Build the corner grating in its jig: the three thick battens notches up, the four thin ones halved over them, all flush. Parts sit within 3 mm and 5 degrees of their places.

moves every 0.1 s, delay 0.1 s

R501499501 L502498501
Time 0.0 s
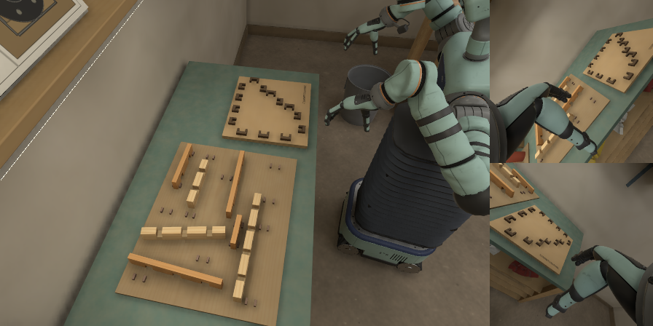C551 R596654499500600500406500533081t513490603i518589604m503589605e640608563 L564648401500600500594500467080t513510603i518411604m503410605e623644344

hold
Le493506502
R502498500
Le491510502
R503498506 L499500499500502500500t500496501i500504501m500504500
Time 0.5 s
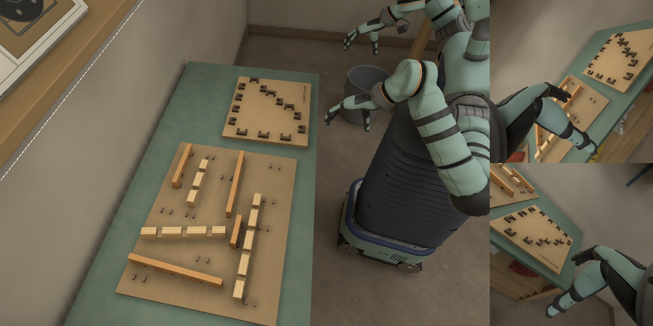C551 R596654499500600500406500533081t513490603i518589604m503589605e640608563 L564648401500600500594500467080t513510603i518411604m503410605e621646344

R504499518500502500500 L491501497500507500500t500490501i500510501m500510500e491509503
R506499533500504500500 L482504495500513500500t500489501i500513501m500512500
R508499546500505500500 L474508493500518501500t500487500i500512500m500512500
R509499554500506500500 L470512491500522501500t500489500i500511500m500512500
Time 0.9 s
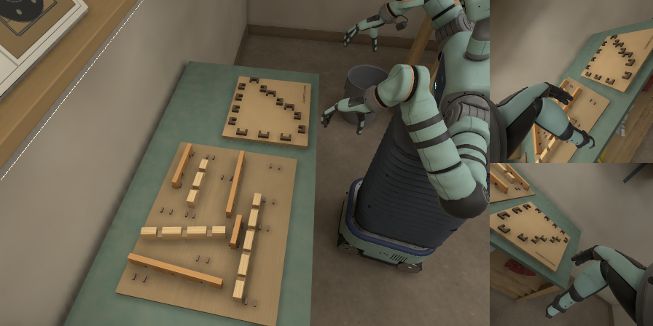C551 R597654506500600500407500536081t513490603i518589604m503589605e644609569 L559649400501600500590500457069t513502605i518421606m504419605e617651346

R510498558500507500500 L467516490500523501500t500489500i500511500m500512500
R511498559500507500500 L466519489499523501500t500497500i500504500m500505500e476517514
R511499559501507500500 L467521488499523501500t501485498i500508499m500504499
R510499559501507500500 L467522489500523501500t500498500i500504500m500503500
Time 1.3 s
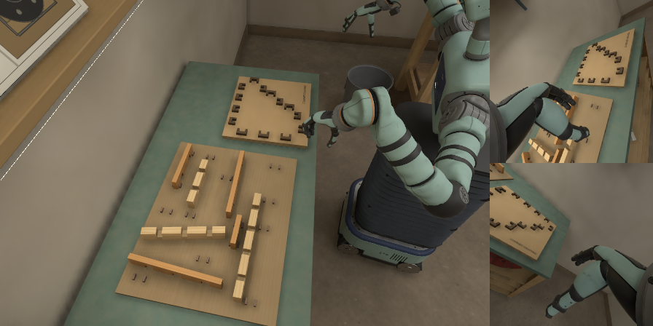C551 R601654531500600499410500544081t513490603i518589604m503589605e662614585 L544657395501600500571500429044t513490605i518433606m504433605e610657350

R510498560501508500500 L468525490500523501500t500496500i500503500m500505500
R510498560501508500500 L469528491499522501500t500489498i500509498m500505499
R510499559500507500500 L471531491499520501500t499500500i500501500m500501500
R510499557500506500500 L475533492499518501500t500502500i500498500m500500501
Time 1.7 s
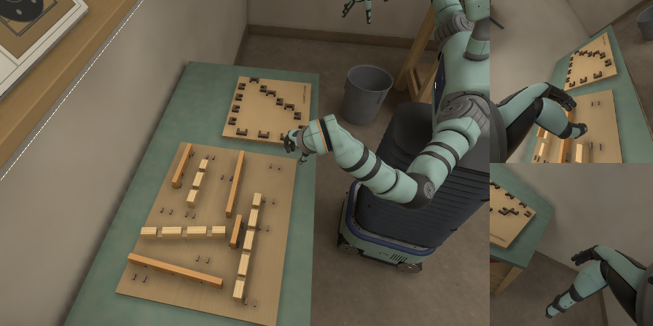C551 R605654557500600500416500554081t513490603i518589604m503589605e682621593 L529669390501600501542500409031t513482604i518439605m504437605e597663360

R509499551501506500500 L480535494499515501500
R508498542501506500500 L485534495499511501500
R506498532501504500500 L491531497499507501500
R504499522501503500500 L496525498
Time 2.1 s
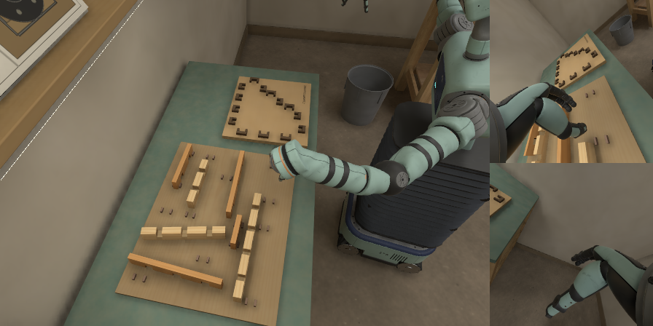C551 R609654579500600499421500561081t513490603i518589604m503589605e695626595 L519684388500600501519501402034t513484604i518438605m504437606e588666371

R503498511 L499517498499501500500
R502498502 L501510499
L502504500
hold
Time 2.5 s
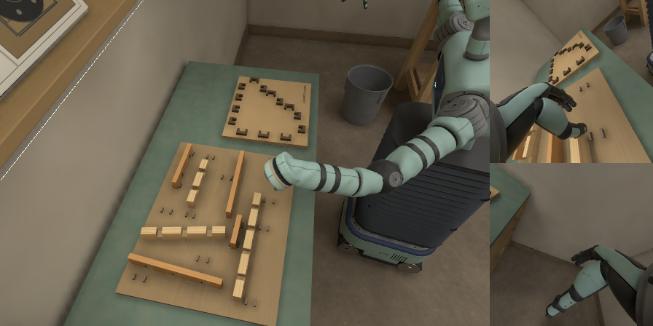C551 R610654585500600500423500563081t513490603i518589604m503589605e697627595 L518692387500600500516500401034t513484604i518437605m504437606e587669373

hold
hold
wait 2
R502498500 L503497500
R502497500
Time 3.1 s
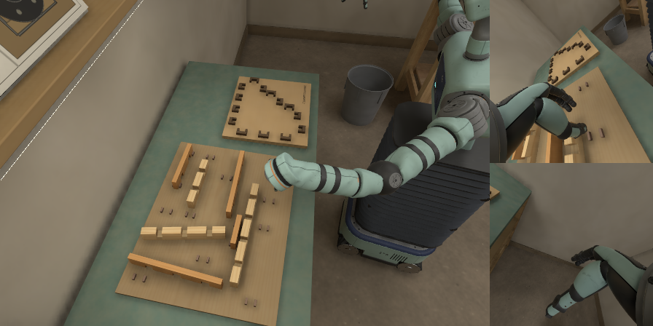C551 R610654585500600500423500563081t513490603i518589604m503589605e697627595 L518693387500600500516500401034t513484604i518437605m504437606e587669373

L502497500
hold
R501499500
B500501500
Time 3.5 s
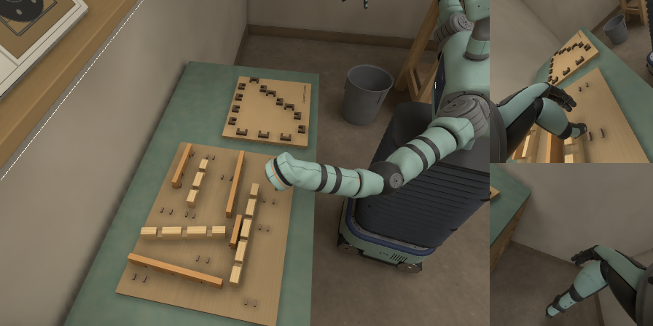C551 R610654585500600500423500563081t513490603i518589604m503589605e697627595 L518693387500600500516500401034t513484604i518437605m504437606e588669373

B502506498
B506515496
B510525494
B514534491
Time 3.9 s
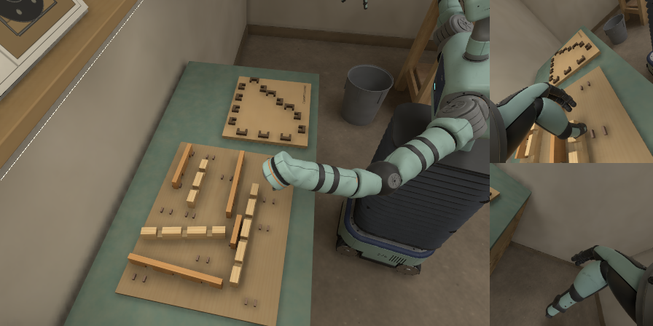C551 R609654583499600500423500564081t513490603i518589604m503589605e696627593 L515692386500600499516499401034t513484604i518437605m504437606e585669371

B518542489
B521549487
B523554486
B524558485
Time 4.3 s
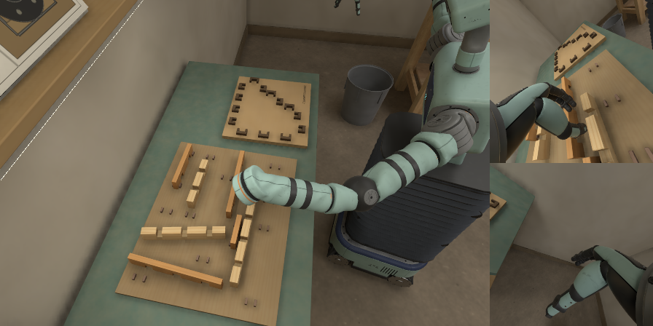C551 R598654570500600500426500567081t513490603i518589604m503589605e687627578 L497693376500600500512500401034t513484604i518437605m504437606e569669360

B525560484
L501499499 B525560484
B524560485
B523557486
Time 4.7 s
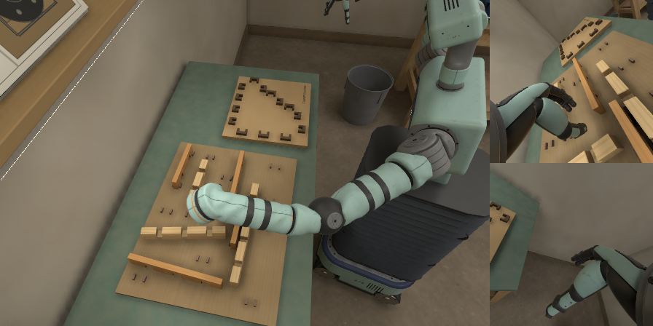C551 R584654552500600500429500570081t513490603i518589604m503589605e673627557 L474693364500600500507500400034t513484604i518437605m504437606e545669345

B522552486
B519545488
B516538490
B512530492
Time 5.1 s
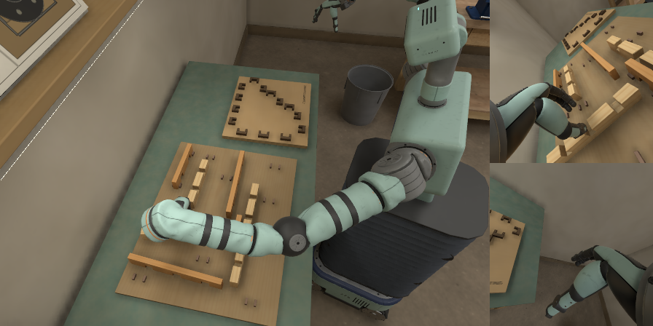C551 R571653539500600500432500573081t513490603i518589604m503589605e661627539 L454693354500600500503500400034t513484604i518437605m504437606e524669333

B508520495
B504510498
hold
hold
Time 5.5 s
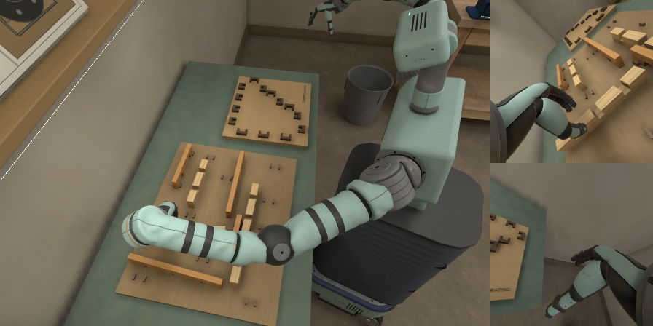C551 R567653534500600500433500574081t513490603i518589604m503589605e656627532 L447693351500600500502500400034t513484604i518437605m504437606e515669327

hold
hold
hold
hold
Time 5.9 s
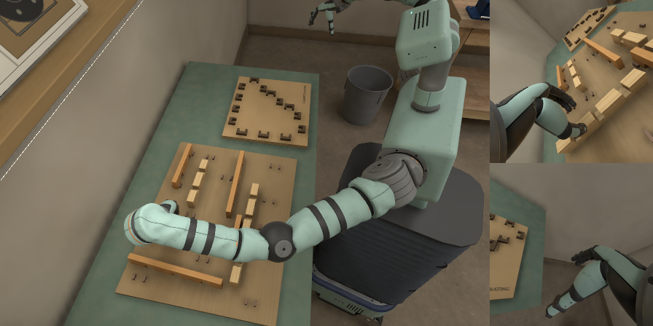C551 R567654535500600500433500574081t513490603i518589604m503589605e655627532 L448693352500600500502500400034t513484604i518437605m504437606e515669328

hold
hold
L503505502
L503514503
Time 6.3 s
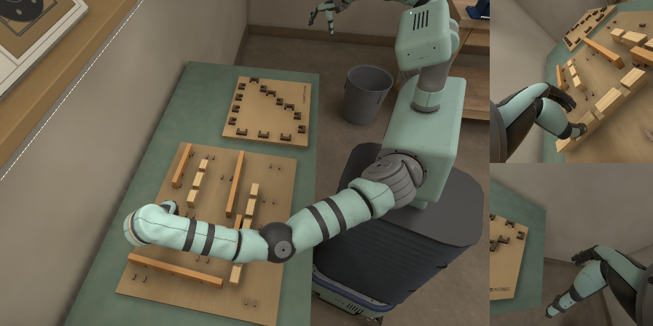C551 R567654535500600500433500574081t513490603i518589604m503589605e655627532 L448693352500600500502500400034t513484604i518437605m504437606e515669328

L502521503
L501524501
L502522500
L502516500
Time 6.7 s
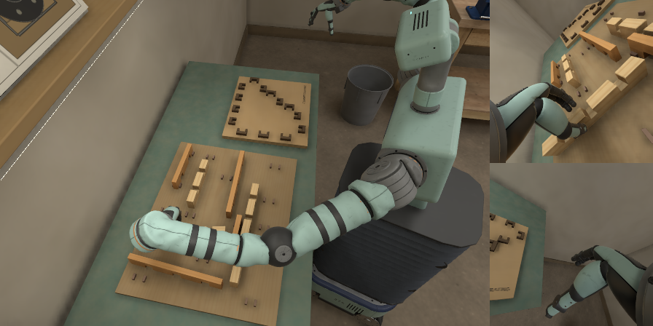C551 R567654535500600500433500574081t513490603i518589604m503589605e655627532 L448703353500600500502500400034t513484604i518437605m504437606e516675328

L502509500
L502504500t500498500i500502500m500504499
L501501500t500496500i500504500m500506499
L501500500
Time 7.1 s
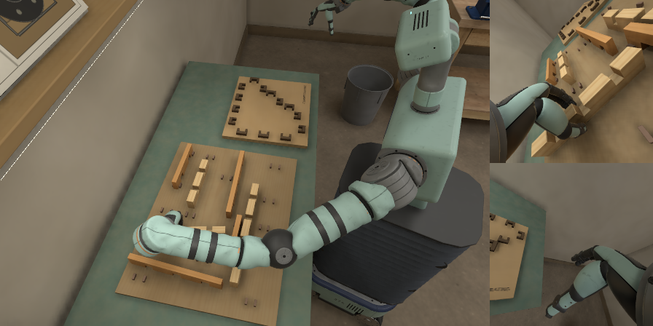C551 R567654535500600500433500574081t513490603i518589604m503589605e655627532 L449707353500600500502500400032t513483604i518438605m504439605e517677328

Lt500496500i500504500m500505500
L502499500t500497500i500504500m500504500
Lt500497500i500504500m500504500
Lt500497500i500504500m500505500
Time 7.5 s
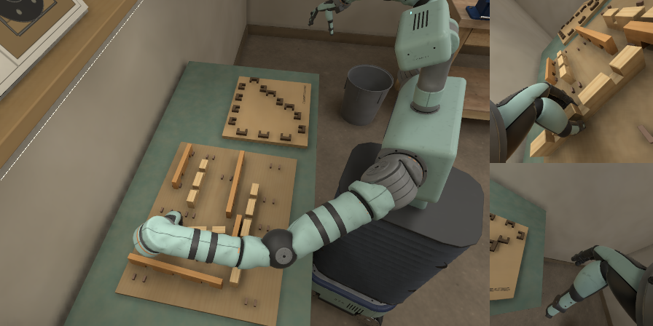C551 R567654535500600500433500574081t513490603i518589604m503589605e655627532 L449708353500600500502500400022t513479604i518444605m504445605e517678328

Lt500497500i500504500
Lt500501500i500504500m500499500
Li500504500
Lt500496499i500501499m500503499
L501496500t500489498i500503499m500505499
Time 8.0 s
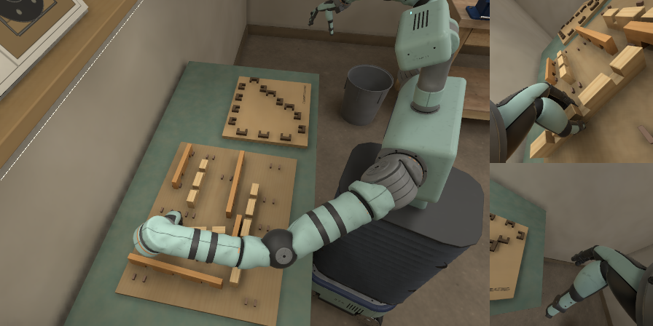C551 R567654535500600500433500574081t513490603i518589604m503589605e655627532 L449708353500600500502500400020t513479604i518448605m504446605e517678328

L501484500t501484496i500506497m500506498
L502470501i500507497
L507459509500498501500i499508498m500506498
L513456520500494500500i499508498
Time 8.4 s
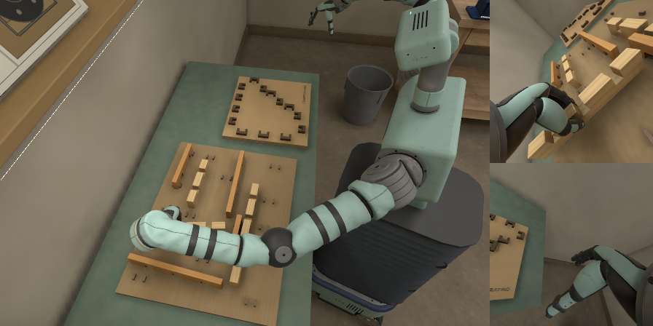C551 R567654535500600500433500574081t513490603i518589604m503589605e655627532 L449699354500600500503500400016t513476604i518448605m503448605e516675327

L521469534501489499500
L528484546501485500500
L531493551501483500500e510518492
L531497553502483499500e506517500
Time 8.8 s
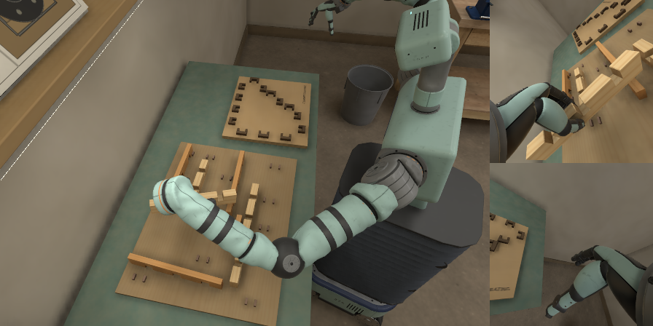C551 R567654535500600500433500574081t513490603i518589604m503589605e655627532 L458689370499600499521499402016t513477604i517448605m503448605e520675321

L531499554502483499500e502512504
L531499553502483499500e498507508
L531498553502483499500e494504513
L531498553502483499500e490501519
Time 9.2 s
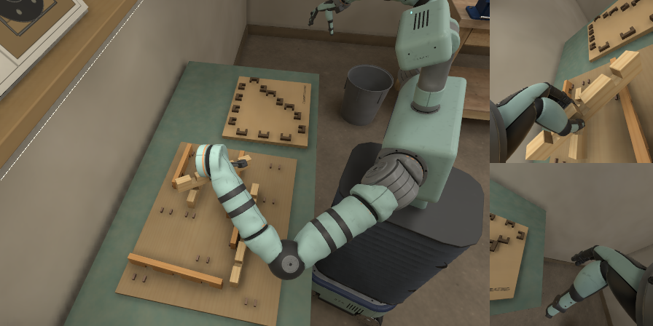C551 R567654535500600500433500574081t513490603i518589604m503589605e655627532 L470689391500600500543500410016t513477604i517448605m503448605e521680322

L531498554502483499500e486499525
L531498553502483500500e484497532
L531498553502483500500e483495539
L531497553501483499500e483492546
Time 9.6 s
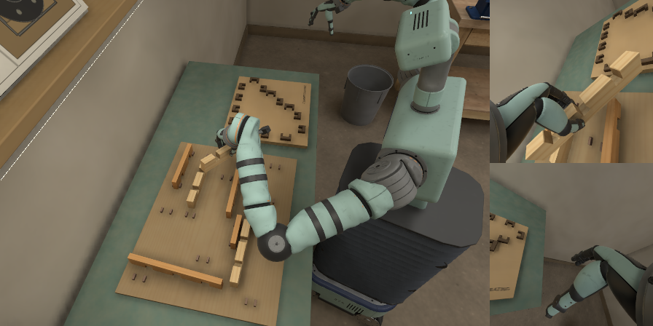C551 R567654535500600500433500574081t513490603i518589604m503589605e655627532 L484689417501600501567501426016t513477604i517448605m503448605e515679332

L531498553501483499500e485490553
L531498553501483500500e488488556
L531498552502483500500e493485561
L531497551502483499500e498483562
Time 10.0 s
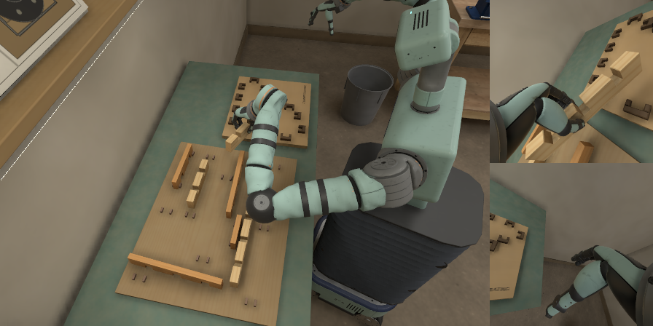C551 R567654535500600500433500574081t513490603i518589604m503589605e655627532 L496689438501600502582500443016t513476604i517448605m503448605e509674355

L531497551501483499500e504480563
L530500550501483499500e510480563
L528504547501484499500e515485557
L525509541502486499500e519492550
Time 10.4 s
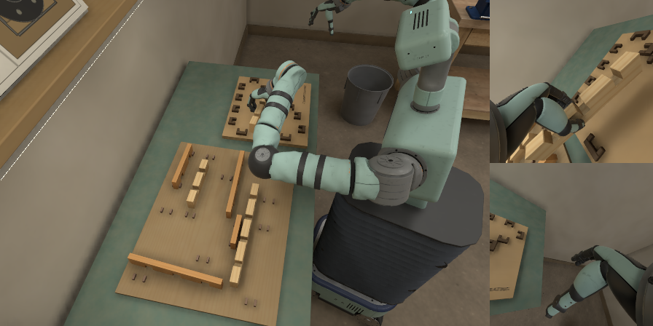C551 R567654535500600500433500574081t513490603i518589604m503589605e655627532 L511689464501600503595499470016t513476604i517448605m503448605e510664382

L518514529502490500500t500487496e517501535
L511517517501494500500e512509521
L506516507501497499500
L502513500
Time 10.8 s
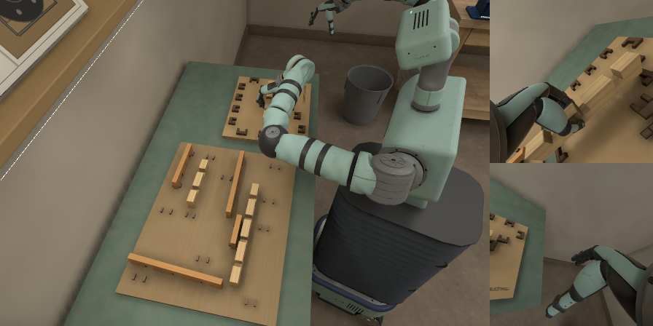C551 R568654535500600500433500574081t513490603i518589604m503589605e655627532 L518696476501600503598499483016t513476604i517448605m503448605e517663399

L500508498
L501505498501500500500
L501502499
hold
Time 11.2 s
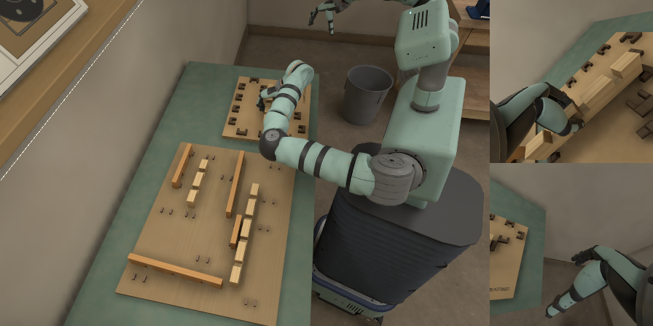C551 R567654535500600500433500574081t513490603i518589604m503589605e655627532 L518701476502600504599499483016t513476604i517448605m503448605e518666399

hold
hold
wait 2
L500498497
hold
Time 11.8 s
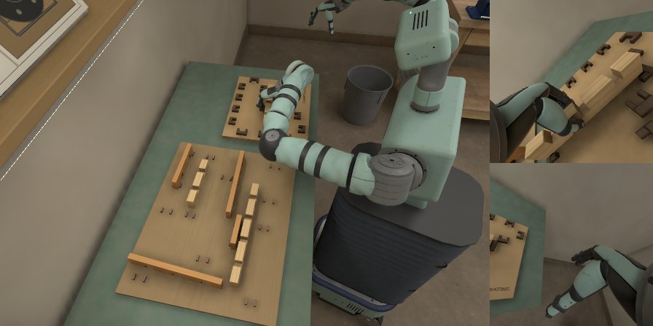C551 R567654535500600500433500574081t513490603i518589604m503589605e655627532 L518701476502600504599499483016t513476604i517448605m503448605e518667399

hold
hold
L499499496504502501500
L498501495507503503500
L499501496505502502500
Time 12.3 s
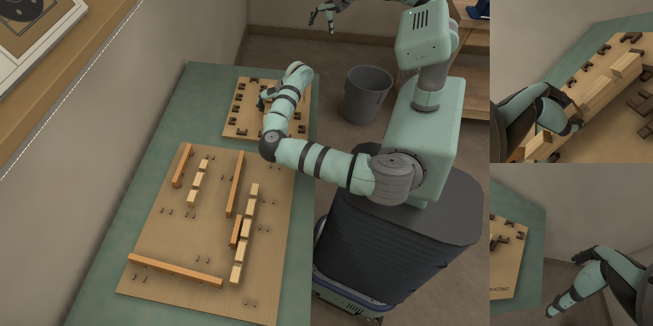C551 R567654535500600500433500574081t513490603i518589604m503589605e655627532 L517701475501600507598500482016t513476604i517448605m503448605e517668397

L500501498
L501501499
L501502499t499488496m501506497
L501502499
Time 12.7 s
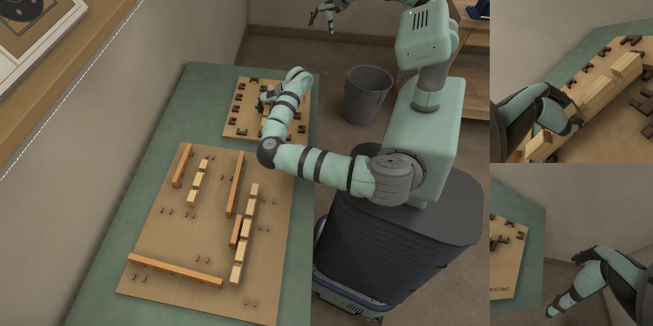C551 R567654535500600500433500574081t513490603i518589604m503589605e655627532 L516702475499599511598503480016t513476604i517448605m503448605e516670395

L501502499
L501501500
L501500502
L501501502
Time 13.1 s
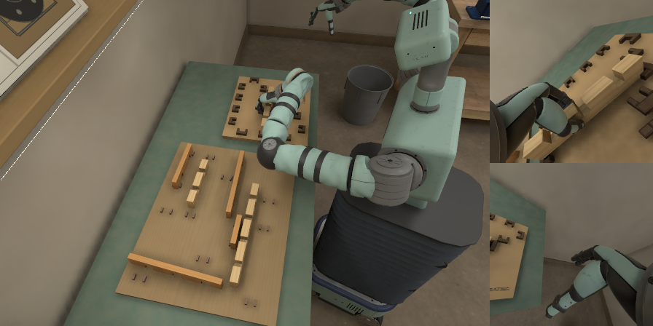C551 R567654535500600500433500574081t513490603i518589604m503589605e655627532 L517704475499599511598503480016t513477604i517448605m504448605e516671395

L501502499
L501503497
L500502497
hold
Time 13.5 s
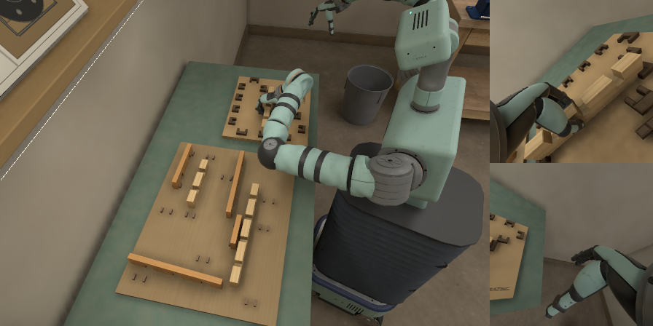C551 R567654535500600500433500574081t513490603i518589604m503589605e655627532 L517705476499599511598503480016t513477604i517448605m504448605e517672395

hold
Lt500490498i500505498m500504499
L501498498t500497500i500502500m500501500
L501497498t500501500i500499500m500499500
L500496498t500501500i500499500
L500495499t500502500i500498500m500498500
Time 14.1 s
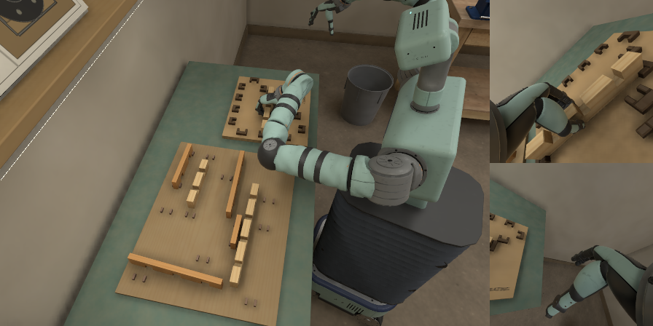C551 R567654535500600500433500574081t513490603i518589604m503589605e655627532 L517705476500599511598503480018t513478604i517447605m504447605e517672395

L501493499t500502500i500498500m500498500
L501489498t500505500i500493500m500493500
L501484498i500492500m500492500
L501474499t500503500
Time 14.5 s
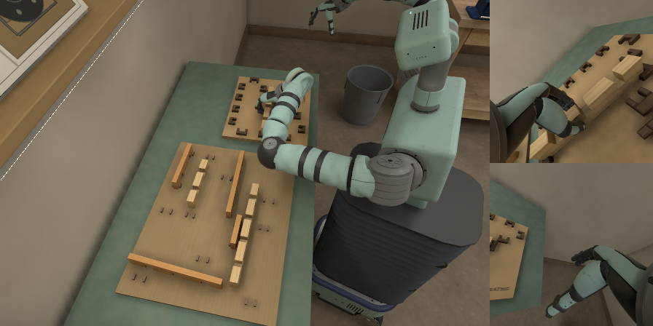C551 R567654535500600500433500574081t513490603i518589604m503589605e655627532 L517703475499599511598503480024t513481604i518444605m504444605e516671395

L501464499
L501462499
L501466498
L500473498
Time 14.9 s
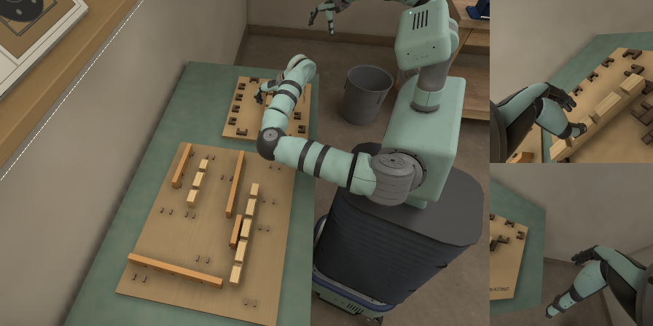C551 R567654535500600500433500574081t513490603i518589604m503589605e655627532 L517690476499599511598503480033t513484604i518438605m504438605e516661397

L500480499e501491503
L501488499e502498503
hold
hold
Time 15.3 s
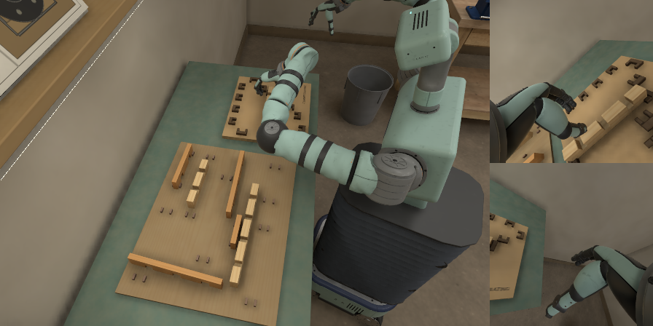C551 R567654535500600500433500574081t513490603i518589604m503589605e655627532 L517681476500599511598503480033t513484604i518438605m504438605e516656397

hold
hold
L500498499
L498498499501500500500
L496497500503501501500e498500497
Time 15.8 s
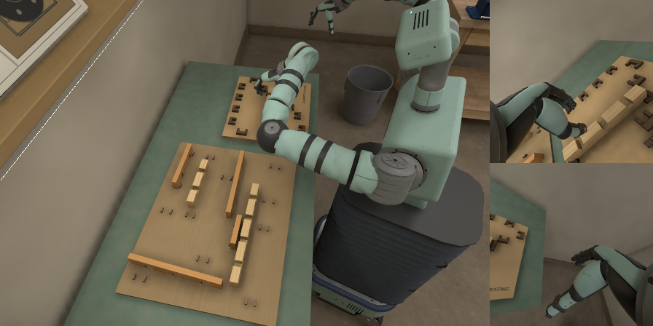C551 R567654535500600500433500574081t513490603i518589604m503589605e655627532 L517681476499599511598503480033t513484604i518438605m504438605e516656397

L493496501505501501500e497497495
L490495503506501501500e497497494
L488494504507502502500e496497493
L486492506508503504500e495497490
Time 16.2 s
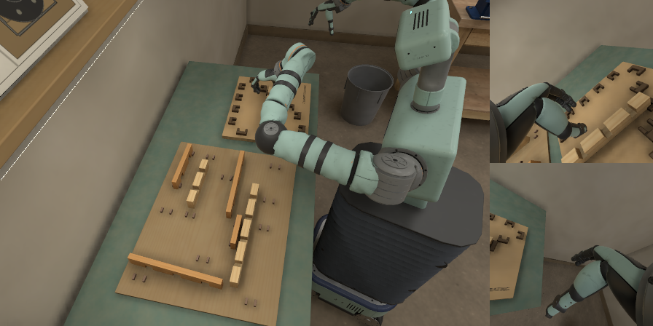C551 R567654535500600500433500574081t513490603i518589604m503589605e655627532 L513680477498599517598505479033t513484604i518438605m504438605e515655395

L482489507510505506500e495496489
L479486509512507507500e494495486
L478483509512509509500e494495484
L476478509512512513500e494495483
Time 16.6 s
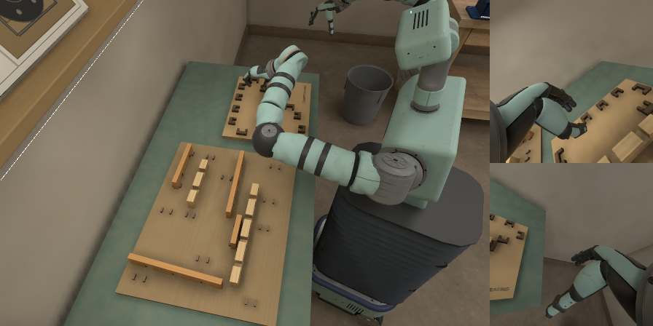C551 R567654535500600500433500574081t513490603i518589604m503589605e655627532 L505676482493595531595516474033t513484604i518438605m504438605e512652390

L476473509513514516500e493493480
L477470507512516519500e493493479
L479467505511519523500e494493478
L482465502509522528500e495492476
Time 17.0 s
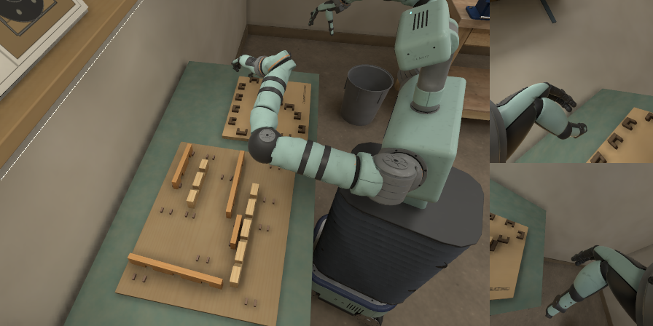C551 R567654535500600500433500574081t513490603i518589604m503589605e655627532 L494666487480585549581542460033t513484604i518438605m504438605e509649382

L488465498507524532500e496491475
L494468494504525535500e496494474
L500473490500526537500e497494474
L504482485497527540500e499491473
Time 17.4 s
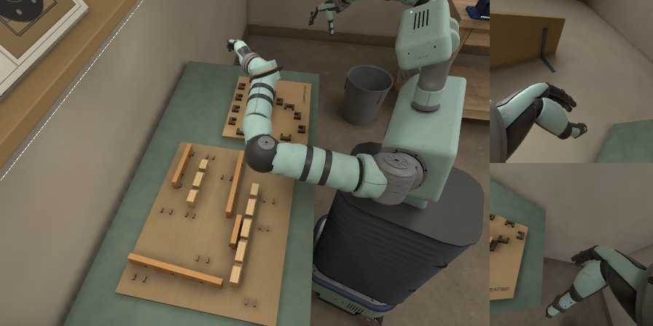C551 R567654535500600500433500574081t513490603i518589604m503589605e655627532 L488651488465566566536575444033t513484604i517438605m504438605e507645371

L508491479493528542500e500492472
L512502472489529542500
L511514466486529541500
L509524459483529539500e504492472
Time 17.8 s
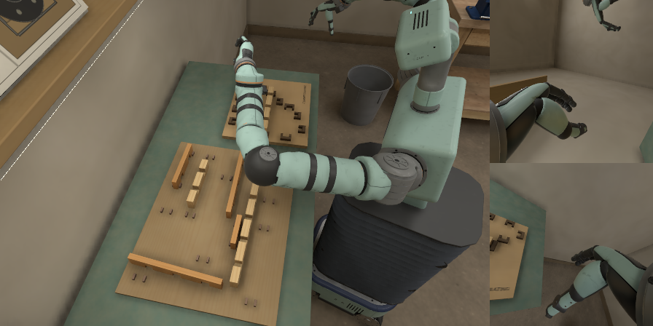C551 R567654535500600500433500574081t513490603i518589604m503589605e655627532 L491647480459549577463568436033t513484604i517438605m504438605e507640358

L506532451479529536500e505493473
L502539443476529533500e506494474
L497541435474528529500e507494475
L494541428472526524500e508492477
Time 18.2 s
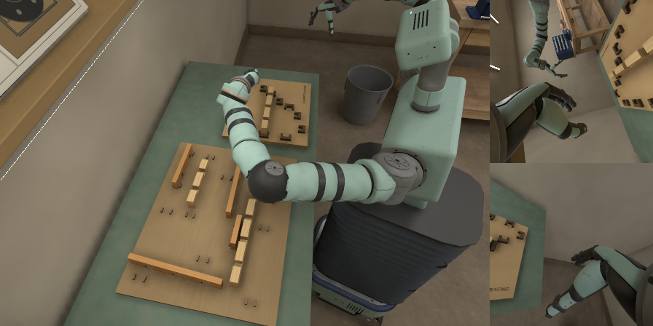C551 R567654535500600500433500574081t513490603i518589604m503589605e655627532 L494660459465550579413514453033t513484604i517438605m504438605e510637345

L492538422470524519500e508493477
L491532419470521513500e509493480
L492525418470518508500e510494480
L494518419471515504500e509496483
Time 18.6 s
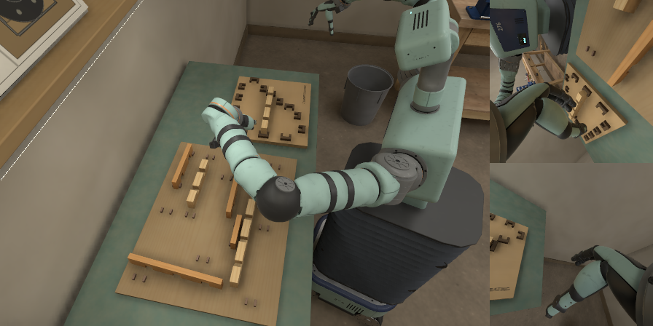C551 R567654535500600500433500574081t513490603i518589604m503589605e655627532 L491676430472568568404475485033t513484604i517438605m504438605e514634333

L497513422472512501500e509497484
L500506427474509498500e509496486
L504501433477505495500e509496487
L506498441480502493500e508499488
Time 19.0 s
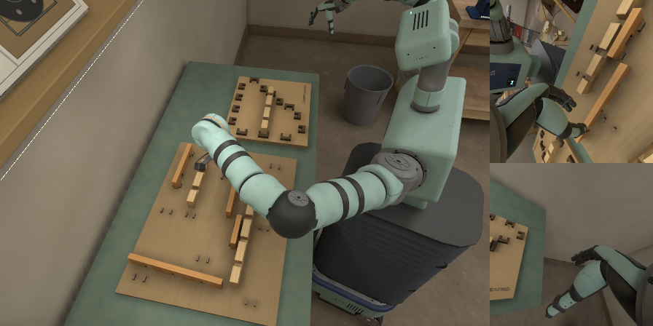C551 R567654535500600500433500574081t513490603i518589604m503589605e655627532 L489685390481591538406472520033t513484604i517438605m504438605e519632324

L508496449483500493500e506501490
L509495457485499493500e506501491
L510494464487498493500
L509494471490497494500
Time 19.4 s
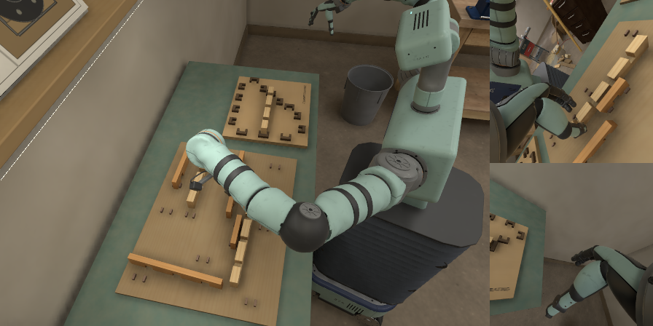C551 R567654535500600500433500574081t513490603i518589604m503589605e655627532 L492684367491599514404487526033t513484604i517438605m504438605e524632317

L508494478492497495500
L507495483494497496500
L506496488496497497500
L504497493
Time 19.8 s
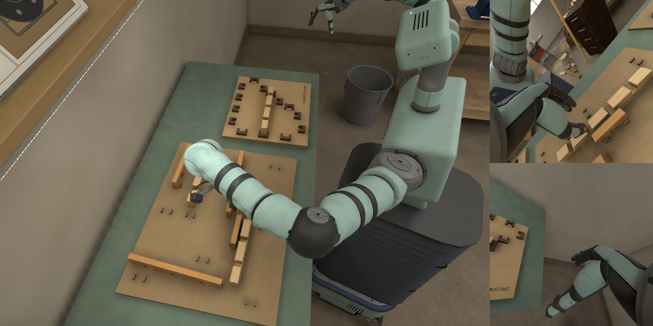C551 R567654535500600500433500574081t513490603i518589604m503589605e655627532 L495682356498600502403497522033t513484604i517438605m504438605e527631314

L502498497499500499500
hold
hold
hold
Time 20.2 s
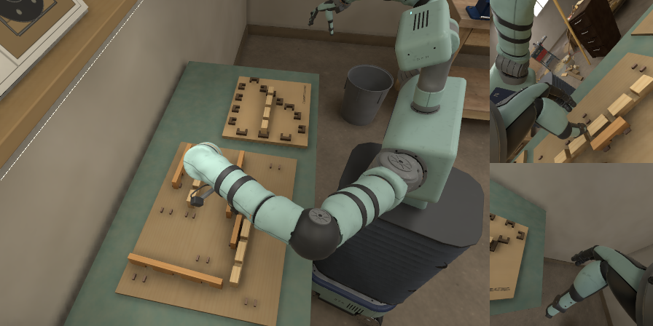C551 R567654535500600500433500574081t513490603i518589604m503589605e655627532 L496682354500600500402500521033t513484604i517438605m504438605e527631314

hold
L502499500
L502499501
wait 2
L501500500t500499500
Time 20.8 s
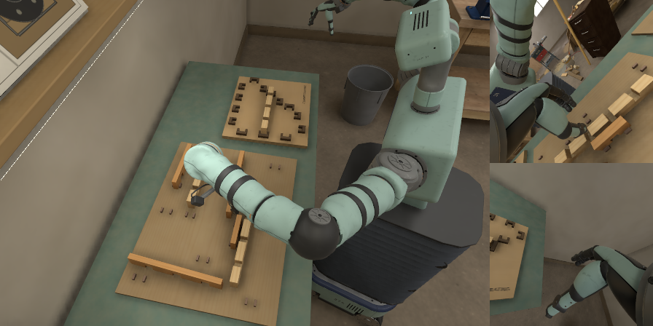C551 R567654535500600500433500574081t513490603i518589604m503589605e655627532 L496682354500600500402500521033t513484604i517438605m504438605e527631314

L501508500t500497500i500502500m500501500
L501516499500499500500t500492499i500505499m500502499
L501521499t500498500i500501500m500501500
L501523499t500494499i500504499m500503499
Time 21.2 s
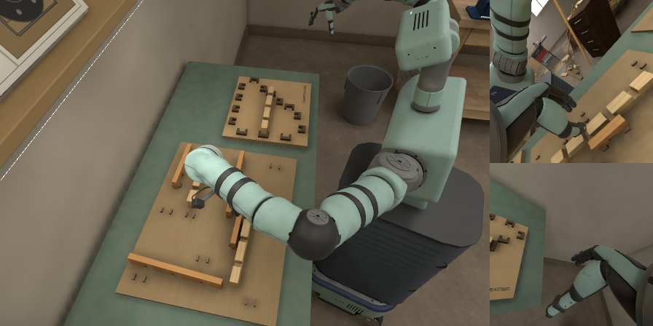C551 R567654535500600500433500574081t513490603i518589604m503589605e655627532 L496686354500600500402500520029t513481604i517440605m504439605e527632314

L501518500t500502501i500499501m500501501
L501512500
L502505500
Lt500502500
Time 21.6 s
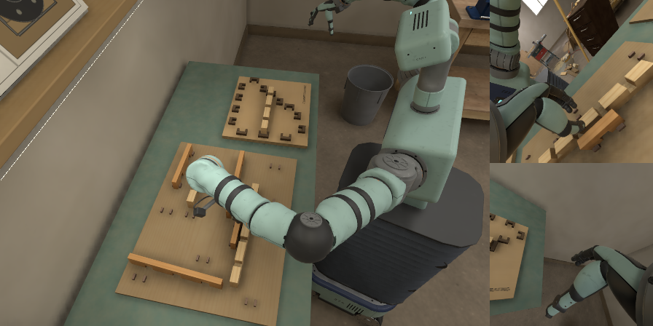C551 R567654535500600500433500574081t513490603i518589604m503589605e655627532 L496695354500600500402500520027t513480605i517440606m504440605e525635314

hold
L501499499
hold
hold
L503499511t500502500i500498500m500497500
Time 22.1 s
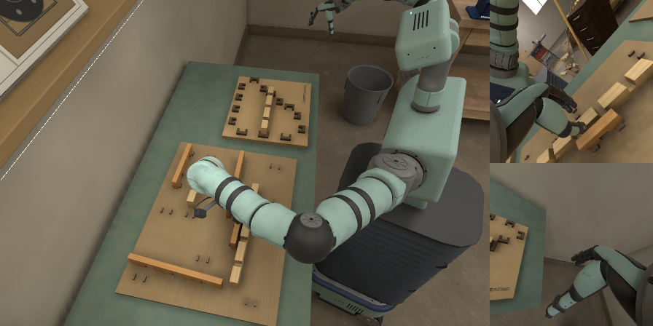C551 R567654535500600500433500574081t513490603i518589604m503589605e655627532 L496695354500600500402500520029t513482605i517440606m504440606e525635314

L505500522
L507502527t500502500
L507505528500501500500
L505508520
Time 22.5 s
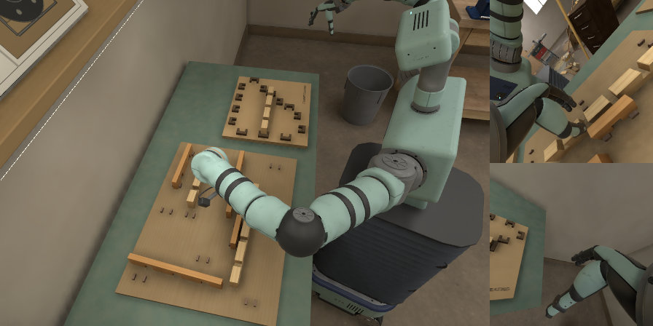C551 R567654535500600500433500574081t513490603i518589604m503589605e655627532 L498696364500600500402500520033t512483605i518438606m504437606e522636317

L503511510
L502514503
L502516500
L501514500
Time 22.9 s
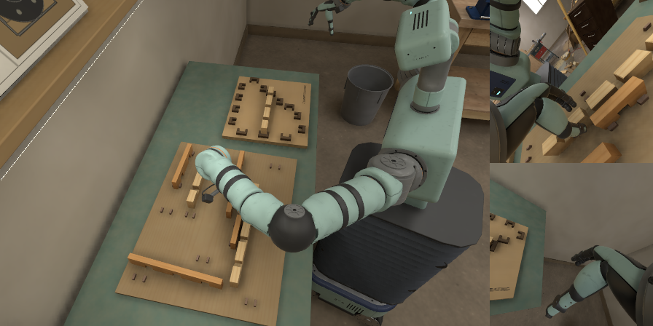C551 R567654535500600500433500574081t513490603i518589604m503589605e655627532 L499702368500600499402500521034t512484605i518438606m504437606e519639321

L501510500t500496500i500505500m500504500
L501505500t500494500i500507500m500506500
L501502499t500494500i500507500m500506500
Lt500495500i500507500m500506500
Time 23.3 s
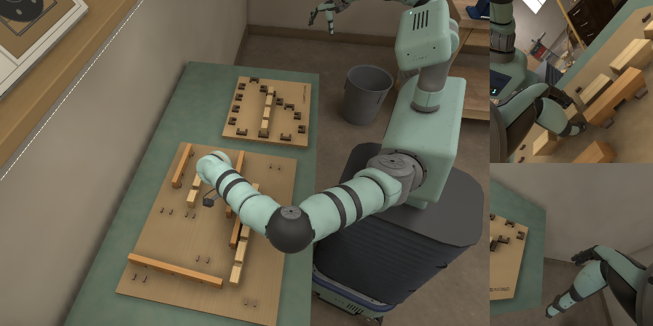C551 R567654535500600500433500574081t513490603i518589604m503589605e655627532 L499707368500600500402500521025t512480605i517443606m504441606e518641321

Lt500495500i500507500m499506500
Lt500496500i500502499m499506499
L500499500t500498499i500505498m500502499
Lt501493498i500508498m500502499
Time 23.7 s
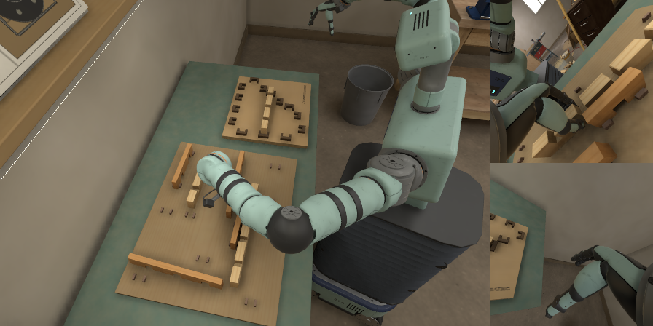C551 R567654535500600500433500574081t513490603i518589604m503589605e655627532 L499707368500600500402500521018t512477605i518446606m503446606e518641321

Lt501488496i500511497m501504498
L501499502t501486496i499512496m500505498
L502498505t501487496
L504498511
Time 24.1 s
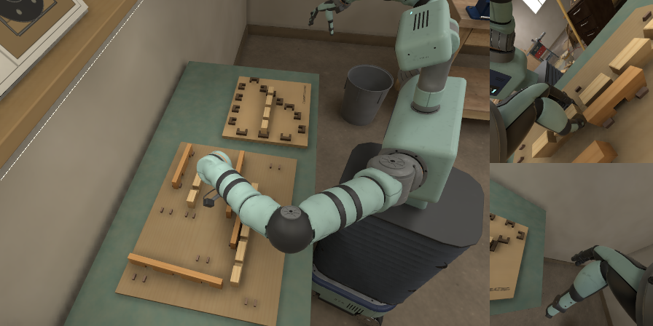C551 R567654535500600500433500574081t513490603i518589604m503589605e655627532 L499707369500600500402500521016t513476604i518447606m503447605e518642322

L505498516
L506498520
L507498521
L507498518
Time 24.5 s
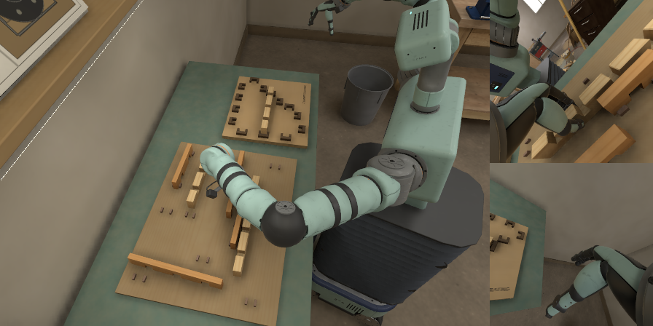C551 R567654535500600500433500574081t513490603i518589604m503589605e655627532 L501707376500600500402500521016t513476604i517448606m503447605e516643325

L505499514
L503499508
L502499503
hold
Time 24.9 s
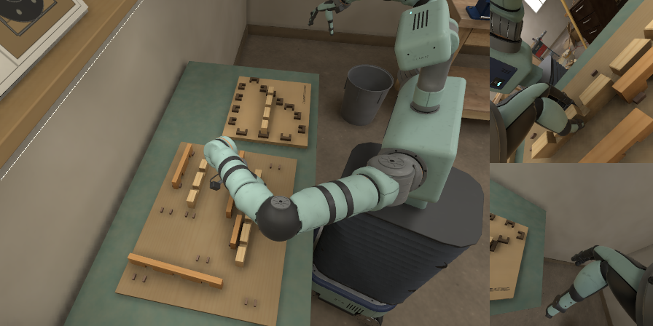C551 R567654535500600500433500574081t513490603i518589604m503589605e655627532 L503707382500600500402500521016t512476604i517448606m503447605e514644329

L501498500
hold
hold
Lt500490497i500508498m500503499
Lt500496499i500503499m500501499
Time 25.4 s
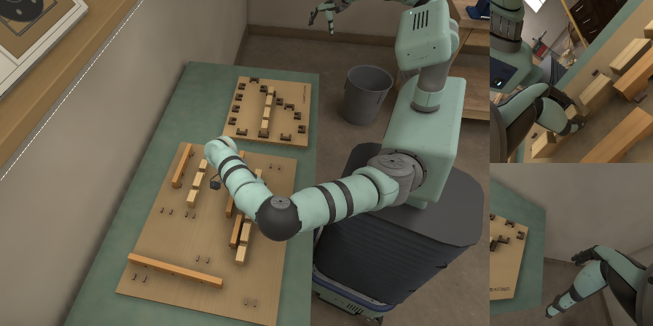C551 R567654535500600500433500574081t513490603i518589604m503589605e655627532 L503707382500600500402500521016t512476604i517448606m503447605e514644329

Lt500501500i500499500m500499500
Lt500501500i500499500m500499500
Lt500502500i500498500m500498500
Lt500502500i500498500m500497500
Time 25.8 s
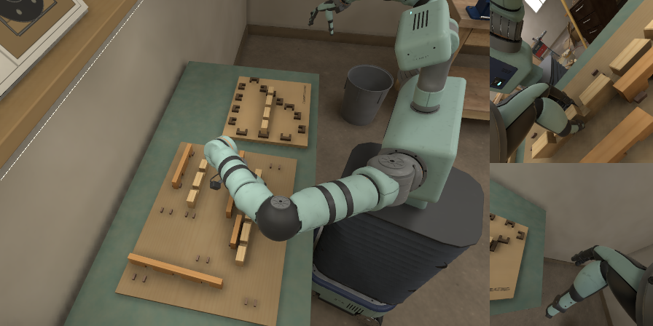C551 R567654535500600500433500574081t513490603i518589604m503589605e655627532 L503707382500600500402500521019t512478604i517446606m503446605e514644329

Lt500505500i500493500m500494500
Lt500506500i500492500m500493500
Lt501504500
hold
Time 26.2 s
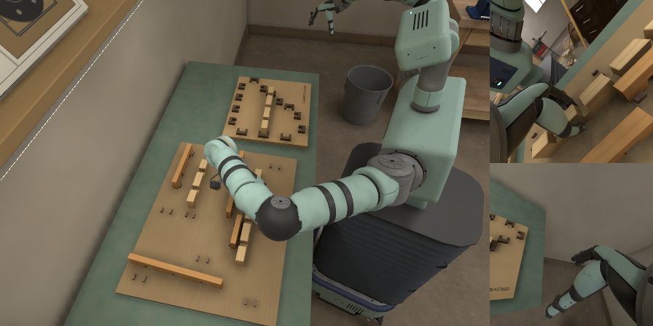C551 R567654535500600500433500574081t513490603i518589604m503589605e655627532 L503707382500600500402500521029t512482604i517440606m503440605e514644329

hold
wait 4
L501498498
L500498495
L499499488
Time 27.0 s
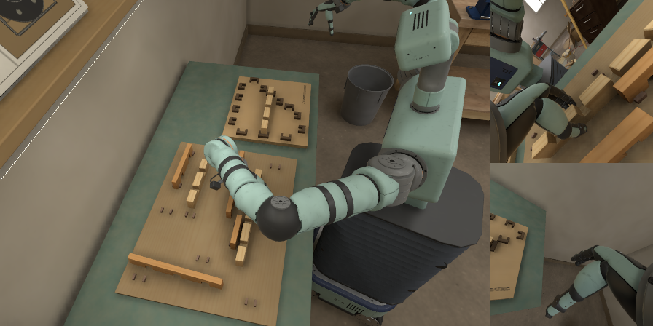C551 R567654535500600500433500574081t513490603i518589604m503589605e655627532 L503707382500600500402500521034t513484604i517437606m503438605e514644329

L498499481
L497499477
L496500476500499500500
L497500480
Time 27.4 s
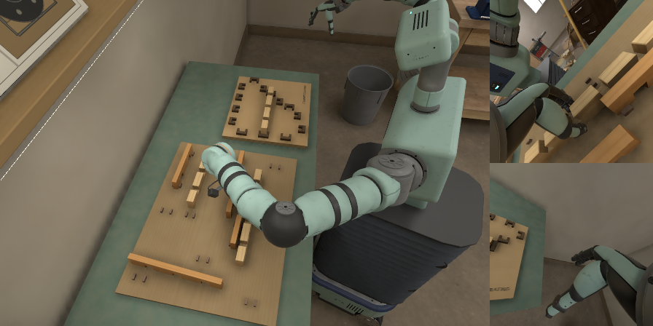C551 R567654535500600500433500574081t513490603i518589604m503589605e655627532 L502707375500600500402500521034t513484604i517437606m503438605e517643324

L498500486t500497500i500505499m501503500
L499500493t500495500i500507499m500505500
L500500497t500495500m500505500
Lt500496500i500504500m500505500
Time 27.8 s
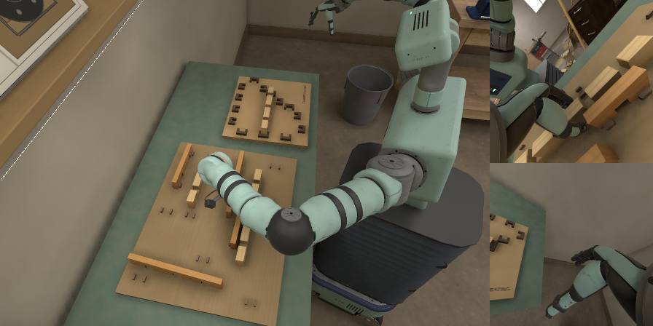C551 R567654535500600500433500574081t513490603i518589604m503589605e655627532 L500708368500600500402500520028t513482604i517441605m503440605e519642321

Lt500496500i500504500m500505500
Lt500496500i500504500m500505500
L501499500t500498500i500504500m500505500
Lt500499500i501500500m500501500
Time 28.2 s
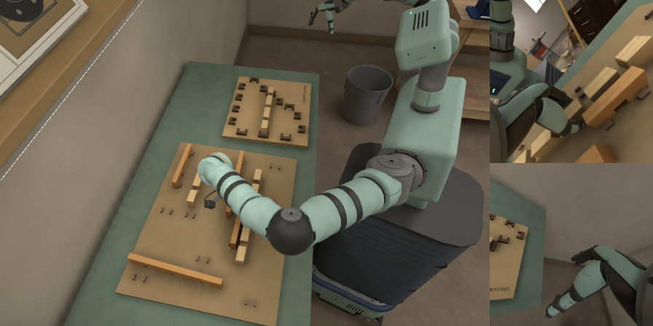C551 R567654535500600500433500574081t513490603i518589604m503589605e655627532 L500708368500600500402500520020t513478604i517446605m503446605e519642321

Lt500494499i500503499m500502499
Lt501489497i500506498m500503498
Lt501486496i499508498m500504498
L501497499
L502484499t501487496i500508497m501506498
L502470501500501500500i500509497
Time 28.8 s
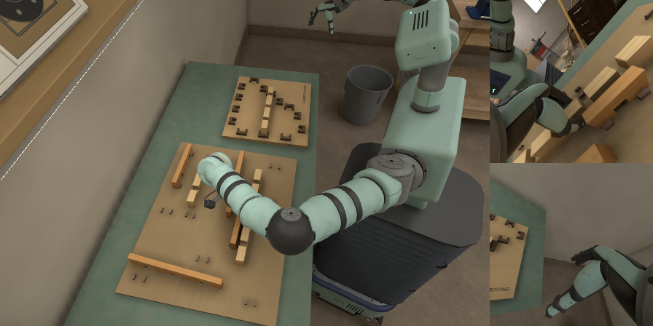C551 R567654535500600500433500574081t513490603i518589604m503589605e655627532 L500708368500600500402500520016t513476604i517447605m503447605e519642321

L501461509500506500500
L501459518500512500500
L501471529500520500500
L501485537500527500500
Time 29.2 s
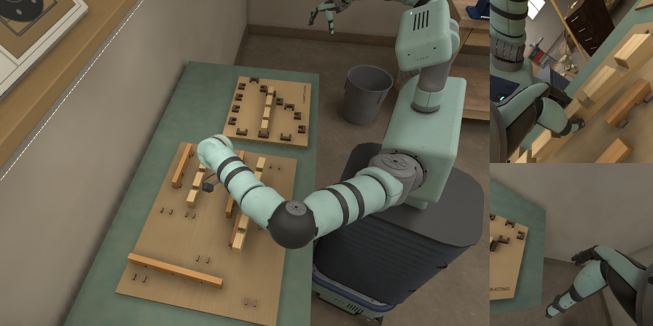C551 R567653535500600500433500574081t513490603i518589604m503589605e655627532 L500693372500600500404500529016t513476604i518447605m504447605e519636323

L501494541500529500500
L501497542500530500500
L501498541500530500500
L502498540500529500500
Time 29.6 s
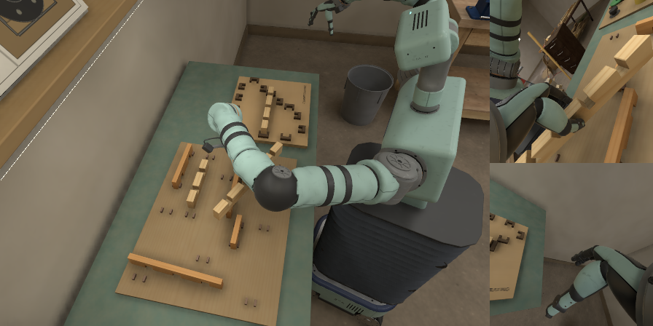C551 R567654535500600500433500574081t513490603i518589604m503589605e655627532 L500689389500600500426500567016t514476604i518447605m504447605e512632342

L502498540500529501500
L501498541501530501500
L501498541501530500500
L501498540501530500500
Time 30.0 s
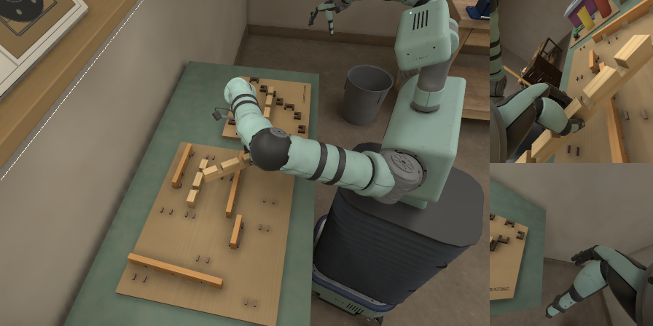C551 R567654535500600500433500574081t513490603i518589604m503589605e655627532 L500689408500600499463501593016t513476604i518447605m504447605e511627364

L500498540501530500500
L500498540501530501500
L501499540501529501500
L501499540501529500500
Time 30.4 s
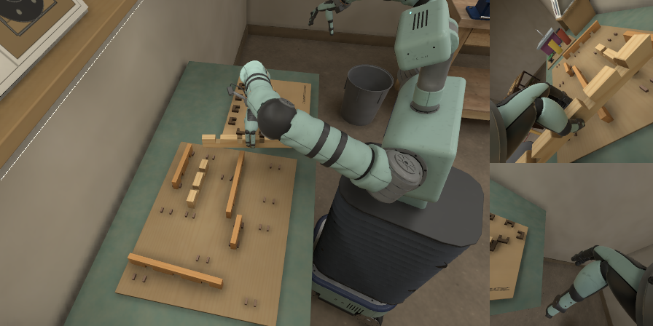C551 R567654535500600500433500574081t513490603i518589604m503589605e655627532 L500689426500600499508501600016t514476604i518447605m504447605e516623382

L500498540501530500500
L500498540501530500500
L500498540502530500500e509507523
L500498540502530500500
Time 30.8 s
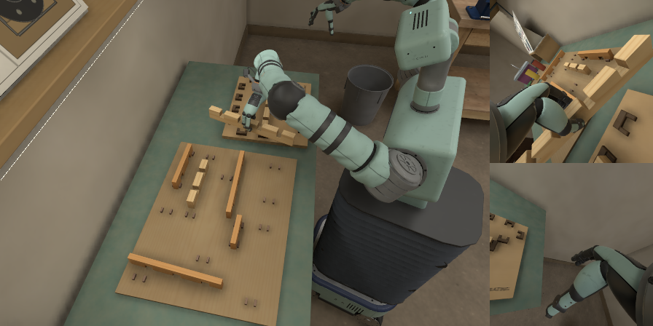C551 R567654535500600500433500574081t513490603i518589604m503589605e655627532 L501689445500600498551502586016t513476604i518447605m504447605e522623396

L500499539502530500500
L500498540502530500500
L500498540501530500500
L500498540501530500500
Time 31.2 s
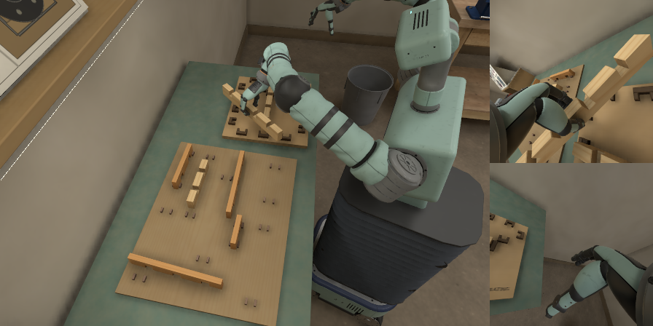C551 R567654535500600500433500574081t513490603i518589604m503589605e655627532 L501689463500600498584501555016t514476604i518447605m504447605e526626405

L500499540502530500500
L500500539502529500500
L499503536502527500500
L499508531502524499500
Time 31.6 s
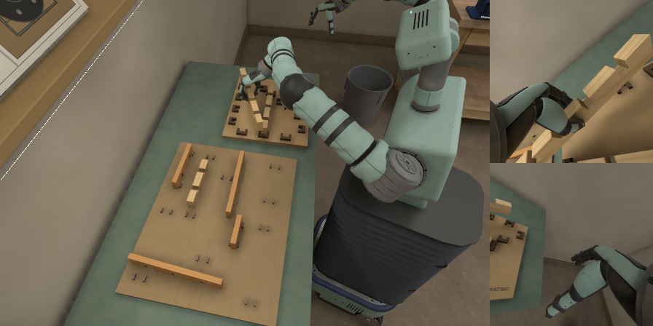C551 R567654535500600500433500574081t513490603i518589604m503589605e655627532 L501689482500600498599501512016t513476604i518447605m504447605e530630411

L500513523502518499500
L500516514502512500500
L499516505
L500513500
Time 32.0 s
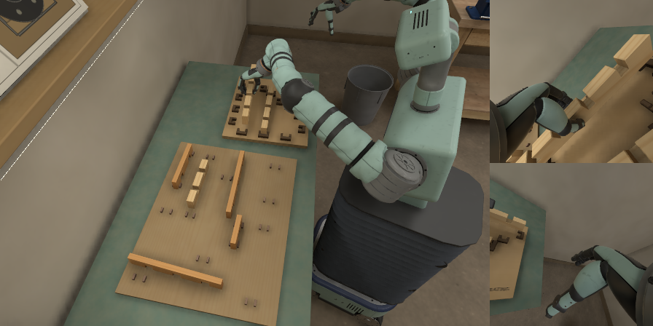C551 R567654535500600500433500574081t513490603i518589604m503589605e655627532 L501695493500600498599500484016t513476604i518447605m504447605e532638415

L500508498
L500505498501500500500
hold
L500499498
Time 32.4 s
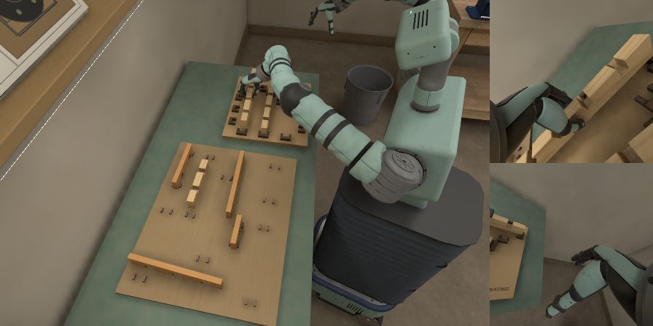C551 R567654535500600500433500574081t513490603i518589604m503589605e655627532 L501700494500600499599500483016t513476604i518447605m504447605e531641416

hold
hold
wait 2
L500497497
hold
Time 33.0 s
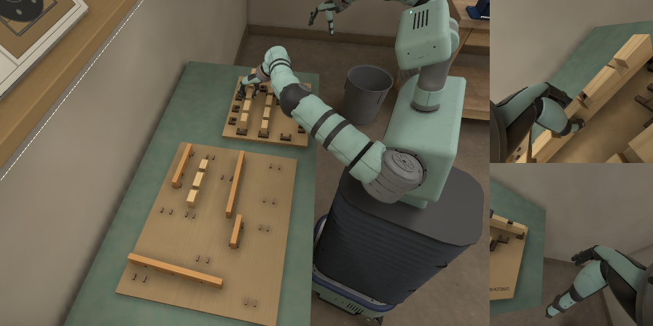C551 R567654535500600500433500574081t513490603i518589604m503589605e655627532 L500700493500600499599500483016t513476604i518447605m504447605e531641416

L501498497
hold
hold
hold
L499499497500501500500
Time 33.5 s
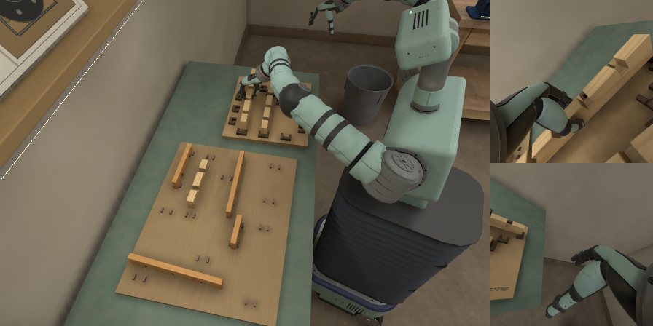C551 R567654535500600500433500574081t513490603i518589604m503589605e655627532 L500700493500600499599500483016t513476604i518447605m504447605e531640415

L498500497499502500500
L499501497
L501503498
L501503498
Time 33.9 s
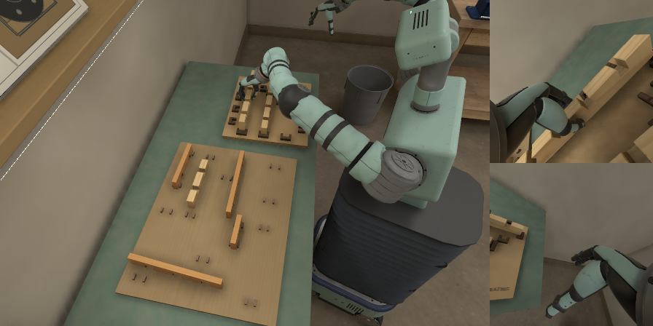C551 R567654535500600500433500574081t513490603i518589604m503589605e655627532 L500701493500600498598500481016t513476604i518447605m504447605e530641415

L501502498
L501502498
L501502499
L501501501
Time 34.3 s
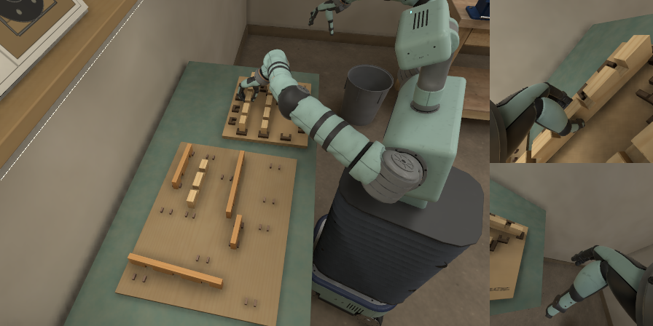C551 R567654535500600500433500574081t513490603i518589604m503589605e655627532 L500703493500600498598500481016t514476604i518447605m504447605e530642415

L501500502
L501501501
L501502499
L501502498
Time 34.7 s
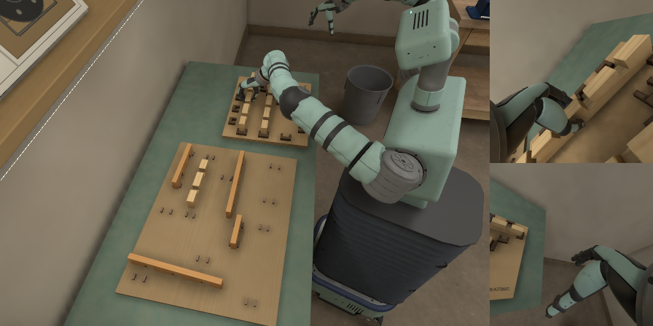C551 R567654535500600500433500574081t513490603i518589604m503589605e655627532 L500705494500600498598500481016t513476604i518448605m504447605e531644416

L501501498
L501500498
hold
hold
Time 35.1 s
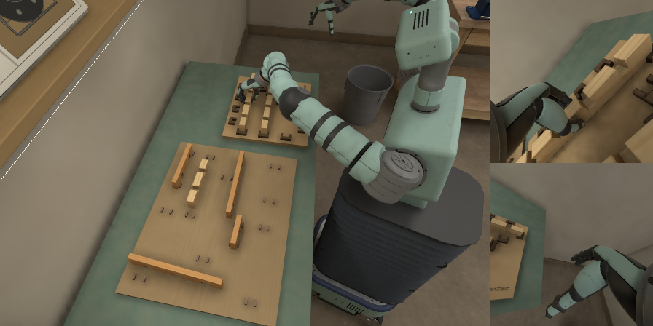C551 R567654535500600500433500574081t513490603i518589604m503589605e655627532 L500706493500600498598500481016t513476604i518448605m504447605e531644416

Lt501490497i500506498m500504498
L501498498t500497499i500502499m500501499
L501497498t500501500i500499500m500499500
Lt500501500i500499500m500499500
L501495498t500502500i500498500m500498500
L501491498t500502500i500498500m500497500
L500483498t500505500i500494500m500493500e500497500
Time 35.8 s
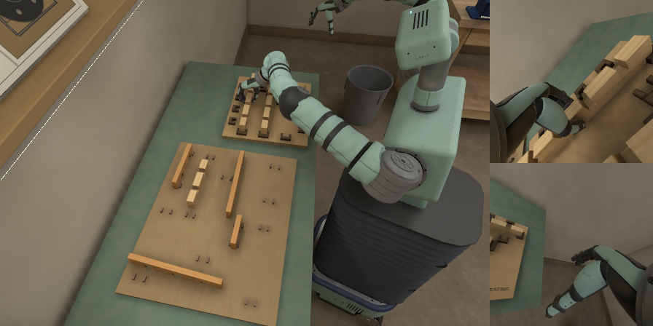C551 R567654535500600500433500574081t513490603i518589604m503589605e655627532 L500705493500600498598500481021t513479604i518445605m504445605e531644416

L499476495i500493500m500493500
L492475478
L484478459
L478487446t499501500
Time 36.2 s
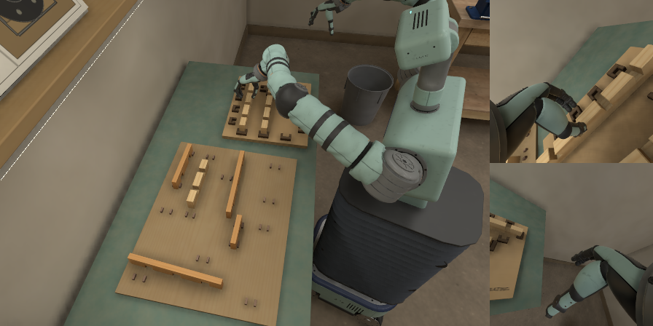C551 R568654535500600500433500574081t513490603i518589604m503589605e655627532 L497696487500600499598500481032t513483604i518438605m504438605e528638411

L476494441
L476498440500501499500e474495446
L476499441
L476499441
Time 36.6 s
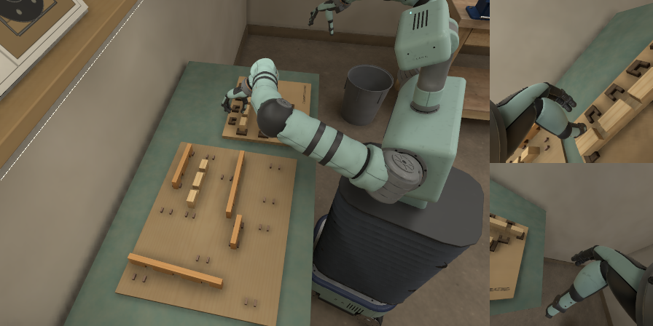C551 R567654535500600500433500574081t513490603i518589604m503589605e655627532 L487693463500600500598500480033t513484604i518438605m504438605e515630388

L476499440
L476499440
L476499440
L476499440500500500500
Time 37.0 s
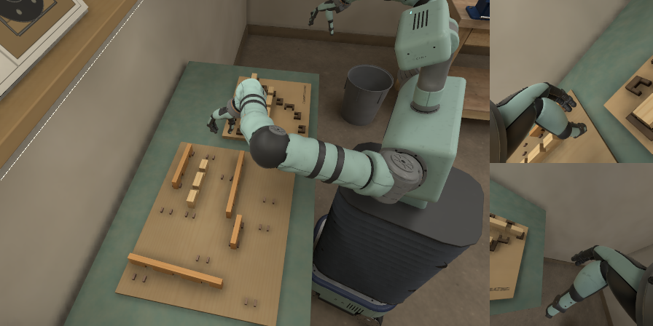C551 R567654535500600500433500574081t513490603i518589604m503589605e655627532 L476693437500600500598500480033t512484604i518438605m504438605e510629364

L477499441
L478500443
L478499446
L481500453
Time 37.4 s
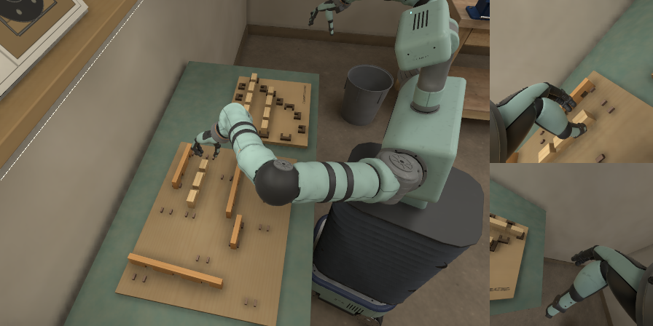C551 R567654535500600500433500574081t513490603i518589604m503589605e655627532 L466693412500600500598500480033t512484604i518438605m504438605e513630341

L485501463500500500500
L490502475
L495503484
L498501492
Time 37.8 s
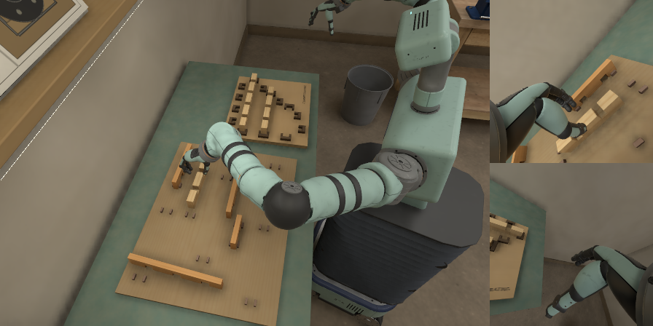C551 R567654535500600500433500574081t513490603i518589604m503589605e655627532 L459695398500600500598500480033t512484604i518438605m504438605e517632329

hold
hold
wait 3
L502499501
hold
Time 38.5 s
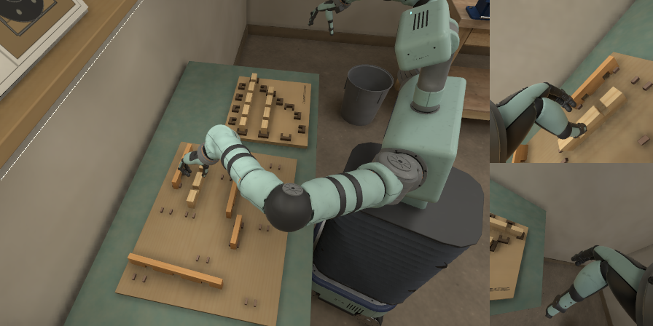C551 R567654535500600500433500574081t513490603i518589604m503589605e655627532 L459695397500600500598500480033t512484604i518438605m504438605e517632328

hold
hold
L501508500500501500500
L501518500
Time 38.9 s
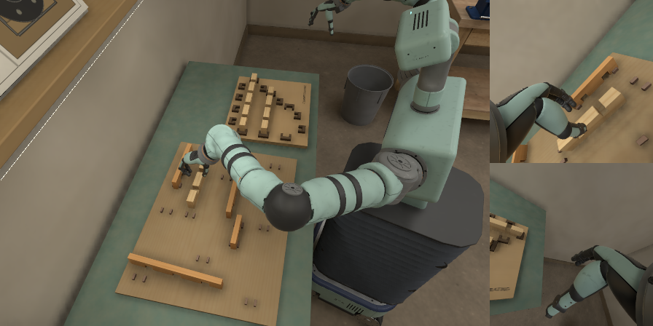C551 R567654535500600500433500574081t513490603i518589604m503589605e655627532 L459695397500600500598500480033t512484604i518438605m504438605e517632328

L501522500
L501521500
L501516499
L501510499t500497500i500502500m499503500
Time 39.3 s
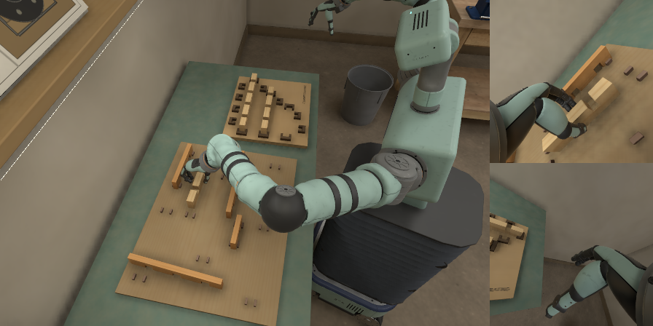C551 R567654535500600500433500574081t513490603i518589604m503589605e655627532 L459706397500600500598500479033t512484604i518438605m504438605e515636329

L501504499t500495500i500504500m499505500
L501501500m500505500
L501500500t500496500i500504500m500505500
Lt500496500i500504500m500505500
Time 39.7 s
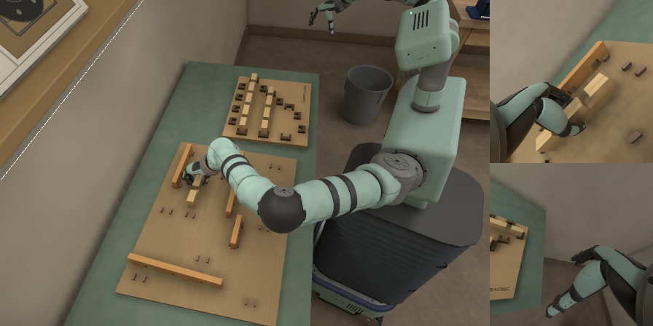C551 R567654535500600500433500574081t513490603i518589604m503589605e655627532 L459708397500600500598500479024t513479604i518442605m503443605e515637330

Li500504500m500505500
Lt500496500i500504500m500505500
Lt500501500i500504500m500500499
Li500504500m500499499
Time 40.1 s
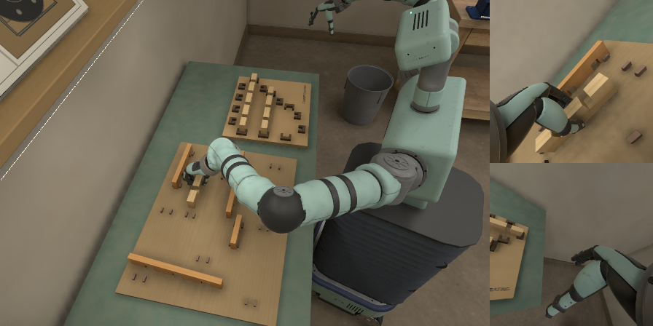C551 R567654535500600500433500574081t513490603i518589604m503589605e655627532 L459708397500600500598500479018t513477605i518446605m503446606e515637330

Lt500495499i500501500m500503499
Lt501489497i500503498m500505499
L501497499t501484496i499506498m500506499
L501484499i499507498
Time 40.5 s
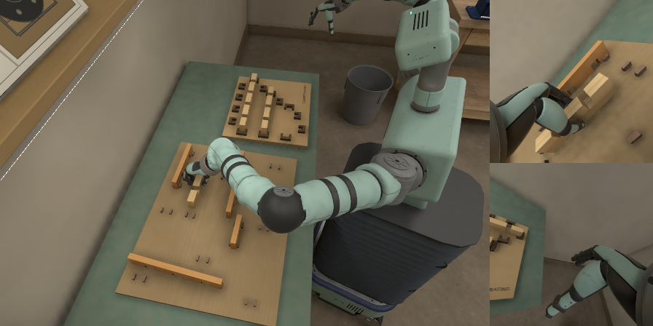C551 R567654535500600500433500574081t513490603i518589604m503589605e655627532 L459708397500600500598500479017t513477604i518447605m503447605e515637330

L503470502m501506498
L513463511i500508497
L525462522t501488496
L535472532500499499500
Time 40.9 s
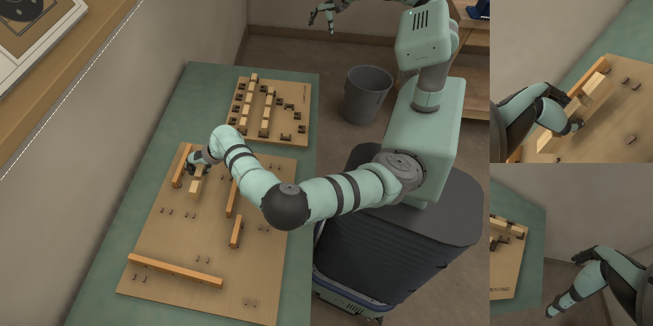C551 R567654535500600500433500574081t513490603i518589604m503589605e655627532 L463696401500600500598500479016t513475604i517447605m504447606e516633329

L542483539e494486527
L545491542e493486533
L545495542e492490538
L545497541500499500500
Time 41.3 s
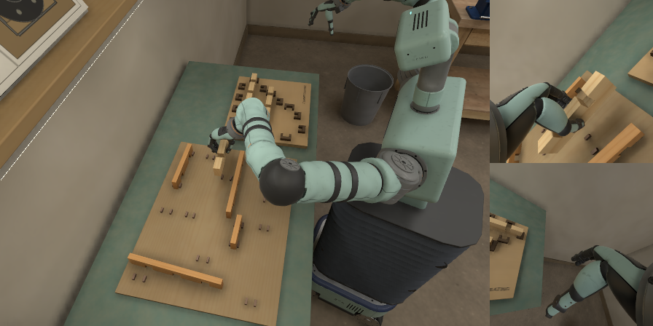C551 R567654535500600500433500574081t513490603i518589604m503589605e655627532 L481690418500600500598500480016t513476604i518447605m504447606e515626339

L546498541
L546499541
L545498541500500499500
L545498541
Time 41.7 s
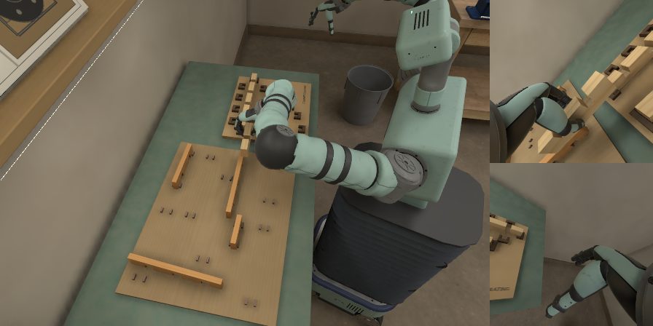C551 R567654535500600500433500574081t513490603i518589604m503589605e655627532 L501689436500600500598500481016t513476604i518447605m504447606e513623358

L545498541500499500500
L545498540
L544499539
L541502537500500499500
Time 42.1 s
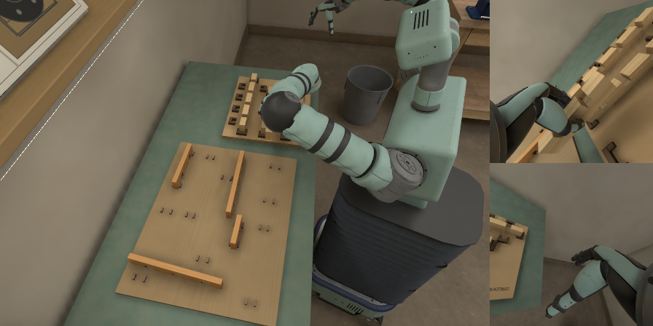C551 R567654535500600500433500574081t513490603i518589604m503589605e655627532 L521689455500600499598500482016t513476604i518447605m504447606e517620382

L537508532
L527513524501500500500
L517516515
L509515506t500487497i500506499m500507497
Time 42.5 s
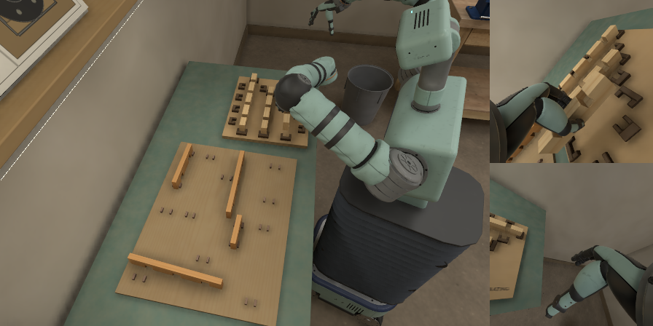C551 R568654535500600500433500574081t513490603i518589604m503589605e655627532 L534693467501600498598499483016t513476604i518447605m504447606e525623401

L503513500
L500509498
L500505498
hold
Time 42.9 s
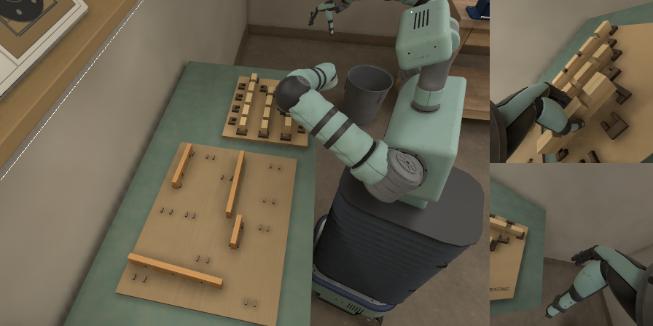C551 R567654535500600500433500574081t513490603i518589604m503589605e655627532 L536700469501600499598499483016t513476605i518447605m504447605e526627405

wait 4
L500498498
hold
hold
L500502496499501501500
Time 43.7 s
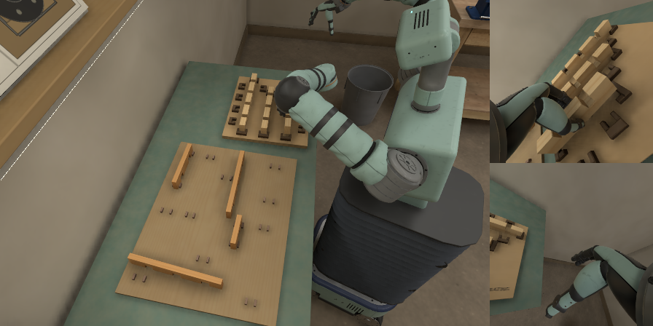C551 R567654535500600500433500574081t513490603i518589604m503589605e655627532 L536700469501600499598499482016t513476605i518447605m504447605e526627405

L500505495497502502500e499506502
L500505496498502502500
L500504498
L501503498
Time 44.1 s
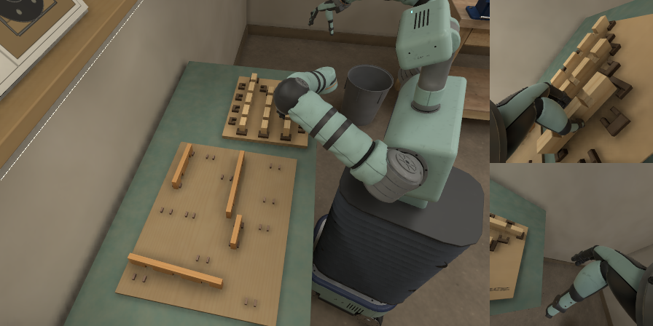C551 R567654535500600500433500574081t513490603i518589604m503589605e655626532 L536703468498600497598501480016t513476605i518447605m504447605e526628405

L501502499
L501501501
L501500502
L501501501
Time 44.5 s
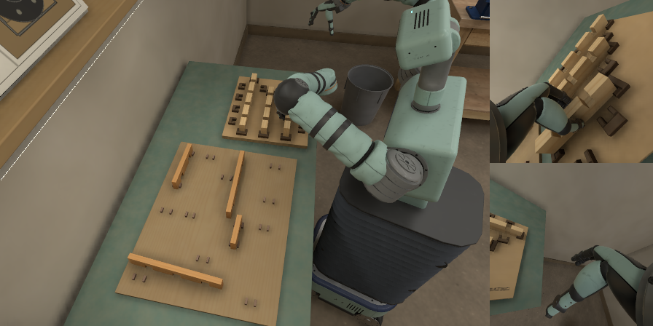C551 R567654535500600500433500574081t513490603i518589604m503589605e655626532 L536704469498600496598501480016t513476605i518447605m504447605e526629406

L500502500
L500503498
L500502497
hold
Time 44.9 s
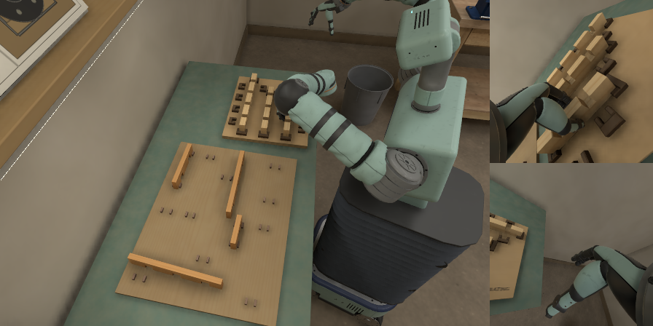C551 R567654535500600500433500574081t513490603i518589604m503589605e655626532 L536706469498600496598501480016t513476605i518447605m504447605e526630407

hold
Lt500490497i500505498m500505497
Lt500497499i500502499m500502499
L500498499t500501500i500499500m500499500
L501497499t500501500i500498500m500499500
L501495499t500501500i500498500m500498500
L500492499t500502500i500497500m500497500
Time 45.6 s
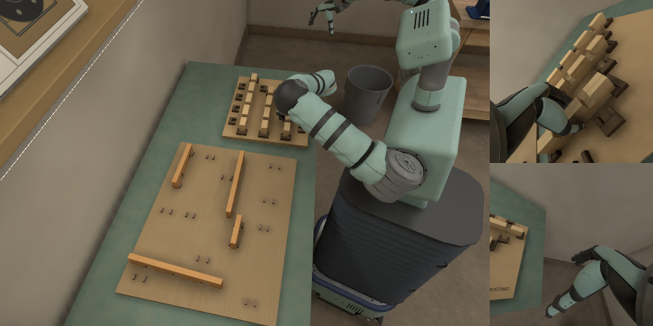C551 R567654535500600500433500574081t513490603i518589604m503589605e655626532 L536706469498600497598501480019t513478605i518446605m504446605e526630407

L500486498t500505500i500495500m500494500
L499480496t500502500i500497500m500496500
L491475485t500501500i500498500m500497500
L482475472i500499500
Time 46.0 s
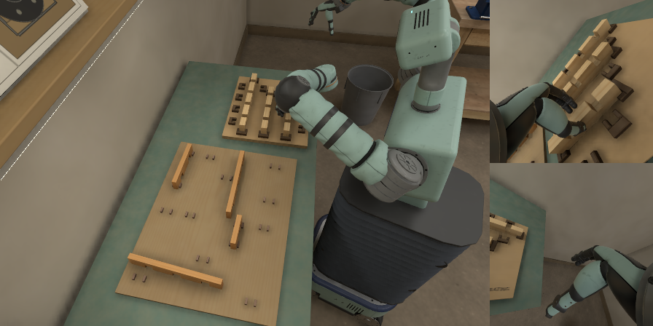C551 R567654535500600500433500574081t513490603i518589604m503589605e655626532 L535699468498600497598501480027t513481605i518441605m504441605e526627405

L474483461501499499500
L469493454
L468498452e480500449
L468499452e483502446
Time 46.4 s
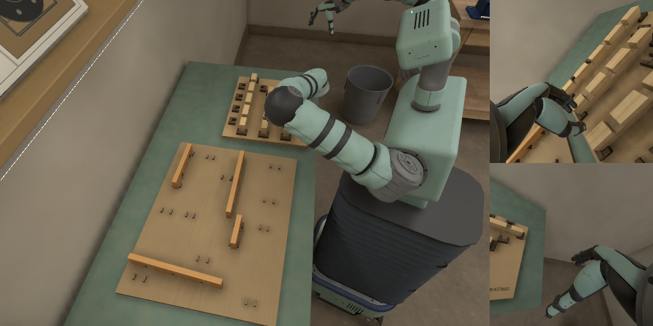C551 R567654535500600500433500574081t513490603i518589604m503589605e655626532 L523693451499600498598500481028t513481605i518441605m504440605e519621387

L468499453500499500500
L468499452
L468499452500499500500
L468499452
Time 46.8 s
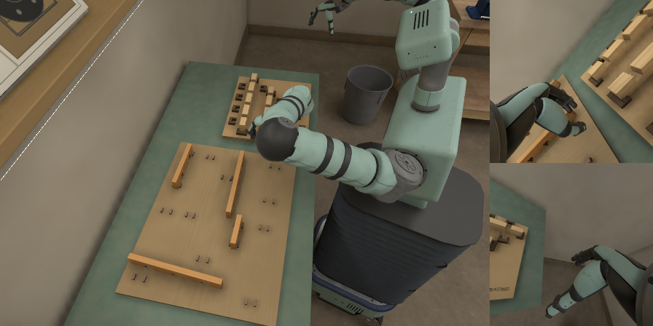C551 R567654535500600500433500574081t513490603i518589604m503589605e655627532 L509693430499600499598500481028t513481605i518441605m504440605e513621362

L469499454500499500500
L472499457
L476499464500499500500
L481500471
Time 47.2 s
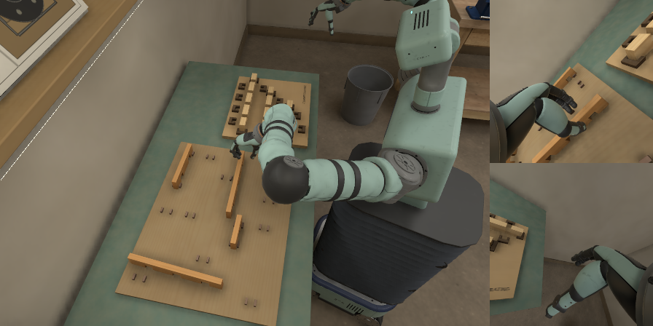C551 R567654535500600500433500574081t513490603i518589604m503589605e655627532 L495694411500600499598500482028t513481605i518441605m504440605e516624338

L487500480
L492500487500500500500
L496500493
hold
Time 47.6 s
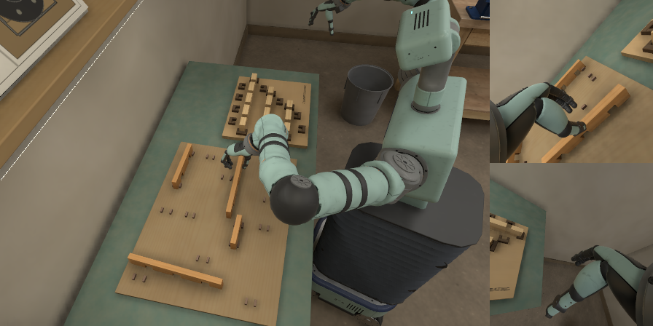C551 R567654535500600500433500574081t513490603i518589604m503589605e655627532 L490694403500600500599500483028t513481605i518441605m504440605e519626328

hold
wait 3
L502498501
hold
L501499500
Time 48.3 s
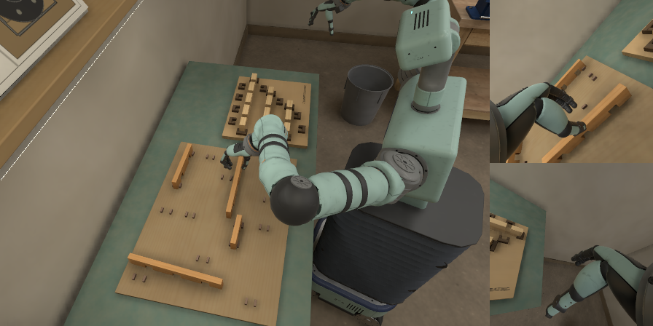C551 R567654535500600500433500574081t513490603i518589604m503589605e655627532 L490694403500600499599500483028t513481605i518441605m504440605e519626328

hold
hold
L501508499501500500500
L501518499
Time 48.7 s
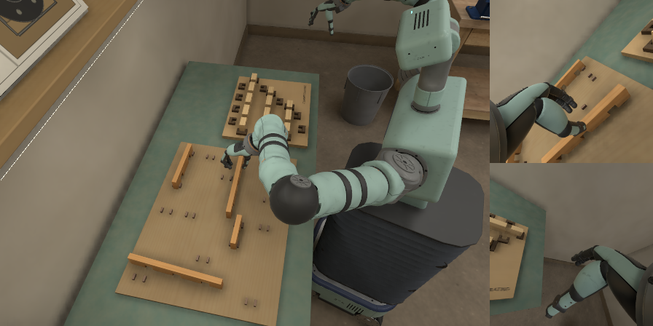C551 R567654535500600500433500574081t513490603i518589604m503589605e655627532 L490695404500600500599500483028t513481605i518441605m504440605e519626328

L500522499
L500521499
L501516499
L501509499t500496500i500502500m500503500
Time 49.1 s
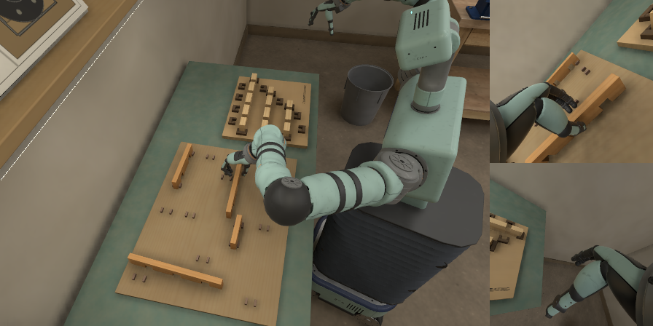C551 R567654535500600500433500574081t513490603i518589604m503589605e655627532 L490705403500600500598500483028t513481605i518441605m504440605e517630330

L501504499t500494500i500504500m500505500
L501502499t500494500m500505500
Lt500495500i500504500m500505500
Lt500495500i500504500m500505500
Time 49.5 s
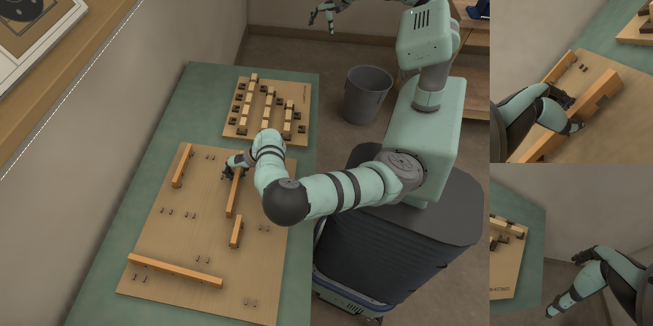C551 R567654535500600500433500574081t513490603i518589604m503589605e655627532 L490707403500600500599500483018t513476605i518444605m504445605e516632331

Lt500495500i500504500m500505500
Lt500497500i500504500m500505500
L501499499t500500499i500504500m500500499
Lt500496499i500501500m500502499
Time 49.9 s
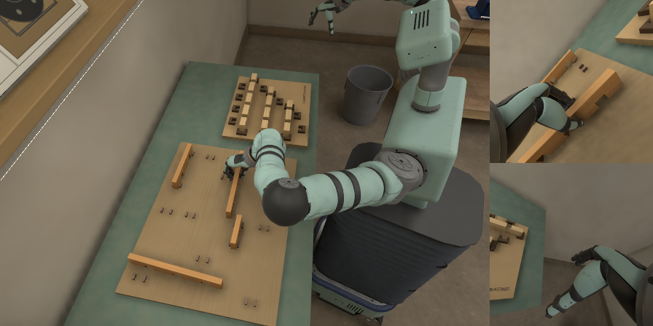C551 R567654535500600500433500574081t513490603i518589604m503589605e655627532 L490707403500600500599500483012t513473605i518448605m504449606e516632331

Lt501490497i499503499m500503499
Lt501485495i499506497m500505498
L501496500t501484495i499508497m500506498
L501484500
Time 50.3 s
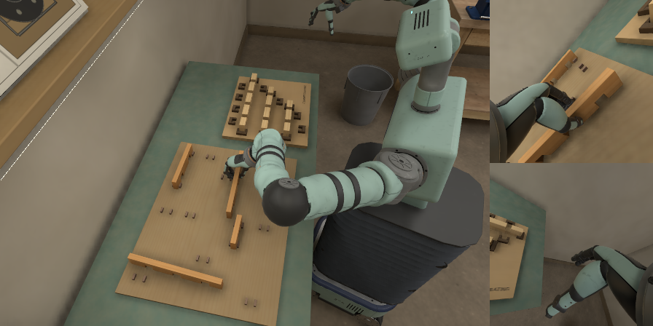C551 R567654535500600500433500574081t513490603i518589604m503589605e655627532 L490707403500600500599500483010t513472604i517449605m503449606e516632331

L501471500500499501500
L503465506500493500500
L505465515500485500500
L507475524500477500500
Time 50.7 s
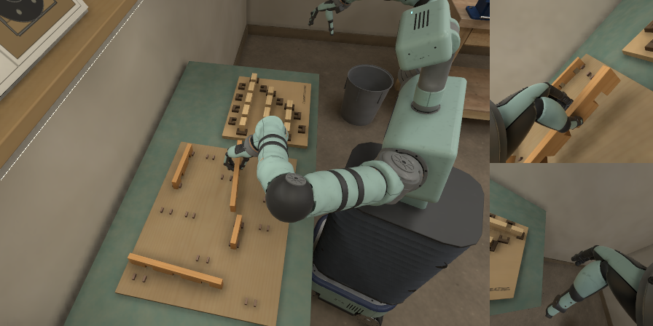C551 R567653535500600500433500574081t513490603i518589604m503589605e655627532 L491695405500600501600500490010t513471604i517448605m503449606e518627331

L509486531500472499500
L509491533500470499500
L510493533499469499500
L510494532499469499500
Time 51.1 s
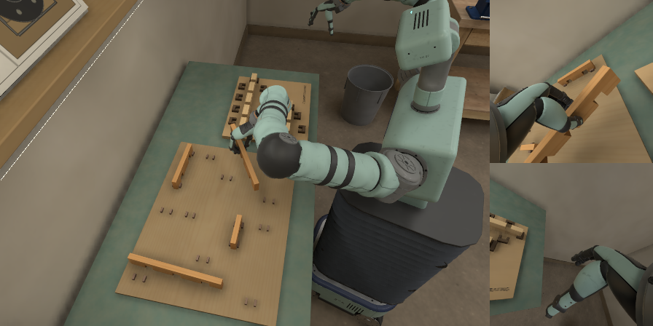C551 R567654535500600500433500574081t513490603i518589604m503589605e655627532 L494689419501600501595498533010t513471604i517448605m503449606e514622352

L510494531500470500500
L510495531500470500500
L509497531499470499500
L509498531499470499500
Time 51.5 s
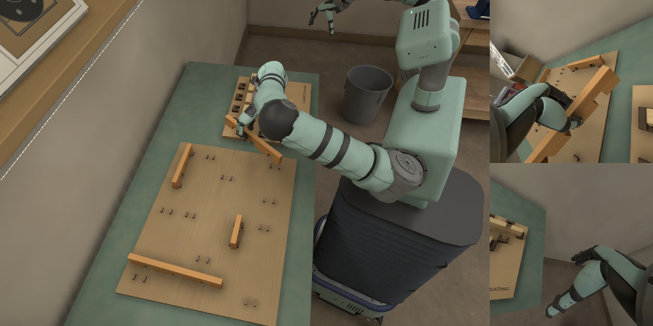C551 R567654535500600500433500574081t513490603i518589604m503589605e655627532 L498688432502600501573498568010t513471604i517448605m503449606e515621376

L509497530500471500500
L508497527500474500500t500487496m501507497
L507498522500478500500
L505498516500483500500
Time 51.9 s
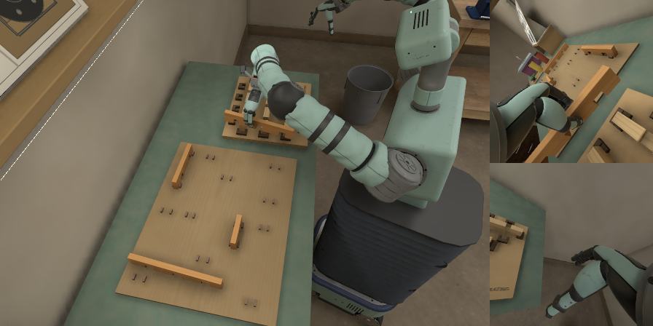C551 R567654535500600500433500574081t513490603i518589604m503589605e655627532 L502687447504600500533499594010t513471605i517449605m504449606e521625397

L503498511500488500500
L502499505500494500500
hold
L501498498501500500500
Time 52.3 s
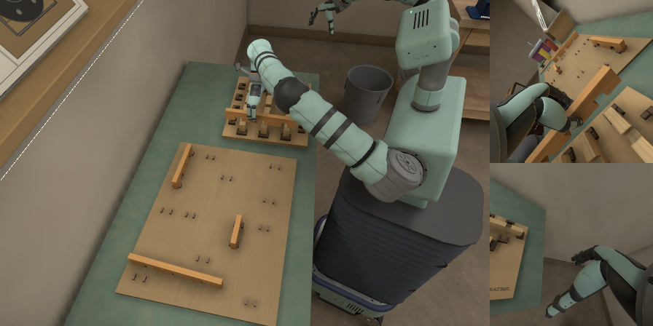C551 R567654535500600500433500574081t513490603i518589604m503589605e655627532 L503688451504600500518499598010t513472605i517449605m504449606e526628405

hold
B500499500
B502491500
L501499499 B506477500
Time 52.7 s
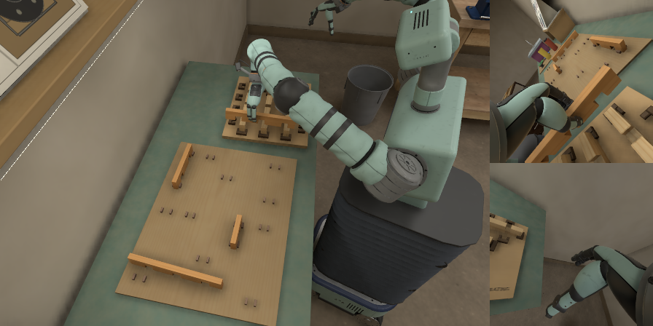C551 R567654535500600500433500574081t513490603i518589604m503589605e655627532 L503687451504600501518498598010t513472605i517449605m504449606e526628405

B510464501
B512455501
B512451501
B511455500
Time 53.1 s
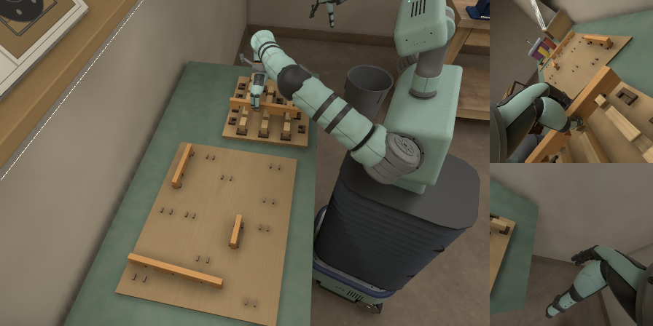C551 R571654553500600500433500574081t513490603i518589604m503589605e658627547 L507688469504600501518499598010t513472605i517449605m504449606e529628420

B509465500
B505479500
hold
hold
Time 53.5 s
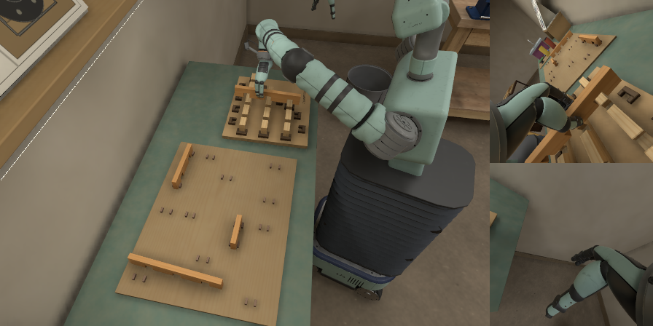C551 R575654566500600499432500574081t513490603i518589604m503589605e662626562 L510687482504600500518499598010t513472605i517449605m504449606e532628434

hold
hold
hold
hold
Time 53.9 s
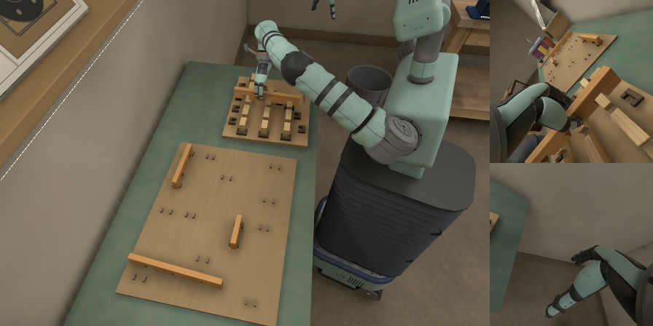C551 R574653564500600500432500574081t513490603i518589604m503589605e662627562 L510687481504600501518498598010t513472605i517449605m504449606e533628435

hold
hold
hold
hold
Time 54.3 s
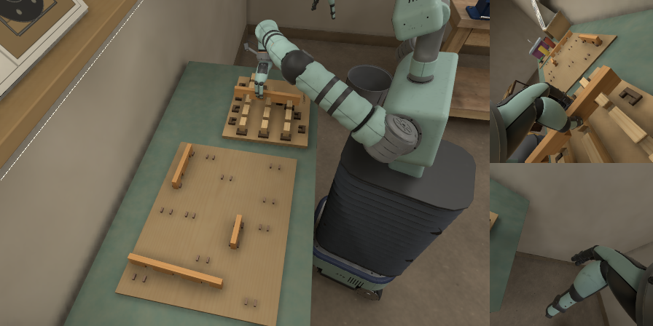C551 R574654565500600500432500574081t513490603i518589604m503589605e662627562 L510687481504600501518499598010t513472605i517449605m504449606e533628435

L501504501498501498500
L502509503496502496500
L502513503496501497500
L501514501495501499500
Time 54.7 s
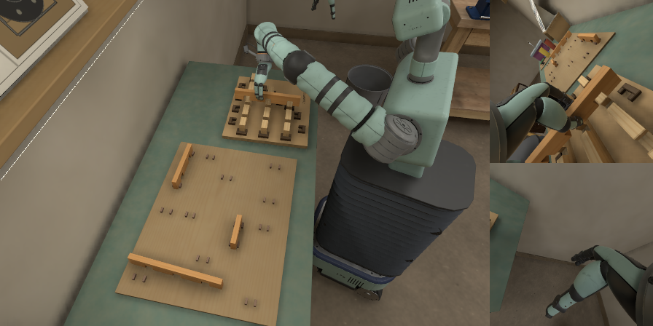C551 R574654565500600500432500574081t513490603i518589604m503589605e662627562 L510690482507600497519502598010t513472605i517449605m504449606e534630438

L500513498493500501500
L501510497492500502500
L501508498493500502500
L501507498494500501500
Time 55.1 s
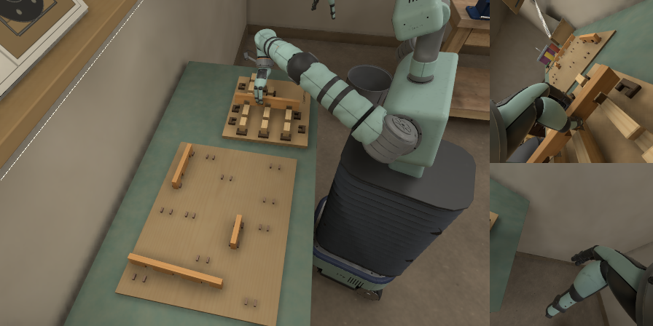C551 R574654565500600500432500574081t513490603i518589604m503589605e662627562 L510696482506599486519513597010t512472605i517449605m504449606e539636444

L500507498
hold
L500505498
hold
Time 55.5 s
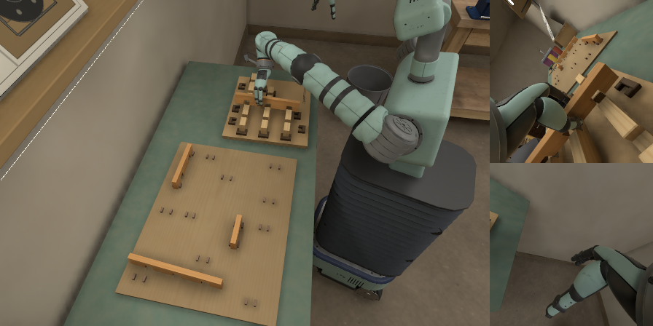C551 R574654565500600500432500574081t513490603i518589604m503589605e662626562 L510697482506598482519517597010t511472605i517449605m504449605e541639448

hold
hold
L501501498
L501499498
L500498498501501499500
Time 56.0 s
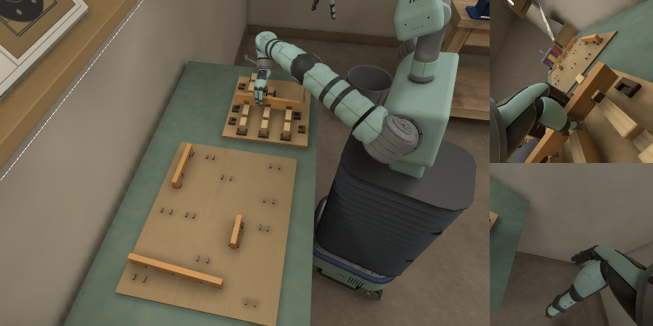C551 R574654565500600500432500574081t513490603i518589604m503589605e662627562 L510697482506598482519517597010t511472605i517449605m504449605e542639448

L501496498503501498500t503486495m499506497
L501494497506501497500
L501493497508501497500
L501495498506501498500
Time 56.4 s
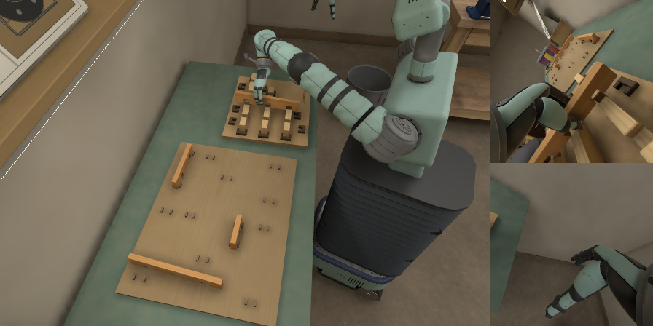C551 R574654565500600500432500574081t513490603i518589604m503589605e662627562 L510696482509599488521510597010t512472605i517449605m503449605e539636445

L501497498
L501499498501500499500
hold
hold
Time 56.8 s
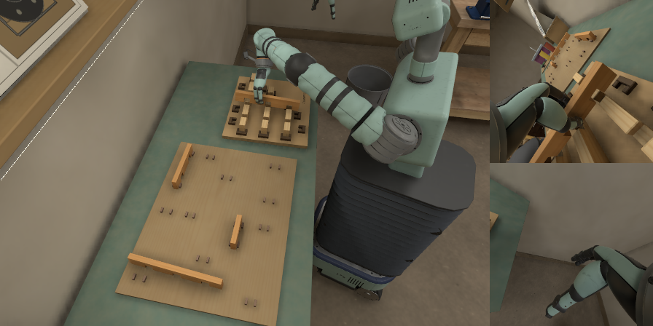C551 R574654565500600500432500574081t513490603i518589604m503589605e662627562 L510696483511599492522506597010t512472605i517449605m503449605e537635442

hold
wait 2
L501499497
hold
L501499497
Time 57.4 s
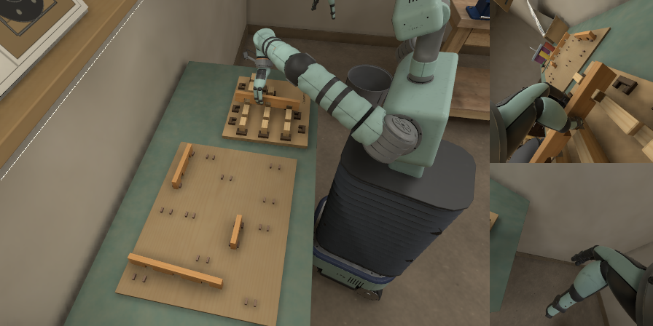C551 R574654565500600500432500574081t513490603i518589604m503589605e662627562 L510696482511599492522506597010t512472605i517449605m503449605e536635442

hold
hold
Lt501486495m501505498
L501498498
L501497498
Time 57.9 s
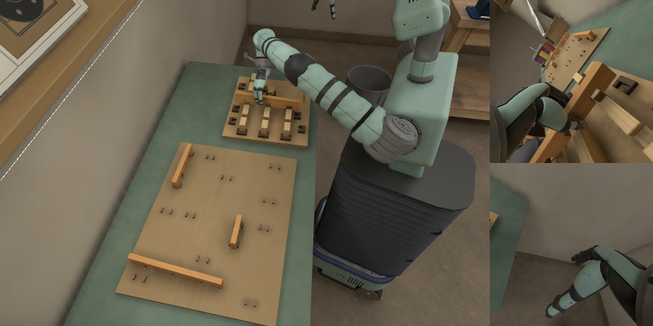C551 R574654565500600500432500574081t513490603i518589604m503589605e662627562 L510696482511599492522506597010t512472605i517449605m503449605e536635441

L501495498500500499500
L501494498501500498500
L501496498501500497500
L500498498502500497500
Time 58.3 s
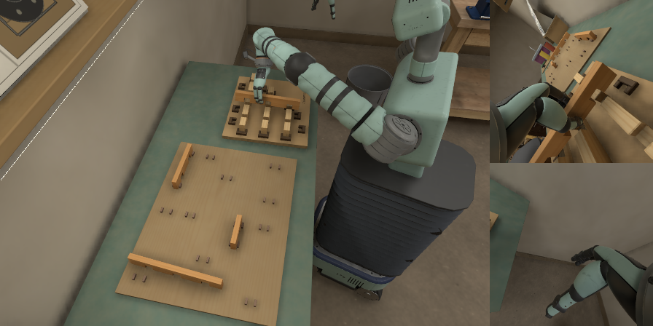C551 R574654565500600500432500574081t513490603i518589604m503589605e662627562 L510694482512599492522505597010t512472604i517449605m503449605e536634441

L500499498502501497500
hold
L501499498501500499500
L501500498
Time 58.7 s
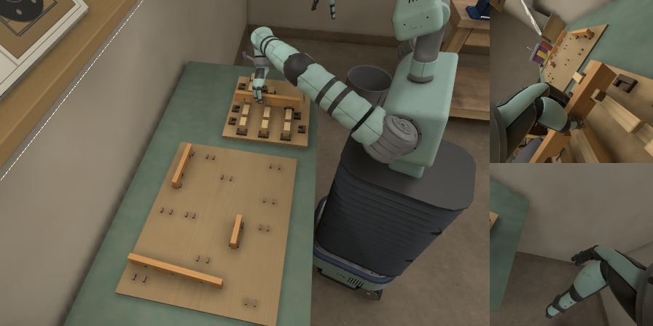C551 R574654565500600500432500574081t513490603i518589604m503589605e662627562 L510694482516599494523502597010t512472604i517449605m503449605e536634441

hold
hold
hold
L501500498497500500500
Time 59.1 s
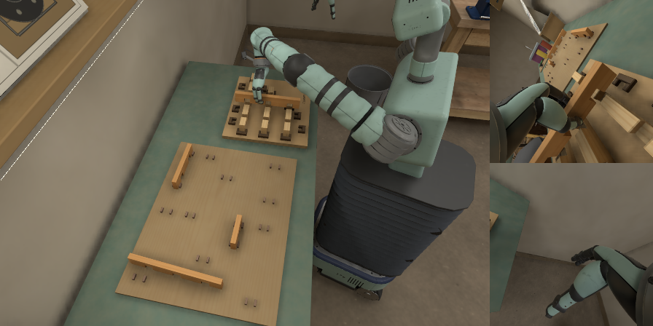C551 R574654565500600500432500574081t513490603i518589604m503589605e662627562 L510695482517598495523501597010t512472604i517449605m503449605e535634440

L501503498494500501500
L501506499493500501500
L501508498492500501500
L501508497492500502500
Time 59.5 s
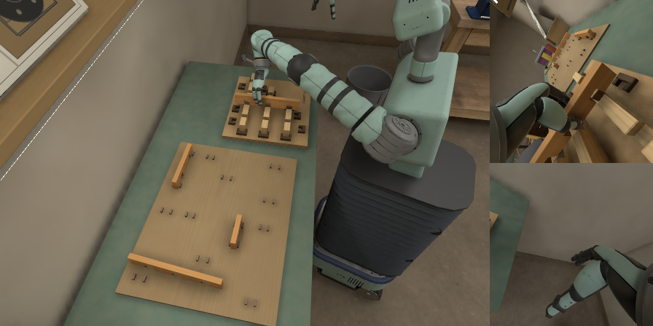C551 R574654565500600500432500574081t513490603i518589604m503589605e662627562 L510697482516598486523510597010t512472604i517449605m503449605e539637445

L501506498494500502500
L501503498
L501502497
L501500497500501500500
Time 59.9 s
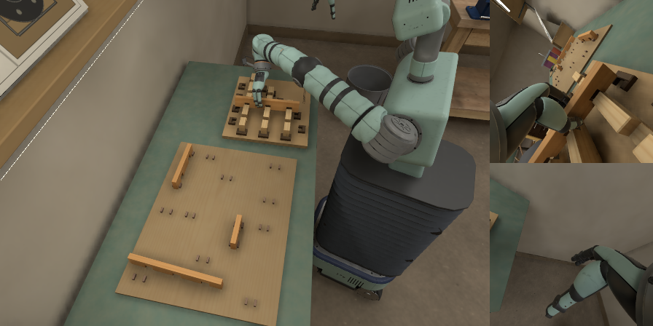C551 R574654565500600500432500574081t513490603i518589604m503589605e662627562 L510700482514597479522518596010t512472604i517449605m503449605e544643450

L501499497
hold
hold
L501500497
L501502497
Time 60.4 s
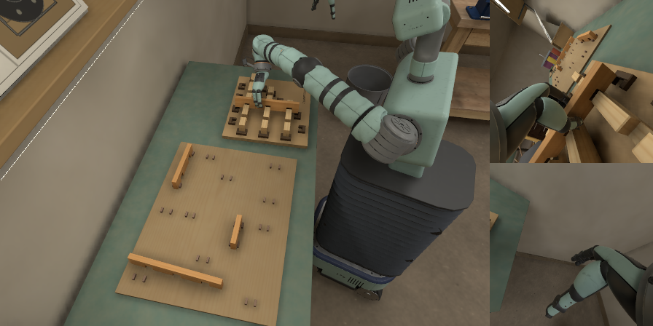C551 R574654565500600500432500574081t513490603i518589604m503589605e662627562 L510700482514597478523518596010t512472604i517449605m503449605e543643450

L502502497
L502502498
L501501499
L501500499501500500500
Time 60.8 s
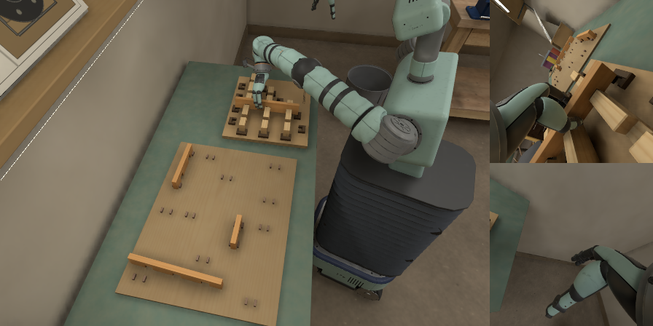C551 R574654565500600500432500574081t513490603i518589604m503589605e662627562 L510702482514597479523518596010t512472604i517449605m503449605e543644450

L501501497506500499500
L501503495510500499500
L501503495510500499500t501487496i500508497
L501504496508500498500
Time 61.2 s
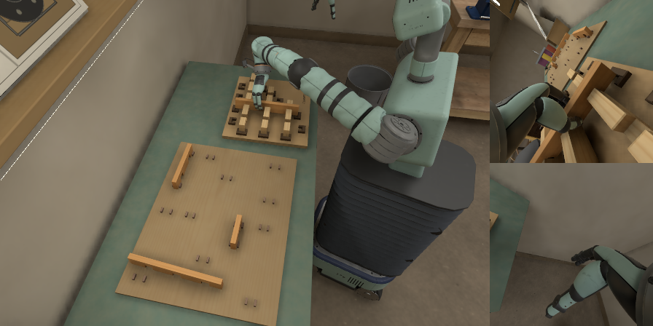C551 R574654565500600500432500574081t513490603i518589604m503589605e662627562 L510703482515598486523510597010t512472604i517449605m503449605e539642446

L501503497505500499500
L501502498
hold
hold
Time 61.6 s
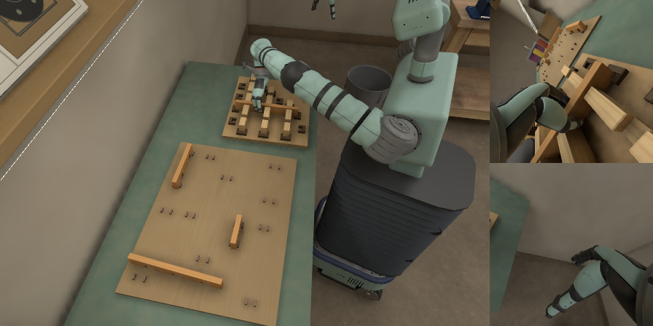C551 R574654565500600500432500574081t513490603i518589604m503589605e662627562 L510705482516599494524502597010t512472605i517449605m503449605e534641441

hold
L501500498
L501501498
L501502498
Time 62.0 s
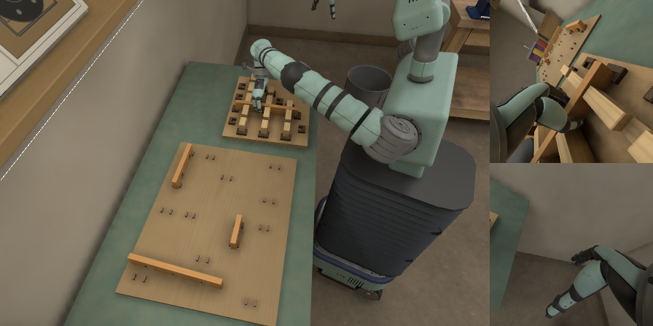C551 R574654565500600500432500574081t513490603i518589604m503589605e662627562 L510706482516599494524502597010t512472605i517449605m503449605e534641441

L501501498t500490497i500506498m500504498
Lt500496499i500502499m500501499
Lt500501500i500499500m500499500
L501498498t500501500i500499500m500499500
L501497498t500502500i500498500m500498500
L501495498t500502500i500498500m500497500
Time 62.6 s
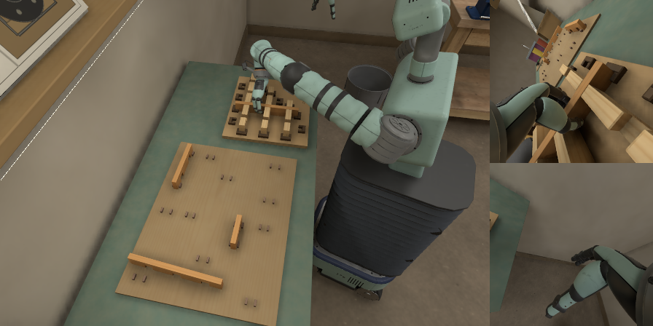C551 R574654565500600500432500574081t513490603i518589604m503589605e662627562 L510706482516599494524502597013t512474605i518447605m503448605e534642441

L501492498t500506500i500494500m500494500
L501482498t500507500i500494500m500494500
L499472495i500496500
L492472477e488480479
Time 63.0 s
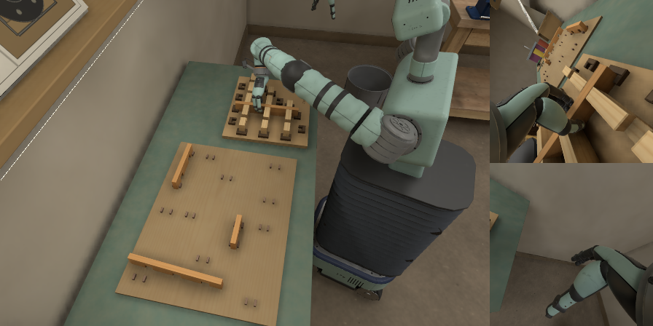C551 R574654565500600500432500574081t513490603i518589604m503589605e662627562 L510704482516598494524502597021t512477605i518443605m503444605e535639441

L484478458501500501500t501501500
L478488447
L477496442500500501500
L477498441500500502500
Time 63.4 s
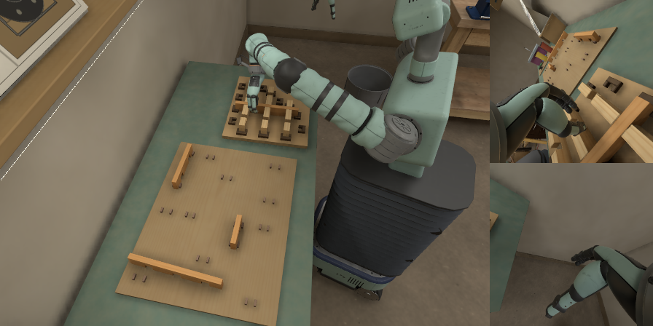C551 R574654565500600500432500574081t513490603i518589604m503589605e662627562 L505694470515599495524501597028t512481605i518441605m503441605e526629425

L477498442
L477499443500501501500
L477500442500501502500e493499452
L477500442
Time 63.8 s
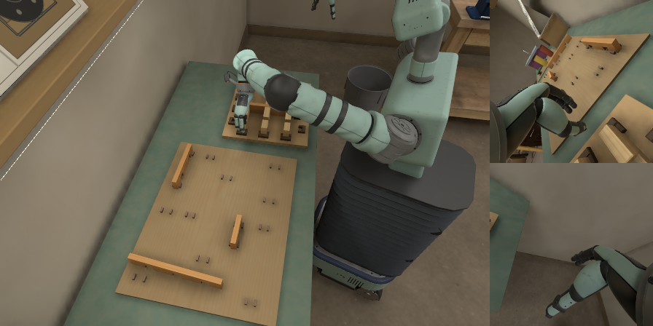C551 R574654565500600500432500574081t513490603i518589604m503589605e662627562 L493693443512599496525501597028t513481605i518441605m503441605e520625402

L477499442500500501500
L476498443500500502500
L477499443500500502500
L478499443500501502500
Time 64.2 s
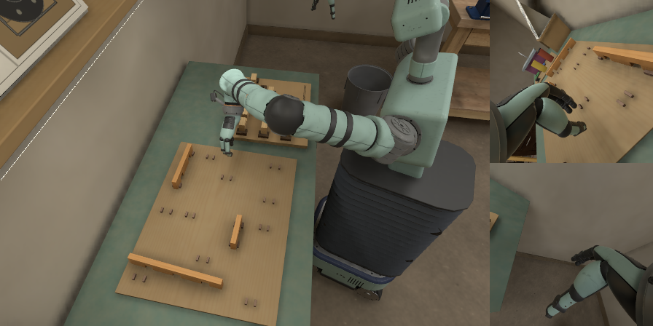C551 R574654565500600500432500574081t513490603i518589604m503589605e662627562 L482694417510599497525501597028t513481605i518441605m503441605e520624382

L477499443500501502500
L477499444500500502500
L477499444500500502500
L477499443500501502500
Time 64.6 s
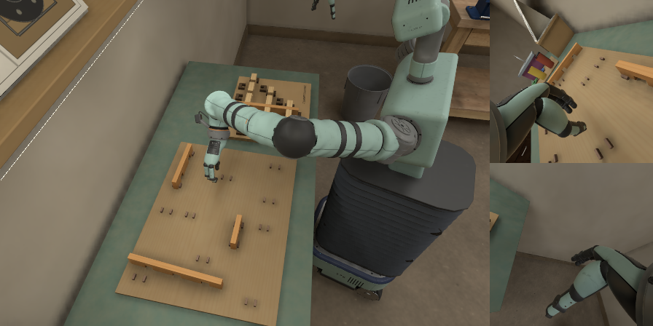C551 R574654565500600500432500574081t513490603i518589604m503589605e662627562 L472694393508600498525500597028t513481605i518441605m503441605e524625366

L477498443501501503500
L477498444
L477499444500500502500
L477499444500500503500
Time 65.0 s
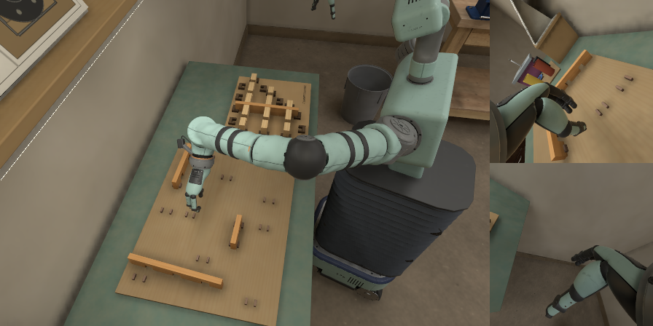C551 R574654565500600500432500574081t513490603i518589604m503589605e662627562 L461694368506600499526499596028t513481605i518441605m503441605e528628355

L477498444
L478498446500501503500
L479498451
L483499459500500503500
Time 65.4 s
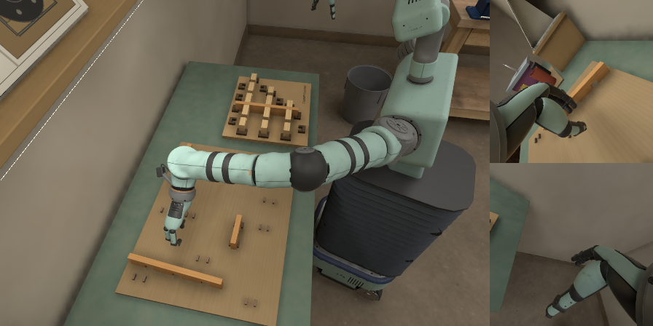C551 R574654565500600500432500574081t513490603i518589604m503589605e662627562 L451694343503600500527499596028t513481605i518441605m503441605e528633351

L487499468
L491499478
L494500488
L498499495
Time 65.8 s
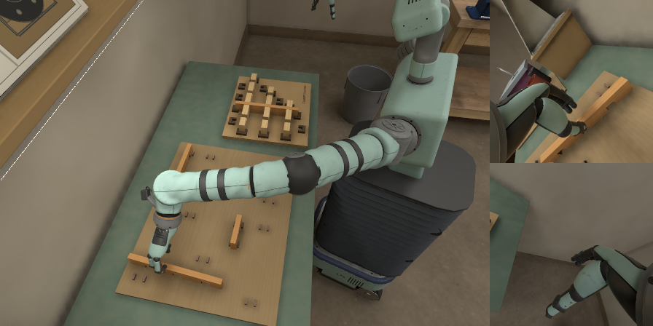C551 R574654564500600500432500574081t513490603i518589604m503589605e662627562 L444694328502600501526499596028t513481605i518441605m503441605e525638353

hold
L501498500500501501500
hold
hold
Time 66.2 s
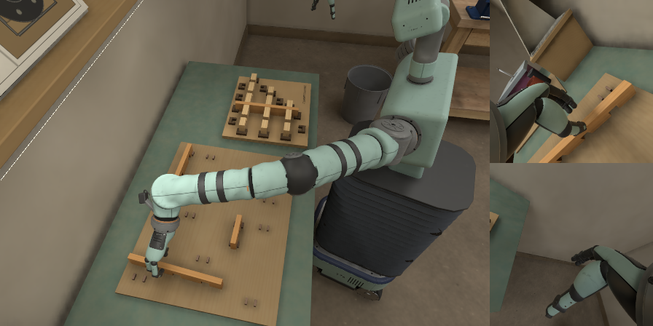C551 R574654565500600500432500574081t513490603i518589604m503589605e662627562 L444695327501600500527500596028t513481605i518441605m503441605e525639354

hold
hold
L502498502
L502498503
L501497502
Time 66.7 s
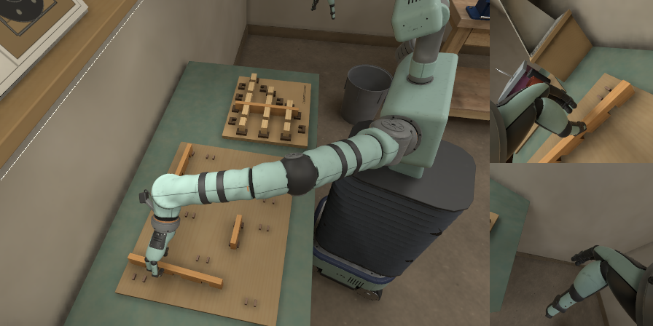C551 R574654565500600500432500574081t513490603i518589604m503589605e662627562 L443695327501600500527500596028t513481605i518441605m503441605e525639354

hold
hold
L502500501
L503508501
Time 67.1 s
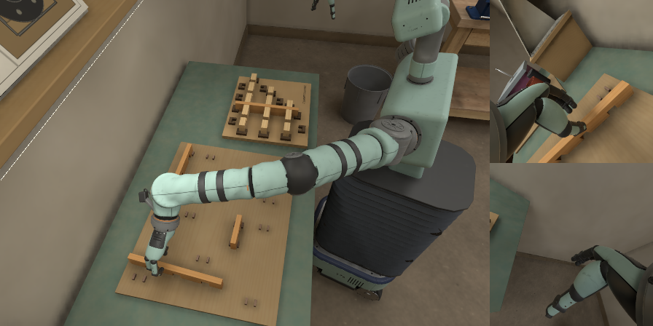C551 R574654565500600500432500574081t513490603i518589604m503589605e662627562 L443695328500600500527500596028t513481605i518441605m503441605e525639354

L504517501500499501500
L503521501
L502520500
L501515500
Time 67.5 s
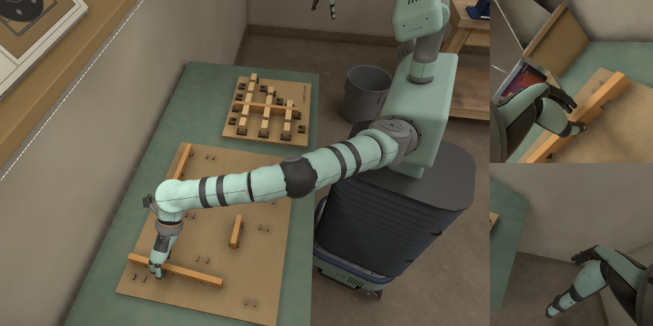C551 R574654565500600500432500574081t513490603i518589604m503589605e662627562 L444703328500600500526500596028t513481605i518441605m503441605e524641353

L501509500t500496500i500501501m500503500
L502504500t500494500i500503501m500505500
L502501500t500494500i500504500m500505500
Lt500495500i500507500m500505500
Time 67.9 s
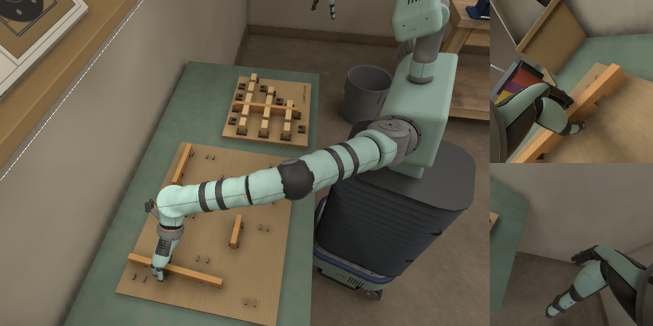C551 R574654565500600500432500574081t513490603i518589604m503589605e662627562 L444707328500600500527500596021t513477605i518443606m503444605e524644354

Lt500495500i500506500m500505500
Lt500495500i500506500m500505500
Lt500495500i500507500m500501500
L502499500t500496499i500503499m500502499
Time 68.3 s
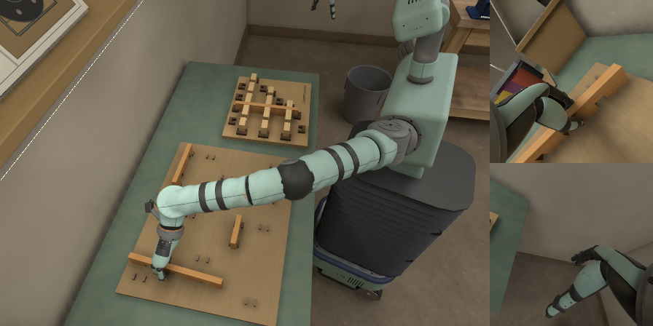C551 R574654565500600500432500574081t513490603i518589604m503589605e662627562 L444707328500600500527500596012t513474605i518449606m503448606e524644354

Lt500491497i500506497m501503498
Lt501486495i499508496m501505498
Lt501485495i499509497
L501496500
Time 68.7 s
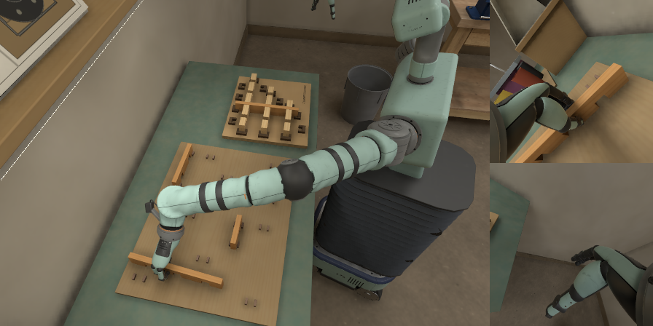C551 R574654565500600500432500574081t513490603i518589604m503589605e662627562 L444707328500600500527500596010t513472605i518450605m504449605e524644354

L501483500i500509497m500505498
L503469503500499500500
L510462514500491500500
L517461526499482500500
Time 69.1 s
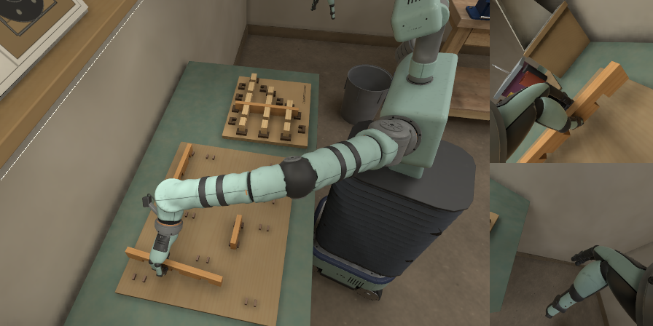C551 R574654564500600500432500574081t513490603i518589604m503589605e662627562 L444699329500600500524500597010t513472605i518450605m504449605e525641353

L522469535500476500500
L525480541500472500500
L526488543500470500500
L527493544500469500500
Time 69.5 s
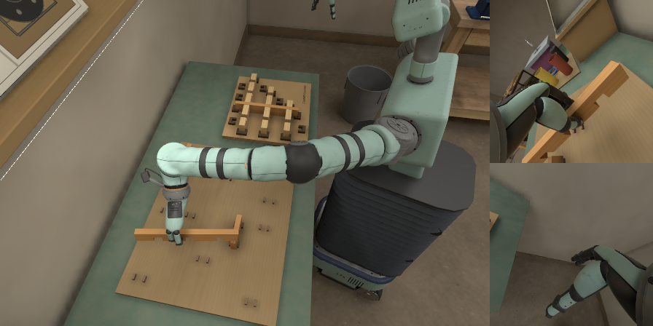C551 R574654565500600500432500574081t513490603i518589604m503589605e662627562 L454688345498600500487500599010t513472605i518450605m504449605e525632356

L528497544501469500500
L528498544501469500500
L528499545501469499500
L527499545501469499500
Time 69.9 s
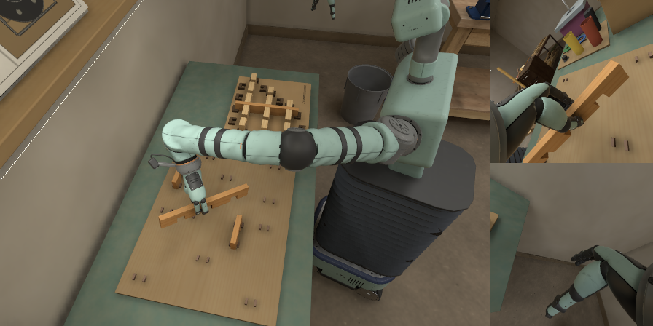C551 R574654565500600500432500574081t513490603i518589604m503589605e662627562 L465687364497600499444499583010t513472605i518450605m504449605e524629362

L527499544501469499500
L528500544501469500500
L528500544502469500500
L528500544502469500500
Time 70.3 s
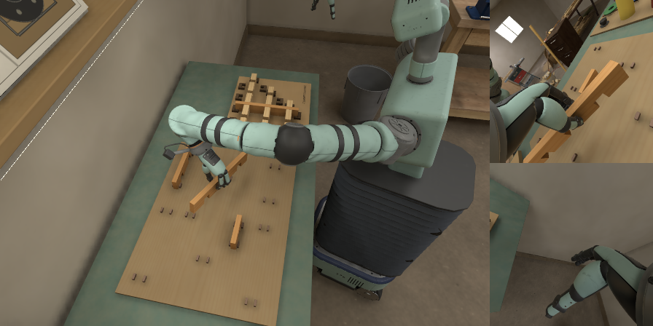C551 R574654565500600500432500574081t513490603i518589604m503589605e662627562 L476687383496600499413497549010t513472605i518450605m504449605e522628366

L528500544502469500500t502486495
L527499543502469500500
L527499543502469499500
L528499543503468500500
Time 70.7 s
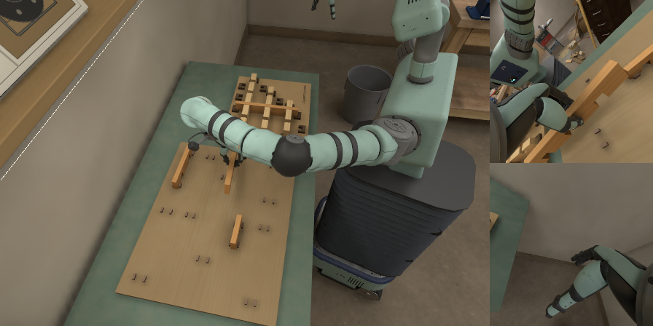C551 R574654565500600500432500574081t513490603i518589604m503589605e662627562 L488687403495600498400495505010t513472605i518450605m504449605e522634362

L528499543503468500500
L528498543503468500500
L527499544503469500500
L527499544503469500500
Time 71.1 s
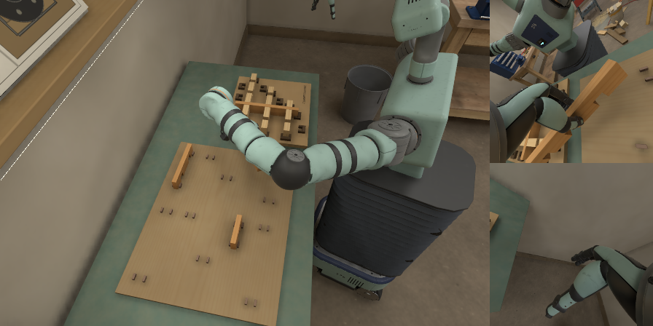C551 R574654565500600500432500574081t513490603i518589604m503589605e662627562 L499687422494600498409494458010t513472605i518450605m504449605e522641358

L528499544504469500500
L528499544504468500500
L527499543503468500500e497502506
L527499543503469500500e495500511
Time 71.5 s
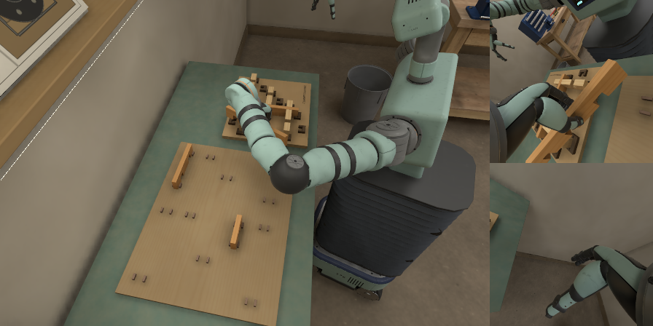C551 R574654565500600500432500574081t513490603i518589604m503589605e662627562 L511688441494600497438494422010t513472605i518450605m504449605e522644357

L526500541504471500500e494498514
L524502537504474500500e493499516
L519505529503480500500e493502516
L514508520503486500500
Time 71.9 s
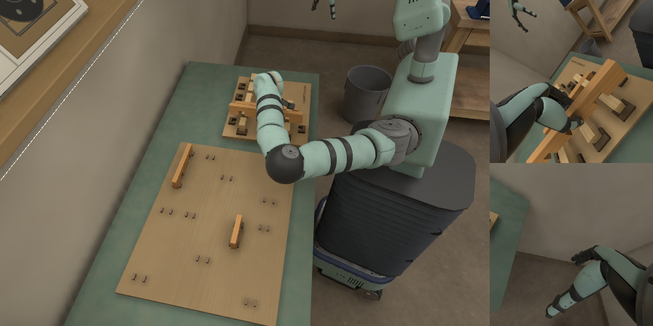C551 R574654565500600500432500574081t513490603i518589604m503589605e662627562 L521688458494600498474497403010t513472605i518450605m504449605e520642363

L508508510502492500500
L503506503
L501504500
L501502499
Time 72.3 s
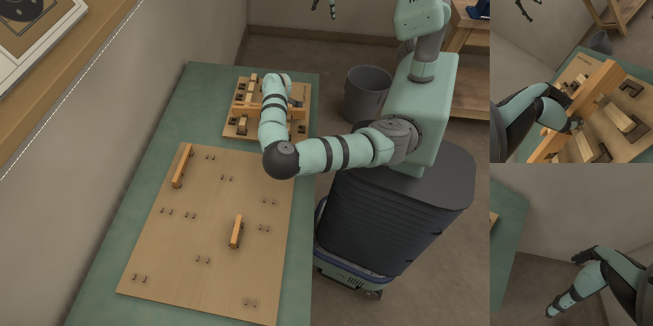C551 R574654565500600500432500574081t513490603i518589604m503589605e662626562 L523692462494600499484498401010t513472605i518450605m504449605e518644367

Lt503486496
L501499499
hold
hold
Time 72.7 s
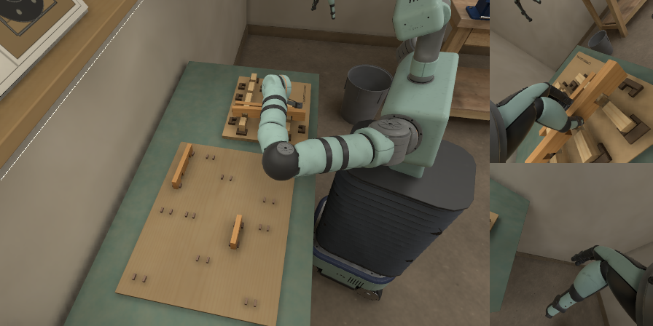C551 R574654565500600500432500574081t513490603i518589604m503589605e662626562 L524693462494600499484498401010t514472605i518450605m504449605e518644367

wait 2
L501498498
hold
L500499498
hold
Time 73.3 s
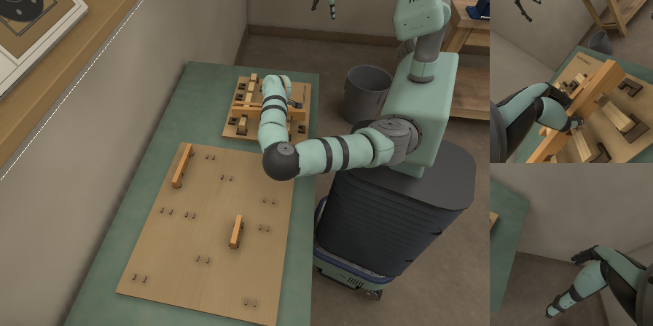C551 R574654565500600500432500574081t513490603i518589604m503589605e662626562 L524693462494600499484498401010t514472605i518450606m504449605e518644366

hold
hold
L501498500501502503500
L500499501502503506500
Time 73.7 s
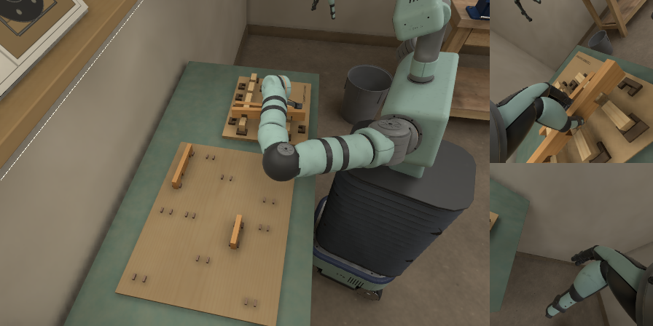C551 R574654565500600500432500574081t513490603i518589604m503589605e662626562 L523693462494600499484498401010t514472605i518449606m504449605e518644366

L500500500504502505500
L500502499505501502500
L500506499507501500500t501486495
L501509499508500499500
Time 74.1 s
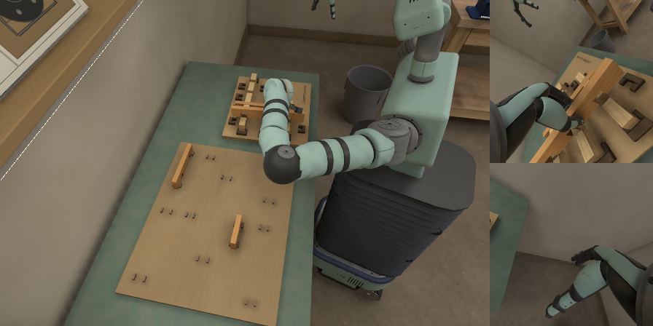C551 R574654565500600500432500574081t513490603i518589604m503589605e662626562 L523694462488599506481504402010t515472605i518449606m504449605e518645365

L501508498508500498500
L501506498506500499500
L501504499504500500500
hold
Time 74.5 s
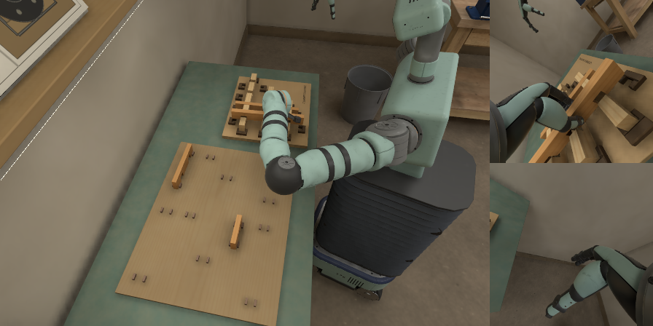C551 R574654565500600500432500574081t513490603i518589604m503589605e662626562 L523698462490598516481514403010t514472605i518449606m504449605e520650360

hold
hold
L501502500500501500500
L501504500501502501500
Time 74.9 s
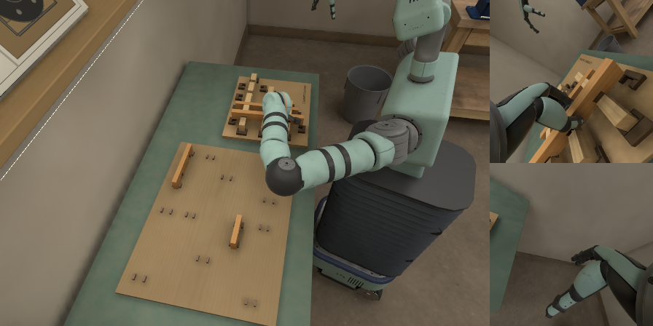C551 R574654565500600500432500574081t513490603i518589604m503589605e662626562 L523698462490598517481515403010t515472605i518449606m504449605e520651360

L501503499
L501502498t500486495
L501501497
L501501497499500500500
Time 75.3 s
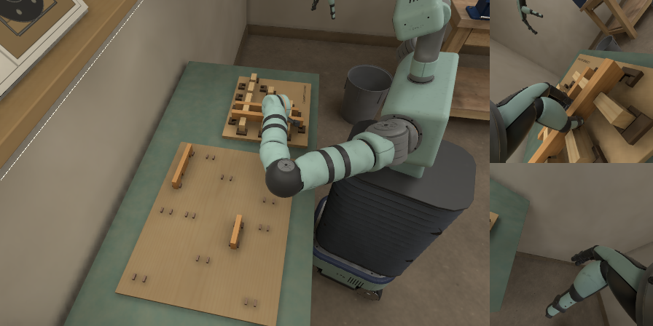C551 R574654565500600500432500574081t513490603i518589604m503589605e662626562 L523700462490598518479516403010t514472605i518449606m504449605e520652360

L501501499494500501500
L501502501490500502500
L501503502490500502500
L501504501492500502500
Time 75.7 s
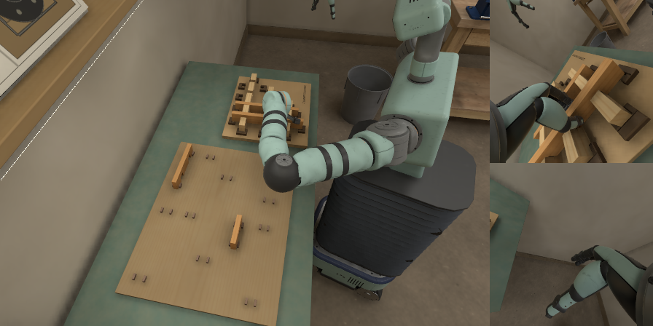C551 R574654565500600500432500574081t513490603i518589604m503589605e662626562 L523702462488599508479505402010t514472604i518449606m504449605e519651363

L502503501496500501500
L501503500
L501501499
hold
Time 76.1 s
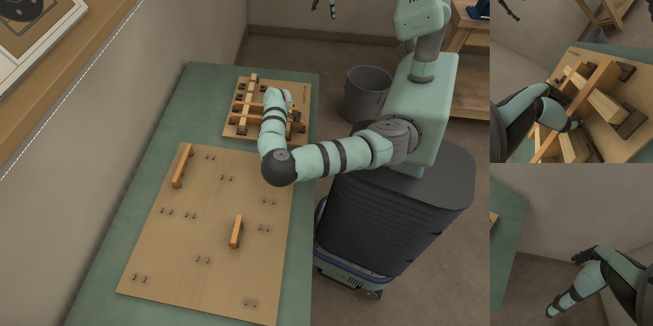C551 R574654565500600500432500574081t513490603i518589604m503589605e662626562 L523704462487599503479500402010t514472605i518449606m504449605e517651366

hold
R495499498t500502501i500498501m500497500 L501499500
R487500497t500508501i500492501m500492500 L501500499
R480502495t500511501i500489501m500488500 L501501499
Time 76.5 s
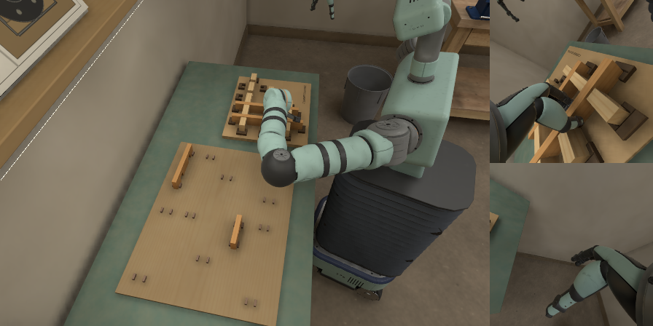C551 R572654564500600500432500574081t513491604i518588605m503588605e661626562 L523704462487599503479500402010t514472605i518449606m504449605e517651366

R476503494t500513500i500488500m500488500 L500502499t500490497i499507498m500503499
R472503494t500511500i500489500m500488500 L500500499t500497499i500502499m500501499
R469504493t500512500i500489500m500488500 Lt500501500i500499500m500499500
R467506493t500514500i500489500m500488500 L501498499t500501500i500499500m500499500
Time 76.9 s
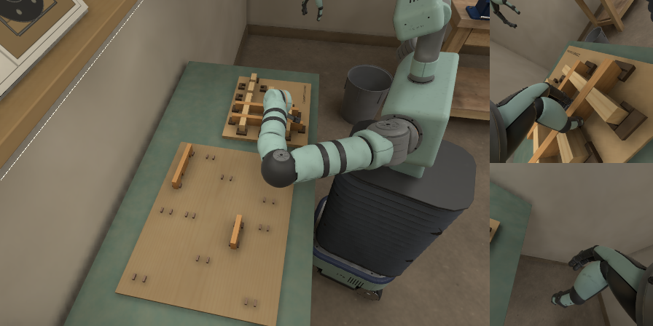C551 R562655563500600500432500574057t513504604i518574605m503574605e650625564 L523705462487599503479500402011t514472605i518449606m504449605e517651366

R467507493i500489500m500489500 L501497499t500502500i500498500m500498500
R467507493t500510499i500494499m500497499 L501496499t500502500i500498500m500497500
R467507493t500499500i500498500m500499500 L501492499t500505500i500495500m500494500
R468508493t500499500i500499500m500499500 L501482499t499506500i500494500m500494500
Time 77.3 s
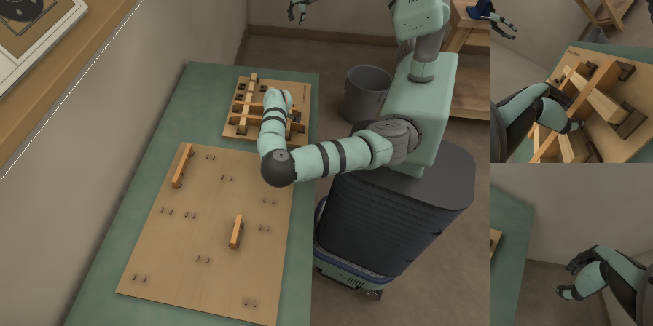C551 R547659560501600500433501574031t513518604i518561605m504562605e635624564 L523704462487599503479500402015t514475605i518446606m504447605e517651366

R468509493t501514497i500489498m500494499 L501470498t499505500e502482498
R467509493t500501500i500498500m500498500 L501457490500500499500
R468509493t500508498i500495499m500497499 L500448480
R469510493t499494501i500505501m500501501 L499449468500499499500
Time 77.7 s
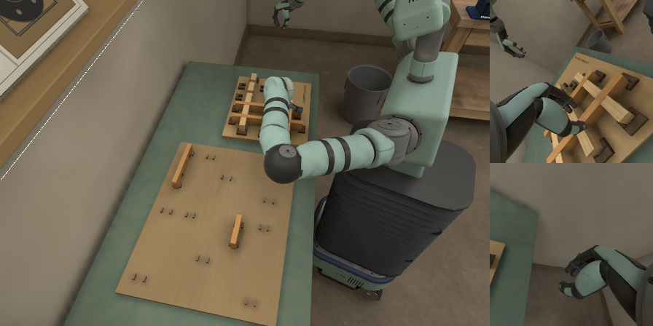C551 R530664557501600500433501574021t513524604i518556605m504559605e620626561 L523689459488599503479500402027t513480605i518441606m504441605e519644364

R469511493 L500454458499499498500
R469512493 L499461450499499497500
R469513494 L499467446499500497500
R469514494 L499472444499500497500
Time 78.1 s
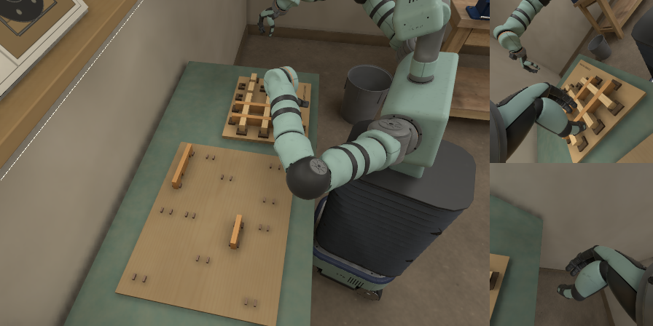C551 R516670554501600500433501574027t512519604i518559605m503560605e607629556 L522671440490599503480501402027t513481605i518441606m504441605e530635348

R470515495 L499476442499499496500
R472517495 L499480440499499496500
R474519495 L499482439498499497500
R478519497 L498486439498499497500e543495480
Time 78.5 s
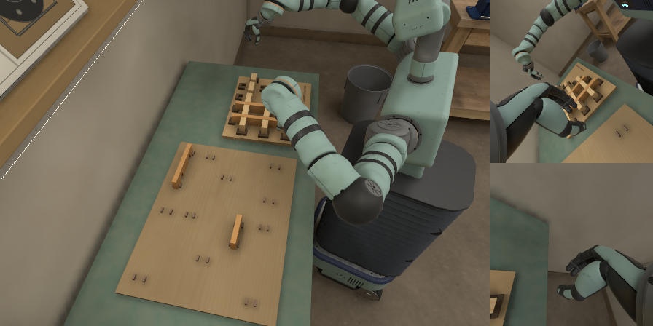C551 R503678552501600500433501574028t512519604i518560605m503560605e594634549 L521661415494600502482501402027t513481605i518441606m504441605e550629330

R482520498 L499490439498499496500e538498485
R486519498 L499493444
R490516499 L499494451498499498500
R495515500 L500496461498499498500
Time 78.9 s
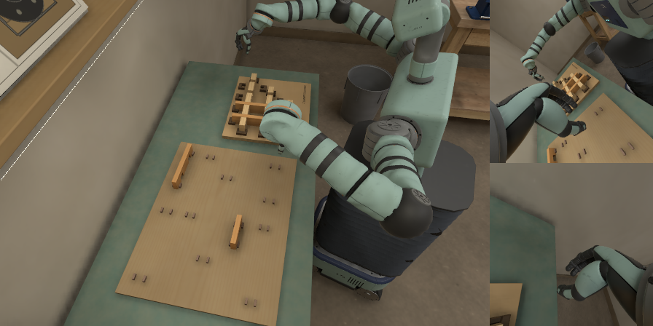C551 R495686551501600500433500574028t512519604i518560605m503560605e586641543 L520658392497600502483501402027t513481605i518441606m504441605e569627323

R498512500 L501498472499500498500
R500509500 L501499485
R501506501
R501502501
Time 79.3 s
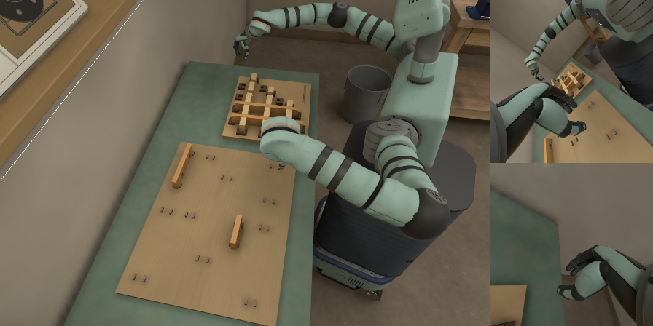C551 R493693550500600500432500574028t512519604i518560605m503560605e584644541 L520657379500600501483501401027t513481605i518441606m504441605e576626322

hold
L502498500
R502498500
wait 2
R502499501
R503499501 L502498502
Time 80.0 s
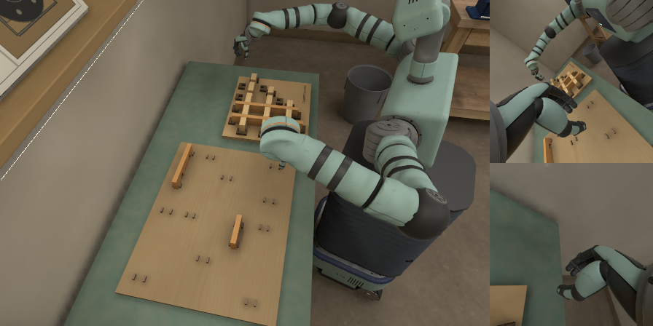C551 R493693550500600500432500574028t512519604i518560605m503560605e584645541 L520657379500600501483501401027t513481605i518441606m504441605e576626322

R503498501
R502498501
hold
L501499500
B500501503
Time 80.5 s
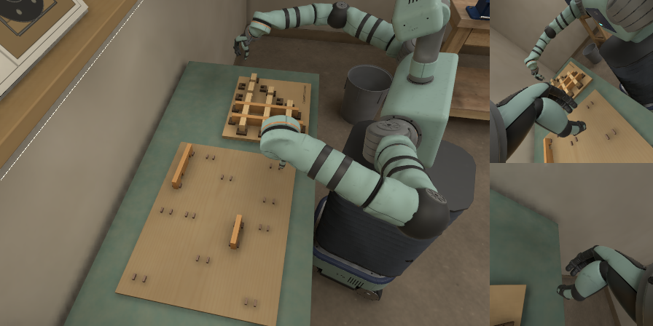C551 R493693551500600500432500574028t512519604i518560605m503560605e584645542 L520657379500600500483500401027t513481605i518441606m504441605e576626322

B500504512
B500509525
B500514538
B500518549
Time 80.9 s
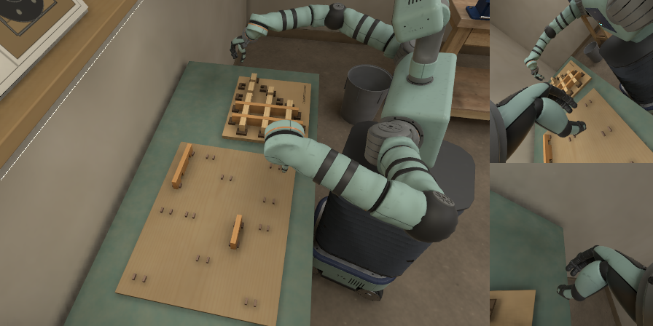C551 R488694544500600500430500571028t512519604i518560605m503560605e579645538 L522657374500600500487500401027t513481605i518441606m504441605e579626318

B500521558
B500523566
L502498500 B499525571
B499527573
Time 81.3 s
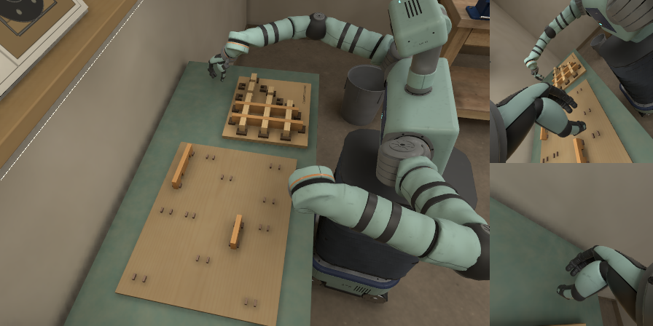C551 R467693508500600500418500558028t512519604i518560605m503560605e558645518 L529657346500600500505500400027t513481605i518441606m504441605e596626301

B500527573
B500525572
B499523566
B499522559
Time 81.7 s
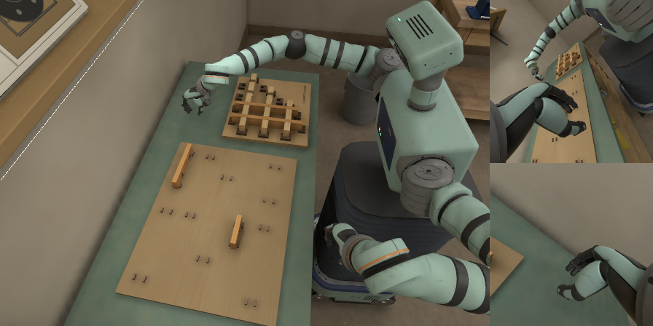C551 R450693457500600500408500538028t512519604i518560605m503560605e536645488 L546657313500600501527501404027t513481605i518441606m504441605e622626285

B500518550
B500514538
B500509525
B500504513
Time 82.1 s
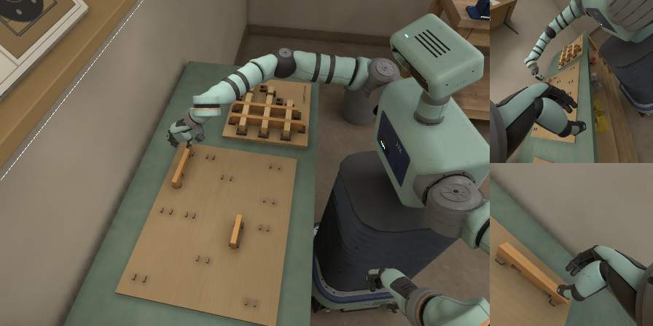C551 R445693421500600500403500524028t512519604i518560605m503560605e525645465 L563657293500600501541501409027t513481605i518441606m504441605e641626277

hold
hold
hold
hold
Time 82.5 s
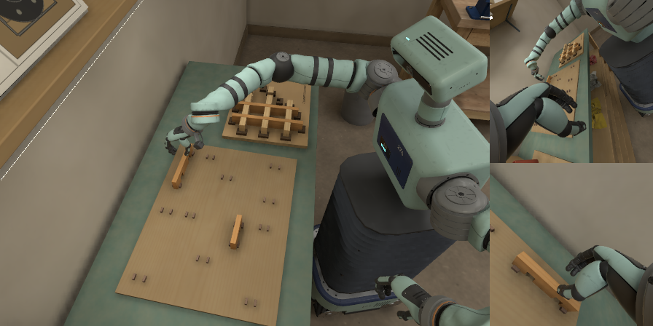C551 R444693416500600500402500521028t512519604i518560605m503560605e524645461 L565657292500600500543500410027t513481605i518441606m504441605e644626276

R502505496
R503513495500499500500
R503519497
R502522500
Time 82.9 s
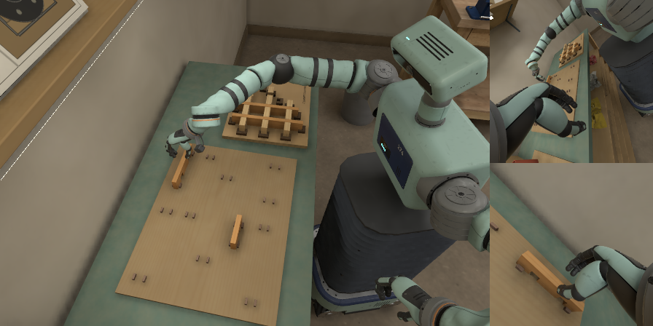C551 R445696414500600500402500521028t512519604i518560605m503560605e524647460 L565657291500600500543501410027t513481605i518441606m504441605e644626276

R501519501
R501514501
R502508501
R502504501t501503500i500497500m500497500
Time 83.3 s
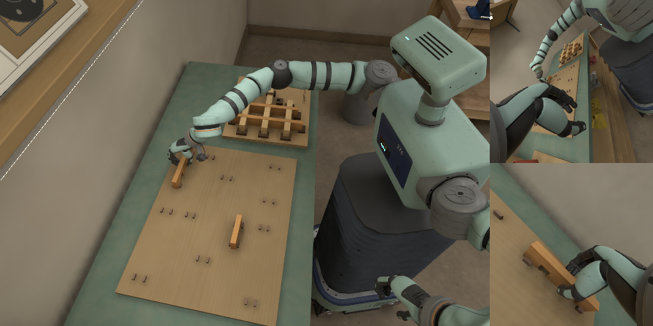C551 R445705414500600500402500520028t512519604i518560605m503560605e523651460 L565657292500600500543500410027t513481605i518441606m504441605e644626276

R501501501t501505500i500495500m500494500
R501500501i500495500
R501500501t500504500i500495500m500494500
Rt500503500i500495500m500494500
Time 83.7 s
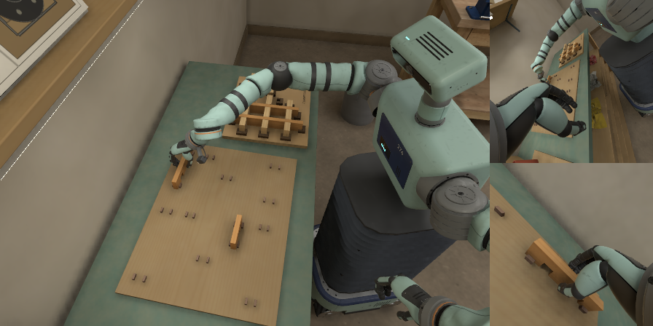C551 R445707414500600500402500521020t513523604i518555605m504555606e523652460 L565657291500600500543500410027t513481605i518441606m504441605e644626276

Rt500503500i500495500m500494500
Rt500504500i500494500m500499499
Rt500504500i500499500
Rt500503499i500497498m500496498
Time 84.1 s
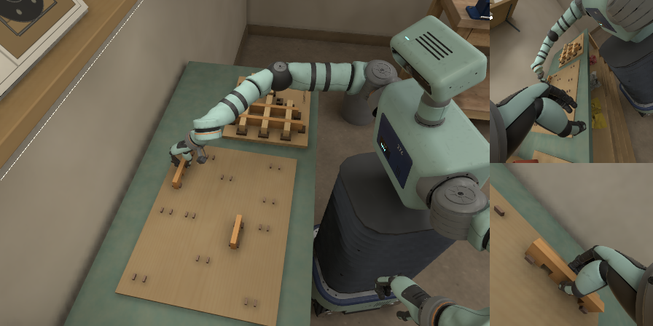C551 R445707414500600500402500520013t513526604i518551606m503551606e523652460 L565657291500600500543500410027t513481605i518441606m504441605e644626276

Rt500507497i499493497m500494498
Rt501512496i499490496m500492498
R502497502t501513496m500494498
R503485503
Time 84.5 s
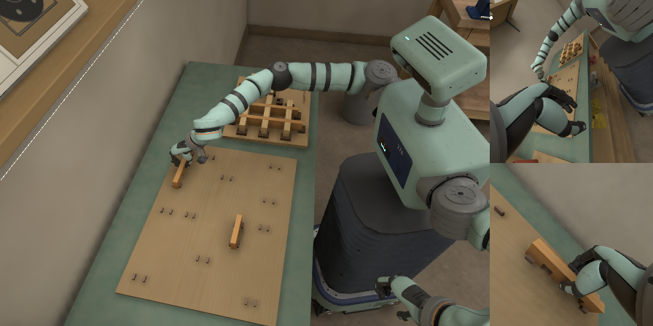C551 R445707414500600500402500520011t513526604i517550605m503550605e523652460 L565657291500600500543500410027t513481605i518441606m504441605e644626276

R505471506500502500500
R515465518500509500500
R525466533499516500500
R532473543499521500500
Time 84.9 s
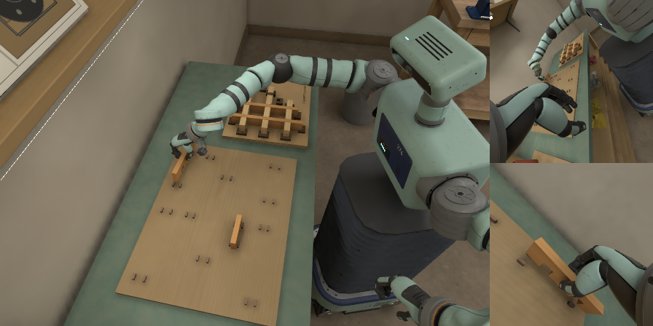C551 R448697417499600500403499526010t513527604i517549605m503550605e524645464 L565657291500600500543501410027t513481605i518441606m504441605e644626276

R535482547500523499500
R536489548500525499500
R537494549500525499500e515488532
R538497550500525498500e516493532
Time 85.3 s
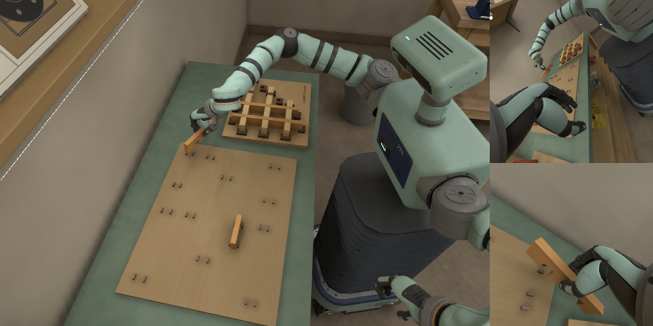C551 R462689437498600499418499557010t513527604i517549605m503549605e530635482 L565657292500600500543501410027t513481605i518441606m504441605e644626276

R538499550500525498500
R538500550500525499500
R537499549500525499500
R537499550500526498500
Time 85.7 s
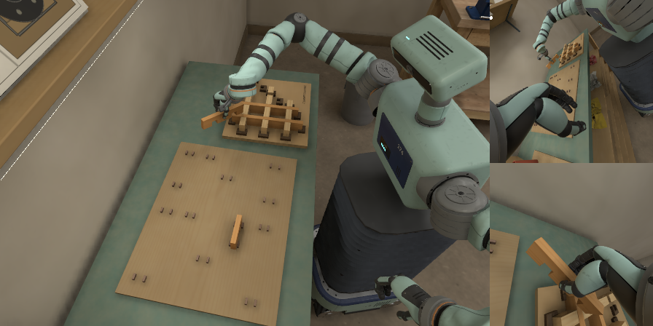C551 R479689458498600499444500583010t513527604i517549605m503549605e539631497 L565657292500600500543501410027t513481605i518441606m504441605e644626276

R538499550499526498500
R538499549499525499500
R537499549500525499500
R535500547500524498500
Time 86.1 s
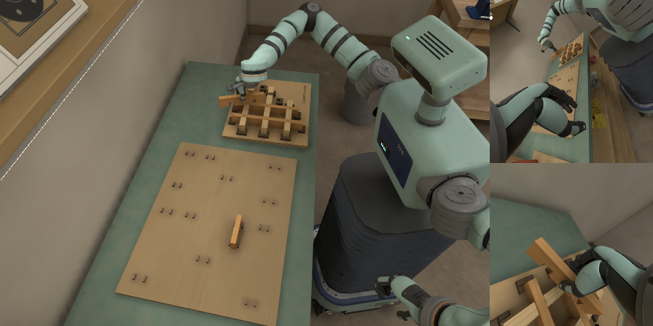C551 R495689479498600497478502598010t513527604i517549605m503549605e552630510 L565657292500600500543501410027t513481605i518441606m504441605e644626276

R532501542500522498500
R527503534500517499500
R520505525500513499500
R511506514
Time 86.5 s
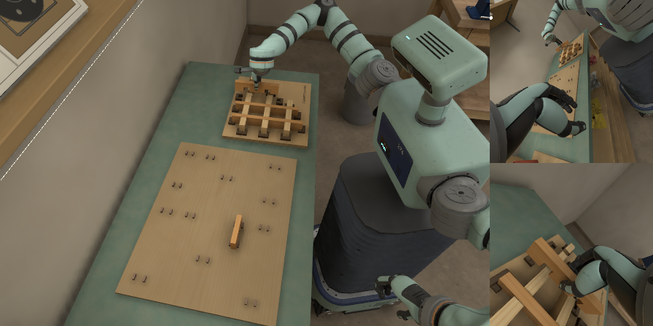C551 R508690497498600497510503599010t513527604i517549605m503549605e565630519 L565657292500600500543500410027t513481605i518441606m504441605e644626276

R504505505
R501503501501501500500
R500502500
hold
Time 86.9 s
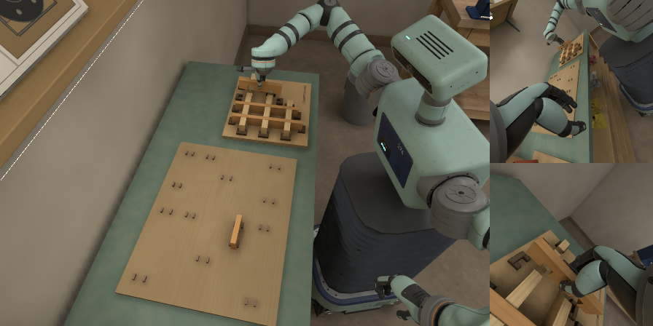C551 R511692500498600498516502599010t513527604i517549605m503549605e566631520 L565657292500600500543500410027t513481605i518441606m504441605e644626276

hold
hold
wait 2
R501499498
hold
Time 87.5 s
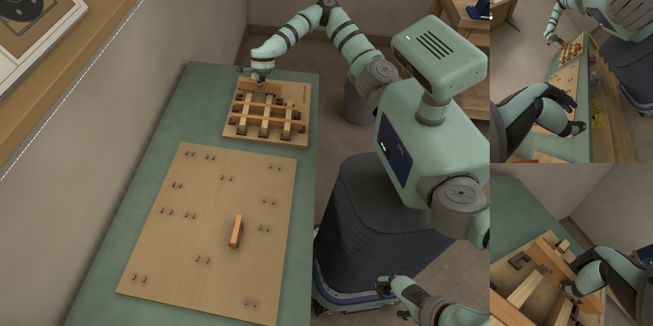C551 R511693500498600498516502599010t513527604i517549605m503549605e566631520 L565657292500600500543500410027t513481605i518441606m504441605e644626276

hold
hold
R500501500500499498500t500513496i500493498m501496499
R499504500501497496500
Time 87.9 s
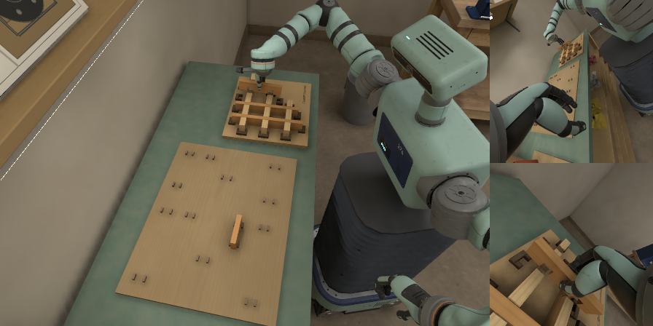C551 R511693500499600498516502599010t513527604i517549605m503550605e566631520 L565657292500600500543500410027t513481605i518441606m504441605e644626276

R499506500504498497500
R500508500507499498500
R501508500508500499500
R501506500506500500500
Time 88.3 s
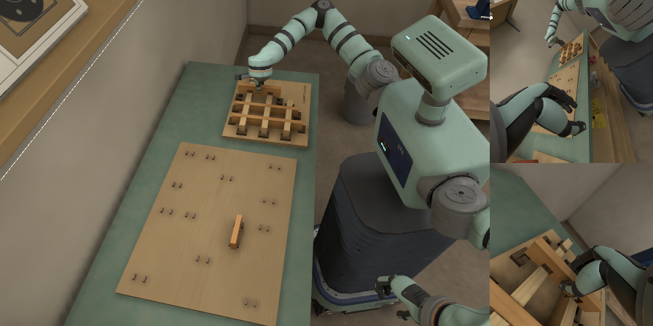C551 R510697500504600506514494599010t512527604i518550605m504550606e562632518 L565657292500600500543500410027t513481605i518441606m504441605e644626276

R501503500503500500500i500492497m500494497
R501501500
hold
hold
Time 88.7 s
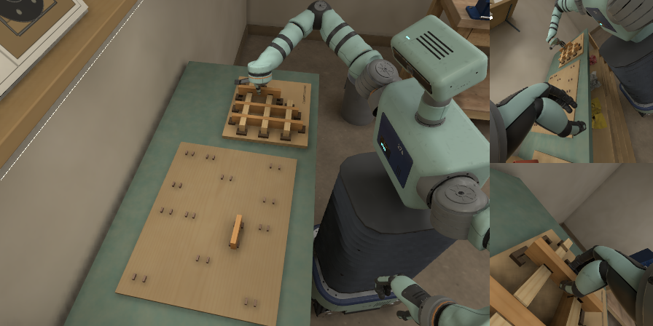C551 R510699500504599510514490598010t512527604i518549605m504550606e559632517 L565657292500600500543500410027t513481605i518441606m504441605e644626276

hold
R501499501503502498500
R500500502505504496500e487495489
R500501501504503498500
R501501501
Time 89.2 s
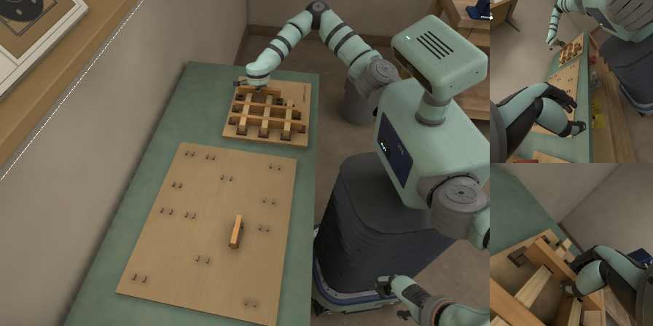C551 R510699500507599513516486598010t512527604i518549605m504550606e557631515 L565657292500600500543500410027t513481605i518441606m504441605e644626276

R501502501t503513496i499493498e496498496
R501502500e496498496
R501501499e496498496
R500502499499500500500e497501498
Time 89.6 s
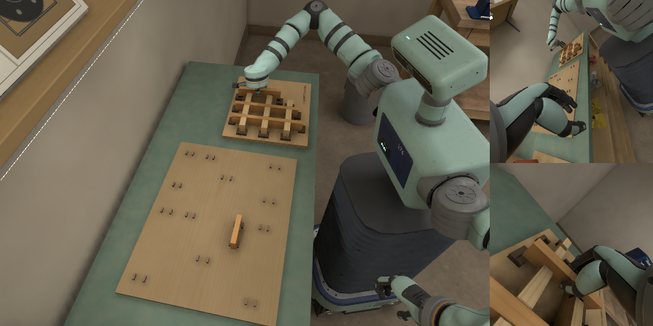C551 R510700500507599515517484597010t512527604i518549605m504550606e556630513 L565657292500600500543500410027t513481605i518441606m504441605e644626276

R500503500494500500500
R501503502489500501500
R501506503489500502500
R500508503492500502500
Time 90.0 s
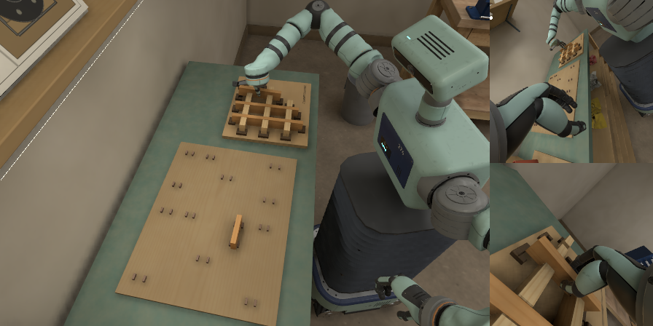C551 R510701500507600507518492598010t512528604i518550605m504551606e558631515 L565657292500600500543501410027t513481605i518441606m504441605e644626276

R500508503
R500506502498500500500
R501505501
hold
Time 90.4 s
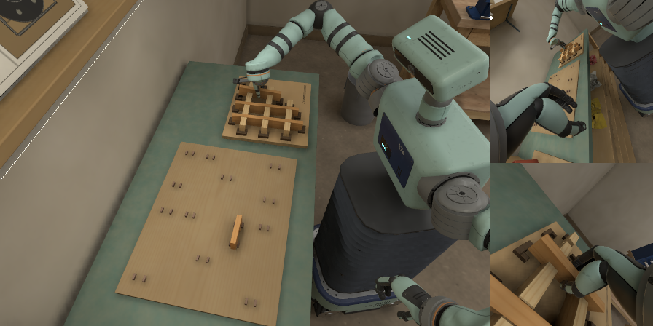C551 R510703500505600499518500598010t512527604i518550605m504550605e560632517 L565657291500600500543501410027t513481605i518441606m504441605e644626276

hold
hold
R501500501500500499500
R500498502499501498500
R499497502500502495500
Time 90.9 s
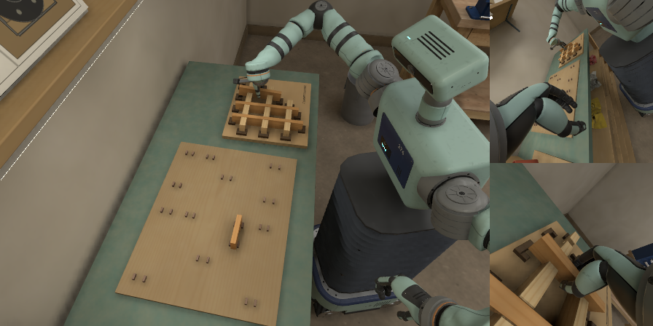C551 R510703500506600499518500598010t512527604i518550605m504550605e560632517 L565657291500600500543500410027t513481605i518441606m504441605e644626276

R499496502502502493500
R500496501506501494500
R501496501510500497500
R501498501508500499500
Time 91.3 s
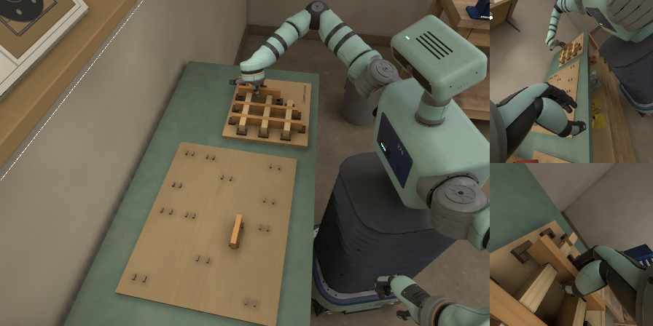C551 R510702501514599503520495598010t512527604i518549605m504550606e556632514 L565657292500600500543500410027t513481605i518441606m504441605e644626276

hold
R501500501501500500500
hold
Rt503513496m500495499
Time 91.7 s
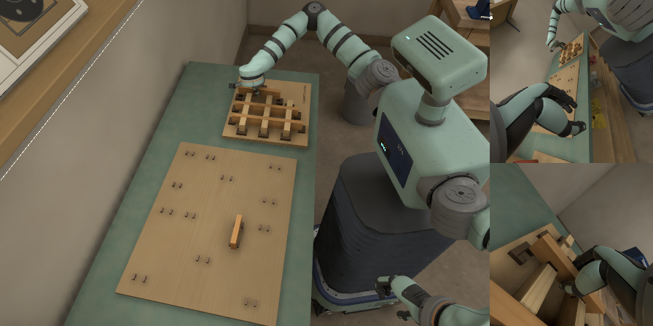C551 R510702501515598510520487597010t513527604i518550605m504550605e554631513 L565657292500600500543500410027t513481605i518441606m504441605e644626276

hold
R501498500
R501497500501498500500
R501497499502496500500
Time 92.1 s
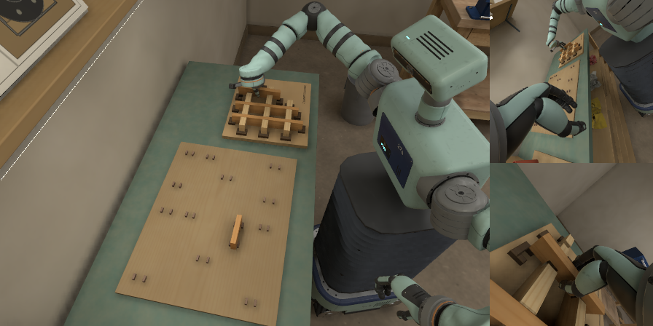C551 R510702501515598510520487597010t513527604i518550605m503550606e554631513 L565657292500600500543500410027t513481605i518441606m504441605e644626276

R501498499502497500500
hold
R501501500
R501502499
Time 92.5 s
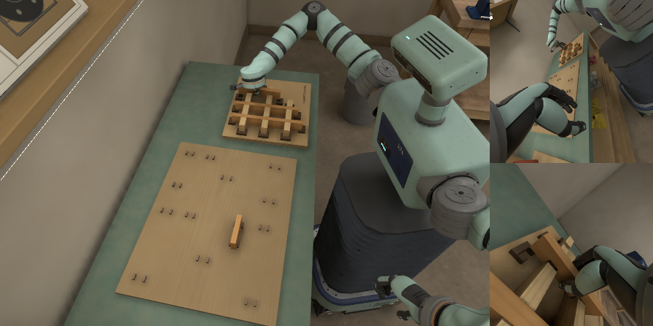C551 R510701501515598513516485598010t514527604i518550606m503550606e554631512 L565657292500600500543500410027t513481605i518441606m504441605e644626276

R500501498
R500500498499500500500
R501501500494500501500
R501502501489500502500
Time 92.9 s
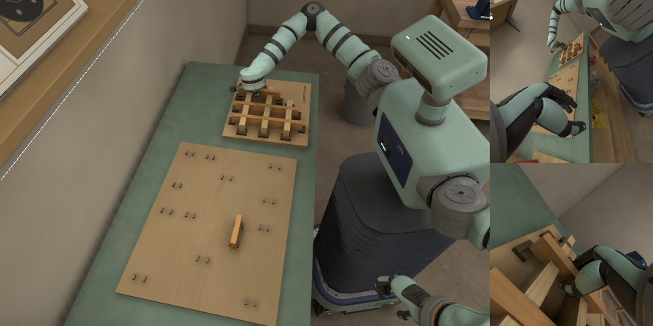C551 R510703500515598513516485598010t513527604i518550606m503550606e553631512 L565657292500600500543500410027t513481605i518441606m504441605e644626276

R501504502490500502500
R501505502492500502500t501512496i500491497m500495497
R501505501
R501503501
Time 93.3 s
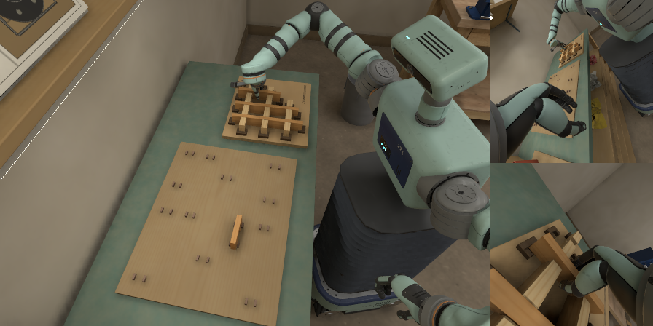C551 R510705500513599499516499599010t513527604i518550606m503550606e558633516 L565657292500600500543500410027t513481605i518441606m504441605e644626276

hold
hold
R501499500
hold
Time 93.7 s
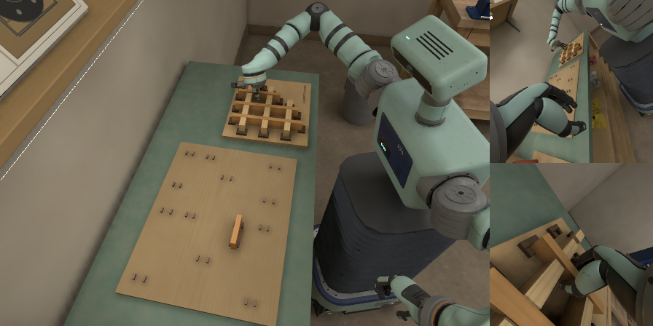C551 R510706500512599498516500599010t513527604i518550606m503550606e558634516 L565657292500600500543500410027t513481605i518441606m504441605e644626276

hold
R501500501
R501501500
R501502500
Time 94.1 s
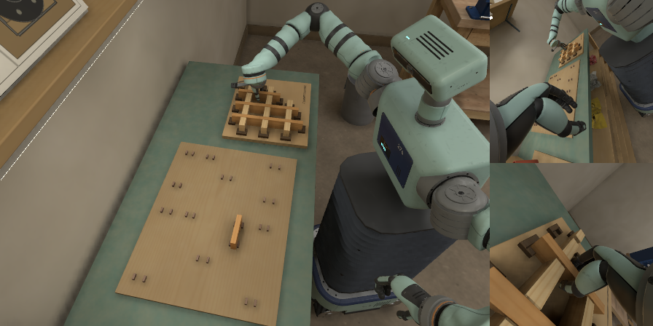C551 R510707500512599498516500599010t513527604i518550606m503550606e558634516 L565657292500600500543500410027t513481605i518441606m504441605e644626276

R501502501t501510497i499494498m500497499
Rt500503499i500498499m500499499
R501499500t500499500i500501500m500501500
Rt500499500i500501500m500501500
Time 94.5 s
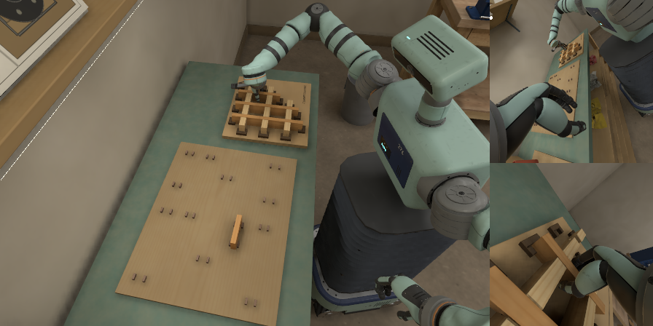C551 R510707500512599498516500599011t513526604i518550605m503550606e558634516 L565657292500600500543500410027t513481605i518441606m504441605e644626276

R501498501t500498500i500502500m500502500
R501496501t500498500i500502500m500503500
R501492500t500494500i500507500m500507500
R501481500t500494500i500508500m500508500
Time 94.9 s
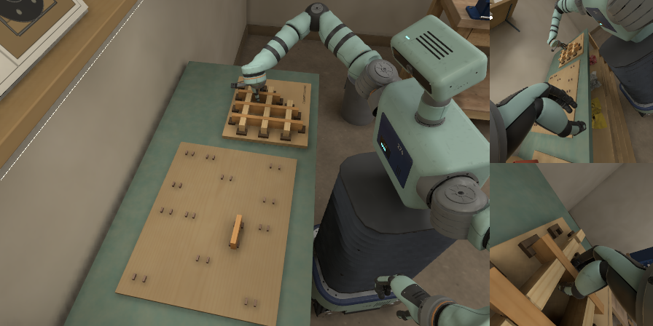C551 R510706500512599498516500599017t513524604i518553606m503553606e558634516 L565657292500600500543500410027t513481605i518441606m504441605e644626276

R501472497500499500500t500496500
R499471480499494500500t500499500m500502500
R496476460499488500500
R494485447499483500500
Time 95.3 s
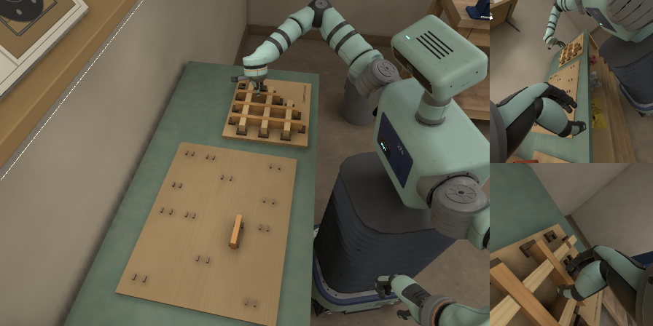C551 R509696494512599498509501600028t513519604i518560606m503560606e559630516 L565657292500600500543500410027t513481605i518441606m504441605e644626276

R493494442499481501500
R493498440498481501500
R493499440498482501500
R493499441498482501500
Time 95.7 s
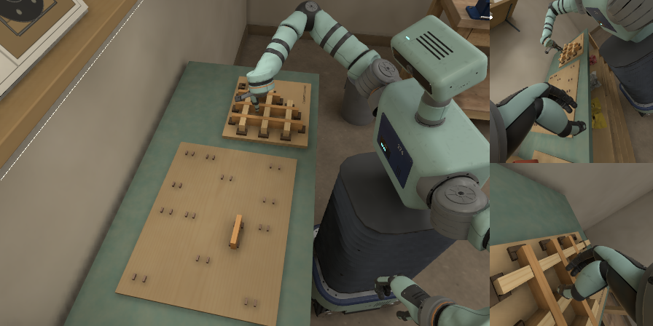C551 R506693472512599500484502599028t513519604i518560606m503559606e548627505 L565657292500600500543500410027t513481605i518441606m504441605e644626276

R494498440498481501500
R494498440497481501500
R493499440497481501500
R493499440498481502500
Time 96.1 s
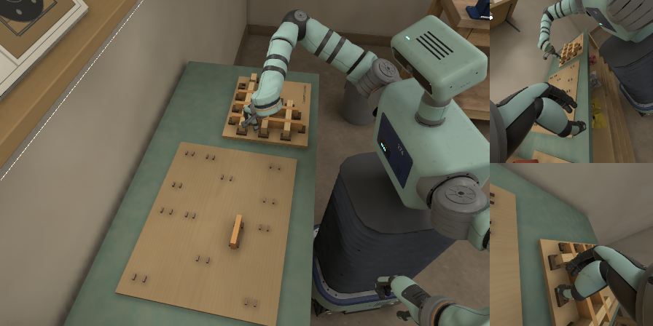C551 R503693445510599501457504590028t513519604i518560606m503559606e536627489 L565657292500600500543500410027t513481605i518441606m504441605e644626276

R493499440498481502500
R493499440497481502500e487507459
R493499441497480502500e489509458
R493499441498480502500e492509458
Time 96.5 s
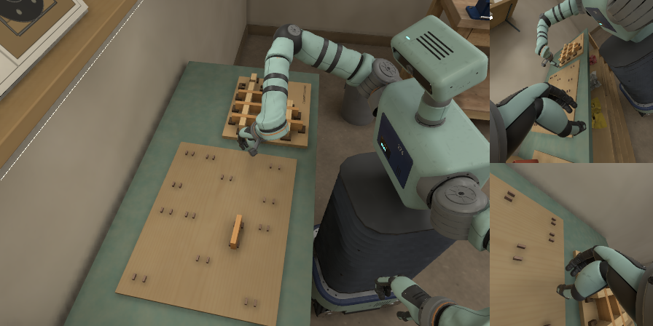C551 R499693415508600502430504572028t513519604i518560606m503559606e529627470 L565657291500600500543500410027t513481605i518441606m504441605e644626276

R493499440498481503500
R493498440497481503500
R493498441497481503500
R493499443498482503500
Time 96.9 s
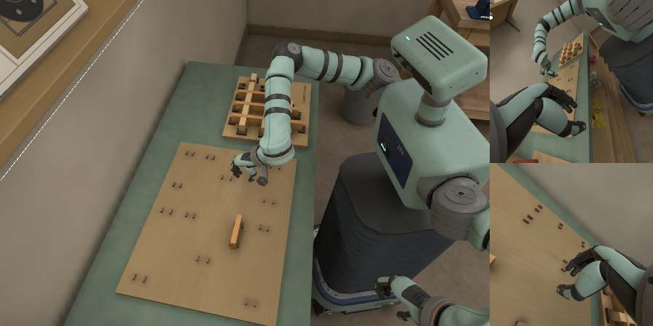C551 R495693388505600502413503549028t513519604i518560606m503559606e527630450 L565657291500600500543500410027t513481605i518441606m504441605e644626276

R494499447498483503500
R495499455497485503500e504514470
R496500465498488502500e504514477
R497501476498491502500e503512483
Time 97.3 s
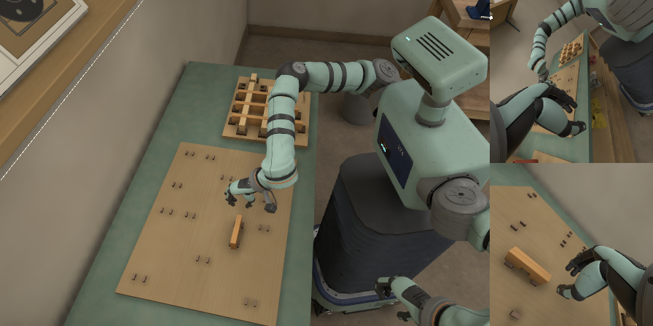C551 R493693366501600501404501527028t513519604i518560606m503559606e529634434 L565657291500600500543500410027t513481605i518441606m504441605e644626276

R498500486498495502500
R499499494499497501500
hold
hold
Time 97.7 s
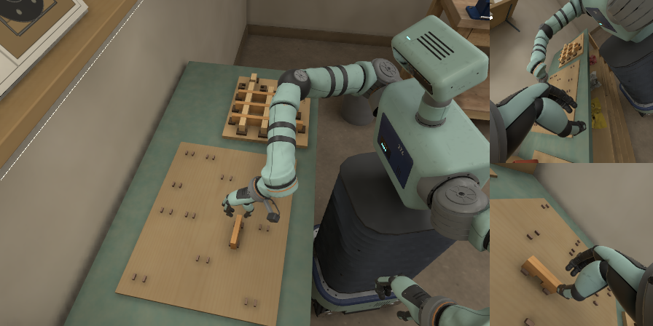C551 R492694360500600501402500519028t513519604i518560606m503559606e530637428 L565657291500600500543500410027t513481605i518441606m504441605e644626276

hold
hold
hold
R501498502
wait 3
R501509503
R501519504499501500500
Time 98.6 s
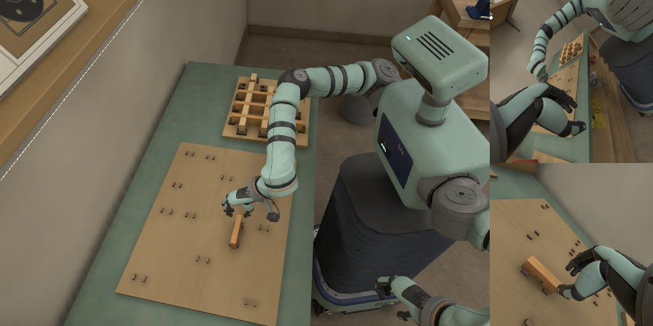C551 R491694360500600500402500519028t513519604i518560606m503559606e530637429 L565657291500600500543500410027t513481605i518441606m504441605e644626276

R501523503
R501522502
R501516501
R501509501t500503500i499496500m500496500
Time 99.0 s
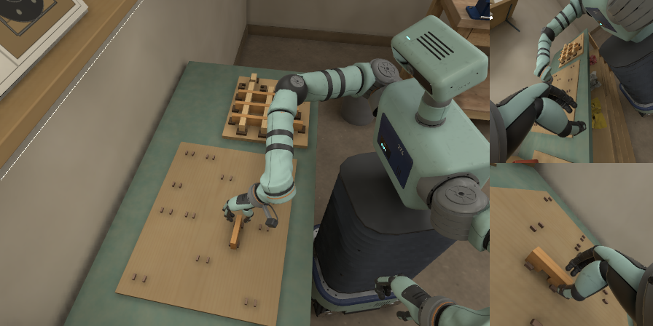C551 R491704361500600500402500520028t513519604i518560606m503559606e529643429 L565657291500600500543500410027t513481605i518441606m504441605e644626276

R501505501t500505500i499494500m500494500
R501502501i500494500m500494500
Rt500504500i500494499m500494499
Rt500504500i500494499m500494499
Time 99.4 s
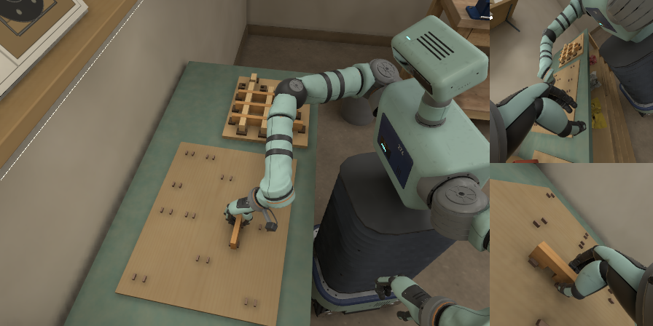C551 R491707361500600500402500520019t513523604i518555606m503554606e529645429 L565657291500600500543500410027t513481605i518441606m504441605e644626276

Ri500495500m500494500
R501499502i500496500m501500500
Rt500504499i500499499m501499499
R501499501t501509497i500496498m501497498
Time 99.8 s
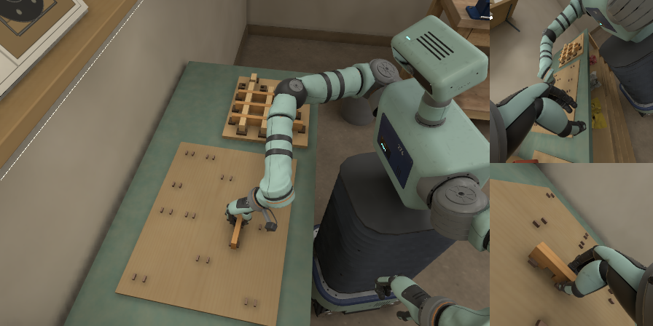C551 R491707361500600499402500520013t513525605i518550606m503550606e529645429 L565657291500600500543500410027t513481605i518441606m504441605e644626276

Rt501513496i499493497m500495498
hold
R501496501i499492497m500494498
R501484502
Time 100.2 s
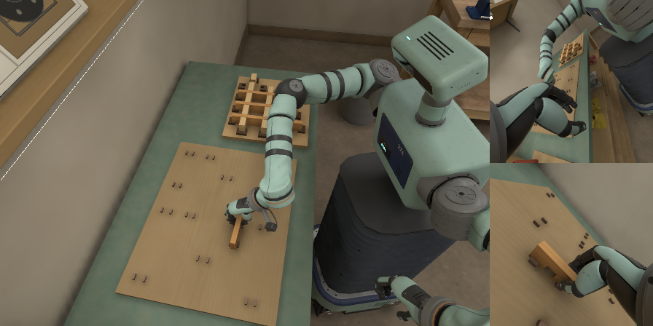C551 R491707361500600500402500520011t513527604i517550605m504550605e529645429 L565657291500600500543500410027t513481605i518441606m504441605e644626276

R502471507500501500500
R504465522500506500500m500495498
R506466538500511500500
R507473550500514500500
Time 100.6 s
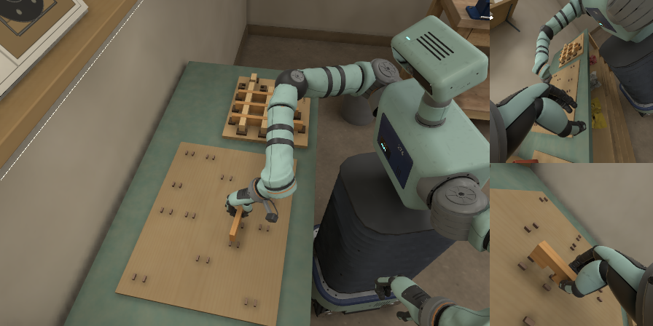C551 R492697365500600499403500524010t513527604i517550605m503550605e529637433 L565657291500600501543501410027t513481605i518441606m504441605e644626276

R507481557500516500500
R507488560500517499500
R508493560500517499500
R509497560501517499500e502495542
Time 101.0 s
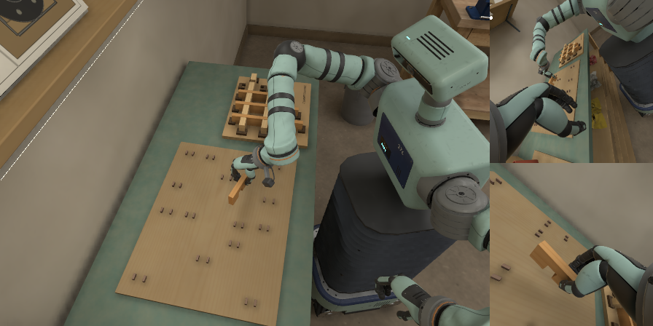C551 R495689388499600498411500545010t513527604i517550605m503550605e528627451 L565657292500600500543501410027t513481605i518441606m504441605e644626276

R508498561501517499500
R508499561500518499500
R508499561500518500500
R508499561501517500500
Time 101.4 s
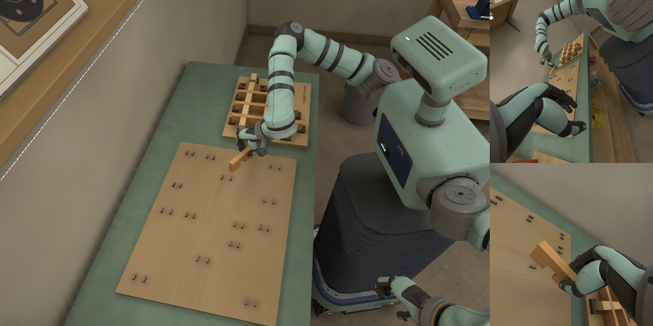C551 R498688414499600497425501566010t513527604i517550605m503550605e531624471 L565657291500600501543501410027t513481605i518441606m504441605e644626276

R509499561501517499500
R509499560500517499500
R508500560500518499500
R508500561500518499500
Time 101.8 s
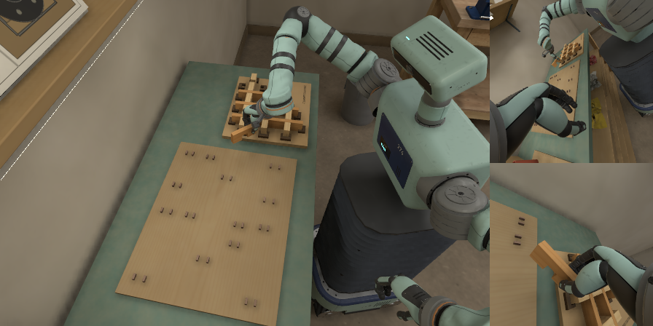C551 R501688440498600497444501583010t513527604i517550605m503550605e538623490 L565657291500600501543501410027t513481605i518441606m504441605e644626276

R508499561500517499500
R509499561500517499500
R509499561501517500500
R508499560501517500500
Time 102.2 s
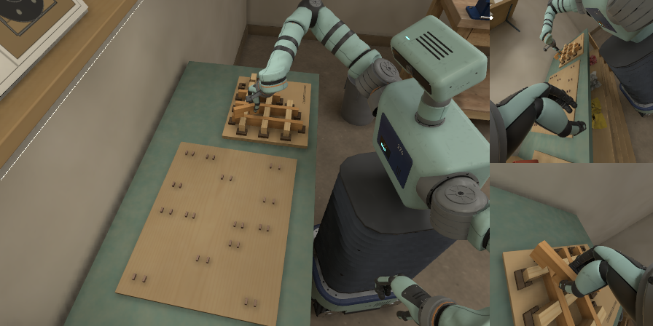C551 R505688466498600497467503594010t513527604i517550605m503550605e551624507 L565657292500600500543501410027t513481605i518441606m504441605e644626276

R508499560500517500500
R508499561500518500500
R508500560500517499500
R508500556500516499500
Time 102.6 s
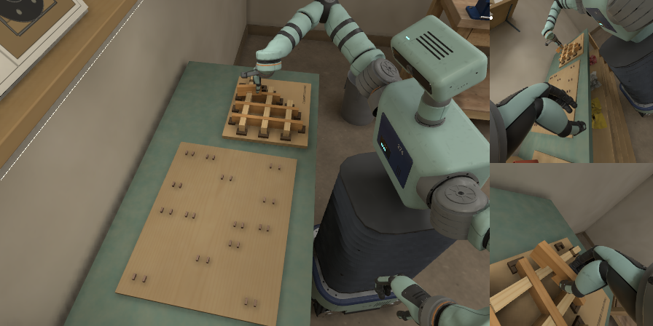C551 R508688492497600496493503600010t513527604i517550605m503550605e566627519 L565657292500600500543501410027t513481605i518441606m504441605e644626276

R507501551501514500500
R506503541501512500500
R505505530501509500500
R503505516t499512497
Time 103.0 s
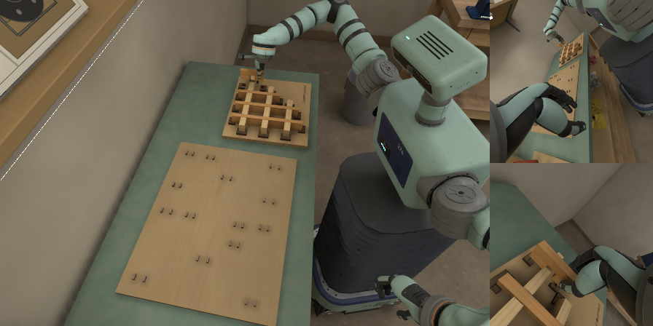C551 R511689514498600496514504599010t513527604i517550605m503550605e575631524 L565657292500600500543500410027t513481605i518441606m504441605e644626276

R502505506
R501503501500501500500
R501502500
hold
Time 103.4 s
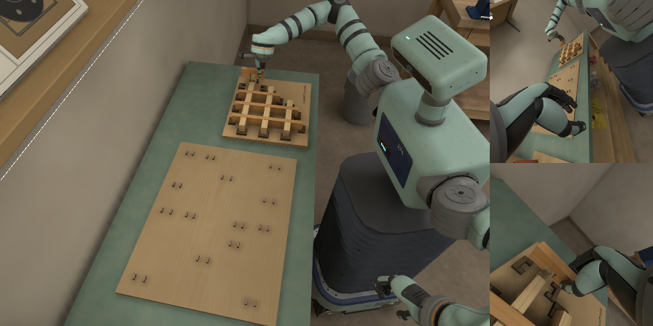C551 R511691518497600497518503598010t512527604i517550605m503550605e576631524 L565657292500600500543500410027t513481605i518441606m504441605e644626276

R501499500
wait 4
R501499499
hold
hold
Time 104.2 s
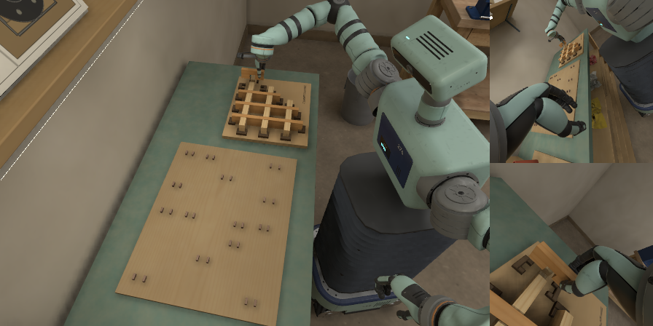C551 R511692518497600497518504598010t512527605i517550605m503550605e575631524 L565657292500600500543500410027t513481605i518441606m504441605e644626276

hold
R501502499500498500500t501512496i501493498
R501506498500497501500
R501508499500498501500
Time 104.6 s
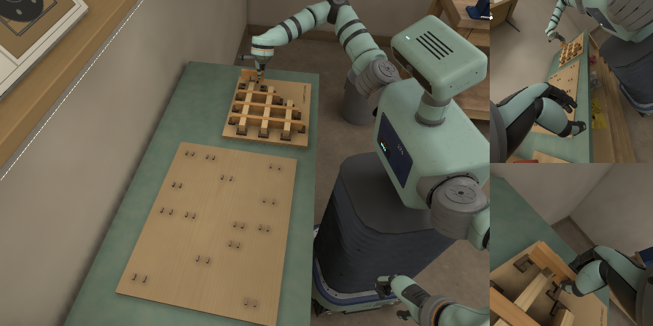C551 R511693518498600497516504599010t513527604i518550605m503550605e575632524 L565657292500600500543500410027t513481605i518441606m504441605e644626276

R501508500500499500500
R501508500
R500507500
R499505500
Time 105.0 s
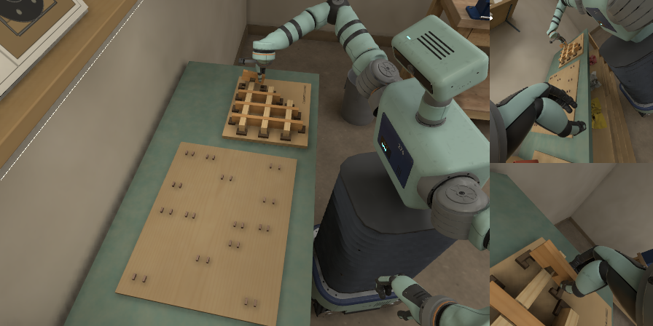C551 R512697517497600497515504599010t512527604i519550605m503550606e575632524 L565657292500600500543500410027t513481605i518441606m504441605e644626276

R500502501
hold
hold
hold
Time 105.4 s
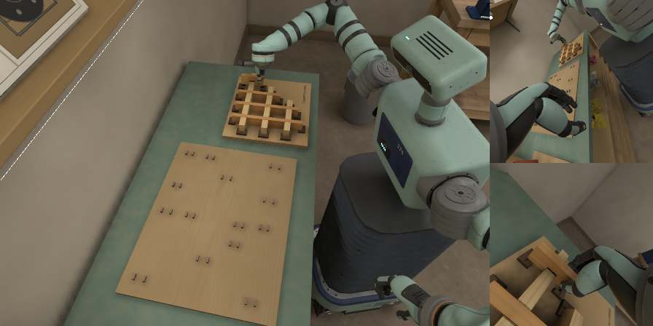C551 R511699517497600497515504599010t512527604i519550605m503550605e574632524 L565657292500600500543500410027t513481605i518441606m504441605e644626276

Rt503512496m500494497
R501499500
R501499500502502500500
R502500501504504499500
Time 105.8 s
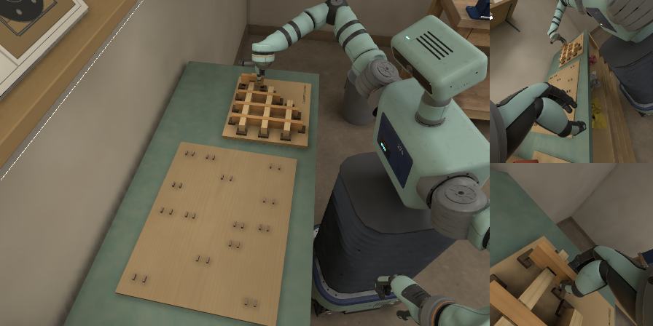C551 R511699517497600497515503599010t513527604i519550605m503550605e574632524 L565657292500600500543500410027t513481605i518441606m504441605e644626276

R502502501503503499500
R501502500
R501502500500501500500
R501502500
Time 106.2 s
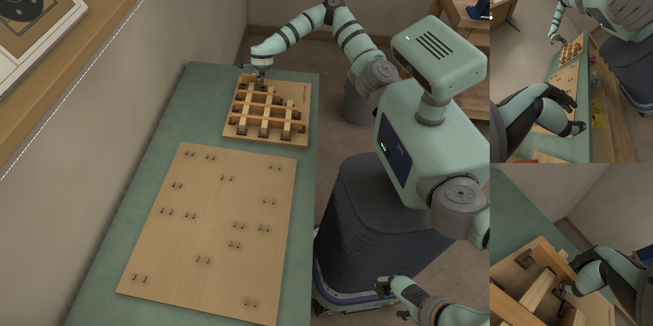C551 R511700518498600501519500598010t513527604i519550605m503550605e572632523 L565657292500600500543500410027t513481605i518441606m504441605e644626276

R501502500
R501503500
R500505500
R500507501
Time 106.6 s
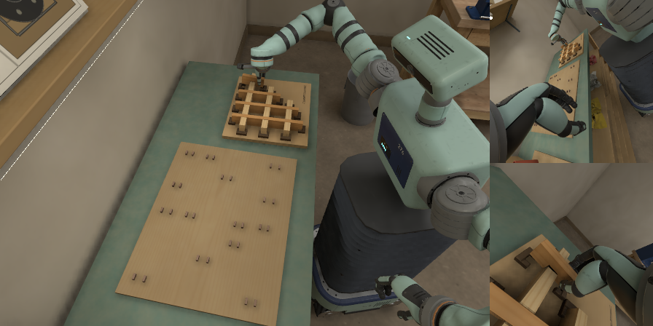C551 R512701518498600501519500598010t513527604i519550605m503550605e572632523 L565657292500600500543500410027t513481605i518441606m504441605e644626276

R500508501
R500508500
hold
hold
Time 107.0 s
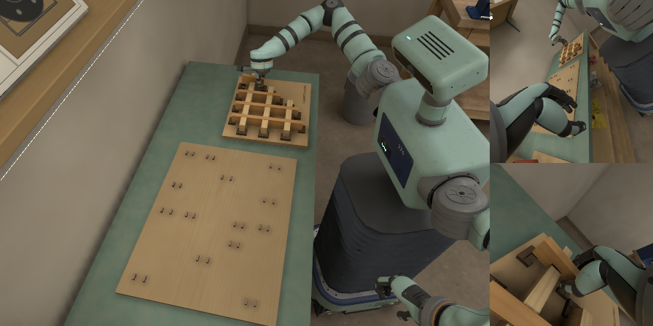C551 R511703518498600501519499598010t513527604i519550605m503550604e571633523 L565657292500600500543500410027t513481605i518441606m504441605e643626276

hold
R501499501500499499500
R500495500500499498500
R500494500499497496500
R500494500499496495500
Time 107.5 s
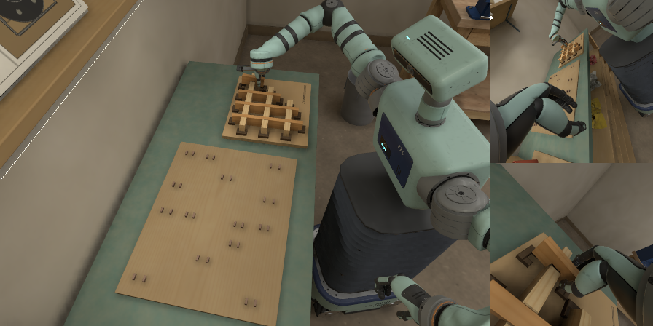C551 R511703518500600501518499598010t514527604i519550605m503550604e571633523 L565657292500600500543500410027t513481605i518441606m504441605e644626276

R501496500500497496500
R501497500i499492497m501496499
hold
R501500500
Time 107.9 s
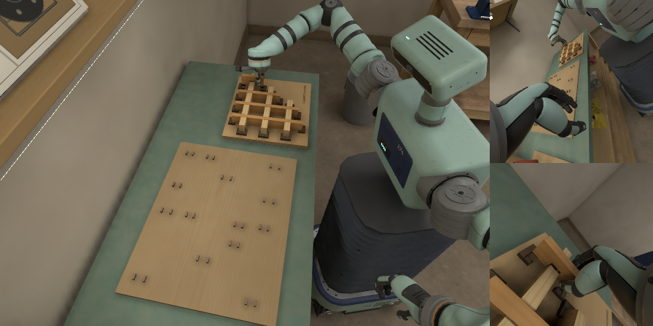C551 R511701518506600500514499599010t514527604i519550605m503550605e570632522 L565657292500600500543500410027t513481605i518441606m504441605e644626276

R501500500
hold
hold
R501500500499500500500
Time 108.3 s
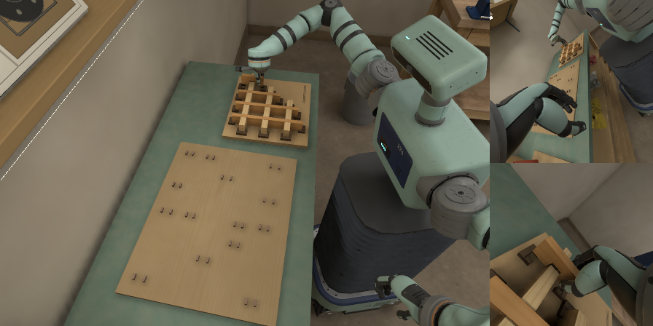C551 R511702518506600500514499599010t514527604i519550605m504550605e570632522 L565657292500600500543500410027t513481605i518441606m504441605e644626276

R501501500498499499500
R501502500
R501502500
R501502500
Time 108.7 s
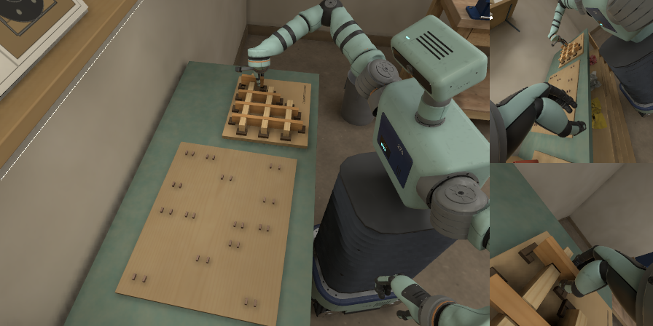C551 R511703518507600499513500599010t514527604i519550605m504550605e570633522 L565657292500600500543500410027t513481605i518441606m504441605e644626276

R501503500
R501504500
R501505500
R501505500t500512496m500495498
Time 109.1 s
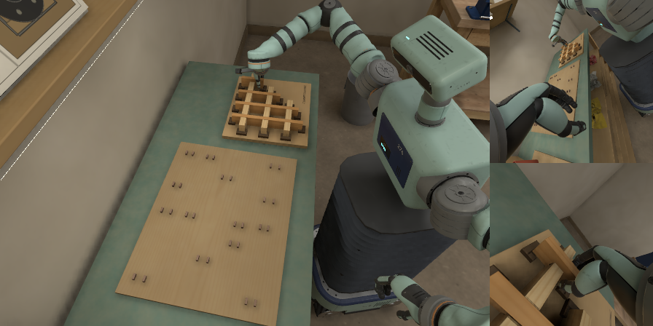C551 R511705518507600499513500599010t514527604i519550605m504550605e569633522 L565657292500600500543500410027t513481605i518441606m504441605e644626276

R501504500
hold
hold
R501503500501500501500
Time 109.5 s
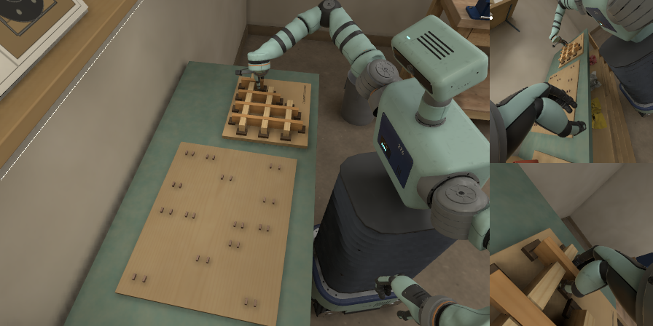C551 R511706518506600499513500599010t514527604i519550605m503549604e569633522 L565657292500600500543500410027t513481605i518441606m504441605e644626276

R501504500501500502500
R501505500501500502500
R501506500
hold
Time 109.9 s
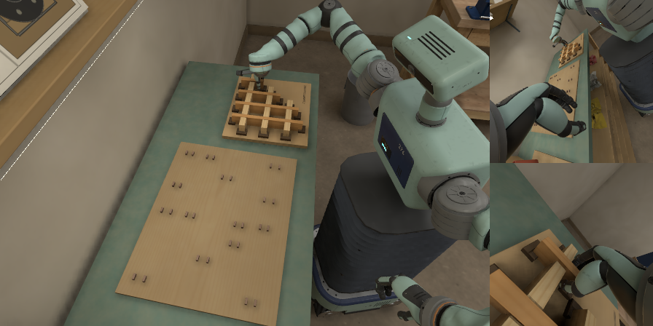C551 R511706518504600501513499599010t514527604i519550605m503550604e569634522 L565657291500600500543501410027t513481605i518441606m504441605e644626276

R501507501500500500500
hold
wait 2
R501508500
R501510500
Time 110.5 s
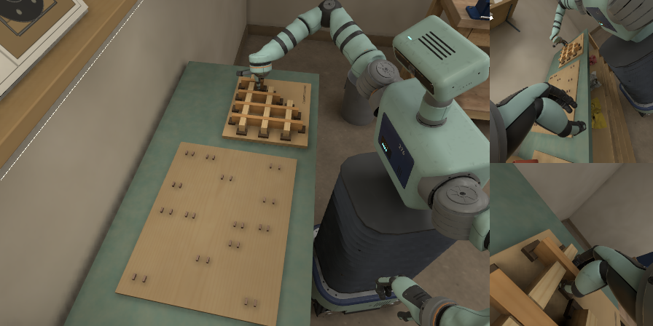C551 R511706518504600502513498599010t514527604i519550605m503549603e569634522 L565657291500600500543501410027t513481605i518441606m504441605e643626276

R501512500
R501512500t500509497i499494498m500497501
Rt500503499i500498499m500499501
Rt500499500i500501500m500500501
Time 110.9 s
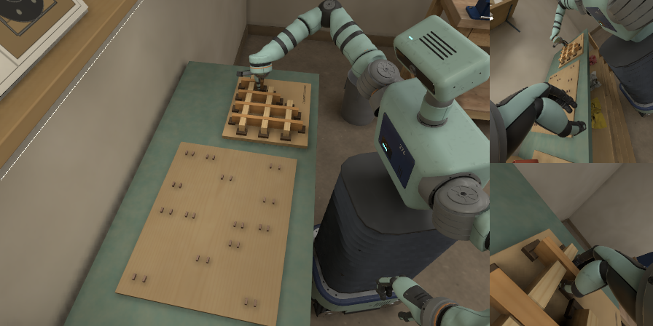C551 R511707518503600502513498599010t514527604i518550605m503549602e568634522 L566657291499600501543501410027t513481605i518441606m504441605e643626276

R501510500t500499500i500501500m500501501
R501508500t499498500i500502500m500502503
R501505500t499498500i500503500m500503503
R501500500t499494500i500507500m500507504
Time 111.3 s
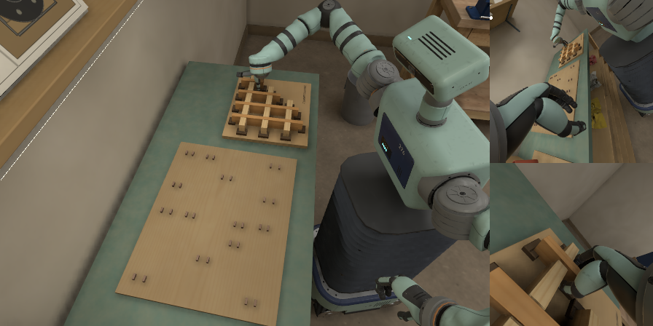C551 R511707518504600502513498599013t515525604i519552605m503549599e568634522 L565657291500600500543501410027t513481605i518441606m504441605e643626276

R501489500t498493500m500510505
R501475501t497493501m500512506
R503459500t498492500i499507500m500512503
R507449497t499489500i499512500m500513501
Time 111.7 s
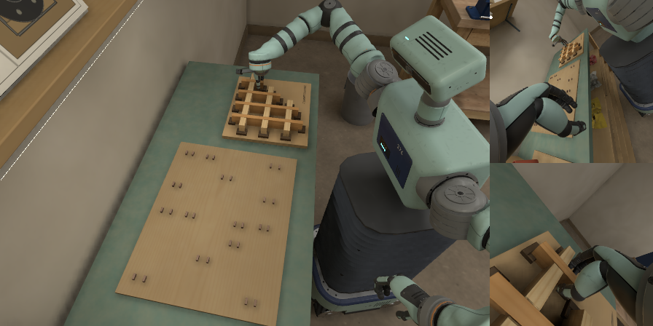C551 R511702518504600501513499599027t514519604i519558605m503559604e570633523 L565657292500600500543500410027t513481605i518441606m504441605e644626276

R514450491t500485500i499516500m500515500
R521457486t500483500i500518500m500516500
R523470484t500482500i500518500m500517500
R522483485t500486499i500513499m500513500
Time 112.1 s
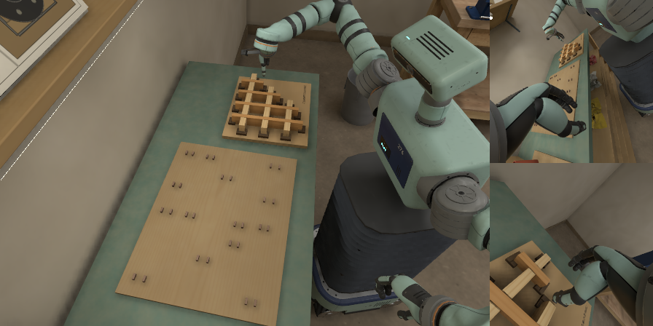C551 R517682514503600501513499599059t513504604i518575605m503576606e578631525 L565657292500600500543500410027t513481605i518441606m504441605e644626276

R519491488i500507499
R516495491
R510497494
hold
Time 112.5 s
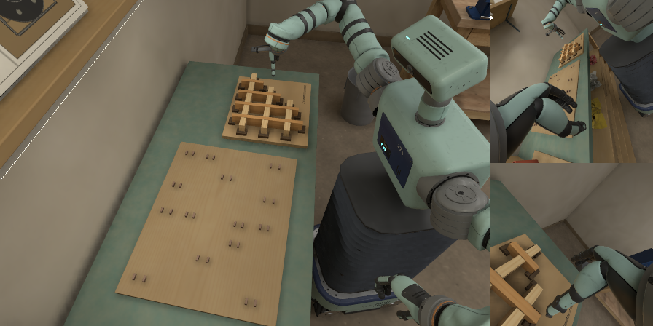C551 R525677508503600501513499599081t513490603i518588605m503589606e582631526 L565657292500600500543500410027t513481605i518441606m504441605e644626276

R502499500
hold
hold
hold
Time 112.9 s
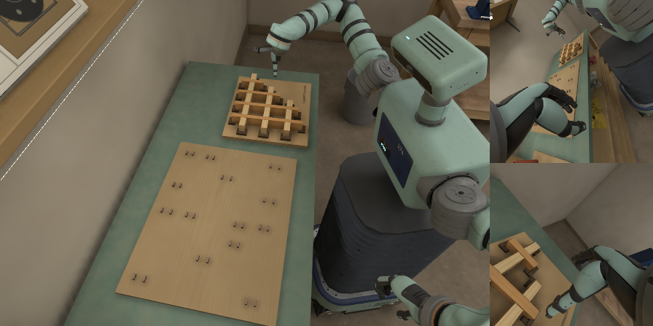C551 R525677508504600501513499599081t513490603i518589604m503589606e582631526 L565657292500600500543500410027t513481605i518441606m504441605e644626276

hold
hold
hold
hold
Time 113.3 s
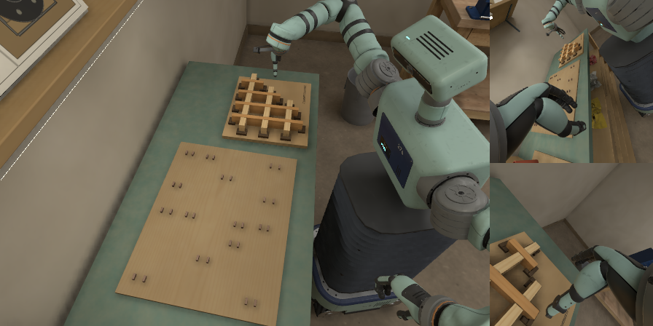C551 R526677508504600501513499599081t513490603i518589604m503589606e582631526 L565657292500600500543500410027t513481605i518441606m504441605e644626276

hold
hold
hold
hold
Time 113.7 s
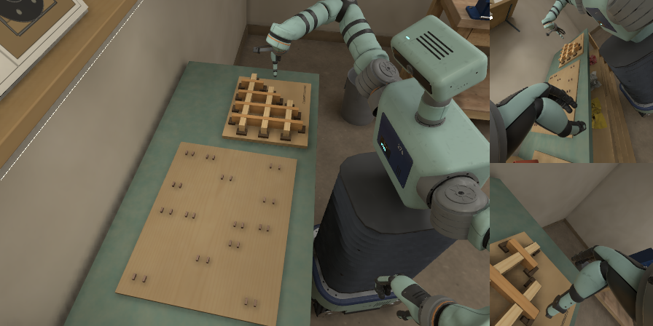C551 R525677508504600501513499599081t513490603i518589604m503589606e582631526 L565657292500600500543500410027t513481605i518441606m504441605e644626276

done
